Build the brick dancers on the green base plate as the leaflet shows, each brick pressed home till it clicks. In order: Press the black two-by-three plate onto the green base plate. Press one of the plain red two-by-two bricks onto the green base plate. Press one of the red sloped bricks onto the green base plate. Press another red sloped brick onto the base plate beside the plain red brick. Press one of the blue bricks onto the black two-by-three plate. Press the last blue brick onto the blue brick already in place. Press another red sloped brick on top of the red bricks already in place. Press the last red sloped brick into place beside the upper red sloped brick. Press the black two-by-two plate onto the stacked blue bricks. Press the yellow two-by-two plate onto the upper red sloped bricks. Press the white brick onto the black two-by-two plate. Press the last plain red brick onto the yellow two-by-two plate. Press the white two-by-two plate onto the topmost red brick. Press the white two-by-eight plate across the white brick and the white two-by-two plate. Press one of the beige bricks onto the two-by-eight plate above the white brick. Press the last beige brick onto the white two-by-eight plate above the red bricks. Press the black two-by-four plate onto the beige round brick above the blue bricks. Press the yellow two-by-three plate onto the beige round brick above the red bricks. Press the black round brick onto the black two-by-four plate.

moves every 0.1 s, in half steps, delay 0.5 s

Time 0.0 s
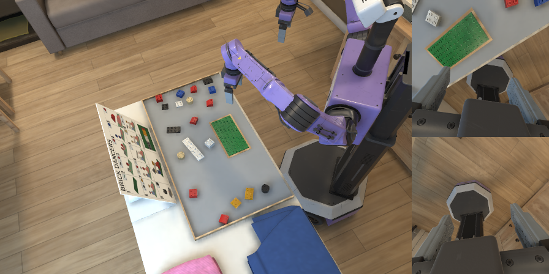C557 R567745534500600500538500592094e638705577 L510754461500600500538500592094e556695390

hold
B500500502
B500500509
B500500519
B500500529
L499500496 B500500538
R499500498 B500500547
R499500498 B500500555
B500500561
L500500497 B500500567
B500500573
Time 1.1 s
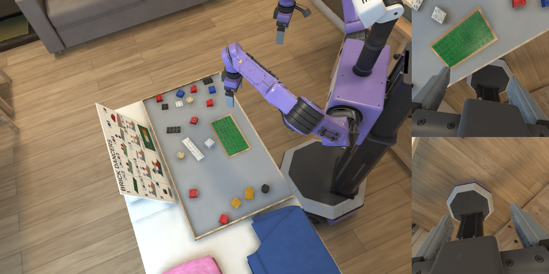C557 R564745531500600499534501594094e633705577 L510753455500600500534500594094e559695387

R500500497 B500500579
B500500582
B500500584
B500500586
B500500587
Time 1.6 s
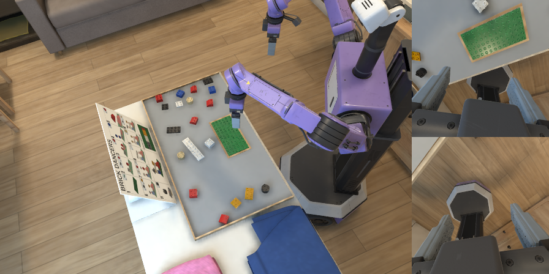C557 R551745514500600499515500599094e609705573 L513754429500600500514500599094e574696372

R500498500 B500500586
B500500584
B500500581
B500500577
B500500572
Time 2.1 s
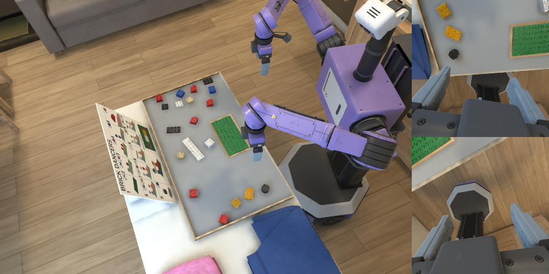C557 R538745486500600500485500599094e577705559 L527754393500600500485500599094e602696356

B500500566
B500500559
B500500552
R500500503 B500500544
B500500535
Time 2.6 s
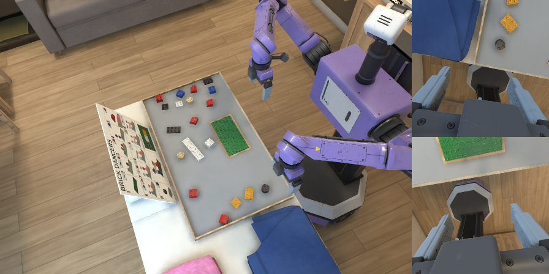C557 R534745454500600500457500590094e550705536 L551754362500600500457499590094e634696349

L498500501 B500500525
R500500503 B500500516
L497500502
R500500503 B507500492
B519500476
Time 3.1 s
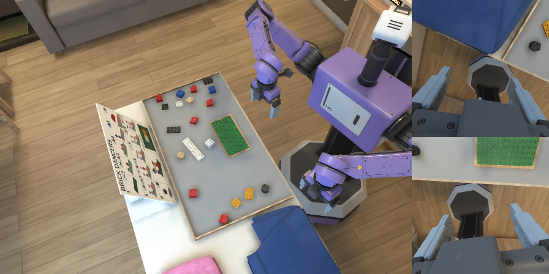C557 R537745433500600500439500579094e536705515 L572754346500600500439499579094e656696350

R496502501 L493500500 B533499458
L489504498 B544498444
L490504500 B552497433
R495502504 B556496429
B557496428
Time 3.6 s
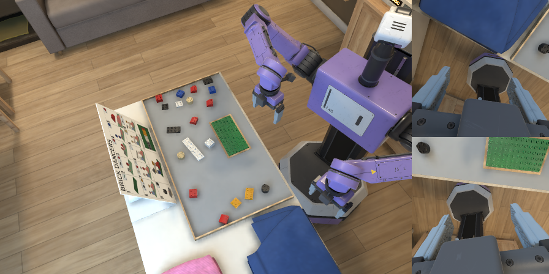C557 R538745428500600500435500576094e532705510 L577753342499600500435499576094e660696351

L500498503 B554497433
B547497442
B537498453
R506496501 L506498501 B525499469
R507496500 B512499487
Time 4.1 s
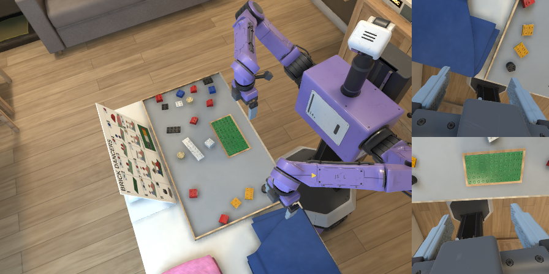C557 R515745436500600500452500588094e527705518 L536754345500600500452499588094e620695336

L509498496
hold
hold
hold
hold
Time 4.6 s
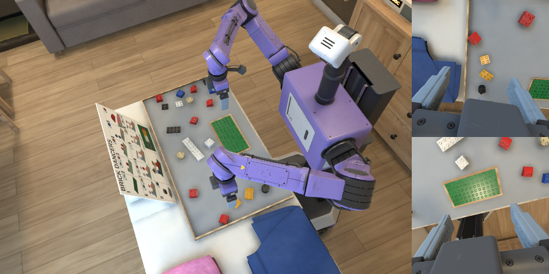C557 R494746448501600500470501595094e523705526 L497754354500600500470500595094e578695330

hold
hold
R497510517500490500468 L505500486 B500500500
R491524536500478500500 L508500470
R485546571500458500500 L514500445
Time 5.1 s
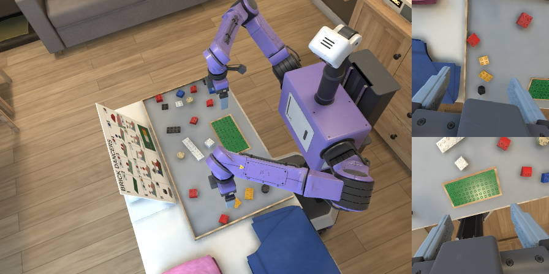C557 R495745448500600500470500595094e522705526 L498754354500600500470500595094e578695330

R479564597500440500500 L519500431
R476576616500428500500 L519498434
R473582626500422500500e521622591 L515500449
R473586629503418500500e531630586 L508500470
R472586632503418500500e543624575 L504500485
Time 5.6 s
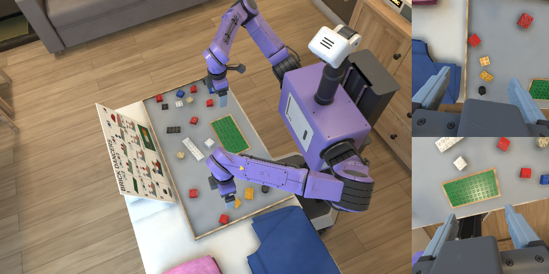C557 R494746450500600500467501594063e522707528 L498754353500600500470499595094e578696329

R472586632503418500500
R472586632503418500500
R472586632503418500500
R472588632503418500500
R472588634503418500500
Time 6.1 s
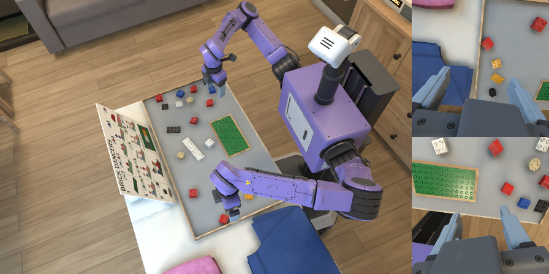C557 R490760470500600499429501571062e525726544 L501754342500600501470499595094e583698324

R472586632501418502500
R473582626501422502500
R476574614503428500500
R480558591503444500500
R487542567502460499500
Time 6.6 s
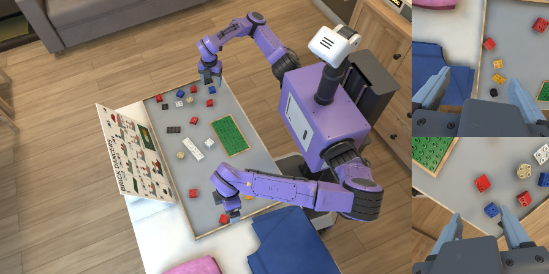C557 R485776495500600499403500524062e537748556 L501754341500600500470499595094e583698324

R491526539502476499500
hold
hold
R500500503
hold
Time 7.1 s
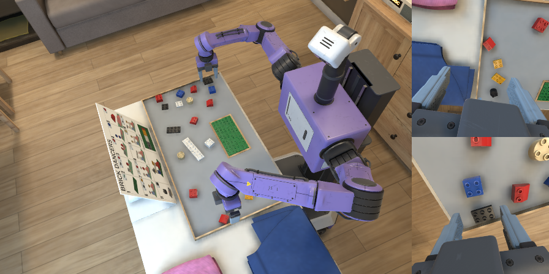C557 R480791518500600499403500475062e549763558 L501754341500600500470500595094e583698324

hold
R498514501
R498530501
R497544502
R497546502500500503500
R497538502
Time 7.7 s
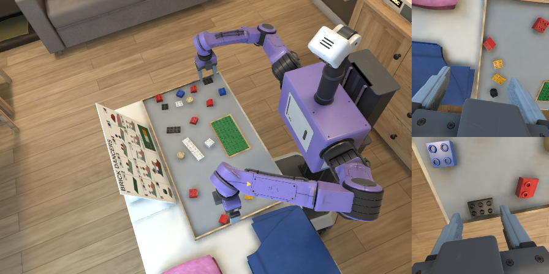C557 R479794523500600500406500465062e550765558 L501754341500600500470500595094e583698324

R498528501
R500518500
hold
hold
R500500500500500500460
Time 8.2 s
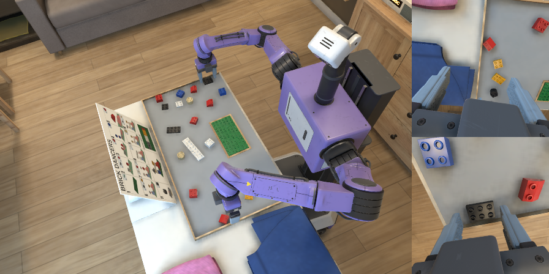C557 R478800524500600500406500465062e551768558 L501754341500600500470500595094e583698324

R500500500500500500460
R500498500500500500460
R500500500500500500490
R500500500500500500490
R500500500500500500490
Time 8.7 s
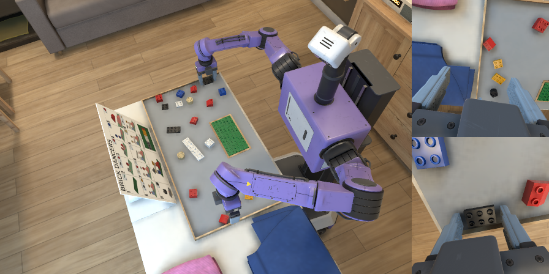C557 R478803524499600500406499465062e552770557 L501754341500600500470500595094e583698324

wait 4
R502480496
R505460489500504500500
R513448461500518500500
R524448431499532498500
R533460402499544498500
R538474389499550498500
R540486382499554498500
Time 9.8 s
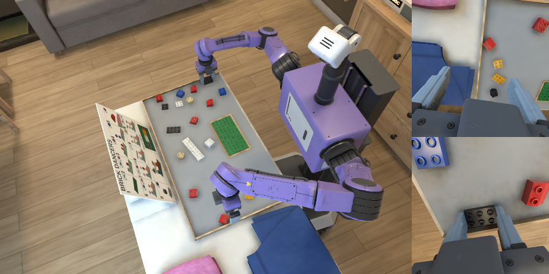C557 R478802524499600500406499465047e552770557 L501754341500600500470500595094e583698324

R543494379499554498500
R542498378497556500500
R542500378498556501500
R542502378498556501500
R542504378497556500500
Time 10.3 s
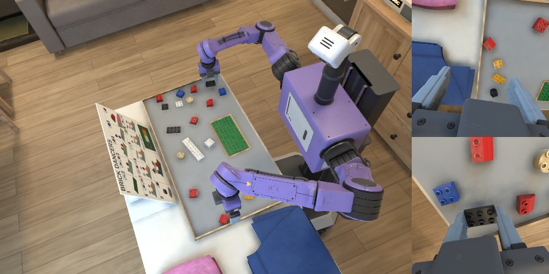C557 R483794509499600500401499488047e548762558 L501754341500600500470500595094e583698324

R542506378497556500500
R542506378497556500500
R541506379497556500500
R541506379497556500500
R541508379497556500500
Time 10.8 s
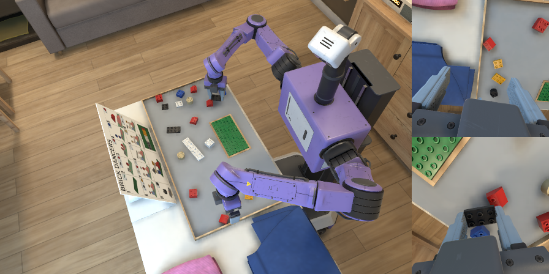C557 R490794486499600501403499524047e538750556 L501754341500600500470500595094e583698324

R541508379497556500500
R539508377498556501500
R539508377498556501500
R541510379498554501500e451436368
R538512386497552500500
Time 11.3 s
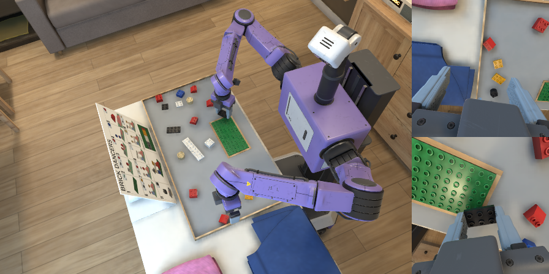C557 R498795463500600501419499558047e522734545 L501754341500600500470500595094e583698324

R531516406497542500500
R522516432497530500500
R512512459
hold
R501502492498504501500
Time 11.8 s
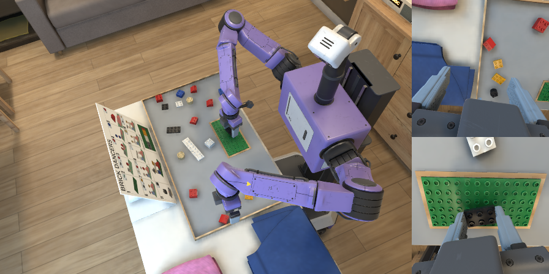C557 R506796440499600501445499583047e509717522 L501754341500600500470500595094e583698324

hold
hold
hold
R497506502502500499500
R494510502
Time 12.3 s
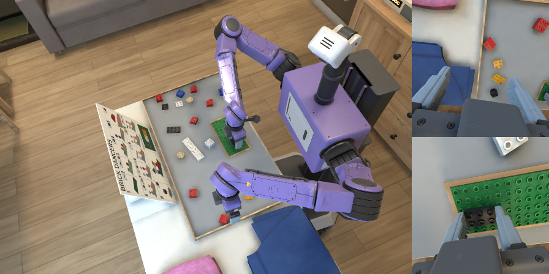C557 R509799429500600500459500591047e506712507 L501754341500600500470500595094e583698324

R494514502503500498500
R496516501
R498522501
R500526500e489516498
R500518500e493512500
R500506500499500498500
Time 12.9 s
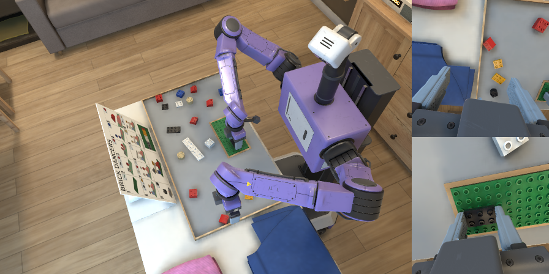C557 R509799429500600501460499592047e505712506 L501754341500600500470500595094e583698324

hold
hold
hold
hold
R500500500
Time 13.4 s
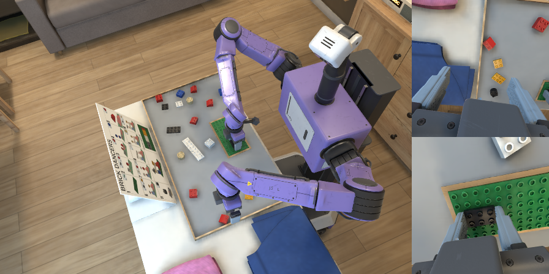C557 R508801429500600501460499592047e504714506 L501753341500600500470500595094e583698324

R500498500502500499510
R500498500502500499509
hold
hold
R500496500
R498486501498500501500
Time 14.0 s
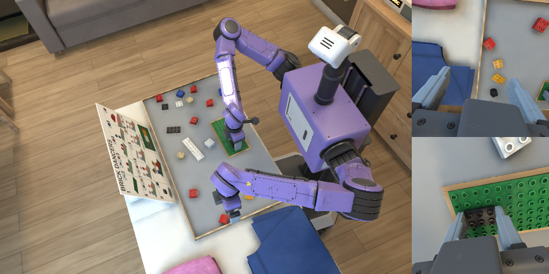C557 R508801429501600501460500592048e505714506 L501754341500600500470500595094e583698324

R498476501497500502500
R498476501
hold
hold
R500498500
hold
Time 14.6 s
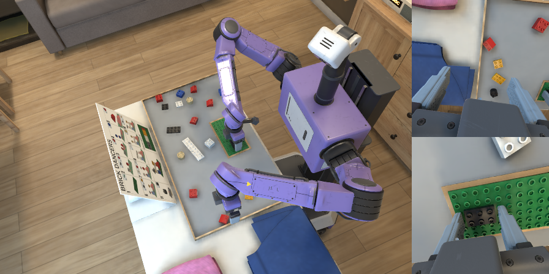C557 R508801429501600501460499592056e505714506 L501754341500600500470500595094e583698324

R500498500500500500460
R500500500500500500460
R500500500500500500460
R500500500500500500489
hold
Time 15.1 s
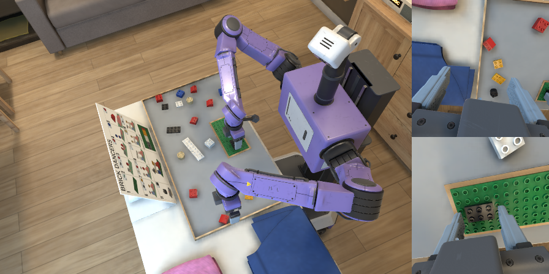C557 R508798429500600500460500592056e506712507 L501754341500600500470500595094e583698324

hold
R500504500
R500510500
R500520500
R500530500
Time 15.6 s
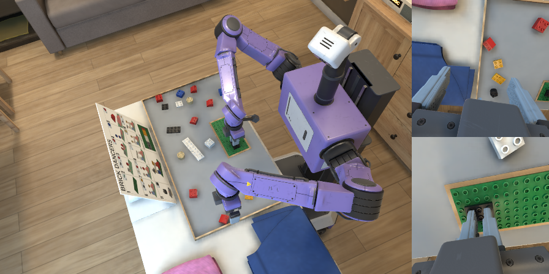C557 R508798429500600500460500592013e506712507 L501754341500600500470500595094e583698324

Re491512494
R503506500
R503494500
R503486500
R503482500
R501482502
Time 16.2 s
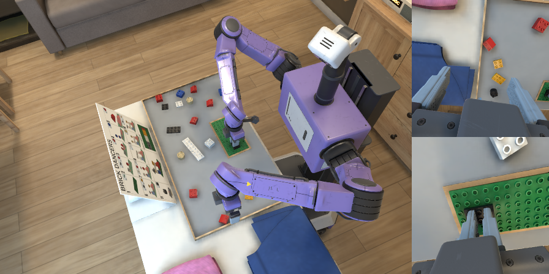C557 R508800429500600500460500592013e505713507 L501754341500600500470500595094e583698324

R500490500
hold
hold
hold
hold
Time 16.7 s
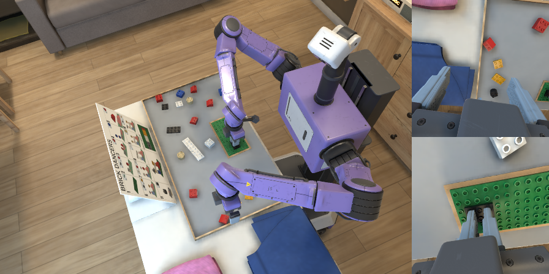C557 R508798429500600500460500592013e506713507 L501754341500600500470500595094e583698324

R490494510500496500533
R474488522500488500500e501514532
R445486543500476500500e503528555
R420488560500464500500e504542574
R399492576500456500500e508552583
R390494583501452502500e512556581
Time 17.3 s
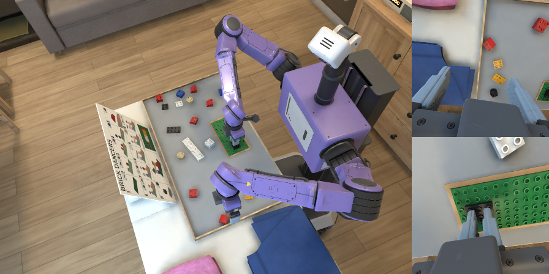C557 R508797429500600500460500592013e506712507 L501754341500600500470500595094e583698324

R388496587501450502500
R386496588501448502500
R386498588501448502500
R386498588503448500500
R386498588503448500500e508542534
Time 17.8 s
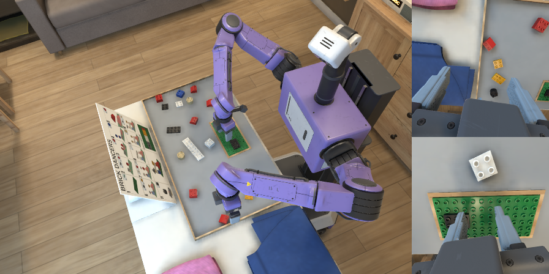C557 R496795438500600499443501582046e507717517 L501754341500600500470500595094e583698324

R386498588503448500500
R386498588501448502500
R386500588501448502500
R386498588501448502500
R386498588501448502500
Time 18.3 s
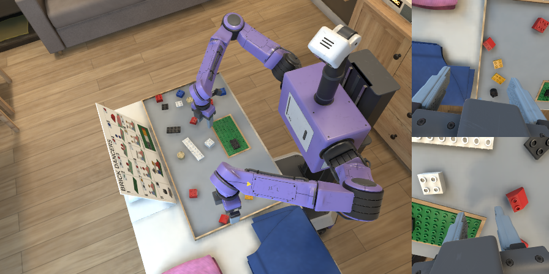C557 R474795455500600500419500559046e510727530 L501754341500600500470500595094e583698324

R385498586501450502500
R385498586501450502500e479518478
R385498586501448502500e473522470
R386498585501448502500e469522461
R390498580501450502500e464522450
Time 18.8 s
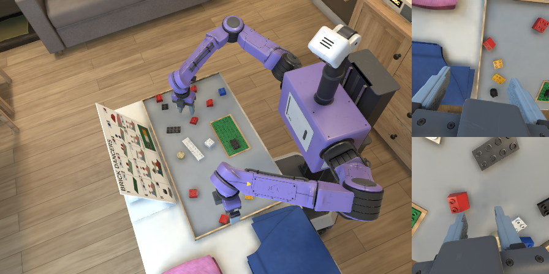C557 R453794472500600500404500528046e510733533 L501754341500600500470500595094e583698324

R400498573501456502500
R421498558501466502500
R443498541501474502500
R466498522
hold
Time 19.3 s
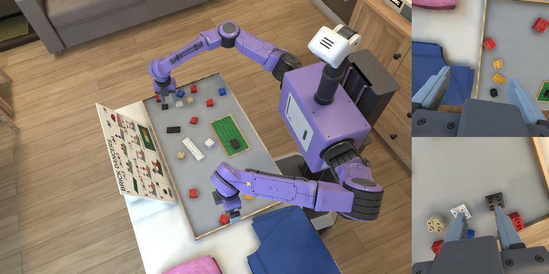C557 R431794489500600500400500494046e506736529 L501754341500600500470500595094e583698324

hold
hold
hold
hold
R500514500
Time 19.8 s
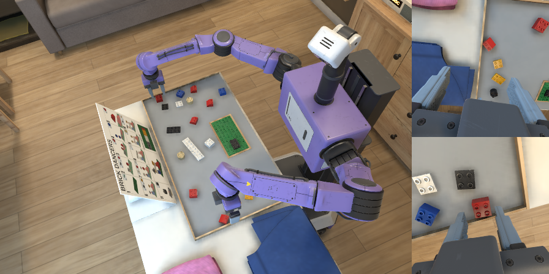C557 R419794498500600500403500474046e500739519 L501754341500600500470500595094e583698324

R502528499
R502542499
R502544499
R500538500
R500528500
R500516500
hold
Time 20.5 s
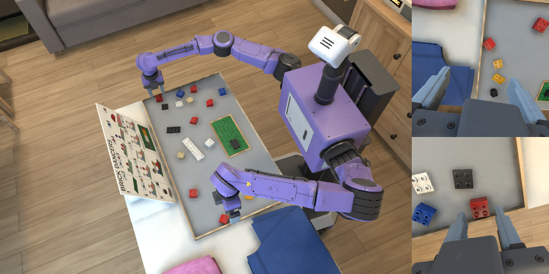C557 R418795498500600501403500474046e500740519 L501754341500600500470500595094e583698324

hold
R500502500499498498460
R500500500499498498460
R500500500500500500469
R500500500500500500500
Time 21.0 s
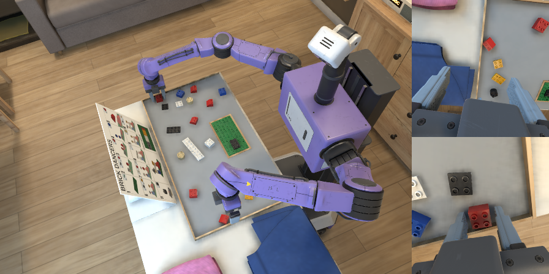C557 R418802498500600501403500474046e499742519 L501754341500600500470500595094e583698324

hold
hold
hold
R503480498
R511462495
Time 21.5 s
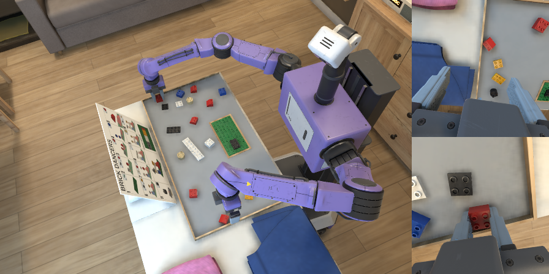C557 R418802498500600500404500473030e499742519 L501754341500600500470500595094e583698324

R538446477500498500500
R571442458500496500500e538474559
R604454439500494500500
R623468428500494500500
R634482422499494498500
R637490420499494498500
R639496419499492498500
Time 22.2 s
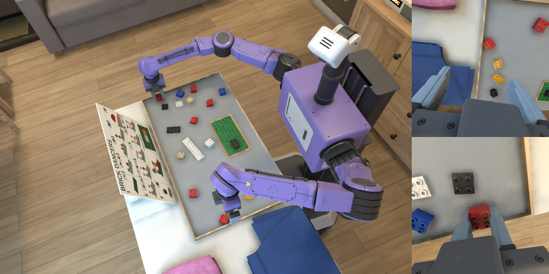C557 R420798497500600500404500473030e500740520 L501754341500600500470500595094e583698324

R640498418499492498500e529500533
R640502418499492498500e523500525
R642504419500494497500e515502517
R640504420500494497500e508496507
R639506419500492497500e500488497
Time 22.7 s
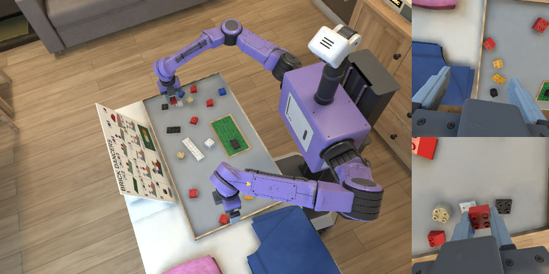C557 R441792484499600500405499470030e509736533 L501754341500600500470500595094e583698324

R639506419e495484489
R639510419499492498500
R632514423
R621518432499494498500
R591524449
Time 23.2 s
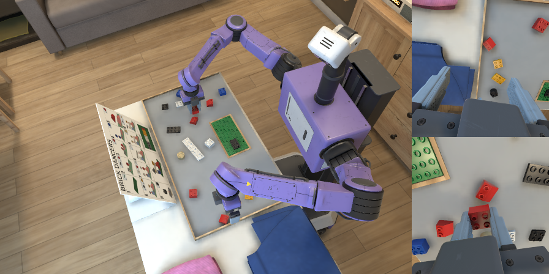C557 R467792469499600500406499465030e514736538 L501754341500600500470500595094e583698324

R561526465499496498500
R533522481
L500500500
hold
hold
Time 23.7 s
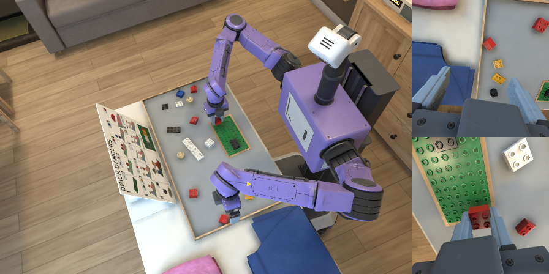C557 R492794454499600500408499461030e512732535 L501754341500600500470500595094e583698324

hold
R500506500
R500512500
R500518500
R500520500
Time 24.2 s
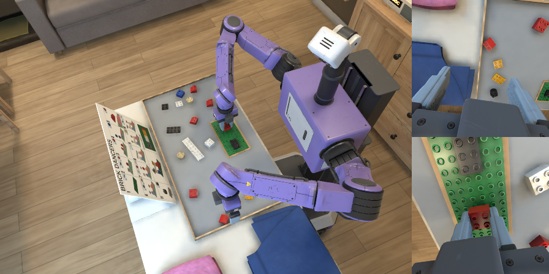C557 R500797449500600500408499460030e510731532 L501754341500600500470500595094e583698324

R500524500
R500526500
R500516500
R500504500
R500502500
hold
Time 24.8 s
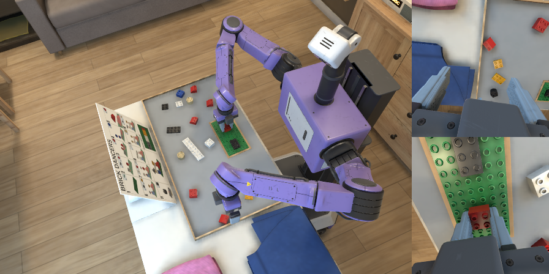C557 R500800449500600500408500460030e509732532 L501754341500600500470500595094e583698324

hold
hold
R500502500499500498515
hold
hold
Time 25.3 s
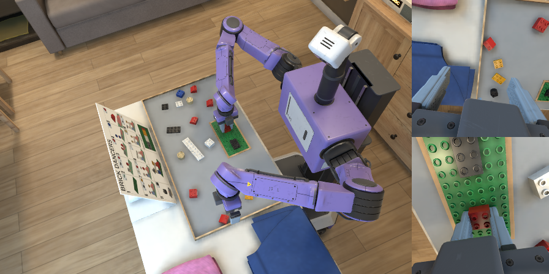C557 R500801449499600500408500460030e509732531 L501754341500600500470500595094e583698324

R500498500500500500500
R500496500
R500480500e501498502
R496462505500504500500e508492507
R485440523500522500500e522490524
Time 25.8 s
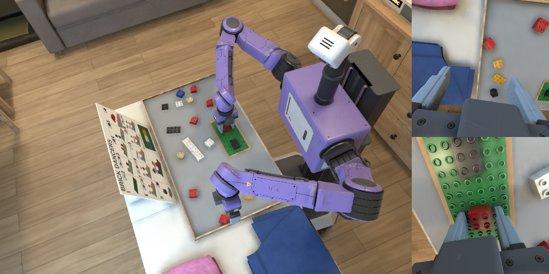C557 R500801449500600500408500460045e509732531 L501754341500600500470500595094e583698324

R468432548500542500500
R449442576500568500500
R437462598500586500500
R430482611500598500500
R424496617500604500500
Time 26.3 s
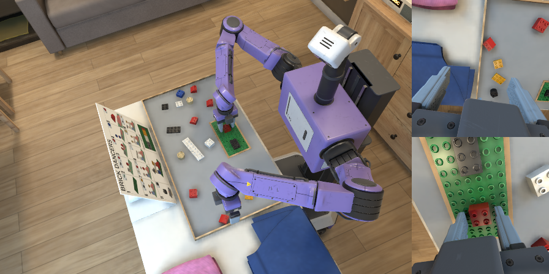C557 R499798449500600500408500461045e509732532 L501754341500600500470500595094e583698324

R423504618500606500500
R422510621502608499500
R422514621502608499500
R422516621502608499500
R422518621503608500500
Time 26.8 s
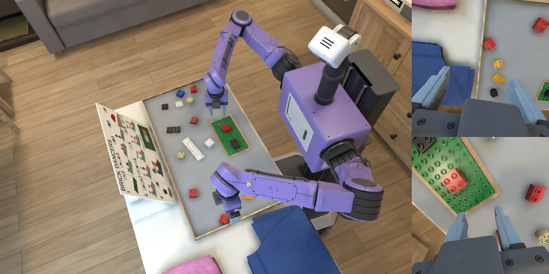C557 R489789465500600499400500507045e519733542 L501754341500600500470500595094e583698324

R422518621503606500500
R428518615503602500500
R432516604501592502500
R448514582500574500500
R462510560501552502500
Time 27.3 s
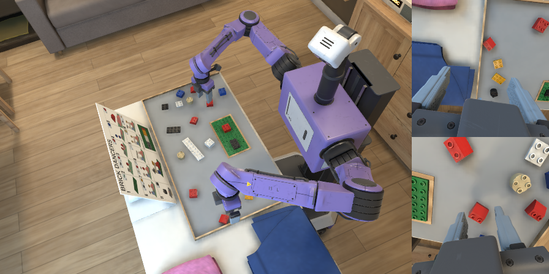C557 R475791487500600499429501570045e529741551 L501754341500600500470499595094e583698324

R479506535501530502500
hold
R495500506500506500500
hold
R500500500
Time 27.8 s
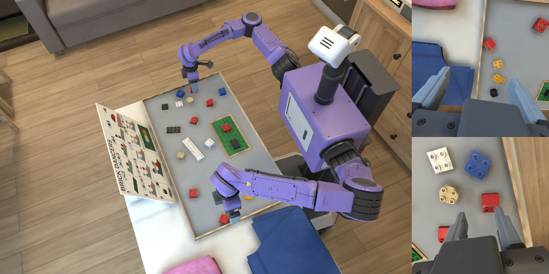C557 R462794507500600499482501598045e532745553 L501754341500600500470500595094e583698324

hold
hold
hold
R500514500
R500528500
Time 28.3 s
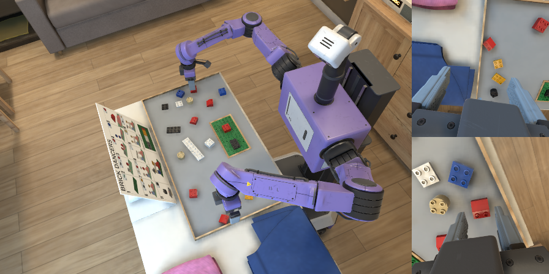C557 R460794510500600499491501600045e532745553 L501754341500600500470500595094e583698324

R500540500
R500542500
R500536500500498500500
R500528500
hold
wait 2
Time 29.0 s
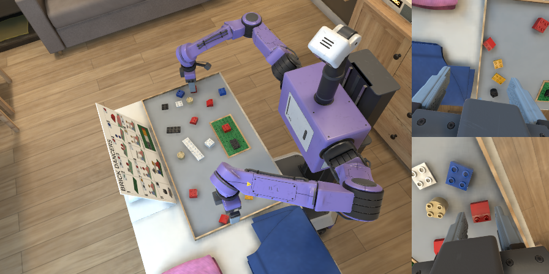C557 R460798510500600500491500600045e532745553 L501754341500600500470500595094e583698324

R500500500500500500460
R500500500500500500460
R500500500500500500462
hold
hold
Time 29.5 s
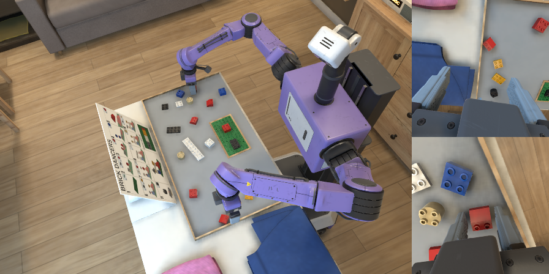C557 R460803510500600500491500600045e532746553 L501754341500600500470500595094e583698324

hold
R502482499501498502500
R506464491501494502500
R522442466500474500500
R540432439500452500500
R555430413502432499500
R566438397502420499500e482478489
R572444388502412499500
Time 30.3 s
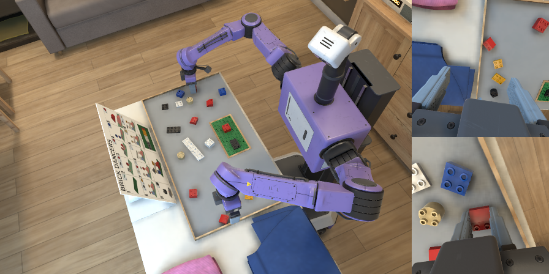C557 R460802510500600500490500600030e532746553 L501754341500600500470500595094e583698324

R576452383500410497500
R577456382499408498500
R576458380499406498500
R578462379499406498500
R578464379499404498500
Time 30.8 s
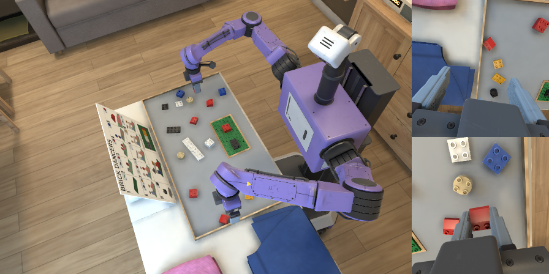C557 R467790499499600500461499592030e531743553 L501754341500600500470500595094e583698324

R579470378499404498500e449446440
R580476375499404498500e446448433
R580488375499404498500e441454422
R579504378499406498500e440464418
R570534389499414498500
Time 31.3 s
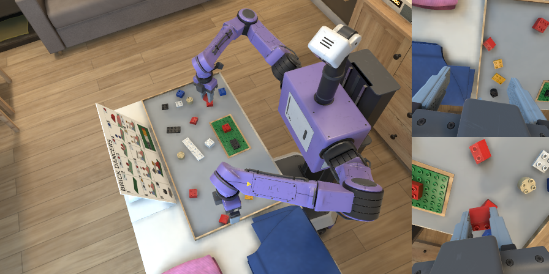C557 R481782477499600500416499554030e525735547 L501754341500600500470500595094e583698324

R559566408499428498500
R540592436499450498500
R525604462497470500500
R511590482e473544483
R506570491e482536493
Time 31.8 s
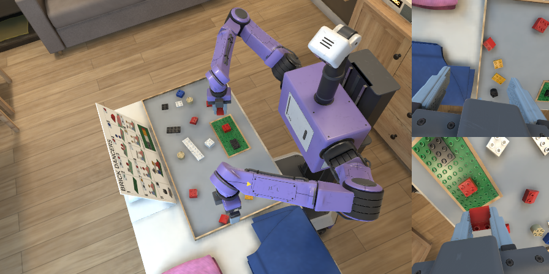C557 R495778453500600501400500494030e515725535 L501754341500600500470500595094e583698324

R502542496
hold
hold
hold
hold
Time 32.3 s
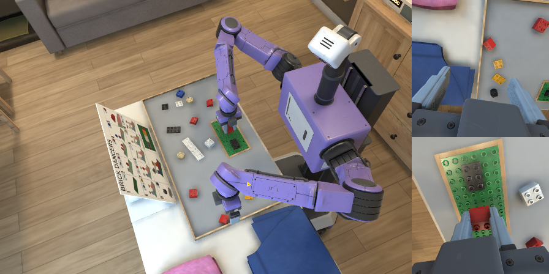C557 R503793441500600501408500461030e506728524 L501754341500600500470500595094e583698324

hold
R498504504
R498506507
R498508507
R498510504
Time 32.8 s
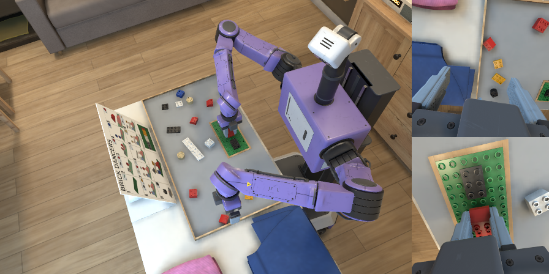C557 R503798440500600500408500460030e504731524 L501754341500600500470500595094e583698324

R498510501
R500514500
R500522500
R500526500
R500516500
R500504500
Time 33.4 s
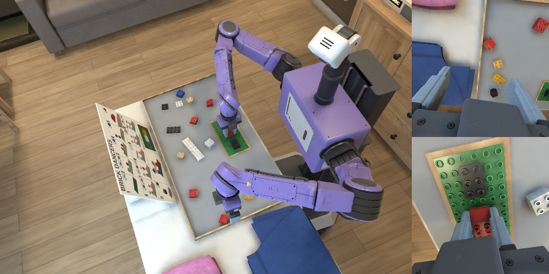C557 R503799441500600500408500461030e505731524 L501754341500600500470500595094e583698324

R500502500
hold
hold
hold
R500502500500500500515
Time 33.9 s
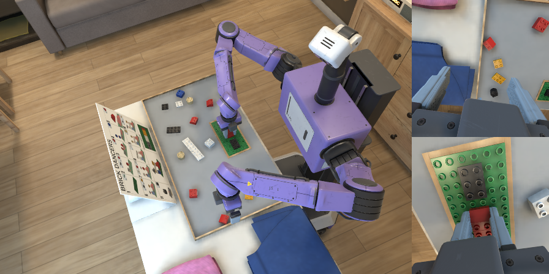C557 R503801441500600500408500460030e504732524 L501753341500600500470500595094e583698324

hold
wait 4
R500496500
R500480500
R498460501500498500500
R488432507500492500500e514480512
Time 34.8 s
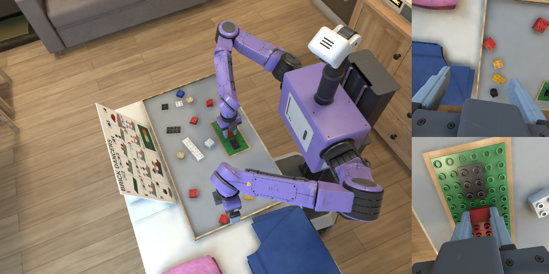C557 R503801441500600500408500460030e504732524 L501754341500600500470500595094e583698324

R472416516500484500500e519480519
R448426528500472500500e518496529
R428450537500462500500
R414478545502454499500
R409498549502450499500
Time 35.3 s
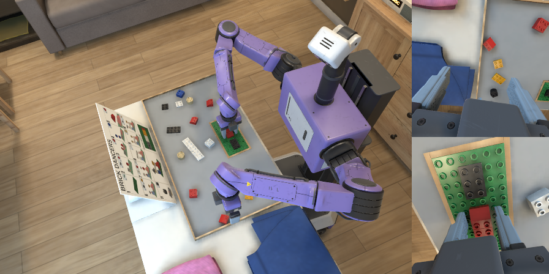C557 R503799441500600500408500460045e505731524 L501754341500600500470500595094e583698324

R408510550502448499500
R408518550500448500500
R408522550501448502500
R405524549501448502500
R406526548501450502500e499534508
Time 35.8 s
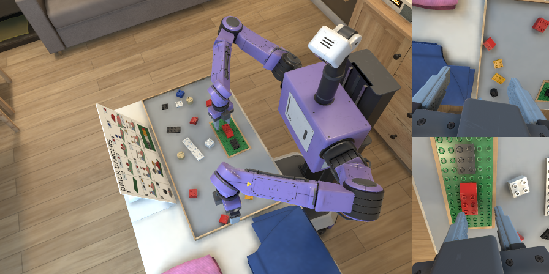C557 R494787446500600500417500445045e508730529 L501754341500600500470500595094e583698324

R413526546501452502500e498536507
R427522539498460501500e497528502
R445516530498470501500
R467510519
R484504509
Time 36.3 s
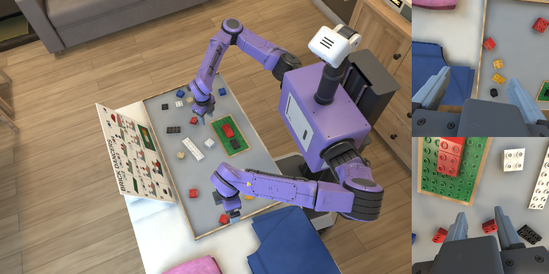C557 R476790456501600500440500420045e509736533 L501754341500600500470500595094e583698324

R495502504501496502500
hold
R500500500
hold
R500502500
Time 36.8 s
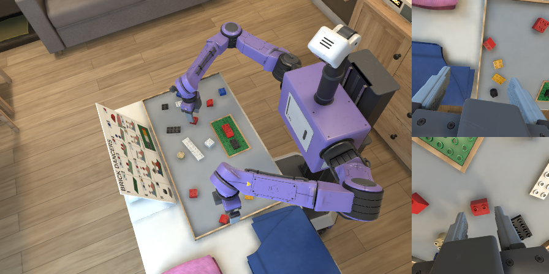C557 R462794463501600500462500407045e508741533 L501754341500600500470500595094e583698324

R502514499
R502528499
R502538499
R500542500500498500500
R500536500
R500528500
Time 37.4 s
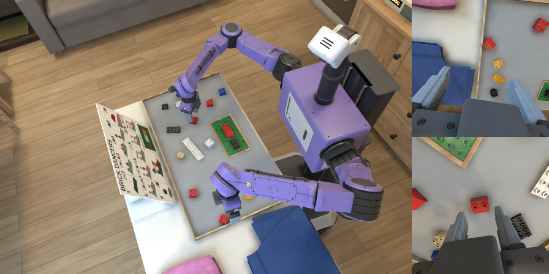C557 R462794463500600500464500407045e508741533 L501754341500600500470500595094e583698324

hold
hold
hold
R502502499500500500460
R500500500500500500460
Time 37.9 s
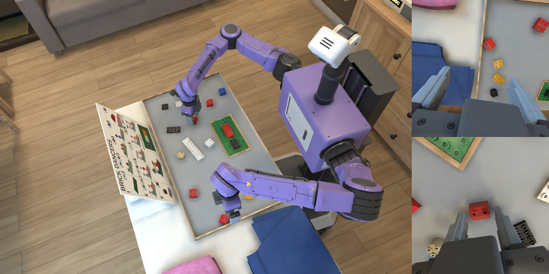C557 R462800463500600500465500407045e508743533 L501754341500600500470500595094e583698324

R500500500500500500460
R500500500
hold
hold
R503480500500502500500
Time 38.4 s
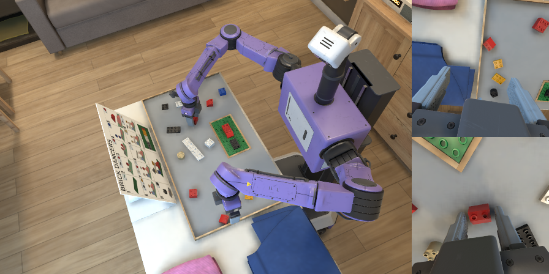C557 R462802463500600500465500406041e508744533 L501754341500600500470500595094e583698324

R512462499500508500500
R542450494500528500500
R579452487500552500500e520480520
R615468481500576500500e526484528
R636484480500592500500 Le499504496
R641500479499596498500
R634510480499590498500
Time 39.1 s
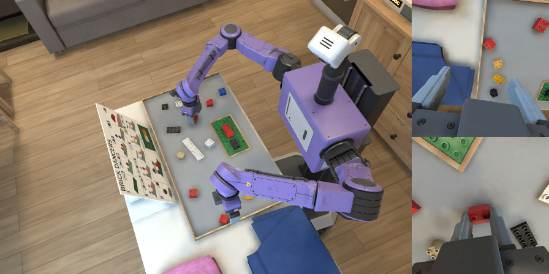C557 R462799463500600500463500407030e508743533 L501754341500600500470500595094e583698324

R604518483499570498500
R572520490500548497500
R541516495
hold
hold
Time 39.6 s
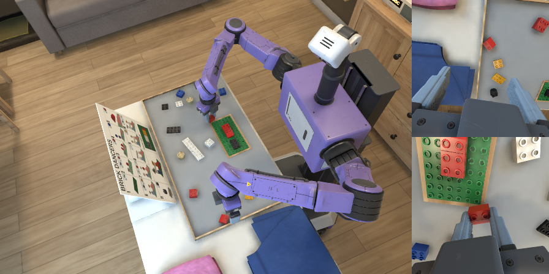C557 R484795459499600500422499437030e513740538 L501754341500600500470500595094e583698324

R503502500500502500500
hold
hold
R502504496
R502508493
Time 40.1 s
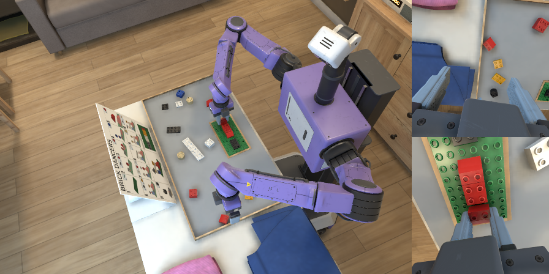C557 R496797458500600500409500460030e514738539 L501754341500600500470500595094e583698324

R502510493
R502510496
R500510497
R500514500
R500522500
R500526500
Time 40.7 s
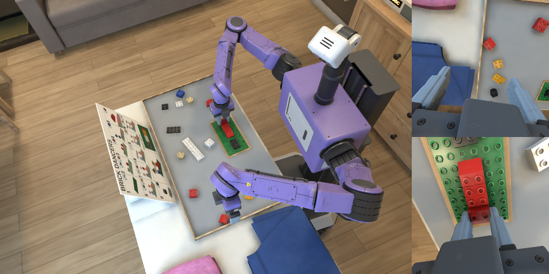C557 R496798457500600500408500460030e514739539 L501754341500600500470500595094e583698324

R500516500
R500504500
R500502500
hold
hold
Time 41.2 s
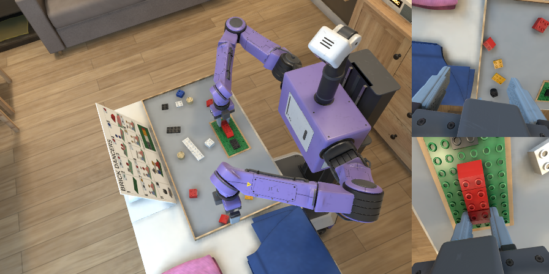C557 R496800457500600500408500460030e513739538 L501754341500600500470500595094e583698324

hold
R500502500500500500515
hold
hold
hold
R501496502
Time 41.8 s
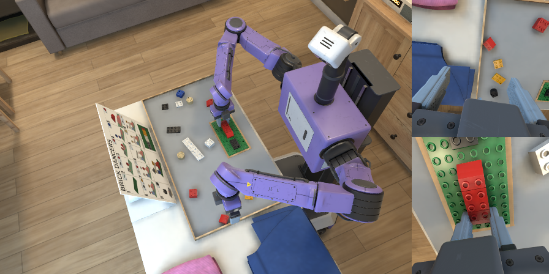C557 R496801457500600500408500460030e513739538 L501754341500600500470500595094e583698324

R501482502
R501464504
R500442517500502500500
R500430537500504500500
R499440570500506500500
R500460602500508500500
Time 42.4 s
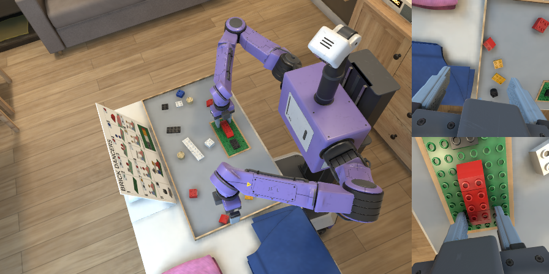C557 R496801457500600500408500460045e513739538 L501754341500600500470500595094e583698324

R499486624499510498500
R500502636500512500500
R500514639502512499500
R501522638502512499500
R501524628502510499500
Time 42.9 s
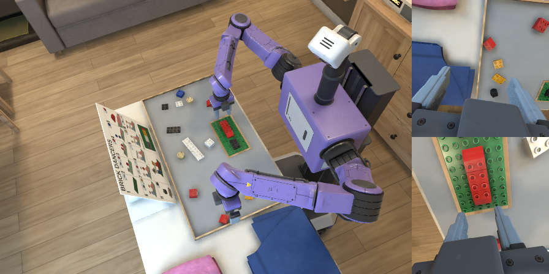C557 R496791463499600500408499462045e518737542 L501754341500600500470499595094e583698324

R500522616502510499500e603558526
R501518590
R500514564
R501508539
hold
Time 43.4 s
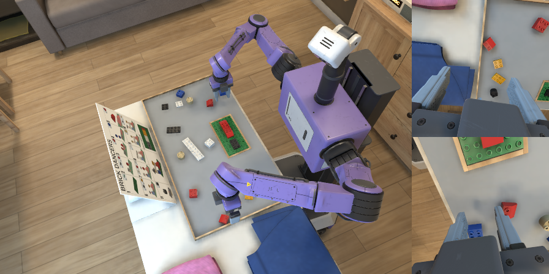C557 R496791488500600499405499469045e539751557 L501754341500600500470499595094e583698324

hold
hold
R498500501500502500500
hold
R500502500
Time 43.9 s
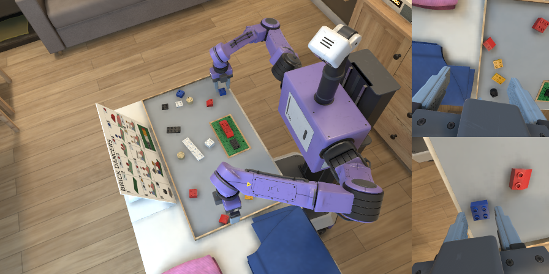C557 R496794503500600500404500472045e554759560 L501754341500600500470500595094e583698324

R500514500
R500528500
R498540501
R500544503
R500536503
R501526502
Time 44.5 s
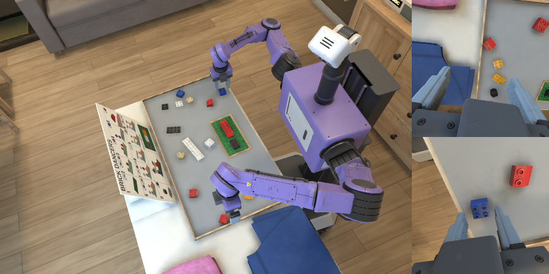C557 R496794503500600500404500473045e555759560 L501754341500600500470500595094e583698324

R500516500
hold
hold
R500500500500500500460
R500500500500500500460
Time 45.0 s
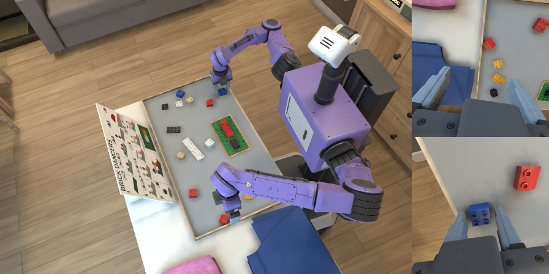C557 R496801504500600500404500473045e556761560 L501754341500600500470500595094e583698324

R500500500500500500460
hold
hold
hold
hold
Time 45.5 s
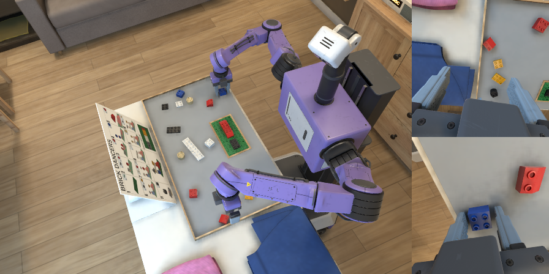C557 R496803504500600500404500473041e557761560 L501754341500600500470500595094e583698324

hold
R502482496
R503464488
R508450457500498500500
R514448421500496500500
R521456386500494500500
R524468366500492500500
R527478357500492500500
R529484353500492500500
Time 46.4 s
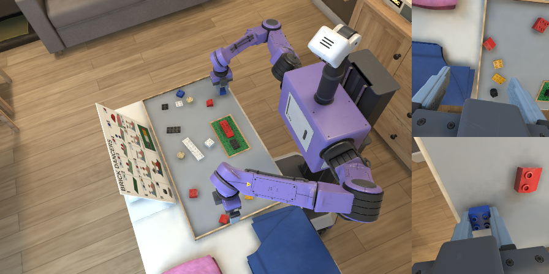C557 R496800503500600500404500473030e556761560 L501754341500600500470500595094e583698324

R529488350498492501500
R529490350497492500500
R528494348497492500500
R528496348497492500500e390430372
R528498348497492500500e401440364
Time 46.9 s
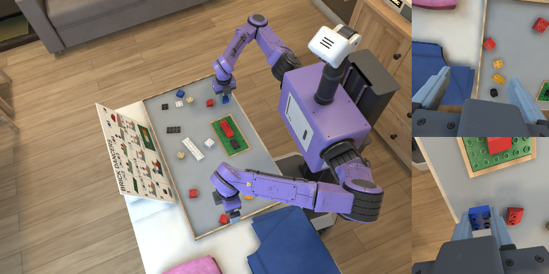C557 R500793481500600501405500469030e539750556 L501754341500600500470500595094e583698324

R529502350497492500500e414452355
R526510360497492500500e429466359
R523522375e443480371
R516530409497496500500e461496405
R510534446e475508442
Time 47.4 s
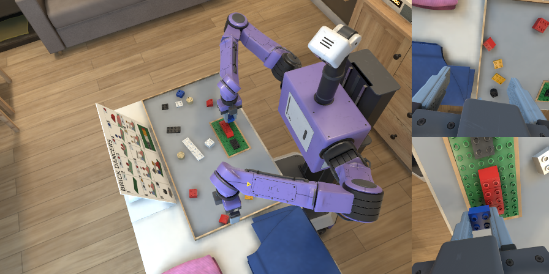C557 R505791453500600501407500464030e515733538 L501754341500600500470500595094e583698324

R506526474
R501516492
hold
hold
hold
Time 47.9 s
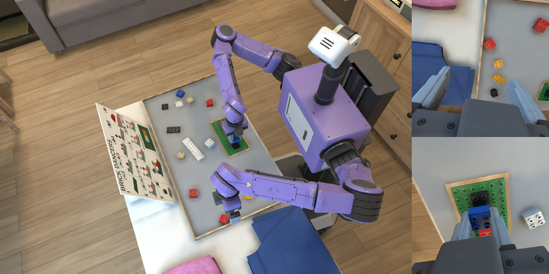C557 R509794429500600501408500460030e501727512 L501754341500600500470500595094e583698324

hold
R500506500
R500510500
R502514499
R500518500
R500524500
R500526500
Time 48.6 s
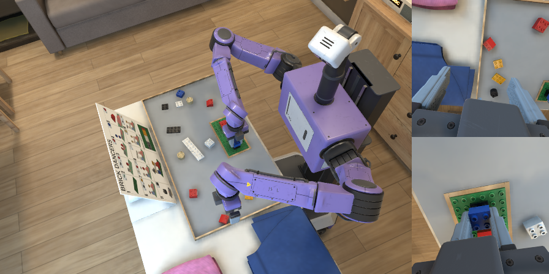C557 R509796427500600500408500460030e499728509 L501754341500600500470500595094e583698324

R500518500
R500504500
R500502500
hold
hold
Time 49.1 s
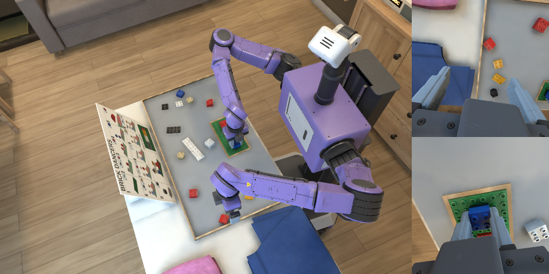C557 R509799427500600500408500460030e498729509 L501754341500600500470500595094e583698324

hold
R500502500500500500515
hold
hold
hold
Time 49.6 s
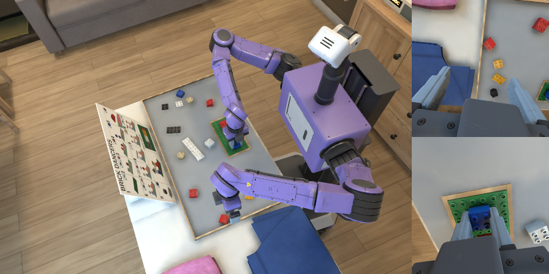C557 R509799427500600500408500460030e498729509 L501754341500600500470500595094e583698323

R500496500
R500480500
R498458504500498500500e509486509
R483434520500494500500e518480531
R465420540500490500500e526484553
R442430570500482500500e533500580
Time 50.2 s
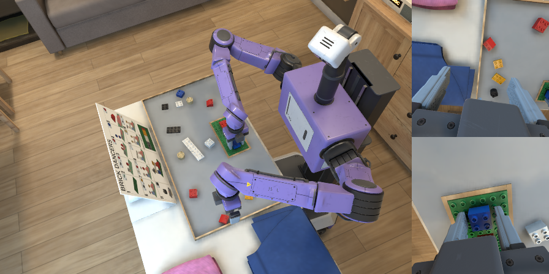C557 R509800427500600500408500460045e498729509 L501754341500600500470500595094e583698324

R423450591500476500500e538520596
R410474608502472499500e540536599
R403490615502472499500e543546597
R402502616502472499500e545550589
R400508617501470502500
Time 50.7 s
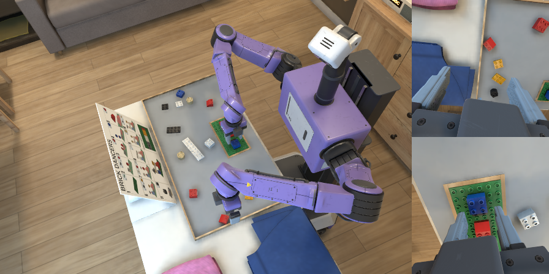C557 R506790430500600500410500457045e501726512 L501754341500600500470499595094e583698324

R400514617501470502500
R401516619501470502500
R401518619503470500500
R401520619503470500500
R400520617503470500500
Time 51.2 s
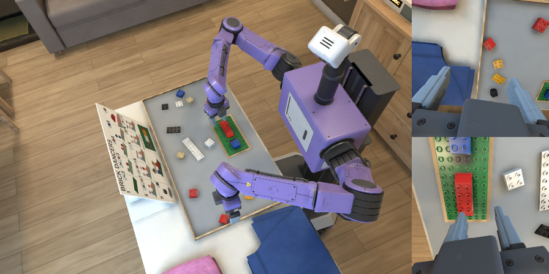C557 R489785450500600499418500442045e508732530 L501754341500600500470499595094e583698324

R400522617503470500500
R400522617501470502500e513524515
R402522616501472502500e506522508
R405522611501472502500
R415520601501476502500
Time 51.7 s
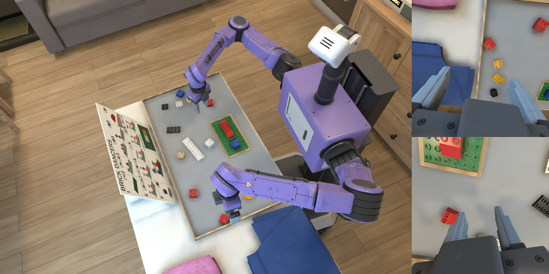C557 R471788472500600499432500427045e516740542 L501754341500600500470500595094e583698324

R433516581501480502500
R451510558501486502500
R472506533
hold
hold
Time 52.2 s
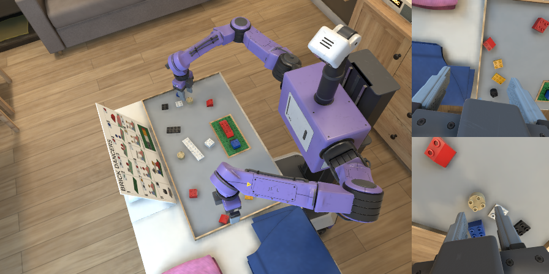C557 R452792494500600500447500415045e519744544 L501754341500600500470500595094e583698324

R497500502
hold
hold
R500514500
R502528499
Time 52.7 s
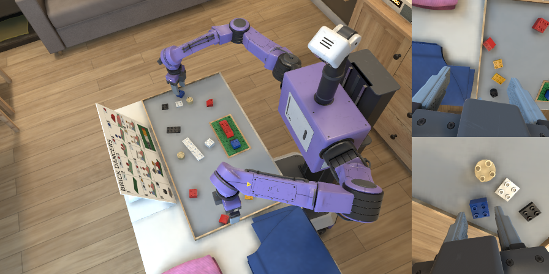C557 R445794504500600500454500411045e518745544 L501754341500600500470500595094e583698324

R503540500500498500500
R500544500
R501538502
R500528500
R500516500
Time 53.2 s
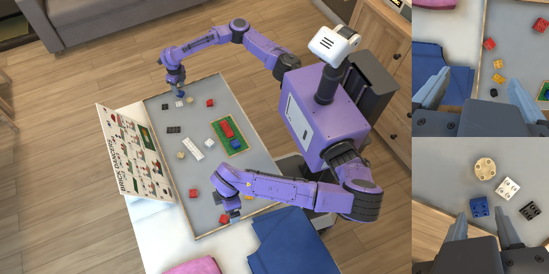C557 R444795504500600500454500411045e518745544 L501754341500600500470500595094e583698324

hold
hold
R500500500500500500460
R500500500500500500460
R500500500500500500462
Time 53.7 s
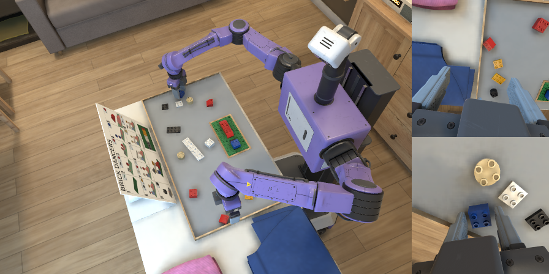C557 R444802504500600500454500411045e518746544 L501754341500600500470500595094e583698324

hold
hold
hold
R502480499
R506460495500502500500
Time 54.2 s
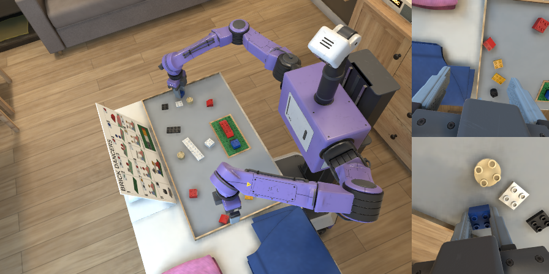C557 R444803504500600500454500411030e518746544 L501754341500600500470500595094e583698324

R522438476500506500500
R542428452500512500500
R565436426500520500500
R581452407500524500500e504490502
R591470394499528498500
R598482387499528498500
R600490385499530498500
R601494384499530498500
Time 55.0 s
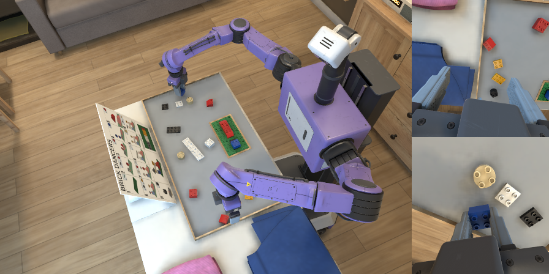C557 R447795501499600500452500412030e519745544 L501754341500600500470500595094e583698324

R601496384499530498500
R601498384499530498500e466480463
R601502384499530498500
R601502384499530498500
R601504384499530498500
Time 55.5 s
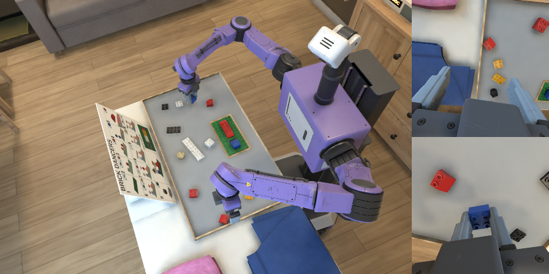C557 R463789482499600500438499422030e519742544 L501754341500600500470500595094e583698324

R601504384499530498500
R601506384499530498500e451456412
R601508384499528498500e453456401
R596508391499528498500e457460397
R586510400499524498500e464464400
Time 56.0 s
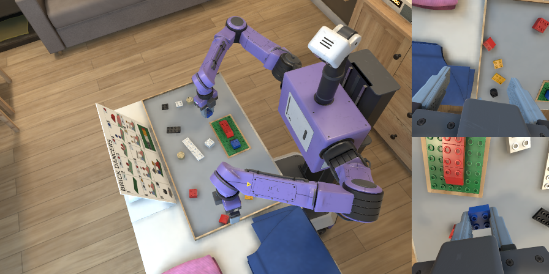C557 R481788460499600500423500436030e513738538 L501754341500600500470500595094e583698324

R568512423499520498500e474474417
R547514446e482486441
R526512468497508500500
hold
hold
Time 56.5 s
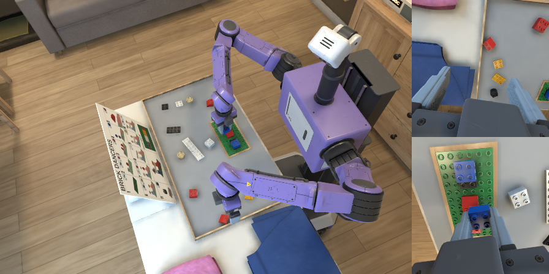C557 R500789438500600501412500452030e504729521 L501754341500600500470500595094e583698324

R502502499500500500500
hold
hold
R500506500
R500510500
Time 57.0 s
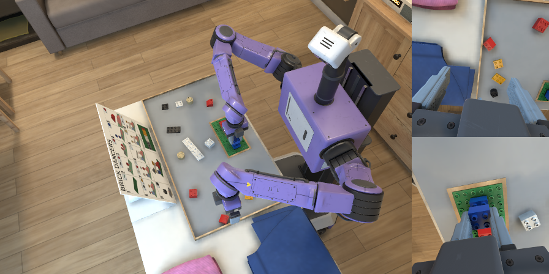C557 R509791427500600500408500460030e500726510 L501754341500600500470500595094e583698324

R500514500
R500516500
R500522500
R500526500
R500516500
R500504500
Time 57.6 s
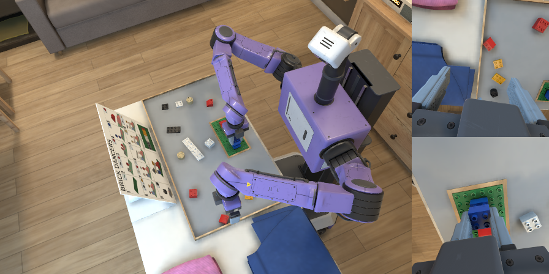C557 R509792427500600500408500460030e500726510 L501754341500600500470500595094e583698324

R500502500
hold
hold
hold
R500500500500500500515
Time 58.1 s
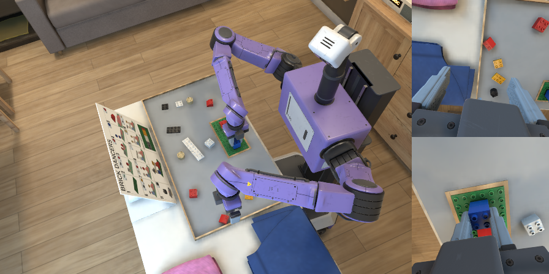C557 R509794427500600500408500460031e499727509 L501753341500600500470500595094e583698324

hold
R500500500
hold
R501496502
R501482502
R498462507500506500500e509486509
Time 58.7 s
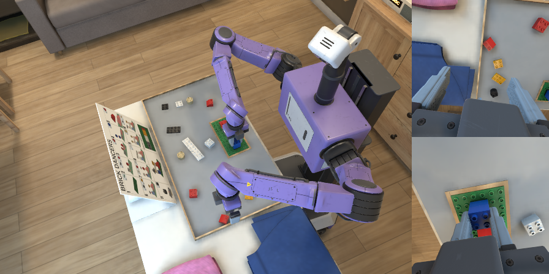C557 R509794427500600500408500460041e499727509 L501754341500600500470500595094e583698324

R488444524500522500500e520478530
R477436546500544500500e533474555
R463450574500568500500e543480580
R453470596500586500500e551494597
R447492608500598500500e555510603
R446508613500604500500e558524604
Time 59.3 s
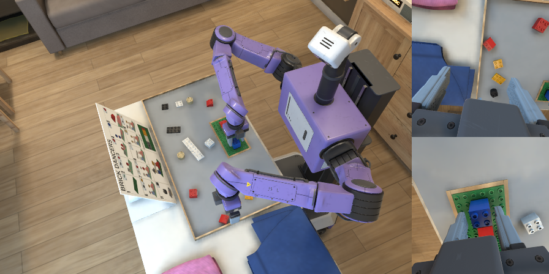C557 R509793427500600500408500460045e500726510 L501754341500600500470500595094e583698324

R445516614500606500500e561532597
R445522614500608500500e561542591
R444524617502608499500e561548584
R444528617502608499500e561556577
R444528617502608499500
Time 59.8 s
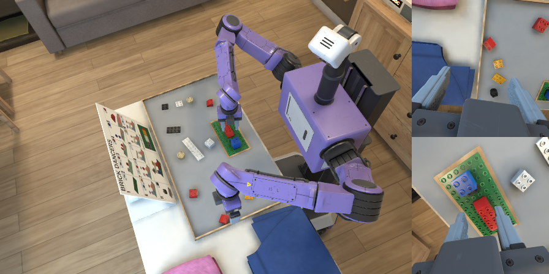C557 R503784440500600500400500501045e508723524 L501754341500600500470499595094e583698324

R445530614502606499500
R447528610501602502500
R451528603501594502500
R460522584501576502500
R470518561502556499500
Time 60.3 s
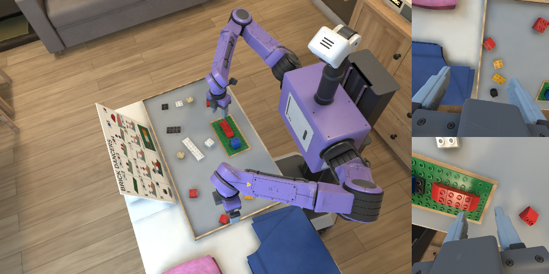C557 R492788462500600499425500566045e520731542 L501754341500600500470499595094e583698324

R481510536502534499500
hold
R498502507
hold
hold
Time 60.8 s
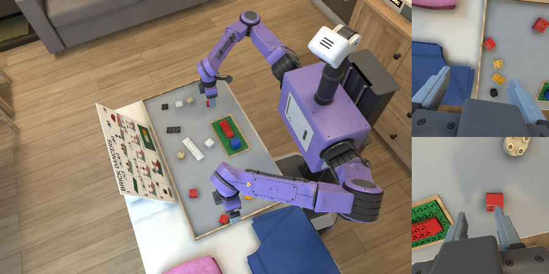C557 R482793483500600499480501598045e530742552 L501754341500600500470500595094e583698324

hold
R500514500
R500528500
R501540502500498500500
R500544503
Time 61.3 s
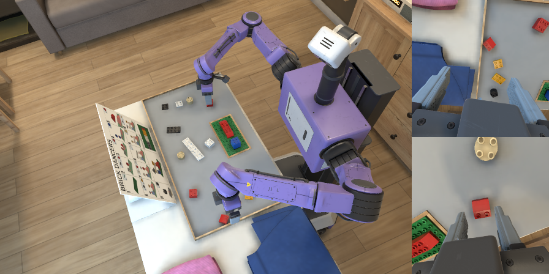C557 R480794487500600500494500600045e532744553 L501754341500600500470500595094e583698324

R500538503
R501528502
hold
hold
hold
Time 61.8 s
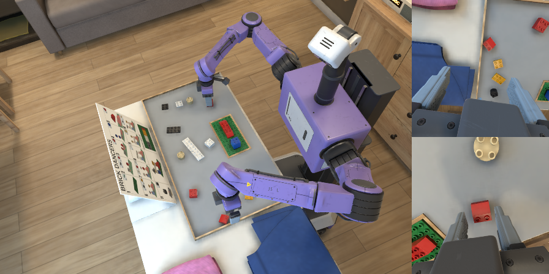C557 R480798487500600500494500600045e532745553 L501754341500600500470500595094e583698324

R500500500500500500460
R500500500500500500460
R500500500500500500468
hold
hold
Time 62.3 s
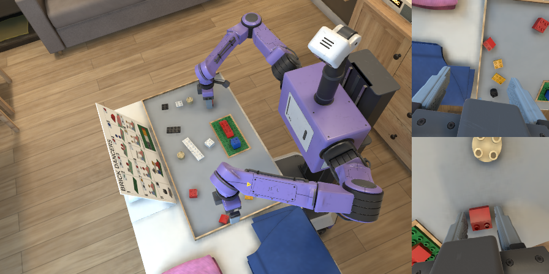C557 R480802488500600500494500600045e532746553 L501754341500600500470500595094e583698324

hold
R502480496500496500500
R506462491500486500500
R515448469500460500500
R528448447500430500500
R536460427500408500500
R542470418500394500500
R544482414500390500500e455456461
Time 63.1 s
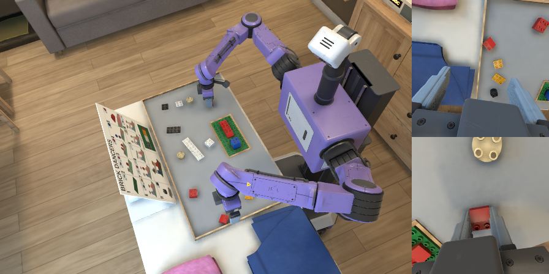C557 R480802488500600500493500600030e532746553 L501754341500600500470500595094e583698324

R545488415500388500500e453464460
R545490413500388500500
R545492413500386500500
R545494413499386498500
R545496413499386498500
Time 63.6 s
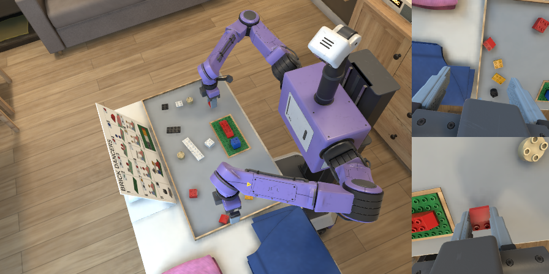C557 R485793478500600500453500588030e528739550 L501754341500600500470500595094e583698324

R544500414499388498500e449478436
R542502418500392500500e449486436
R535508432500412500500
R525510450499434498500
R516510471499462498500
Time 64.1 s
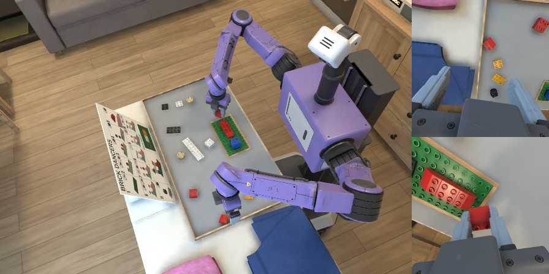C557 R493791461500600501405499532030e518731541 L501754341500600500470500595094e583698324

hold
R504502495498492501500
hold
hold
R500500500500500500500
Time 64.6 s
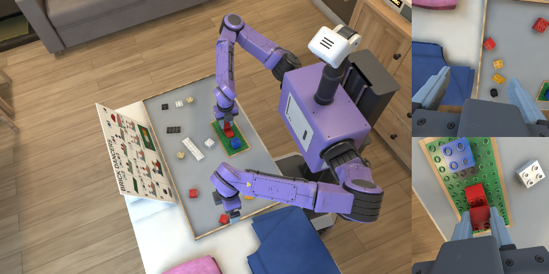C557 R500792447500600501405500468030e509728529 L501754341500600500470500595094e583698324

R500502500
R498506501
R498512501
R498516501
R500518500
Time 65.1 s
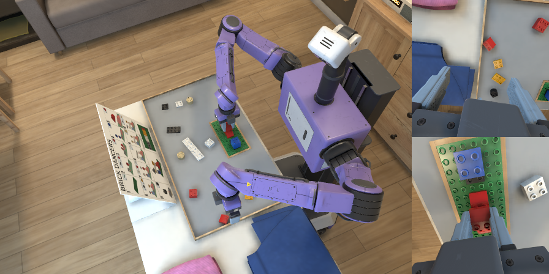C557 R502793445500600500409500459030e508728528 L501754341500600500470500595094e583698324

R500524500
R502526499
R500516500
R500504500
R500502500
hold
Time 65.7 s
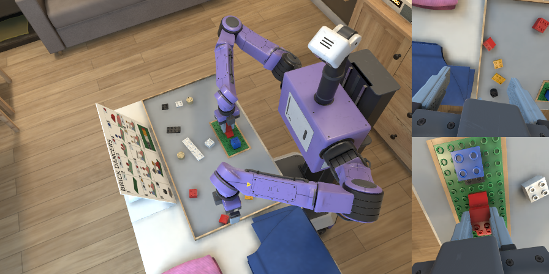C557 R501795445500600500408500460030e508729528 L501754341500600500470500595094e583698324

hold
hold
R500500500500500500515 L495518504500510500460
R500498500 L490538507500520500460
R500478500 L485568511500534500464
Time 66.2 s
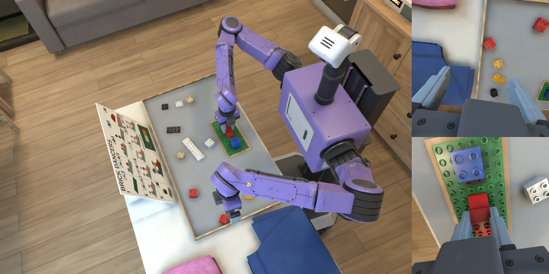C557 R501796445500600500408500460030e507729528 L501754341500600500470500595094e583698324

R494454502 L481586514500542500500
R472422506e513478508 L480600517500550500500e462544475
R445402513e516476508 L479604518500552500500e458548476
R414398521e513480508 L477606519500554500500e456552477
R387408528e508484501 L476608518500554500500e456552480
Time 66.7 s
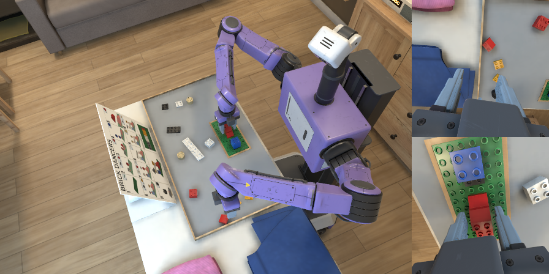C557 R501796445500600500409500460045e507729528 L500757342500600500476500597042e582699323

R370420533e500488493 L477606516500554500500e455552486
R360430535e494490485 L477602516500550500500e457550489
R357436538e487492475 L483586515500542500500
R355442536e481492467 L487564512500532500500
R360448535e478492459 L493538508501520502500
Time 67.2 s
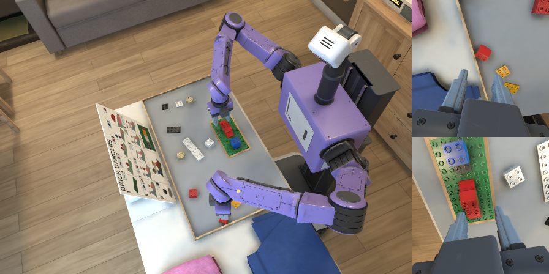C557 R493781447500600500408500460045e510726529 L496775345500600500508500600041e575706319

R370454533e477492455 L495520504
R396464526e479494458 L498508501
R425474520
R457484512
R478492506
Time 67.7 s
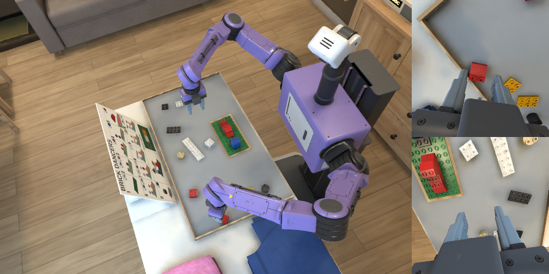C557 R466768454500600500409500460045e509724526 L492792348501600500537500593041e567715317

hold
hold
hold
hold
L506510495500500500505
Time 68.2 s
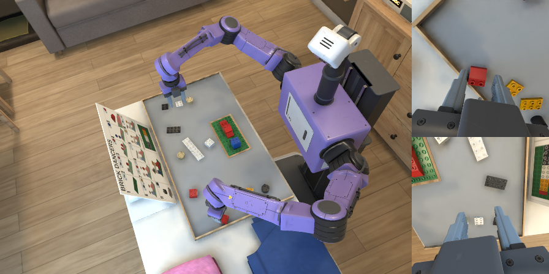C557 R449762458500600500409500460045e505722519 L492794348500600500539500592041e567717317

L511520492
L513530488500498500500
L512534489
L509530491
L506522495
hold
L502506499
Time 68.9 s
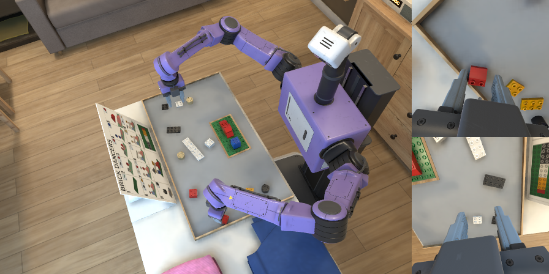C557 R449762458500600500409500460045e505722519 L493795347500600500539500592041e567717316

hold
L500502500500500500460
L500500500500500500460
L500500500500500500468
hold
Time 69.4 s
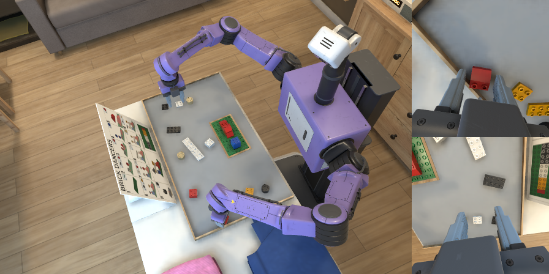C557 R449762458500600500409500460045e505722519 L494800346500600500538500592046e568719315

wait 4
L501480502
L500458503
L500420507e516472508
L501390514500502500500e518462514
L501374536500508500500e512452523
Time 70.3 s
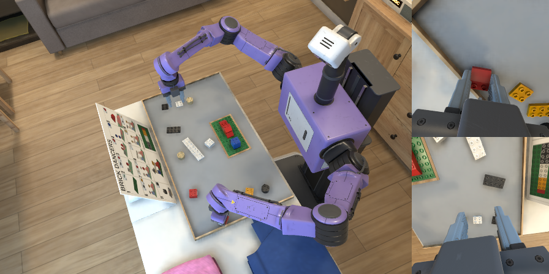C557 R449762458500600500409500460045e505722519 L494801346500600500538500592031e568719315

L501376563499514498500e503448535
L501394593499520498500e489450545
L503414616499524498500e477454554
L503436634500526500500e469460560
R500500500 L505452642500528500500e463464564
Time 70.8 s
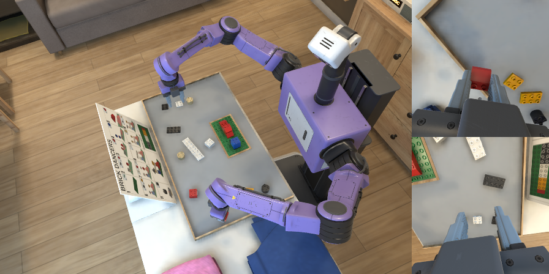C557 R449762458500600500409500460045e505722519 L494789347500600500539500592031e570715316

L505466647500530500500e458470568
L505474650502530499500e454476573
L505482652502530499500e452480577
L505486652503530500500e450486581
L505490652501532502500e451490585
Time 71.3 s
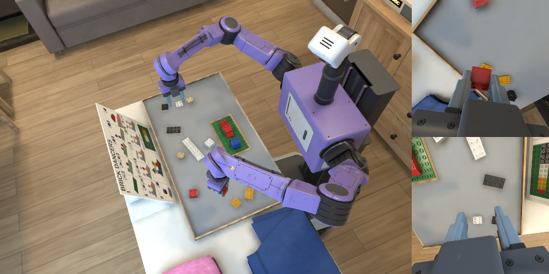C557 R449762458500600500409500460045e505722519 L495771366500600499551501586031e568706324

L505494652501532502500e450496591
L505498652500532500500e451502595
L505502652502532499500
L505508652502532499500
L505514652503530500500
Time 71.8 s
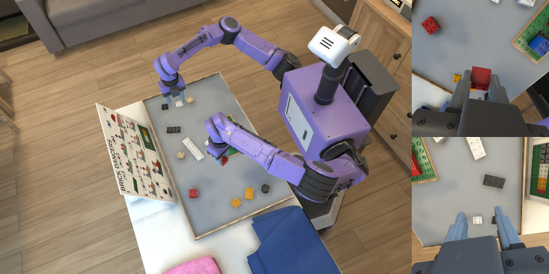C557 R449762458500600500409500460045e505722519 L496766394500600499567500574031e559701339

L503524651501530502500e461530610
L504536645501530502500
L504560631501526502500
L502584612503522500500
L502604580503516500500e466562559
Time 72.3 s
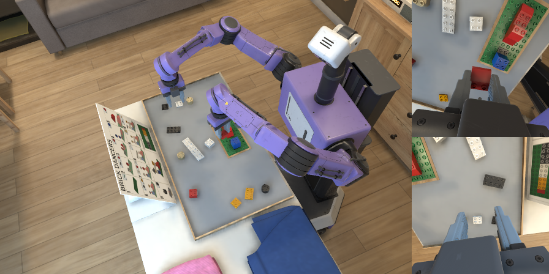C557 R449762458500600500409500460045e505722519 L497766423501600499581500558031e550701357

L501612549e461568528
L499596523501506502500e467558509
L500572507e476542498
L500542500
L500522500
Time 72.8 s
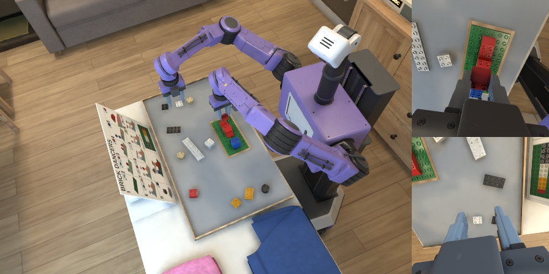C557 R449762459500600500409500460045e505722519 L498775449501600499590500543031e543708378

hold
hold
hold
hold
L502500496
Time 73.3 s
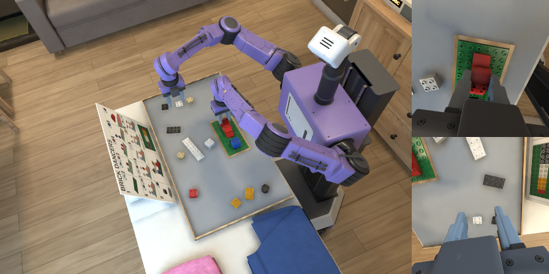C557 R449762458500600500409500460045e505722519 L498791454500600500592500540031e537718382

L502502493500498500500
L502506493
L501508494
L500510497
L500514500
L500522500
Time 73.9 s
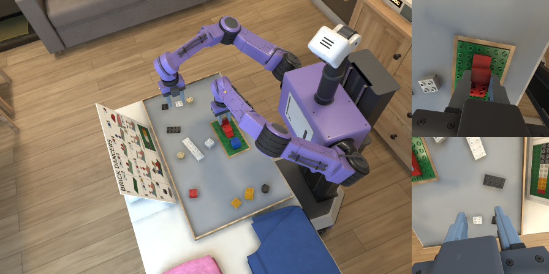C557 R449762458500600500409500460045e505722519 L498791453500600500592500540031e537719382

L500526500
L500516500
L500504500
L500500500
hold
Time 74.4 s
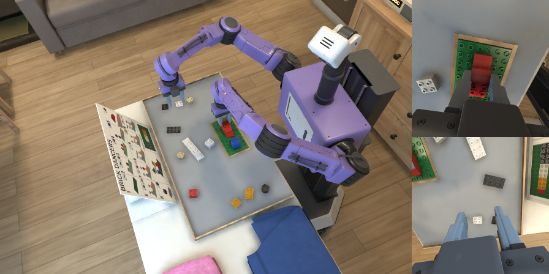C557 R449762458500600500409500460045e505722519 L498793453500600500591500541031e537719381

hold
hold
R491510509500504500500 L500500500500500500515
R481526521500506500500 L500498500
R465550543500512500500 L501484494
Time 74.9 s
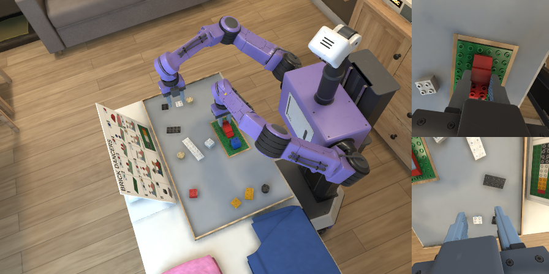C557 R449762458500600500409500460045e505722519 L498794453500600500591500541031e537719382

R450570561500518500500 L503466483
R441586572500522500500 L506450451e511468447
R436592579500524500500 L512444415e516460414
R433596581500524500500 L517446381e525456385
R433594581500524500500 L522452363e533460372
R437590576500522500500 L523458355e542466368
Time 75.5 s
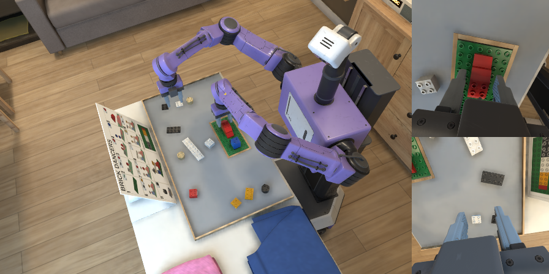C557 R445766462500600500407500463045e505724520 L498793452500600500591500541046e537719381

R445580570501520502500 L523464352e548474369
R456562555501516502500 L522468350e556480373
R468544538 L524470349e563488375
R481526521501506502500 L525470348e569496381
L525472348e575502386
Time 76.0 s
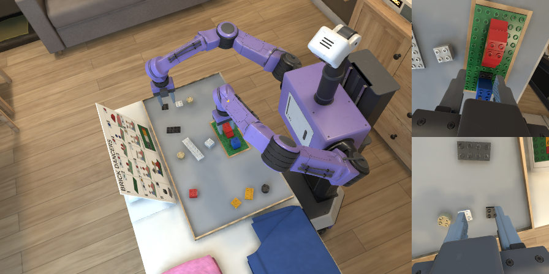C557 R433783477501600500402500478045e503732523 L500783435499600500591500541046e540711366

R498504504 L525472348e582508391
L524474349e585514399
L524474349e587520405
L523474348e590526412
L523474348e590530420
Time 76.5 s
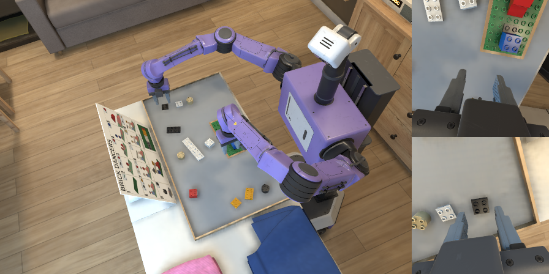C557 R426794486500600500401500486045e502738522 L504777406499600500591501541046e551708341

L523474348e589536428
L524474349
L524476349
L525476348
L524476346
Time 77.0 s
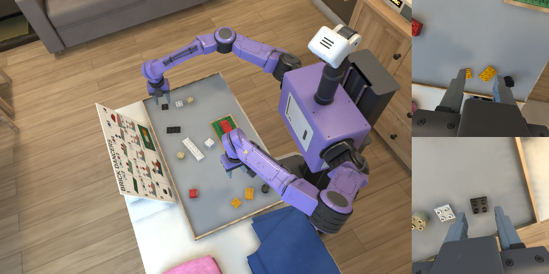C557 R426794486500600500401500487045e502738522 L508772378499600501591501541046e567710321

L524476346499500498500e567544466
L524476349e559542472
L521478356e548540477
L521480369
L517484394
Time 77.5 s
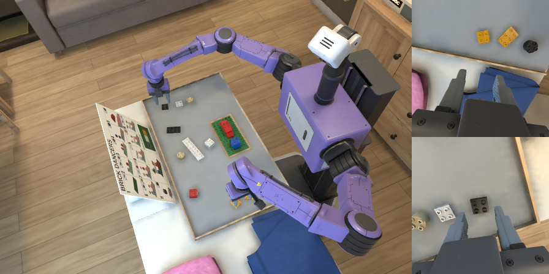C557 R426794486500600500401500487045e502738522 L512767349499600501591500541046e584717309

L514488423
L507492455
L504496478
hold
hold
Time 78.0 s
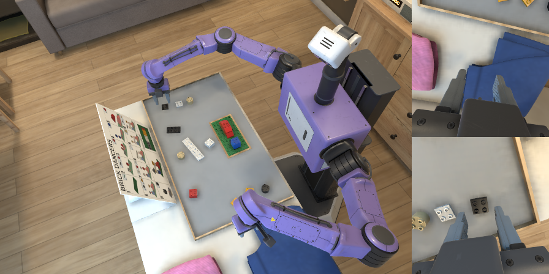C557 R426794486500600500401500487045e502738522 L516763322500600501591500541046e595725303

hold
hold
R500516500
R500532500500502500500
R502546499
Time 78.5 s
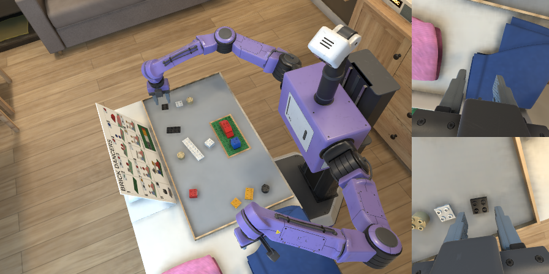C557 R426794486500600500401500487045e502738522 L517762315500600500591500541046e598727302

R502550499
R502542499500502500500
R500532500
hold
hold
hold
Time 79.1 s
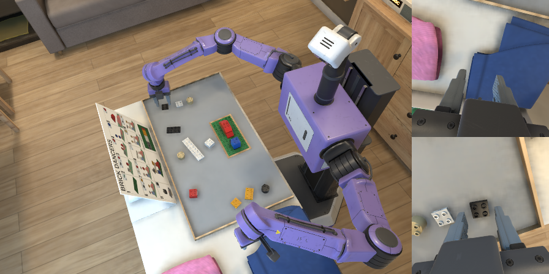C557 R426799486500600500401500488045e502739522 L517762315500600500591500541046e598727302

R500500500498500501460
R502500499500500500460
R500500500500500500462e502506503
Re501508502
R500500500
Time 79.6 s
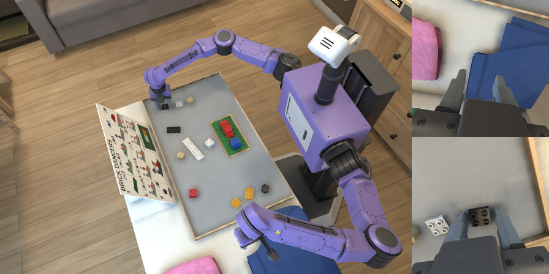C557 R426804486500600500401500488045e501741522 L517762315500600500591500541046e598727302

hold
hold
hold
R502482499
R508462494
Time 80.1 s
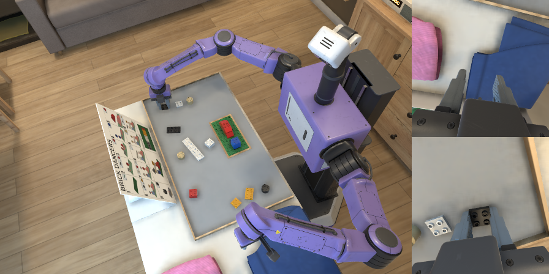C557 R426804486500600500401500488031e501741522 L517762315500600500591500541046e597727302

R534444478500496500500
R563438457500494500500
R591446439500490500500
R607456427499490498500
R617468420499488498500e526482533
R622476416499488498500e520486525
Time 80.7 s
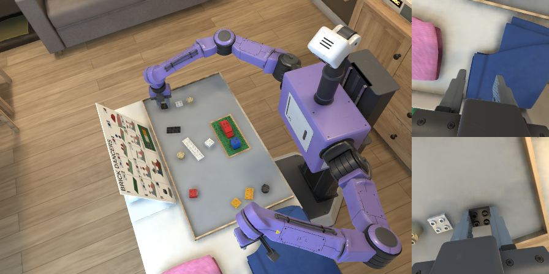C557 R427801486500600500401500488031e501741523 L517762315500600500591500541046e597727302

R625482414500488497500e513488515
R627484413500488497500e508488507
R627488413500488497500e503482498
R627488413499486498500e500478490
R627490413499486498500e495476484
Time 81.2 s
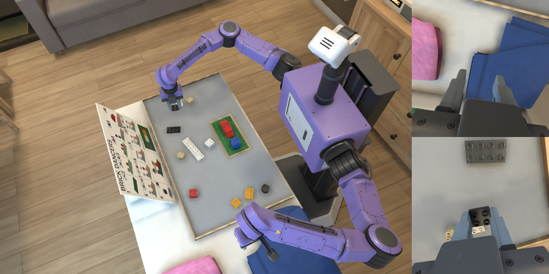C557 R444792473499600500402499482031e506736529 L517762315500600500591500541046e597727302

R627490413499486498500e491474474
R625492414499488498500e487470465
R625492414500488500500e483468453
R625494414499488498500
R625494414500488497500
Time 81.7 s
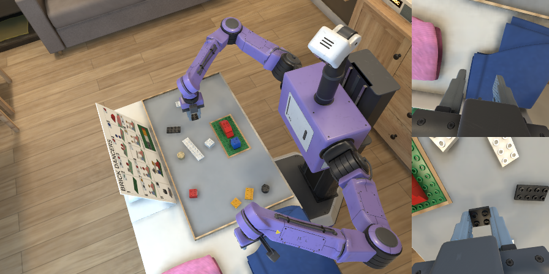C557 R467789457499600500403500474031e508733530 L517762315500600500591500541046e597727302

R619496419500488497500
R609500426499488498500e481468427
R585506443e485480442
R558508460499494498500e487492458
R534508478
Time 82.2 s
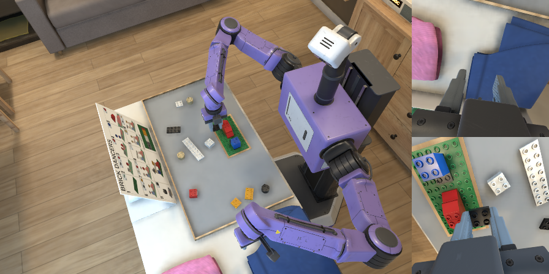C557 R491787440499600500406499466031e506727524 L517762315500600500591500541046e597727302

hold
hold
hold
hold
hold
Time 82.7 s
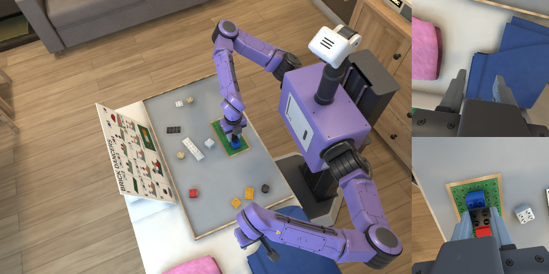C557 R508787428500600500408500461031e502721511 L517762315500600500591500541046e597727302

R500506500
R502512499
R502516499
R502518499
R500522500
R501526502
R500518500
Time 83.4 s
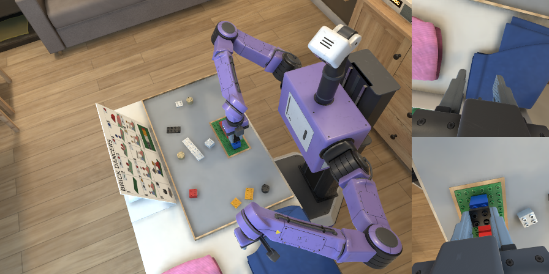C557 R509788427500600500408500460031e502721510 L517762315500600500591500541046e598727302

R500504500500500500500
R500502500
hold
hold
hold
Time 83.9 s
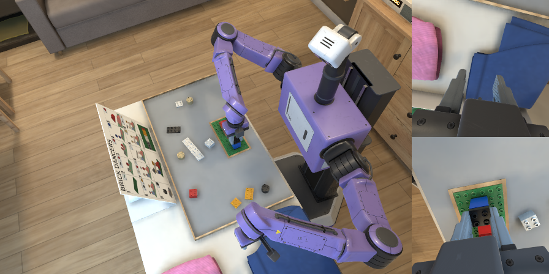C557 R509791427500600500408500460031e501722509 L517761315500600500591500541046e598727302

R500502500500500500515
hold
hold
hold
R500490500
R500474497
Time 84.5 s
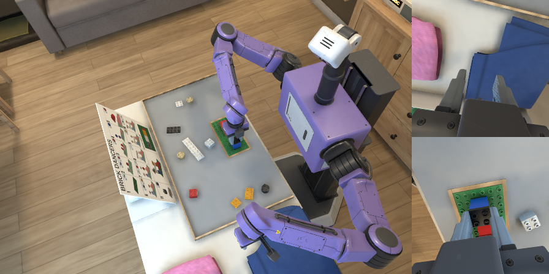C557 R509791427500600500408500460031e501722509 L517762315500600500591500541046e598727302

R499464478500496500500
R498462447500490500500e494484448
R497474411500484500500e486490409
R496490382500480500500e481500383
R496506365500480500500e484508366
R497514356500478500500e491516358
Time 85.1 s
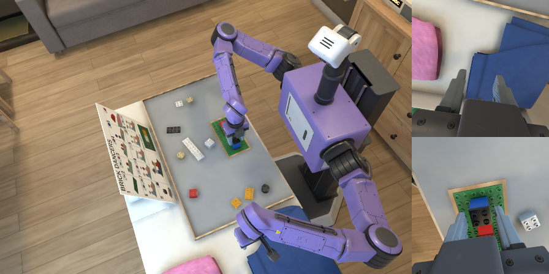C557 R509790427500600500408500460046e501721509 L517762315500600500591500541046e598727302

R496522355498478501500e497528356
R497524354498476501500e506534359
R497526354498476501500e516540362
R496528355498476501500e526546362
R496528359498478501500e535550371
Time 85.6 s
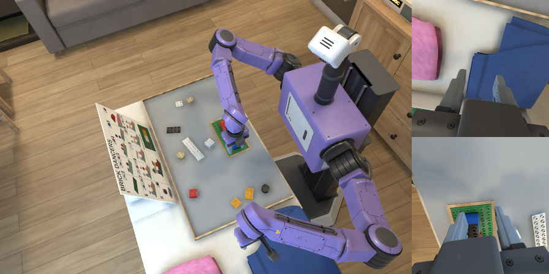C557 R508786411500600501412500452046e499719493 L517762315500600500591500541046e598727302

R496526369497480500500
R497522391497482500500
R497516418
R498512447497492502500
hold
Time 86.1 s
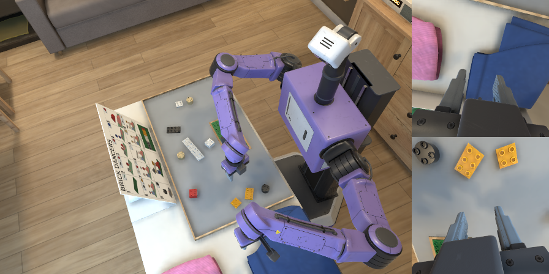C557 R507790384500600501421501439046e500725466 L517762315500600500591500541046e597727302

hold
R498500497498498501500
hold
hold
hold
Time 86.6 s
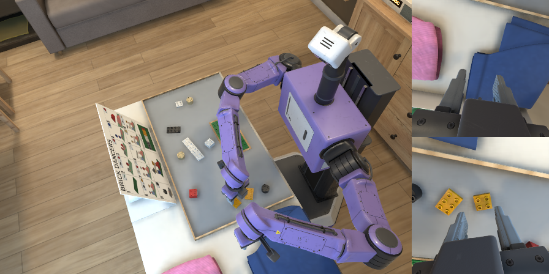C557 R507794364501600501428501431046e508733447 L517762315500600500591500541046e598727302

R500516500
R500532500
R503546500
R503550500e495528496
R501542502e494526499
R501530502
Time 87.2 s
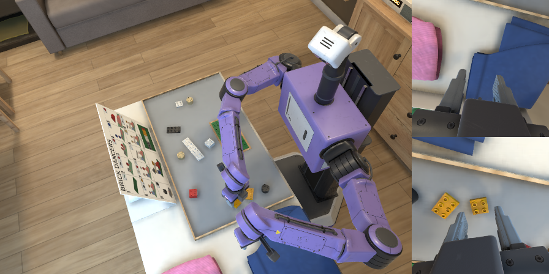C557 R506794362500600500429500430046e508733446 L517762315500600500591500541046e598727302

R500518500
hold
hold
R500500500500500500460
R500500500500500500460
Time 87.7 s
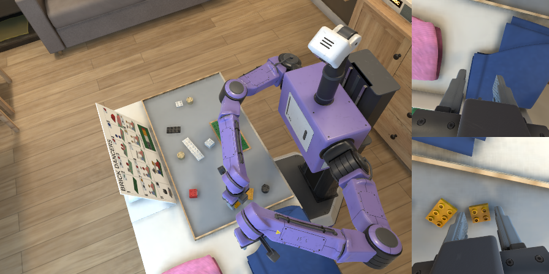C557 R507802362500600500429500430046e508737445 L517762315500600500591500541046e598727302

R500500500500500500469
hold
hold
hold
R501480504
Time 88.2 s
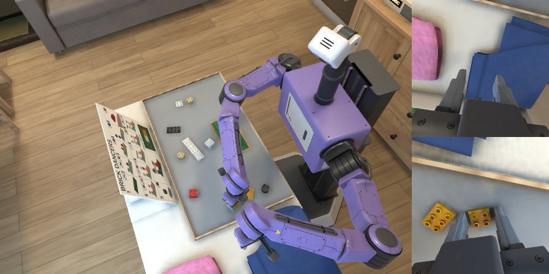C557 R507804362500600500429500430031e508738445 L517762315500600500591500541046e597727302

R498460511500502500500
R497440540500506500500
R494432574500510500500e467448574
R490436609500512500500e456442606
R488446633502516499500e454448627
R487458645502516499500e460452638
R488466650502518499500e469460644
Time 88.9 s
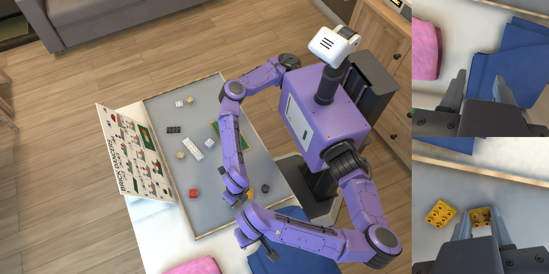C557 R507801363500600500428500430031e507737446 L517762315500600500591500541046e597727302

R489472651502518499500e480466646
R490474653503518498500e489474649
R489478654503518498500e501480650
R489480654503518498500e511486651
R489482654502518499500e520494654
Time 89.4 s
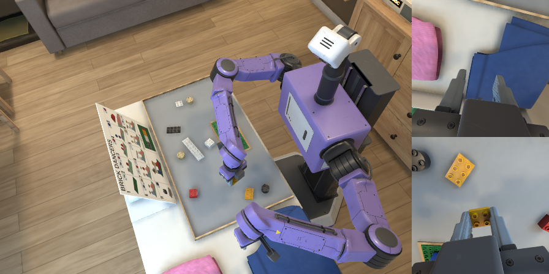C557 R505790384499600499422499437031e500727465 L517762315500600500591500541046e597727302

R489484654502518499500e531502655
R489488654502518499500e542512653
R489496651502518499500e551524648
R490510639502516499500e553534634
R491524620502514499500e550542610
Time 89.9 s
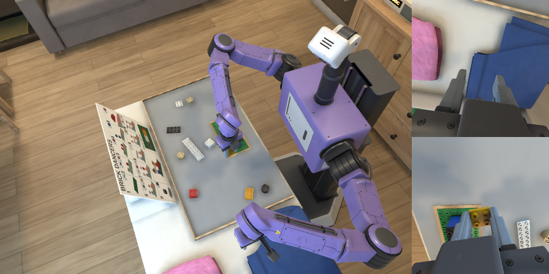C557 R502785412500600499416499447031e498722493 L517762315500600500591500541046e597727302

R494534584
R496538550
R498530521503502500500
hold
hold
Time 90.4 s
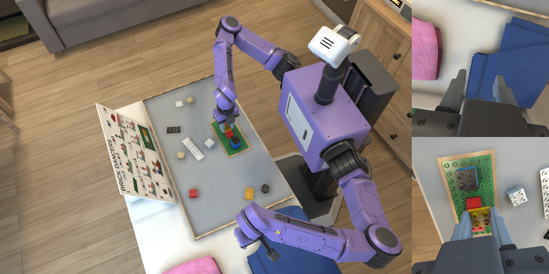C557 R500784440500600499410499457031e506725522 L517762315500600500591500541046e598727302

R501502502
hold
hold
R500506500
R500512500501500502500
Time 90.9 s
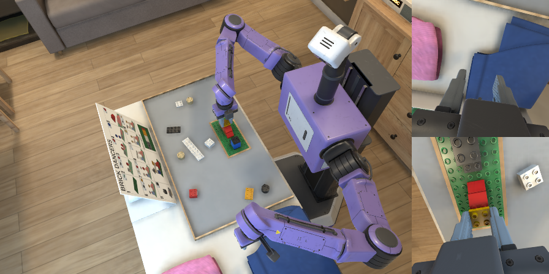C557 R500790449500600500409500459031e510730532 L517762315500600500591500541046e598727302

R500516500
R500518500
R500524500
R500526500
R500518500
R500504500
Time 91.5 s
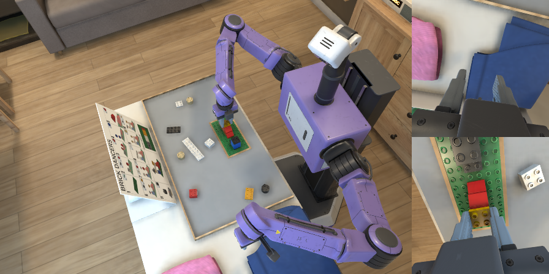C557 R500791449500600500409500459031e510730532 L517762315500600500591500541046e598727302

R500502500
hold
hold
hold
R500502500502500499515
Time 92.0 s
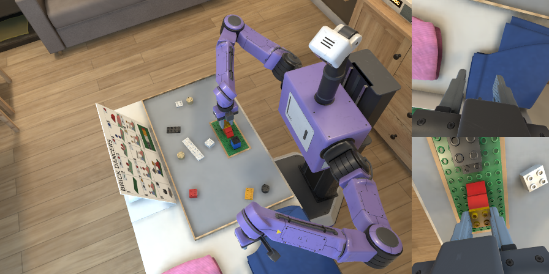C557 R500793449499600500409499459031e510731531 L517761315500600500591500541046e598727302

hold
hold
hold
R500496500
R499480498
R494464495500496500500
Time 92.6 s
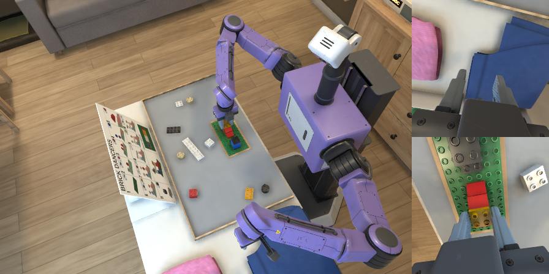C557 R500793449499600501409499459046e510731531 L517762315500600500591500541046e598727302

R476456478500486500500e490486480
R457462457499472498500
R435480438499460498500
R424502427499454498500
R419520423499450498500
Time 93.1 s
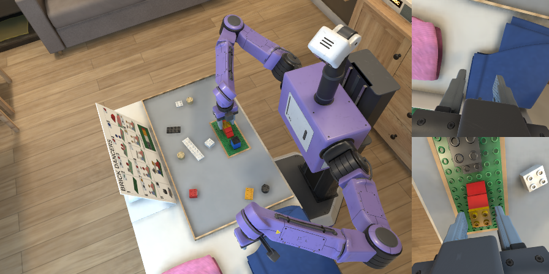C557 R499792449499600501409500459046e510730531 L517762315500600500591500541046e598727302

R424534427497452500500e455530424
R442540444498464501500e464534444
R462542465498478501500
R483530483
hold
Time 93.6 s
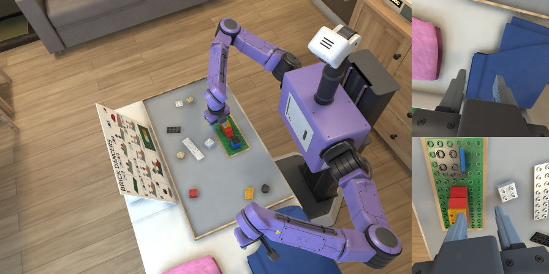C557 R490787440500600501419501442046e505728523 L517762315500600500591500541046e597727302

R498508497498498501500
hold
R500502500
hold
R501502502
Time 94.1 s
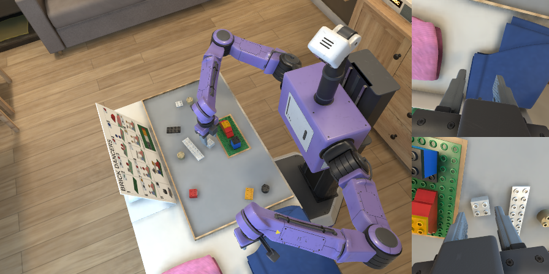C557 R481794431501600500432501427046e499733513 L517762315500600500591500541046e598727302

R500514500500502500500
R500528500500504500500
R500538500
R501542502500504500500
R501536502500504500500
R503528500
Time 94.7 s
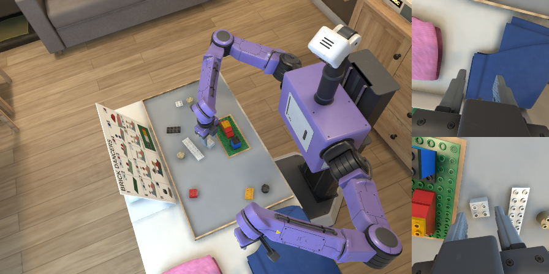C557 R481794431500600500432500427046e498734513 L517762315500600500591500541046e598727302

hold
hold
R500502500
R500500500500500500460
R500500500500500500460
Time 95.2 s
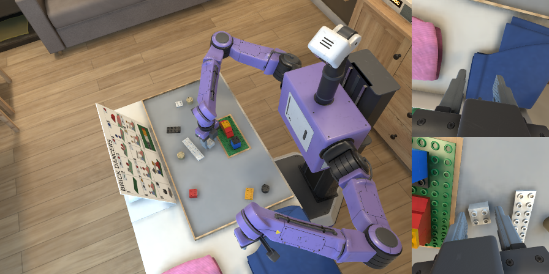C557 R481800431500600500430500428046e498736512 L517762315500600500591500541046e598727302

R500500500500500500461
hold
hold
hold
R500484500
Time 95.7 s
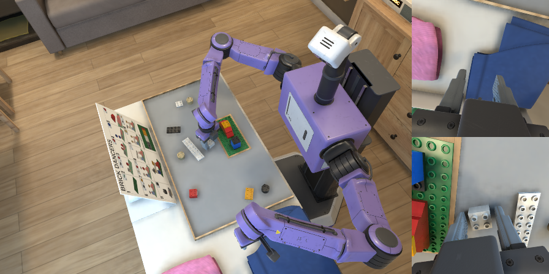C557 R481803431500600500430500429039e498737512 L517762315500600500591500541046e598727302

R503466500500502500500e504486502
R512434499500506500500e508472504
R528412497500512500500e512456503
R557408493500522500500e517444503
R586418489500532500500e519440499
R607440487500540500500
R617458487502544499500
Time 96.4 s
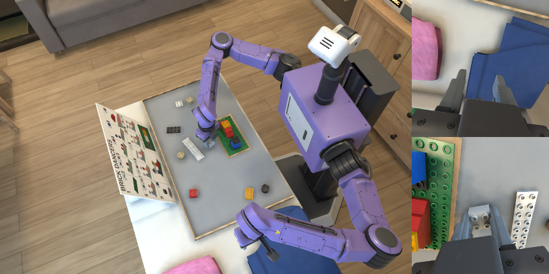C557 R481800431500600500430500429030e498736512 L517762315500600500591500541046e598727302

R611476486502542499500
R596492489502536499500
R569508492499526498500
R542520497
R519518499
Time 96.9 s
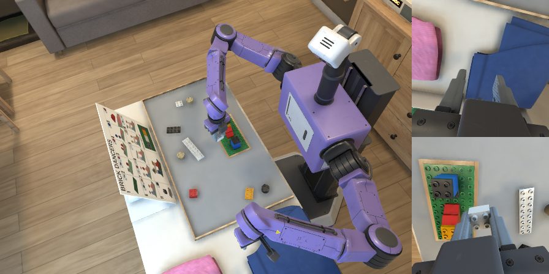C557 R494785429499600499418499442030e501726513 L517762315500600500591500541046e598727302

R507512500
hold
hold
hold
R500506500
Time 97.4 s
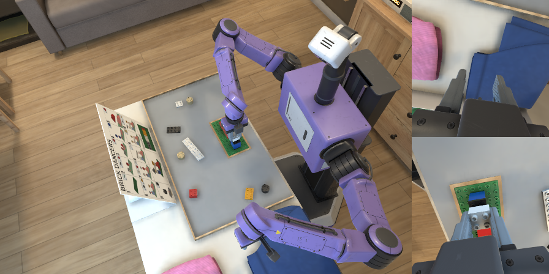C557 R509784427500600500409500459030e503718510 L517762315500600500591500541046e597727302

R502512499e494510495
R502516499e493512498
R502518499e494512495
R500522500e494512495
R500526500e494512495
R500518500e496508495
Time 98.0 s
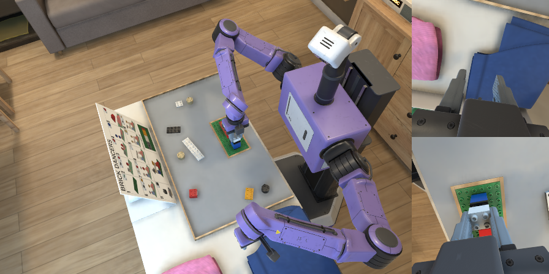C557 R509785427500600500408500460030e503719510 L517762315500600500591500541046e598727302

R500504500e500502500
Re500502500
hold
R500502500500500500500
hold
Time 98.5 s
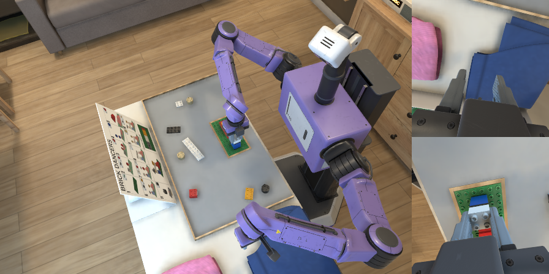C557 R509788427500600500408500460031e502721510 L517761315500600500591500541046e598727302

hold
hold
R500502500500500500515
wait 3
R501490502
R500472500
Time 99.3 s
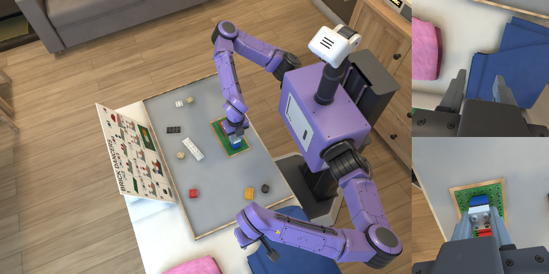C557 R509788427500600500408500460030e502720510 L517762315500600500591500541046e598727302

R495442494
R487414482500504500500e516464488
R470410462500508500500e511462467
R447434434500514500500e500472438
R427468410500518500500e487488411
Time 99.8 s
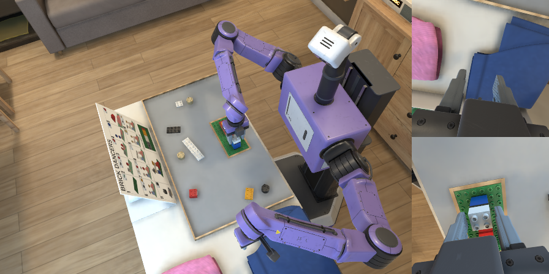C557 R509788427500600500408500460045e502720510 L517762315500600500591500541046e598727302

R412502393500522500500e480504394
R406526388500522500500e478520385
R406542388500522500500e480530381
R406550388498522501500e485540380
R407556389500524503500e491548375
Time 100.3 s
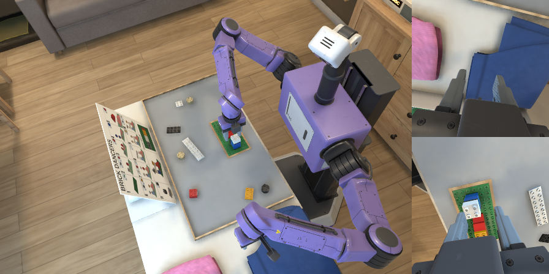C557 R504774421500600500407500464045e504715506 L517761315500600500591500541046e598727302

R409558388500524503500e499556372
R409560388500524503500e510566367
R411560392497522502500
R414558399497520502500
R429550416497518502500
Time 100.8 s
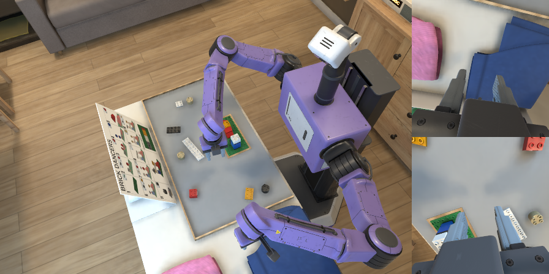C557 R487779400501600501403501478045e500717484 L517761315500600500591500541046e598727302

R446538436
R465526459500508503500
hold
hold
hold
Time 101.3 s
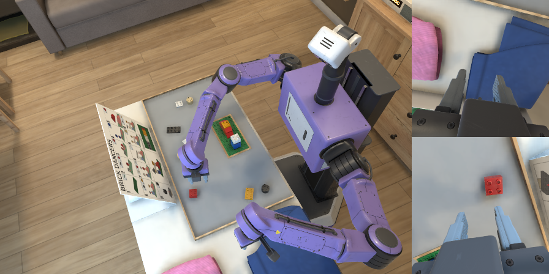C557 R470790379501600501400501492045e502730459 L517762315500600500591500541046e598727302

hold
hold
hold
R502514499
R502528499
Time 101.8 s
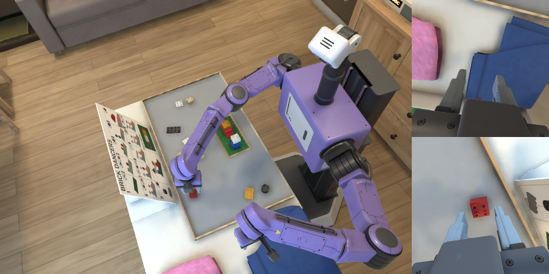C557 R464794373501600500400501497045e509739443 L517762315500600500591500541046e597727302

R502540499
R500542500
R500536500
R503526500498498501500
R503516500
hold
R498502501500500500500
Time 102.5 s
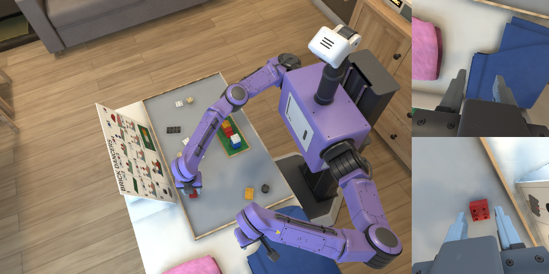C557 R464797373500600500400500497045e509740443 L517762315500600500591500541046e598727302

R500500500500500500460
R500500500500500500460
R500500500500500500465
R500500500
hold
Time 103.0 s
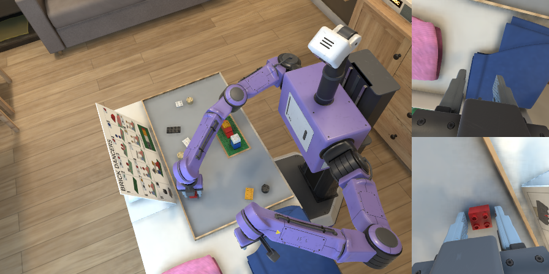C557 R464802373500600500400500496045e508742444 L517762315500600500591500541046e598727302

hold
R502480503
R505460511500498500500
R514442537500496500500e468450561
R529436568500490500500
R543442600502486499500
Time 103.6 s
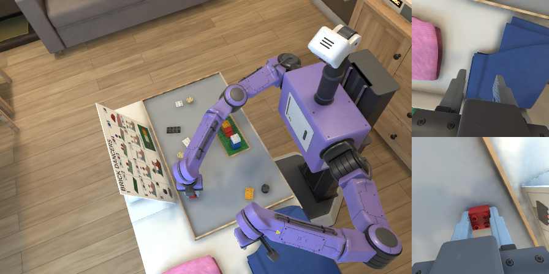C557 R464802372500600500400500496030e508742444 L517762315500600500591500541046e598727302

R556452625500482497500
R566464638500482497500e465438666
R570474644500480497500e478452667
R570480647502480499500e490464663
R570482647502478499500e503472656
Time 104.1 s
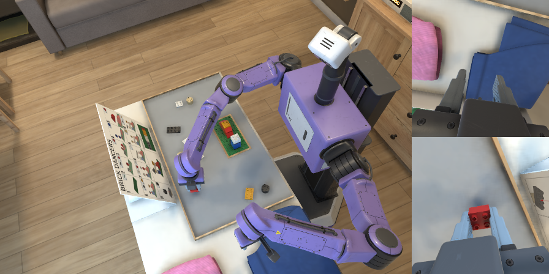C557 R467795378499600500400499494030e504736451 L517762314500600500591500541046e598727302

R568484648503480498500e513482654
R570486647502480496500
R568488648503480498500
R570490647502478499500
R566492642502478499500e551518641
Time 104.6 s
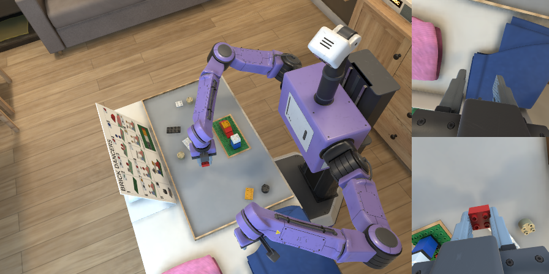C557 R478788403499600499402499481030e498724482 L517762315500600500591500541046e597727302

R564496632502480499500e555530633
R550502607502484499500
R535508576
R522508544502494499500
R511506522
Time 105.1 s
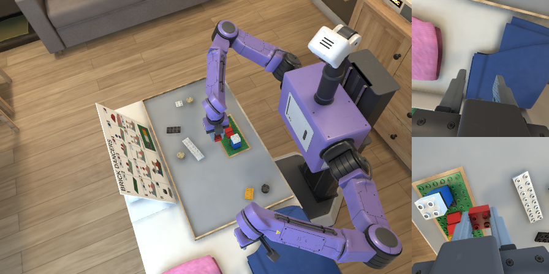C557 R491786431499600499405499468030e502721511 L517762315500600500591500541046e598727302

R504504509502498499500
hold
hold
R500500500
hold
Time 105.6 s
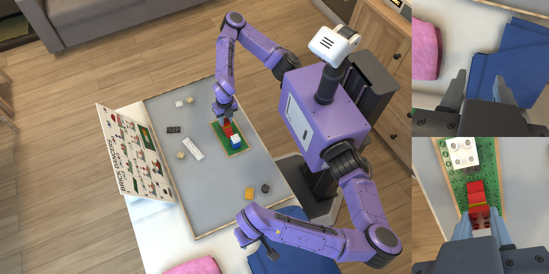C557 R500786448500600499408499460030e511726531 L517761315500600500591500541046e598727302

R500504500
R498510501
R498514501
R498516501
R500522500
R500528500
R500518500
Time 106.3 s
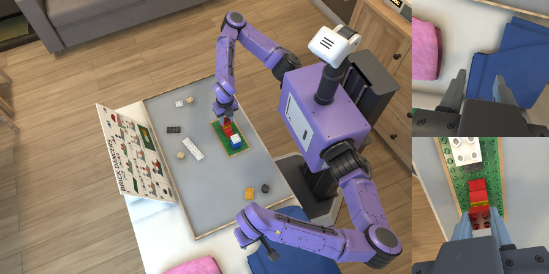C557 R500787449500600500408500460030e511727532 L517762315500600500591500541046e598727302

R500508500
R500502500
hold
hold
hold
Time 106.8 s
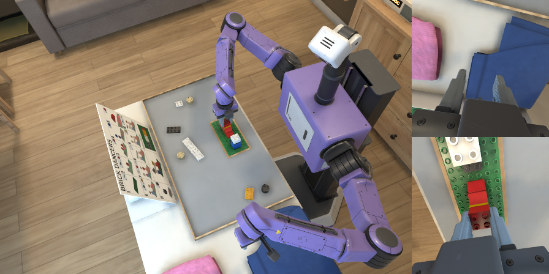C557 R500790449499600500408499460031e511728532 L517761315500600500591500541046e597727302

R500500500500500500515
hold
hold
hold
hold
R500486500
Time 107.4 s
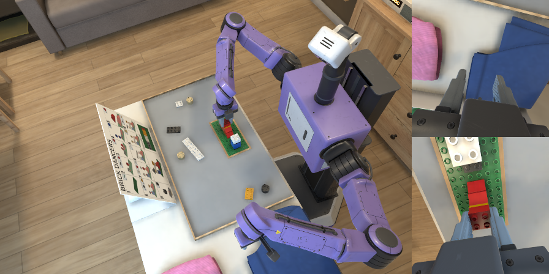C557 R500790449500600500408500460030e511728532 L517762315500600500591500541046e598727302

R498468501
R489442508
R474424519500502500500e517484510
R447434539500504500500e521498522
R420458556500506500500e520516530
R399490571500508500500e518530534
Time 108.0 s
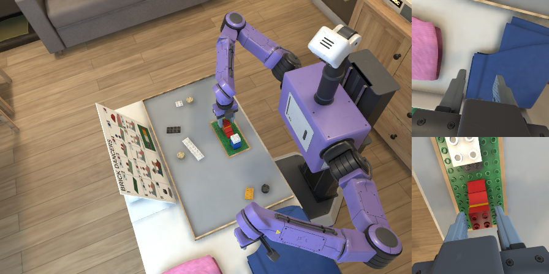C557 R500789449500600500408500460045e511728532 L517762315500600500591500541046e598727302

R387512580500508500500e514538532
R384526582500508500500
R385536584500508500500
R385542584503508500500
R385544584503508500500
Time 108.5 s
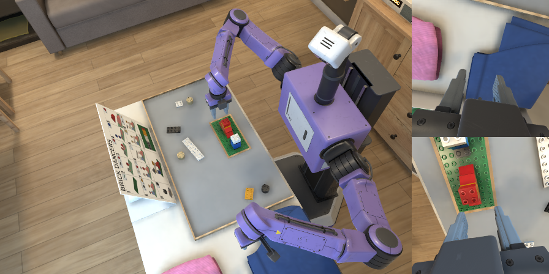C557 R491778454500600500408500462045e514726535 L517762315500600500591500541046e598727302

R384546582501508502500
R386546581501508502500
R392546576
R400544570501506502500e479524485
R418536557e482518486
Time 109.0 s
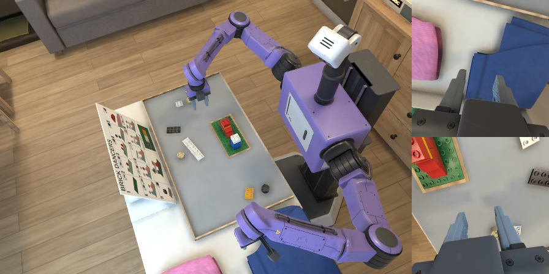C557 R470783470500600500406500466045e516733540 L517762315500600500591500541046e598727302

R442526542501504502500
R464516526
hold
hold
hold
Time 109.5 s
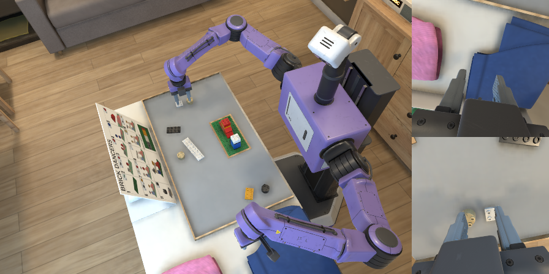C557 R449791485501600500404501471045e514736538 L517762315500600500591500541046e598727302

hold
R500516500
R500532500
R501548502
R501552502
R501544502498502501500
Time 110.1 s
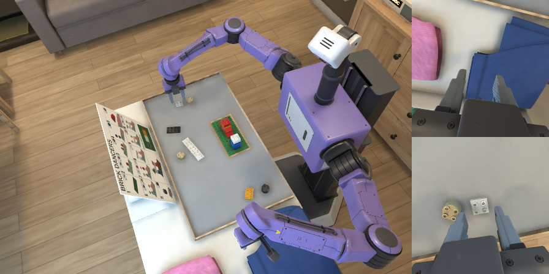C557 R443794489500600500404500472045e512738537 L517762315500600500591500541046e597727302

R501532502
hold
R500508500500500500500
hold
R500500500500500500460
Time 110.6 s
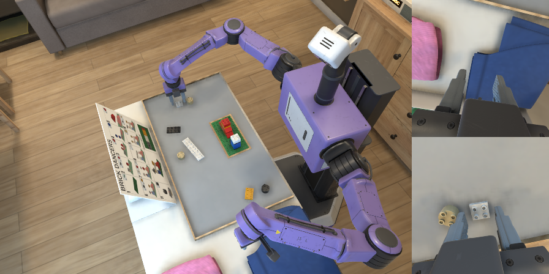C557 R443800489500600500404500472045e512739537 L517762315500600500591500541046e597727302

R500500500500500500460
R500500500500500500460
R500500500500500500490
R500500500500500500490
R500500500500500500490
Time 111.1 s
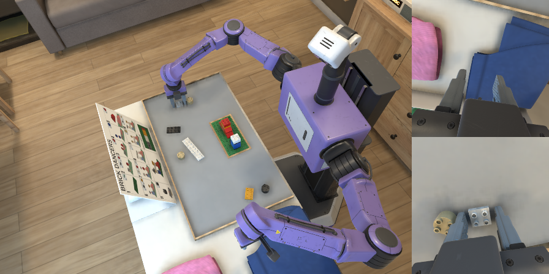C557 R443804489500600500404500473045e512740537 L517762315500600500591500541046e597727302

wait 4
R500482500
R503462498
R515430489
R532408479500498500500e509478506
R558408460500496500500
R582422443500494500500
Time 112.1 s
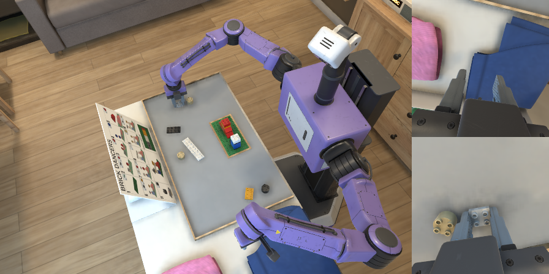C557 R443804489500600500404500473031e512740537 L517762315500600500591500541046e597727302

R600444430502492499500
R610460423502492499500
R617474420500492497500
R619482419499492498500
R620486417499492498500e501484494
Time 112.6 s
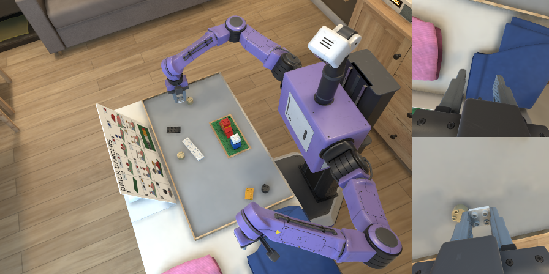C557 R448790486499600500404499472031e514737538 L517762315500600500591500541046e597727302

R620490417499492498500e495480486
R621492415499492498500e487480479
R619494416499492498500
R613498420499492498500
R603502430500492497500
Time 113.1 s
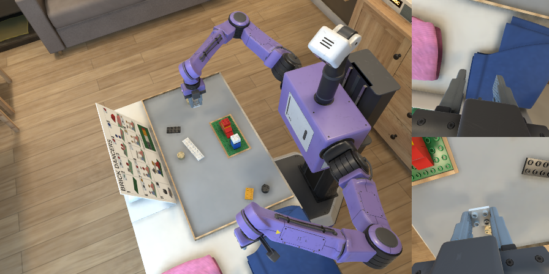C557 R469783471499600500406499467031e516733540 L517762315500600500591500541046e597727302

R578508448
R553512464
R530510480499498498500
hold
hold
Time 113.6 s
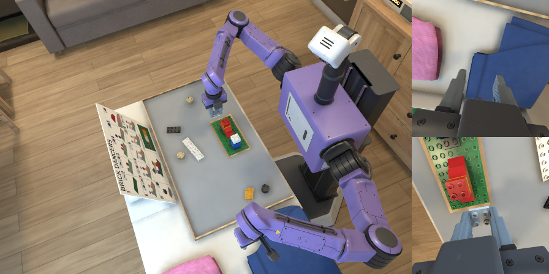C557 R491782455499600500408499462031e515729536 L517762315500600500591500541046e597727302

hold
hold
R500506500
R500512500
R500516500
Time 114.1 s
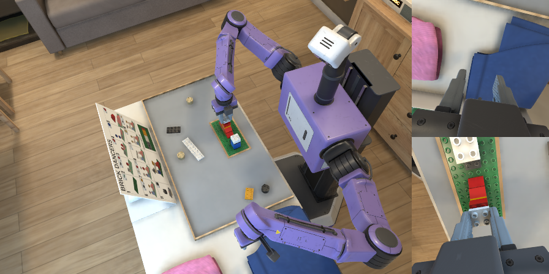C557 R499783449500600500408500460031e512725532 L517762315500600500591500541046e598727302

R500518500
R500524500
R500526500
R500518500
R500506500
R500502500
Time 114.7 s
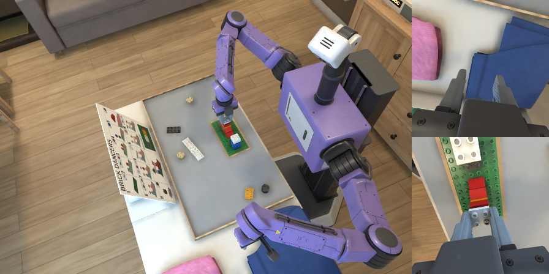C557 R500784449500600500408500460031e512726532 L517762315500600500591500541046e598727302

hold
hold
R500502500500498500500
hold
hold
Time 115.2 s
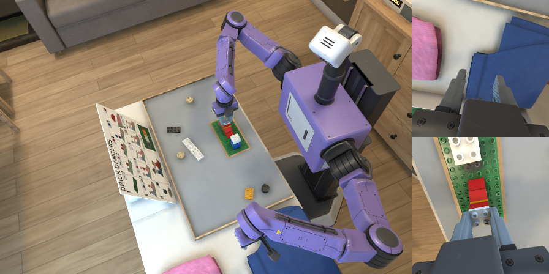C557 R500786449500600500408500460031e512726532 L517761315500600500591500541046e598727302

R500502500500500500515
hold
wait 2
R500498500
R500484500
R496468498500498500500
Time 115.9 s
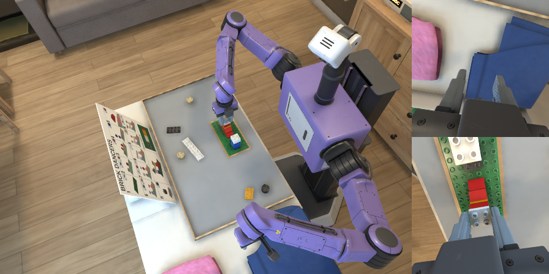C557 R500786449500600500408500460046e512726532 L517762315500600500591500541046e598727302

R481458487500496500500e495486486
R461456474500494500500e486484471
R434476457500488500500e469490451
R412500443500484500500e457498435
R397522434500482500500e449510423
R391536431500482500500e447522417
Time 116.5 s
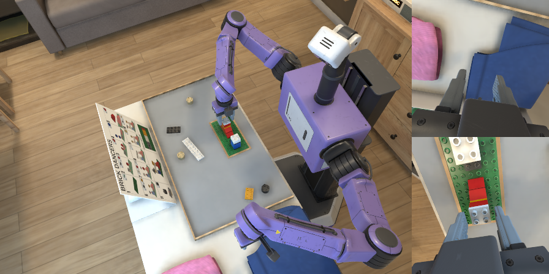C557 R499784449500600500409500459046e512726532 L517762315500600500591500541046e598727302

R389544430500482500500
R391550431498482501500
R400550437498482501500
R413548445500484503500
R435542458500488503500
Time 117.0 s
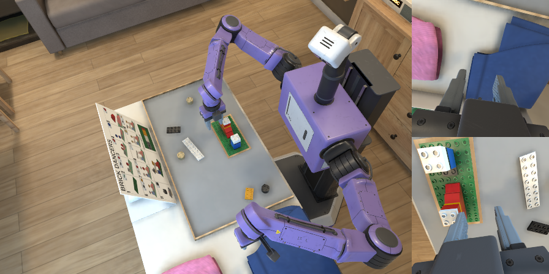C557 R485781440500600500412501452046e506724523 L517762315500600500591500541046e598727302

R457534472
R477524485
hold
hold
hold
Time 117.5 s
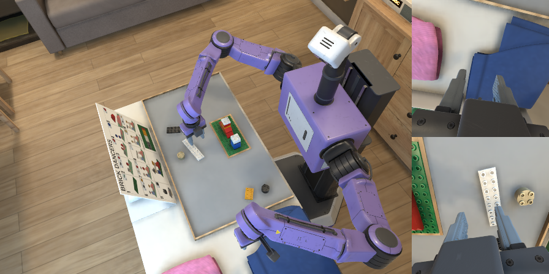C557 R466790428501600501419501442046e498729506 L517762315500600500591500541046e598727302

R500500500
hold
R500502500
R501516502e497514502
R501532502e495522504
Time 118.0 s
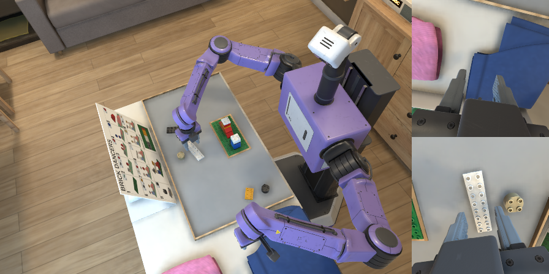C557 R462794425500600500420500440046e496732501 L517762315500600500591500541046e598727302

R501544502
R501548502
R503542500
R503532500
hold
R500510500
hold
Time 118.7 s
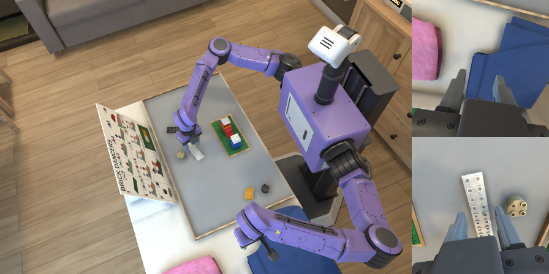C557 R462799425500600500420500440046e495734502 L517762315500600500591500541046e598727302

R500502500500498500460
R500500500500498500460
R500500500500500500460
R500498500500500500490
R500498500500500500490
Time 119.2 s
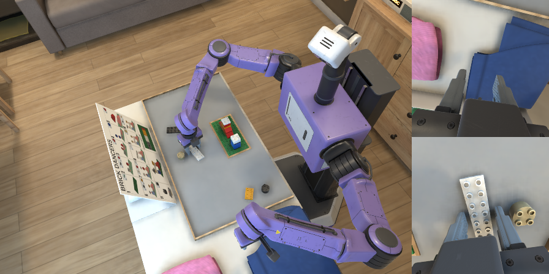C557 R462804425500600500420500440046e495737502 L517762315500600500591500541046e598727302

R500498500500500500490
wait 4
R504484502
R511466505500502500500
R535444511500506500500e512472526
R564428520500510500500
R592424527500514500500
R608424533500516500500
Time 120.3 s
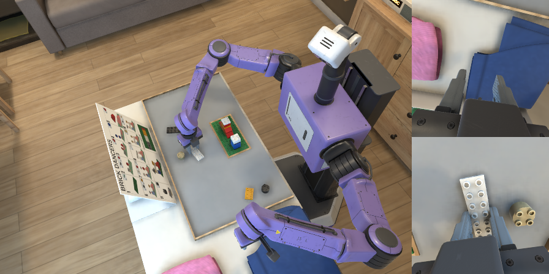C557 R462804425500600500420500440031e495737502 L517762315500600500591500541046e598727302

R619430537500518497500e537450557
R621434538500518497500e538454556
R623440539500520497500e540458552
R621446538502520499500e540460548
R609464534502518499500
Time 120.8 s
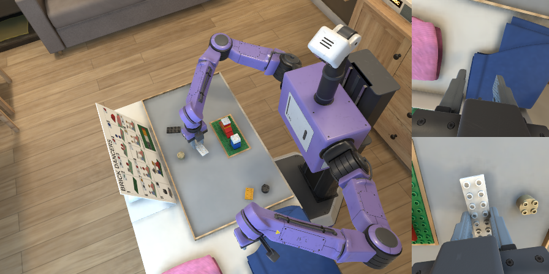C557 R470794427499600500418499443031e497731507 L517762315500600500591500541046e598727302

R593482529502514499500
R563504519
R535518511
R516518505
hold
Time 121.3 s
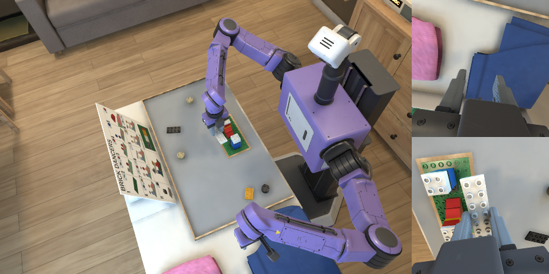C557 R492781434499600499411499454031e505722517 L517762315500600500591500541046e597727302

hold
hold
R500502500
hold
hold
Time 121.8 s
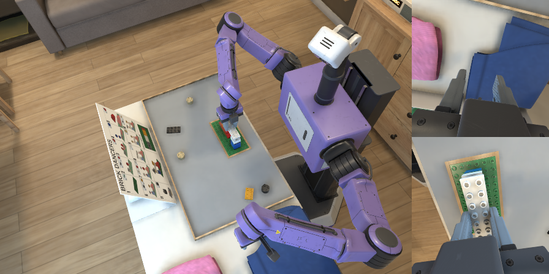C557 R504781438500600500409500459031e508719521 L517762315500600500591500541046e597727302

R500506500
R500512500
R500516500
R500518500
R500526500
R500532500
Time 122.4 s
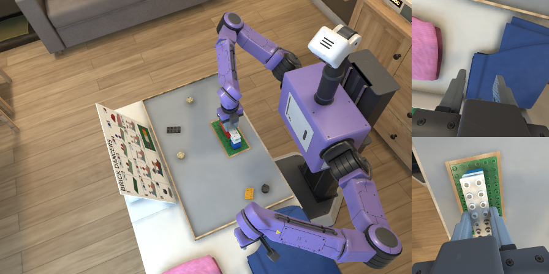C557 R504782438500600500409500459031e508720521 L517762315500600500591500541046e598727302

R500522500
R500510500
R500502500
hold
hold
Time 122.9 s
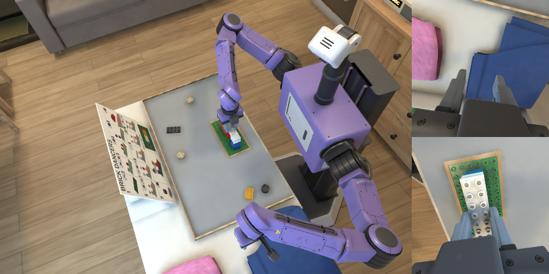C557 R504784438500600500409500460031e507720521 L517761315500600500591500541046e597727302

hold
hold
R500502500499500498515
hold
hold
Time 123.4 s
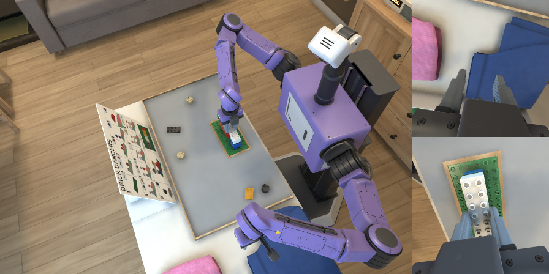C557 R504785438499600500409499460031e507720521 L517762315500600500591500541046e598727302

hold
R500496500
R500482500e502498499
R493468498e503492498
R475458489e500490490
R449462480500498500500e494490478
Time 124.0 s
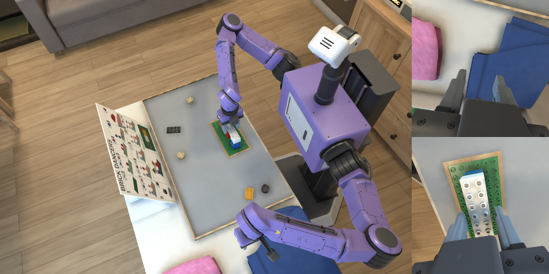C557 R504785438500600500409500460046e507721521 L517762315500600500591500541046e598727302

R419480467500494500500e480500463
R395502458500492500500e471510450
R380522454500492500500e462524441
R373534451501492502500e460532435
R373540451501492502500e461538429
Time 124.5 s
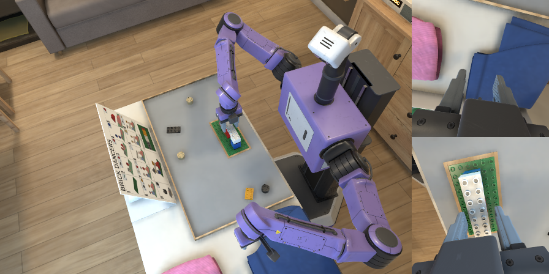C557 R503780437500600500409500460046e508720521 L517761315500600500591500541046e597727302

R372544450500492503500
R374546449498492501500
R375548450500492503500
R383546454500492503500e474544417
R396542459500492503500e479546424
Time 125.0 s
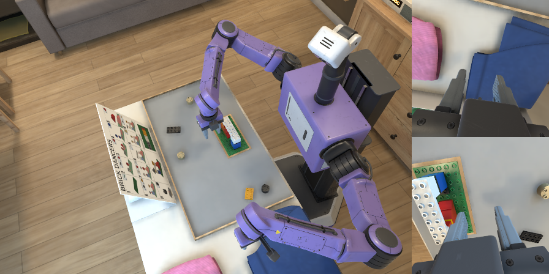C557 R482782429501600500411501455046e502722512 L517762315500600500591500541046e598727302

R418534468
R442524478
R466514488
R482506493
hold
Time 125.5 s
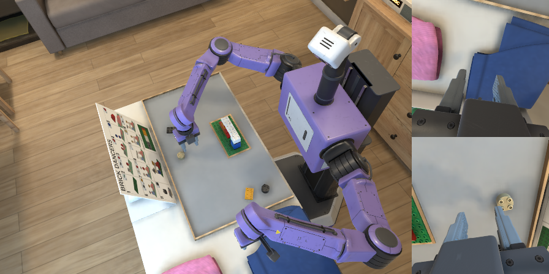C557 R459790420501600501413501451046e496729497 L517762315500600500591500541046e598727302

hold
hold
hold
R502514499500498500500
R502528499
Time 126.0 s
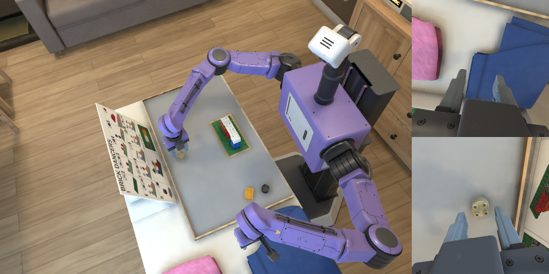C557 R449794417500600500414500449046e494734488 L517762315500600500591500541046e598727302

R502540499500496500500
R500544500
R500536500
R501528502
hold
hold
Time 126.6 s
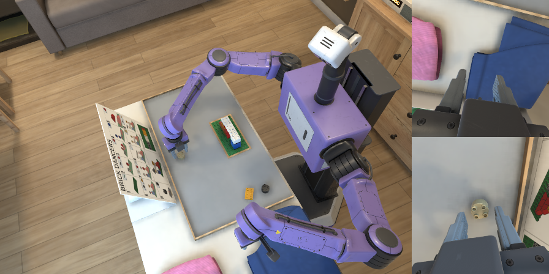C557 R449796416500600500414500448046e494735487 L517762315500600500591500541046e598727302

hold
R500502500500500500460
R500500500500500500460
R500500500500500500460
R500500500500500500490
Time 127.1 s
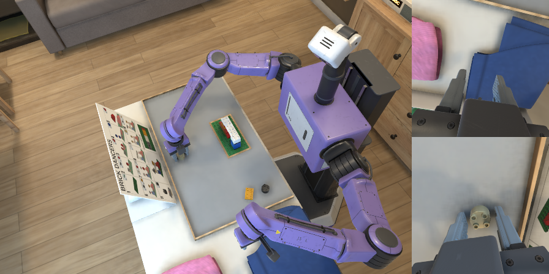C557 R449802416500600500415500447046e493738487 L517762315500600500591500541046e598727302

R500500500500500500490
R500500500500500500490
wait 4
R503482500
R511464502e503488510
R537442507500502500500
R568430512500504500500
R599428520500506500500
R618434523499508498500e521444564
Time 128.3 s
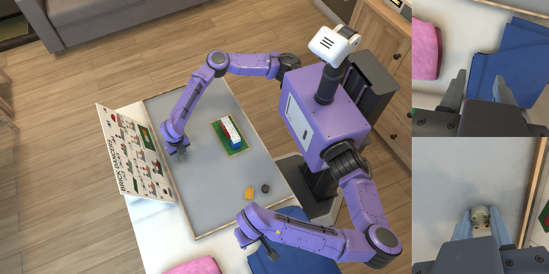C557 R449803416500600500415500447030e493738487 L517762315500600500591500541046e598727302

R630442526500510497500e524448564
R636450527500510497500e526452560
R639452528502510499500e529452553
R640456526502510499500e530452548
R642458528502510499500e531454542
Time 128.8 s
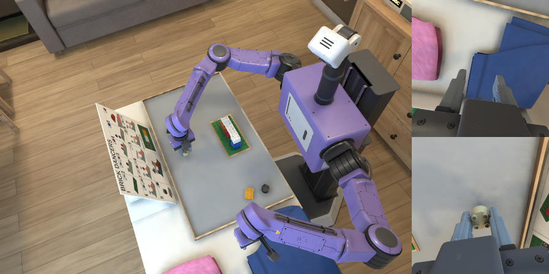C557 R457793418499600500414499449030e495732493 L517762315500600500591500541046e598727302

R639462528500510497500
R630470526500508497500
R615480522500508497500
R583496516
R554510510
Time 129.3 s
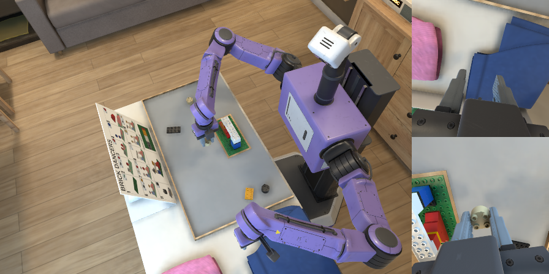C557 R482782422499600499411499454030e500722504 L517762315500600500591500541046e597727302

R526514506
hold
hold
hold
hold
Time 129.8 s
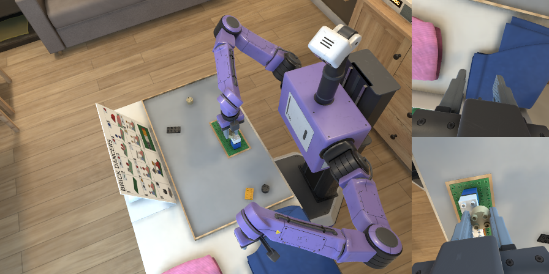C557 R506777426499600500409499459030e505714510 L517762315500600500591500541046e597727302

hold
R500504500
R500510500
R500514500
R500518500e493512498
R500524500e490516497
R501526502
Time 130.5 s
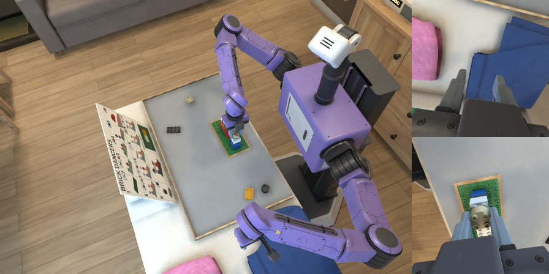C557 R509779427500600500408500460030e506714510 L517762315500600500591500541046e598727302

R500518500
R500504500
R500502500
hold
hold
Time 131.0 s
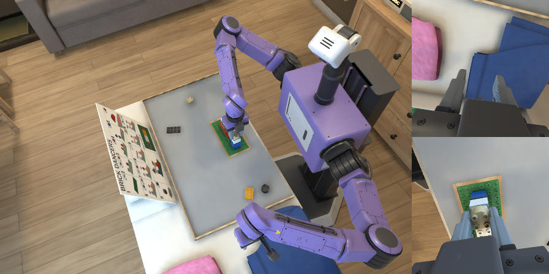C557 R509781427500600500408500460030e505715510 L517762315500600500591500541046e598727302

hold
R500502500500500500516
hold
hold
hold
R501496502
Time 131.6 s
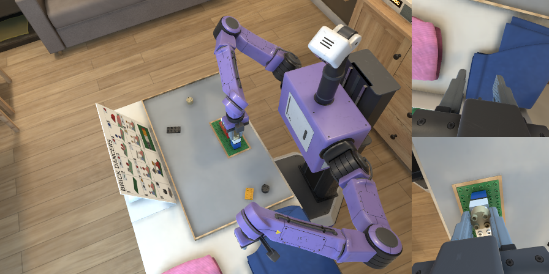C557 R509782427500600500408500460030e505716510 L517762315500600500591500541046e598727302

R501480502
R496462505500502500500
R482446523500506500500
R461440545500514500500e525494548
R440456574500522500500e529512573
R421478595500528500500e529530588
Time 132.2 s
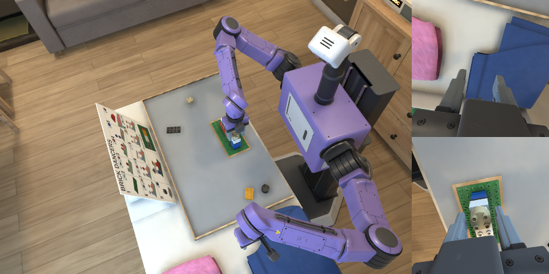C557 R509782427500600500408500460046e505716510 L517762315500600500591500541046e598727302

R411500609500532500500e530542592
R406514613500534500500e530550589
R406524615502534499500e531554584
R406532615502534499500
R404534617503534500500
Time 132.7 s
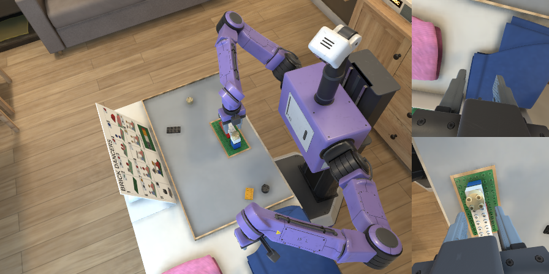C557 R505773432500600500406500465046e508714516 L517762314500600500591500541046e598727302

R404536617503534500500
R406538615501536502500
R406540615501534502500
R406544613501534502500
R408548611501534502500e513544525
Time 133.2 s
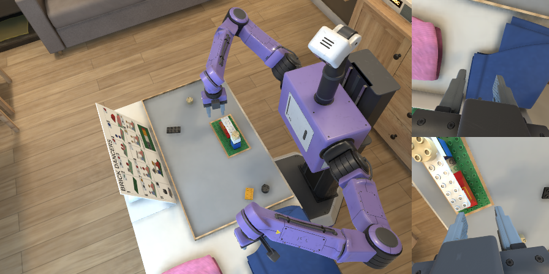C557 R488775453500600499401500486046e514723533 L517762315500600500591500541046e598727302

R415554604501532502500
R425558591503528500500
R448554565
R468546538501510502500
R486532518
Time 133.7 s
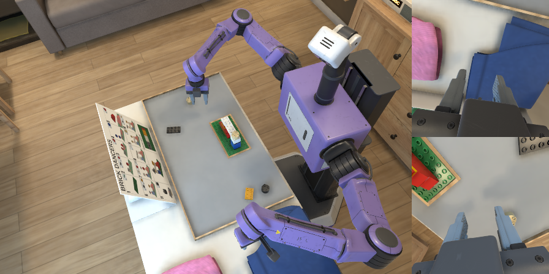C557 R470782475500600499400500508046e520732542 L517762315500600500591500541046e598727302

hold
R497508502500502500500
R500502500
hold
hold
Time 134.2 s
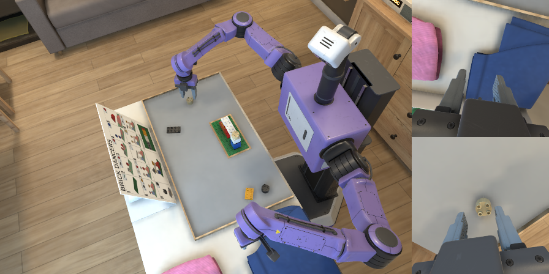C557 R457792491500600500403500524046e521738545 L517762315500600500591500541046e598727302

R500514500
R501528502
R501540502
R501542502
R501536502
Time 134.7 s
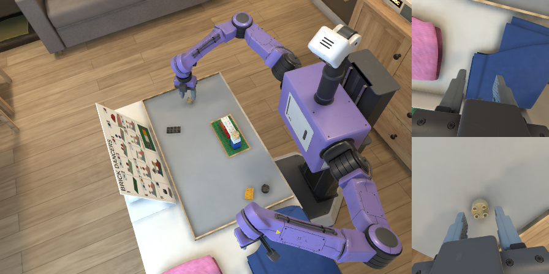C557 R456794492500600500403500526046e521738545 L517762315500600500591500541046e598727302

R501526502
R501516502
hold
hold
R500502500500500500460
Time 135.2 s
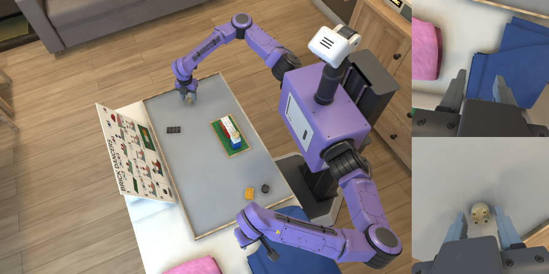C557 R456800492500600500403500526046e521739545 L517762315500600500591500541046e598727302

R500500500500500500460
R500500500500500500465
hold
hold
hold
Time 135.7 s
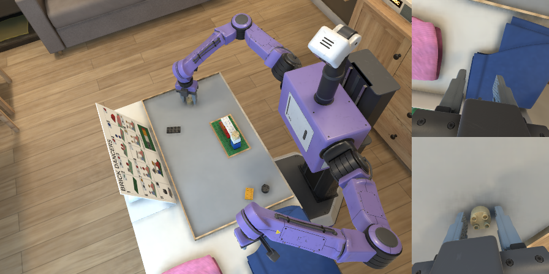C557 R457802492500600500403500526046e521740545 L517762315500600500591500541046e598727302

R502482499
R506462495500498500500
R524436478500490500500
R545422457500480500500
R568422433500470500500
R583430417500464500500
R593440407502458499500e492478489
R600448403502456499500e487472482
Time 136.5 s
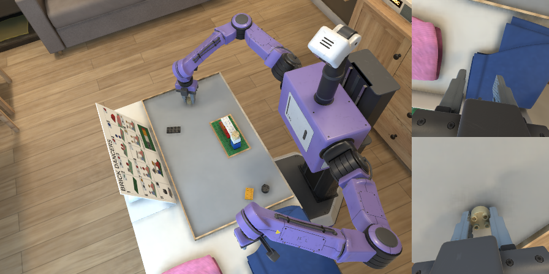C557 R457801492500600500403500525030e521740545 L517762315500600500591500541046e598727302

R603454400502454499500
R605460399499454498500
R603462397499452498500
R605466399499454498500
R597474405499456498500
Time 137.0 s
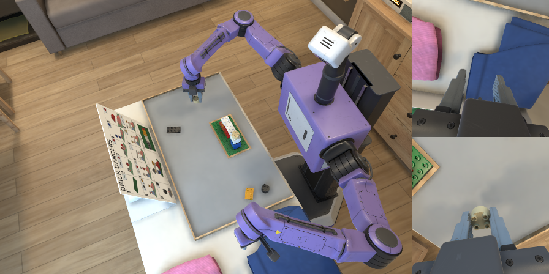C557 R468787480499600500400499508030e522735545 L517762315500600500591500541046e598727302

R588484416499462498500e471462447
R564500439499472498500
R541512461499482498500
R520514480
R509510491
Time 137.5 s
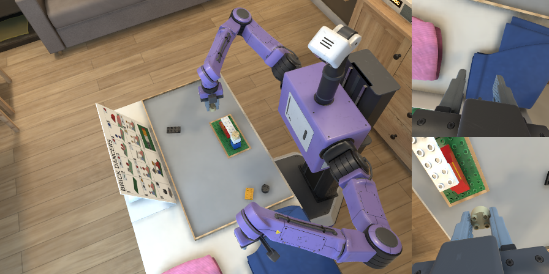C557 R487779461499600500403499477030e518728539 L517762315500600500591500541046e597727302

hold
hold
hold
hold
R500506500
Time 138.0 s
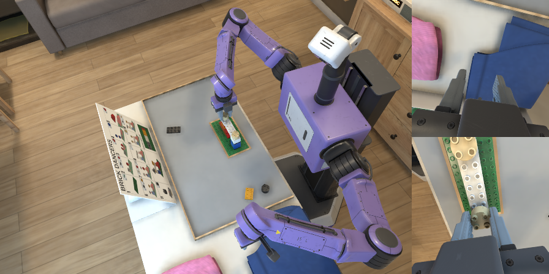C557 R499778449500600500408500460030e513723532 L517762315500600500591500541046e597727302

R500510500
R500516500
R500518500
R500524500
R500526500
R500518500
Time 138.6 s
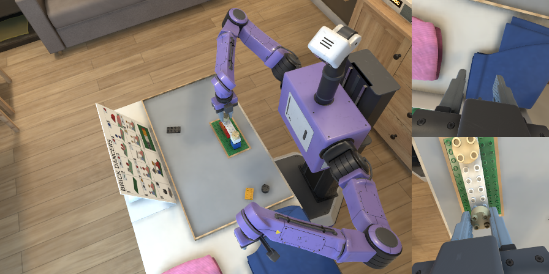C557 R500779449500600500408500460030e513723532 L517762315500600500591500541046e598727302

R500504500
R500502500
hold
hold
hold
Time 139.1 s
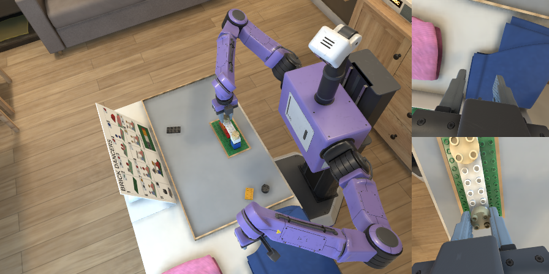C557 R500782449500600500408500460030e513724532 L517761315500600500591500541046e597727302

R500502500500500500516
hold
hold
hold
R501496502
R500480500
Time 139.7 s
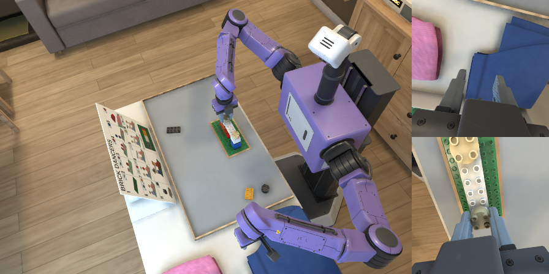C557 R499782449500600500408500460030e513724532 L517762315500600500591500541046e598727302

R497458500500498500500
R480438500500488500500e504484495
R457430502500476500500e499490491
R419452504500456500500
R388488505500438500500
R366522506500426500500
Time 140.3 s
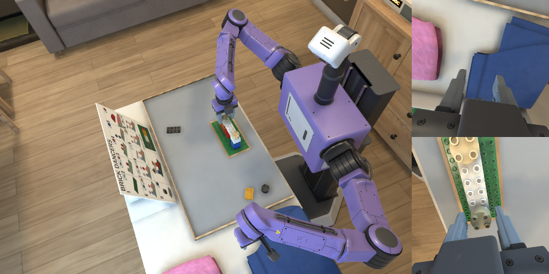C557 R500781449500600500408500460046e513724532 L517762315500600500591500541046e598727302

R357546508500420500500
R355560509501420502500e455556466
R357566508501420502500e455560461
R357570508501422502500e455562456
R359572506500422503500
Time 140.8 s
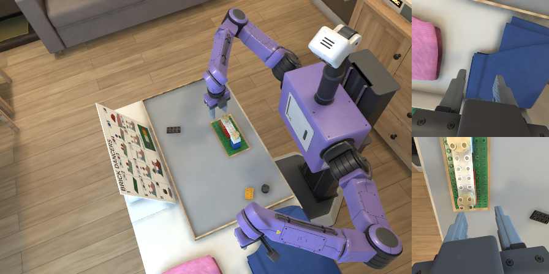C557 R490771449500600500417500444046e512723530 L517762315500600500591500541046e598727302

R364570507500426503500
R379566507500432503500
R405552505500446503500
R431538503500462503500
R460524502500478503500
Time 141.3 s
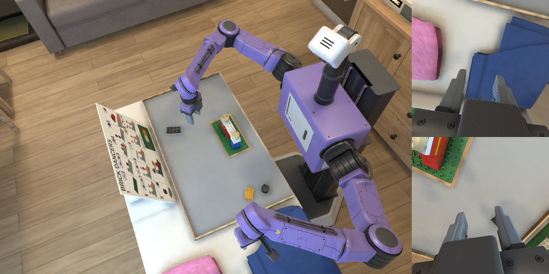C557 R463781450501600500457501410046e504732523 L517761315500600500591500541046e598727302

hold
hold
hold
hold
hold
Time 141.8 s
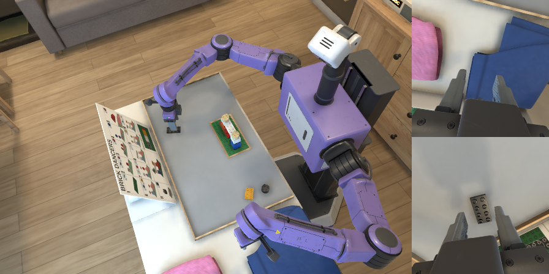C557 R441793452501600500497500400046e497741514 L517762315500600500591500541046e598727302

R500516500
R500532500e498520501
R500546500
R500550500
R501542502
R501530502
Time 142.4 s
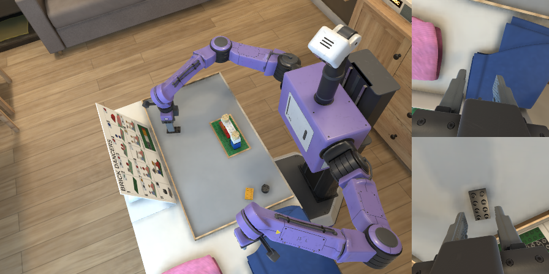C557 R439794452500600500501500400046e497742513 L517762315500600500591500541046e598727302

R503518500
hold
hold
R500500500500500500460
R500500500500500500460
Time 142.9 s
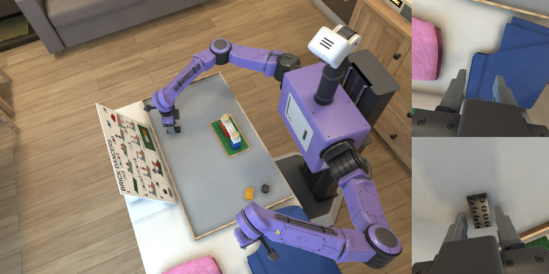C557 R439802452500600500501500400046e497746513 L517762315500600500591500541046e597727302

R500500500500500500460
R499500498500500500490
R500500500500500500490
R500500500500500500490
hold
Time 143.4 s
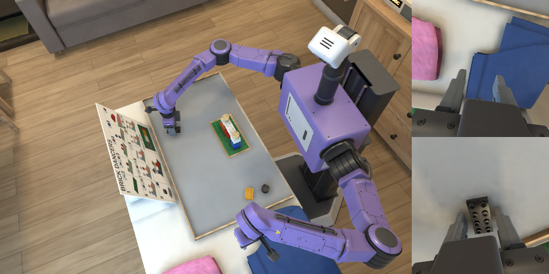C557 R439804452500600500501500400045e497746513 L517762315500600500591500541046e597727302

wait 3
R504480499
R514458495500506500500
R541436485500518500500
R571426475500534500500e511458519
R595428468500546500500e515456524
R607436464500552497500
R613444462500554497500
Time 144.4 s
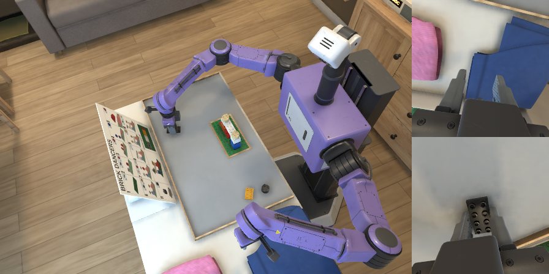C557 R439803452500600500501500400031e497746513 L517762315500600500591500541046e597727302

R615448461500554497500
R616452462500556497500
R618454461499556498500e515454504
R618456461499556498500
R618458461500556500500
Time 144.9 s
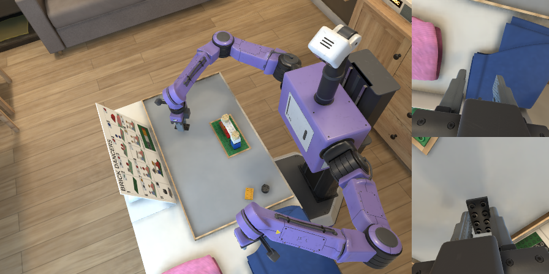C557 R453790447499600500478500403031e499739517 L517762315500600500591500541046e597727302

R618460461502556499500
R615462461502556499500
R617462460499556498500
R615466461499556498500e520440473
R612474463499554498500e520444470
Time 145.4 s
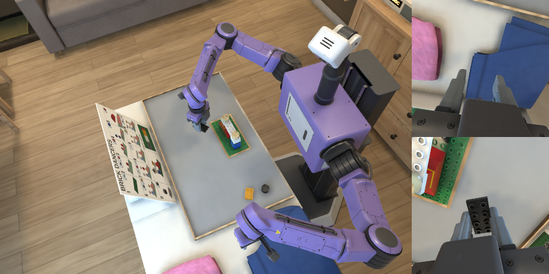C557 R475781439499600500444499417031e502729518 L517762315500600500591500541046e597727302

R604488466499550498500e516452468
R577506474500536497500
R550520484499522498500
R524520492
R509514499500504500500
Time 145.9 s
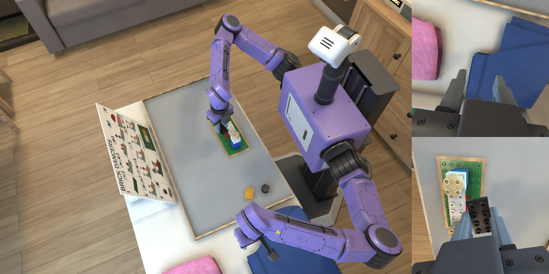C557 R497773431499600500418499442031e506717515 L517762315500600500591500541046e597727302

R502506499500502500500
hold
hold
hold
R501504502
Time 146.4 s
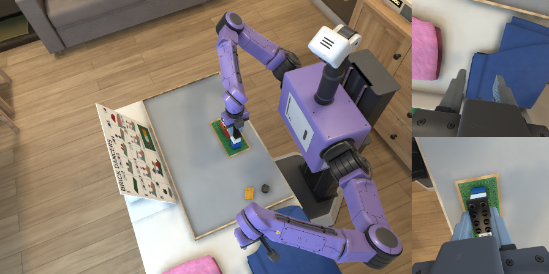C557 R509775427500600500409500460031e508711511 L517762315500600500591500541046e598727302

R501510502
R501514502
R500518500
R500522500
R500526500
R500516500
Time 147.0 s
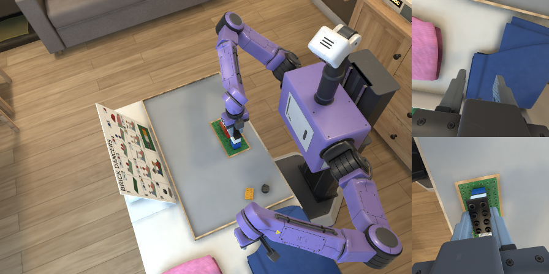C557 R509775427500600500408500460031e507711510 L517762315500600500591500541046e598727302

R500504500
R500500500
hold
hold
hold
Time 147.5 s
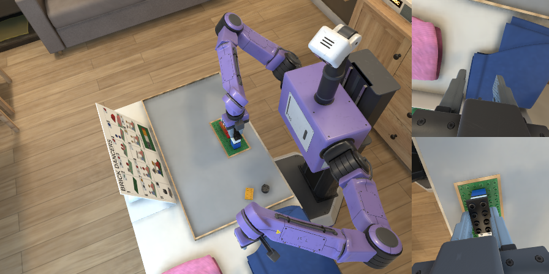C557 R509778427500600500408500460031e507712510 L517761315500600500591500541046e598727302

R500500500500500500515
hold
hold
hold
R500498500
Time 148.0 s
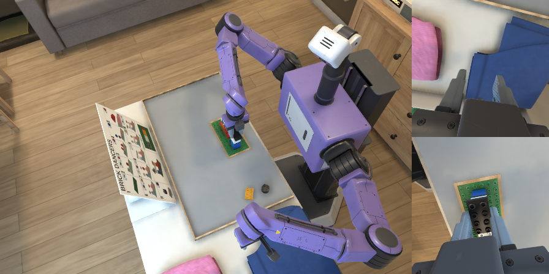C557 R509778427500600500408500460031e507712510 L517762315500600500591500541046e598727302

R500482500
R501466494500502500500e506490495
R506458471500508500500e506480474
R510464443500516500500
R519486410500526500500
R522510385500532500500
R527530371500536500500e500482364
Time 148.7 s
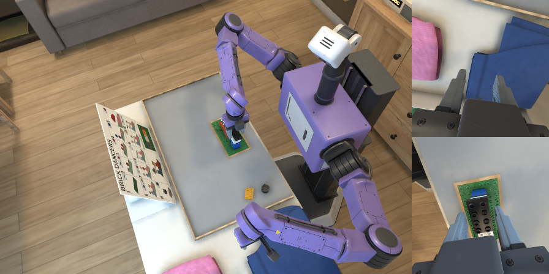C557 R509777427500600500408500460046e507712510 L517762315500600500591500541046e598727302

R528542366500538500500e502494357
R528550366498540501500e507504356
R527554364498540501500e515512358
R526558365498540501500
R528560368497538500500
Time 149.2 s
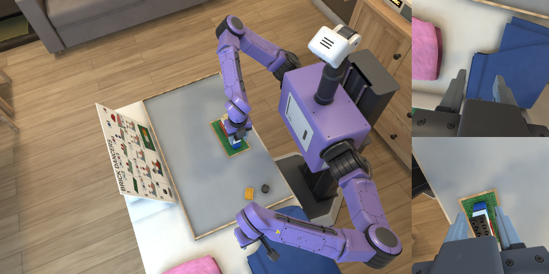C557 R512773413500600500404500473046e508707499 L517762315500600500591500541046e597727302

R525562378497534500500
R522560395496530501500e530540394
R516554424497522502500
R510544453
R504530478
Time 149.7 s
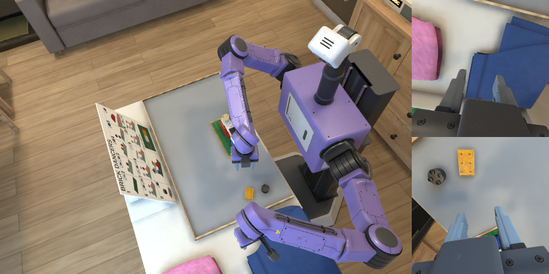C557 R516782388500600501400500498046e509707471 L517762315500600500591500541046e597727302

hold
hold
hold
hold
R500500500
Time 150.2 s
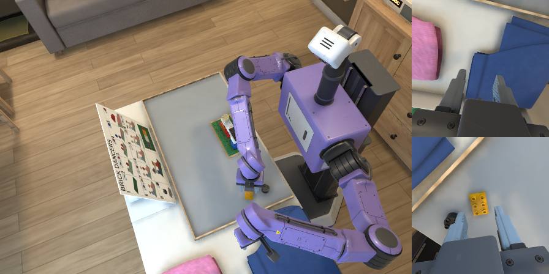C557 R520793371500600501401500515046e515713452 L517762314500600500591500541046e597727302

R500502500
R500516500
R500532497
R500544497
R502548496
R502542499
R502532499
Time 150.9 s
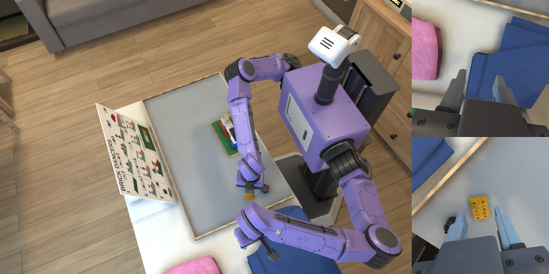C557 R520794370500600500401500515046e515714450 L517762315500600500591500541046e597727302

R500518500
hold
hold
R500502500500500500460
R500500500500500500460
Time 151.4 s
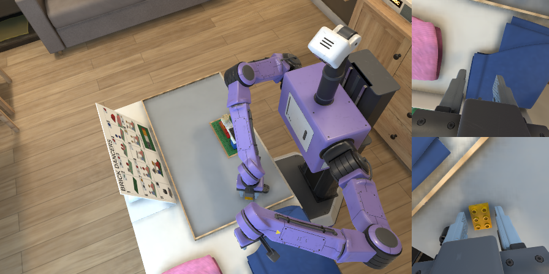C557 R520802370500600500401500515046e514717448 L517762315500600500591500541046e597727302

R500500500500500500460
R500500500500500500490
R500500500500500500490
R500500500500500500490
hold
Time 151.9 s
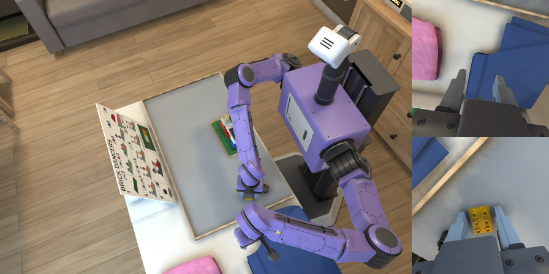C557 R520804370500600500401500515031e514718448 L517762315500600500591500541046e597727302

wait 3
R501478502e496496508
R500454503
R497414510
R494386522500496500500
R488376551500490500500e495442568
R479382580502484499500e485444595
R471404610502478499500e473454619
R465426632502472499500e470464636
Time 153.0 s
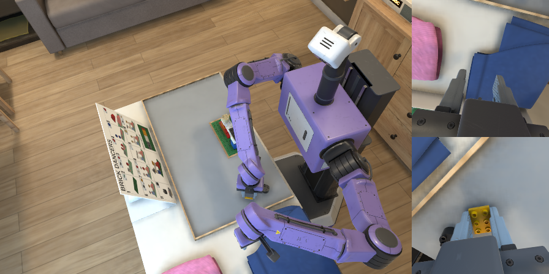C557 R520800370500600500401500515031e514717448 L517762315500600500591500541046e597727302

R463446643502470499500e470478646
R461460650502468499500e475490652
R460470653503468500500e480502656
R460476655503468500500e488514657
R461482657503468500500e497524658
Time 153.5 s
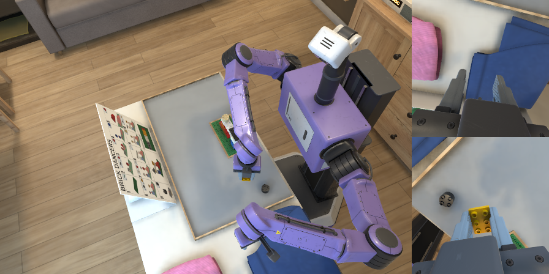C557 R517779382500600499400500507031e513707462 L517762315500600500591500541046e598727302

R461486657502468499500e505536657
R461490657502468499500e516544654
R460496655502468499500e525556650
R461506647503470500500e531562638
R465516632503472500500e533566620
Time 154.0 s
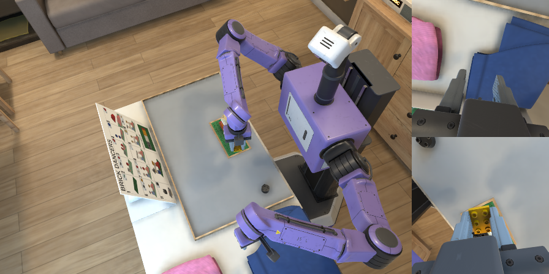C557 R509772410500600499401499486031e508705491 L517762315500600500591500541046e598727302

R476528596503480500500
R485534561
R494528529
R497518512502496499500
hold
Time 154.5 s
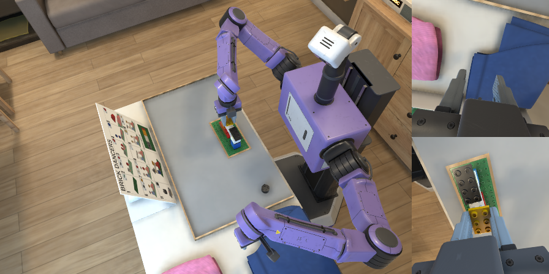C557 R502770439500600499406499466031e511714521 L517762315500600500591500541046e598727302

hold
R500500500500500500500
hold
hold
R500506500
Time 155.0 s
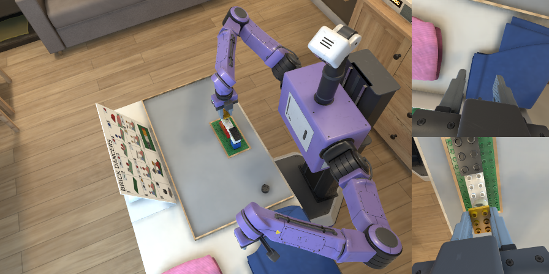C557 R499775449500600500409500460031e514721532 L517762315500600500591500541046e598727302

R500512500
R500516500
R500518500
R500524500
R500526500
R500516500
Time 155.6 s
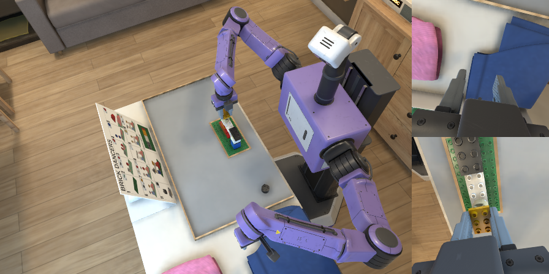C557 R499775449500600500409500459031e514721532 L517762315500600500591500541046e598727302

R500504500
R500502500
hold
hold
hold
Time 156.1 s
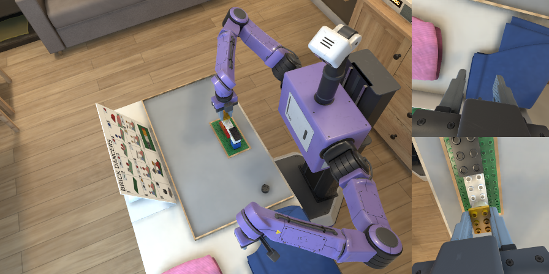C557 R499778449500600500409500459031e514722532 L517761315500600500591500541046e598727302

R500502500500500500515
hold
hold
hold
R501496502
R502480499
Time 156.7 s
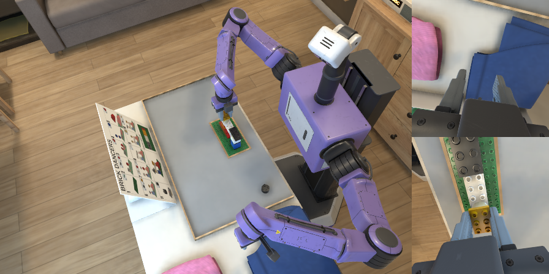C557 R499778449500600500409500459031e514722532 L517762315500600500591500541046e598727302

R504462495
R514446472500494500500
R528440447500488500500e489458451
R544456414500480500500e475452422
R556480390500476500500e465456397
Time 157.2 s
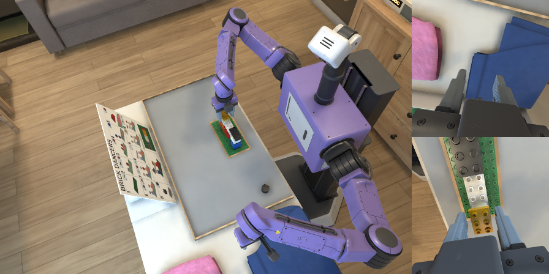C557 R499778449500600500409500459046e514722532 L517762315500600500591500541046e598727302

R564504374500472500500e461460378
R570520368500470500500e462468367
R570528368499470498500e468478360
R571534367499470498500e472490357
R570536368499470498500e478498355
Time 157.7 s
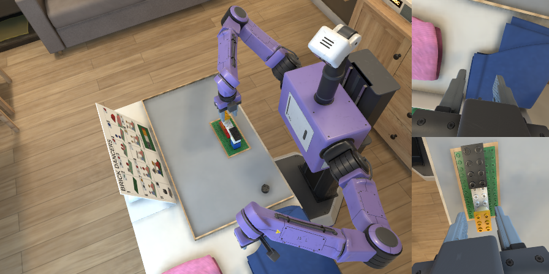C557 R503769441500600500411500454046e513716526 L517761315500600500591500541046e597727302

R570540368497470500500e487508353
R570542368497470500500e495516353
R570546368497470500500e505524353
R568548369497470500500e513532355
R566554373497472500500e520538361
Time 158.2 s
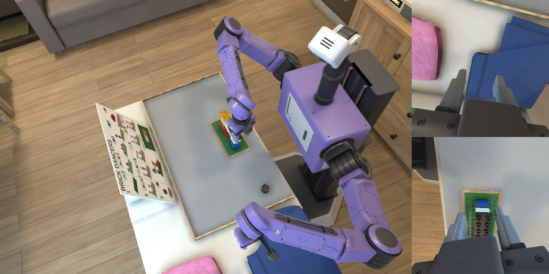C557 R516773416500600501422501438046e506710501 L517762315500600500591500541046e597727302

R561562386497474500500e524544376
R549568405497478500500e522548395
R535566435e514544428
R520556463e505536456
R508536484498496501500
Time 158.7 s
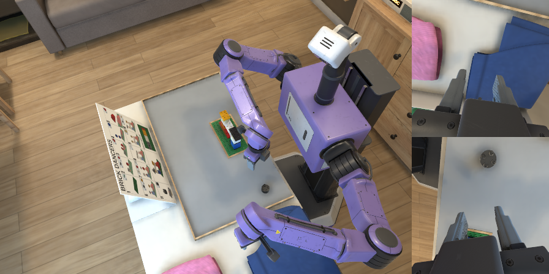C557 R528781391500600501435501424046e505712473 L517762315500600500591500541046e597727302

R501520494
hold
hold
hold
hold
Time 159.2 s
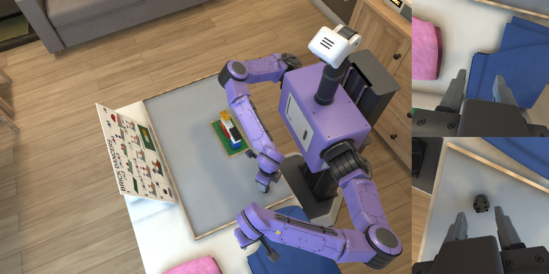C557 R536792376500600501444501417046e509720454 L517762315500600500591500541046e598727302

R500514500
R502528499
R502540499500498500500
R502542499
R502536499
R502528499
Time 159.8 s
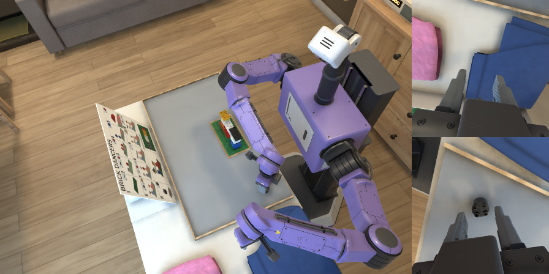C557 R536794376500600500445500416046e508722453 L517762315500600500591500541046e598727302

hold
hold
hold
R501500502500500500460
R501500502500500500460
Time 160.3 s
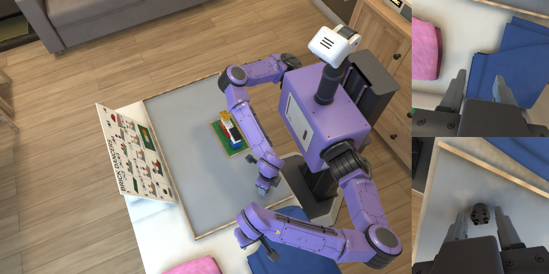C557 R537800375500600500446500416046e508724451 L517762315500600500591500541046e598727302

R500500500500500500469
R500500500
hold
hold
R498480504
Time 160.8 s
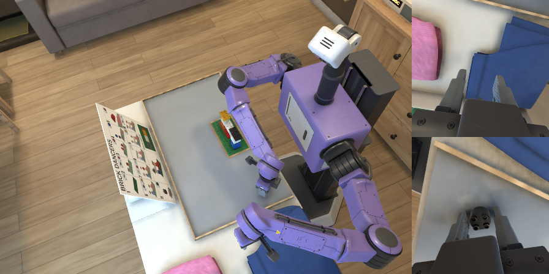C557 R537802375500600500446500416031e508725451 L517762315500600500591500541046e598727302

R495458511500504500500e496484518
R480432534500512500500
R466416562500520500500
R452410590500528500500
R443410606500534500500e483438623
R440416615502538499500e486446634
R438420619502540499500e494454638
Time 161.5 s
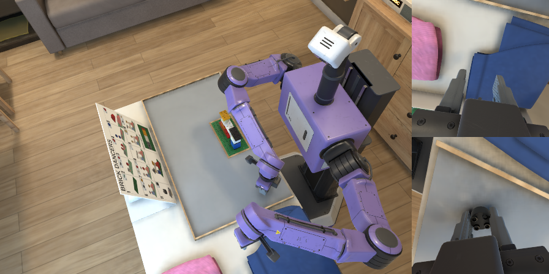C557 R536800376500600500446500416030e508724452 L517762315500600500591500541046e598727302

R436426623502540499500e504460641
R435430624502540499500e513468644
R433434625502540499500e519476642
R435440624502540499500e526486637
R441462612503538500500e524498618
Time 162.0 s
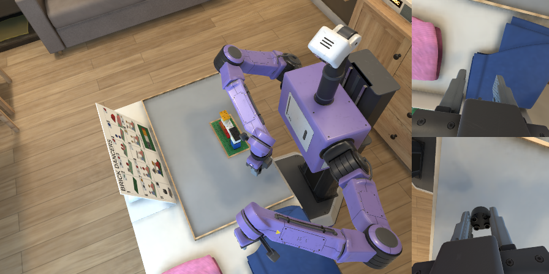C557 R528784391500600499432499427030e505714470 L517762315500600500591500541046e598727302

R452484594503532500500
R467510564
R481524536
R490524517
R496516505500502500500
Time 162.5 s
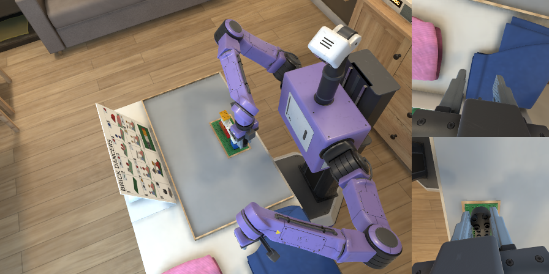C557 R516771414500600499415500447030e507708498 L517762315500600500591500541046e598727302

R500508503
hold
hold
hold
R500506500
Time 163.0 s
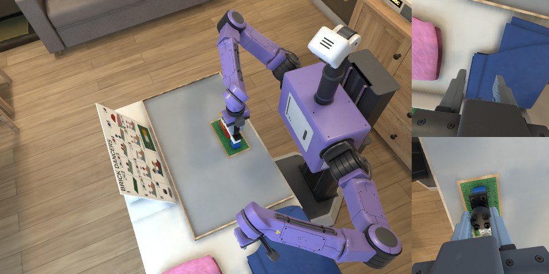C557 R509771427500600500409500459030e509709510 L517762315500600500591500541046e597727302

R500512500
R500516500
R500518500
R500522500
R500526500
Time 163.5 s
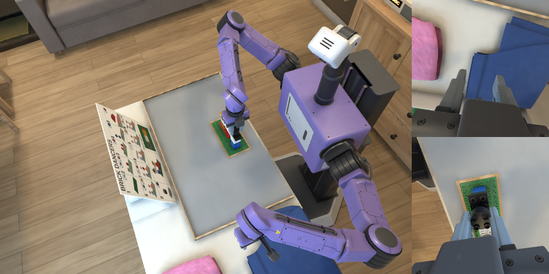C557 R509772427500600500408500460030e509710510 L517762315500600500591500541046e597727302

R500518500
R500504500
R500502500
hold
hold
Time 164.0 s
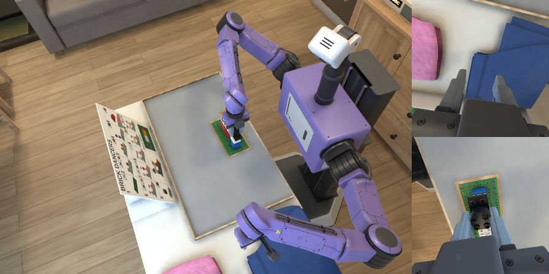C557 R509775427500600500408500460030e508711510 L517761315500600500591500541046e597727302

hold
R500502500500500500516
hold
hold
hold
R501496502500500500514
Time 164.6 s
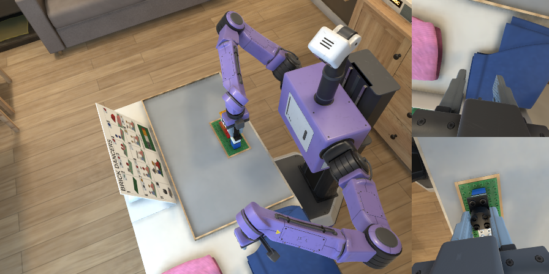C557 R509775427500600500408500460030e508711510 L517762315500600500591500541046e597727302

R500482503
R496464508e507494510
R485442531
R475426558
R462420584
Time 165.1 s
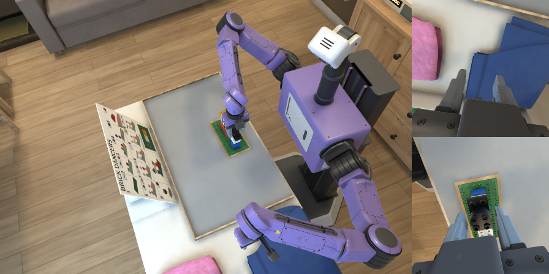C557 R509776427500600500408500460046e508711510 L517762315500600500591500541046e597727302

R456422599
R455428602e540518582
R459438594e536522570
R468454575
R477468554
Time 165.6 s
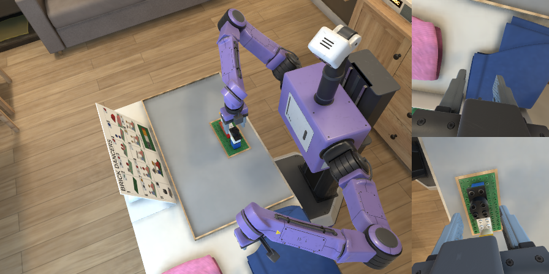C557 R508769430500600500408500460060e510710514 L517762314500600500591500541046e598727302

R486482532
hold
hold
hold
hold
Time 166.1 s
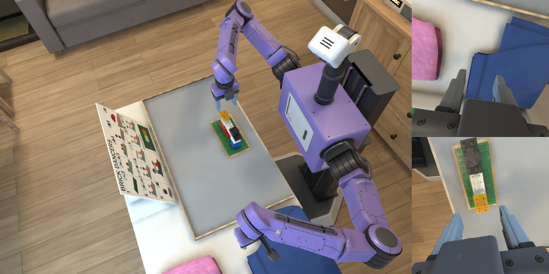C557 R500755448500600499408499460060e518713529 L517762315500600500591500541046e598727302

hold
hold
hold
hold
hold
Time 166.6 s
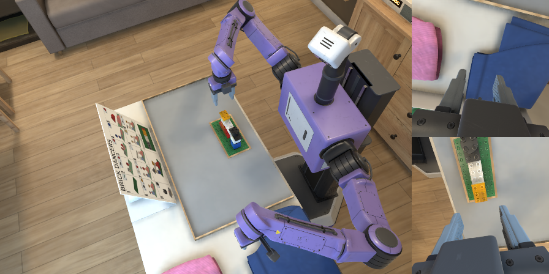C557 R498753452500600500408500460060e520713532 L517762315500600500591500541046e597727302

hold
hold
hold
hold
hold
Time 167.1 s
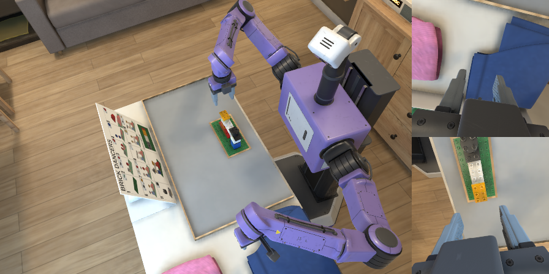C557 R498753452500600500408500460060e520713532 L517762315500600500591500541046e597727302

done
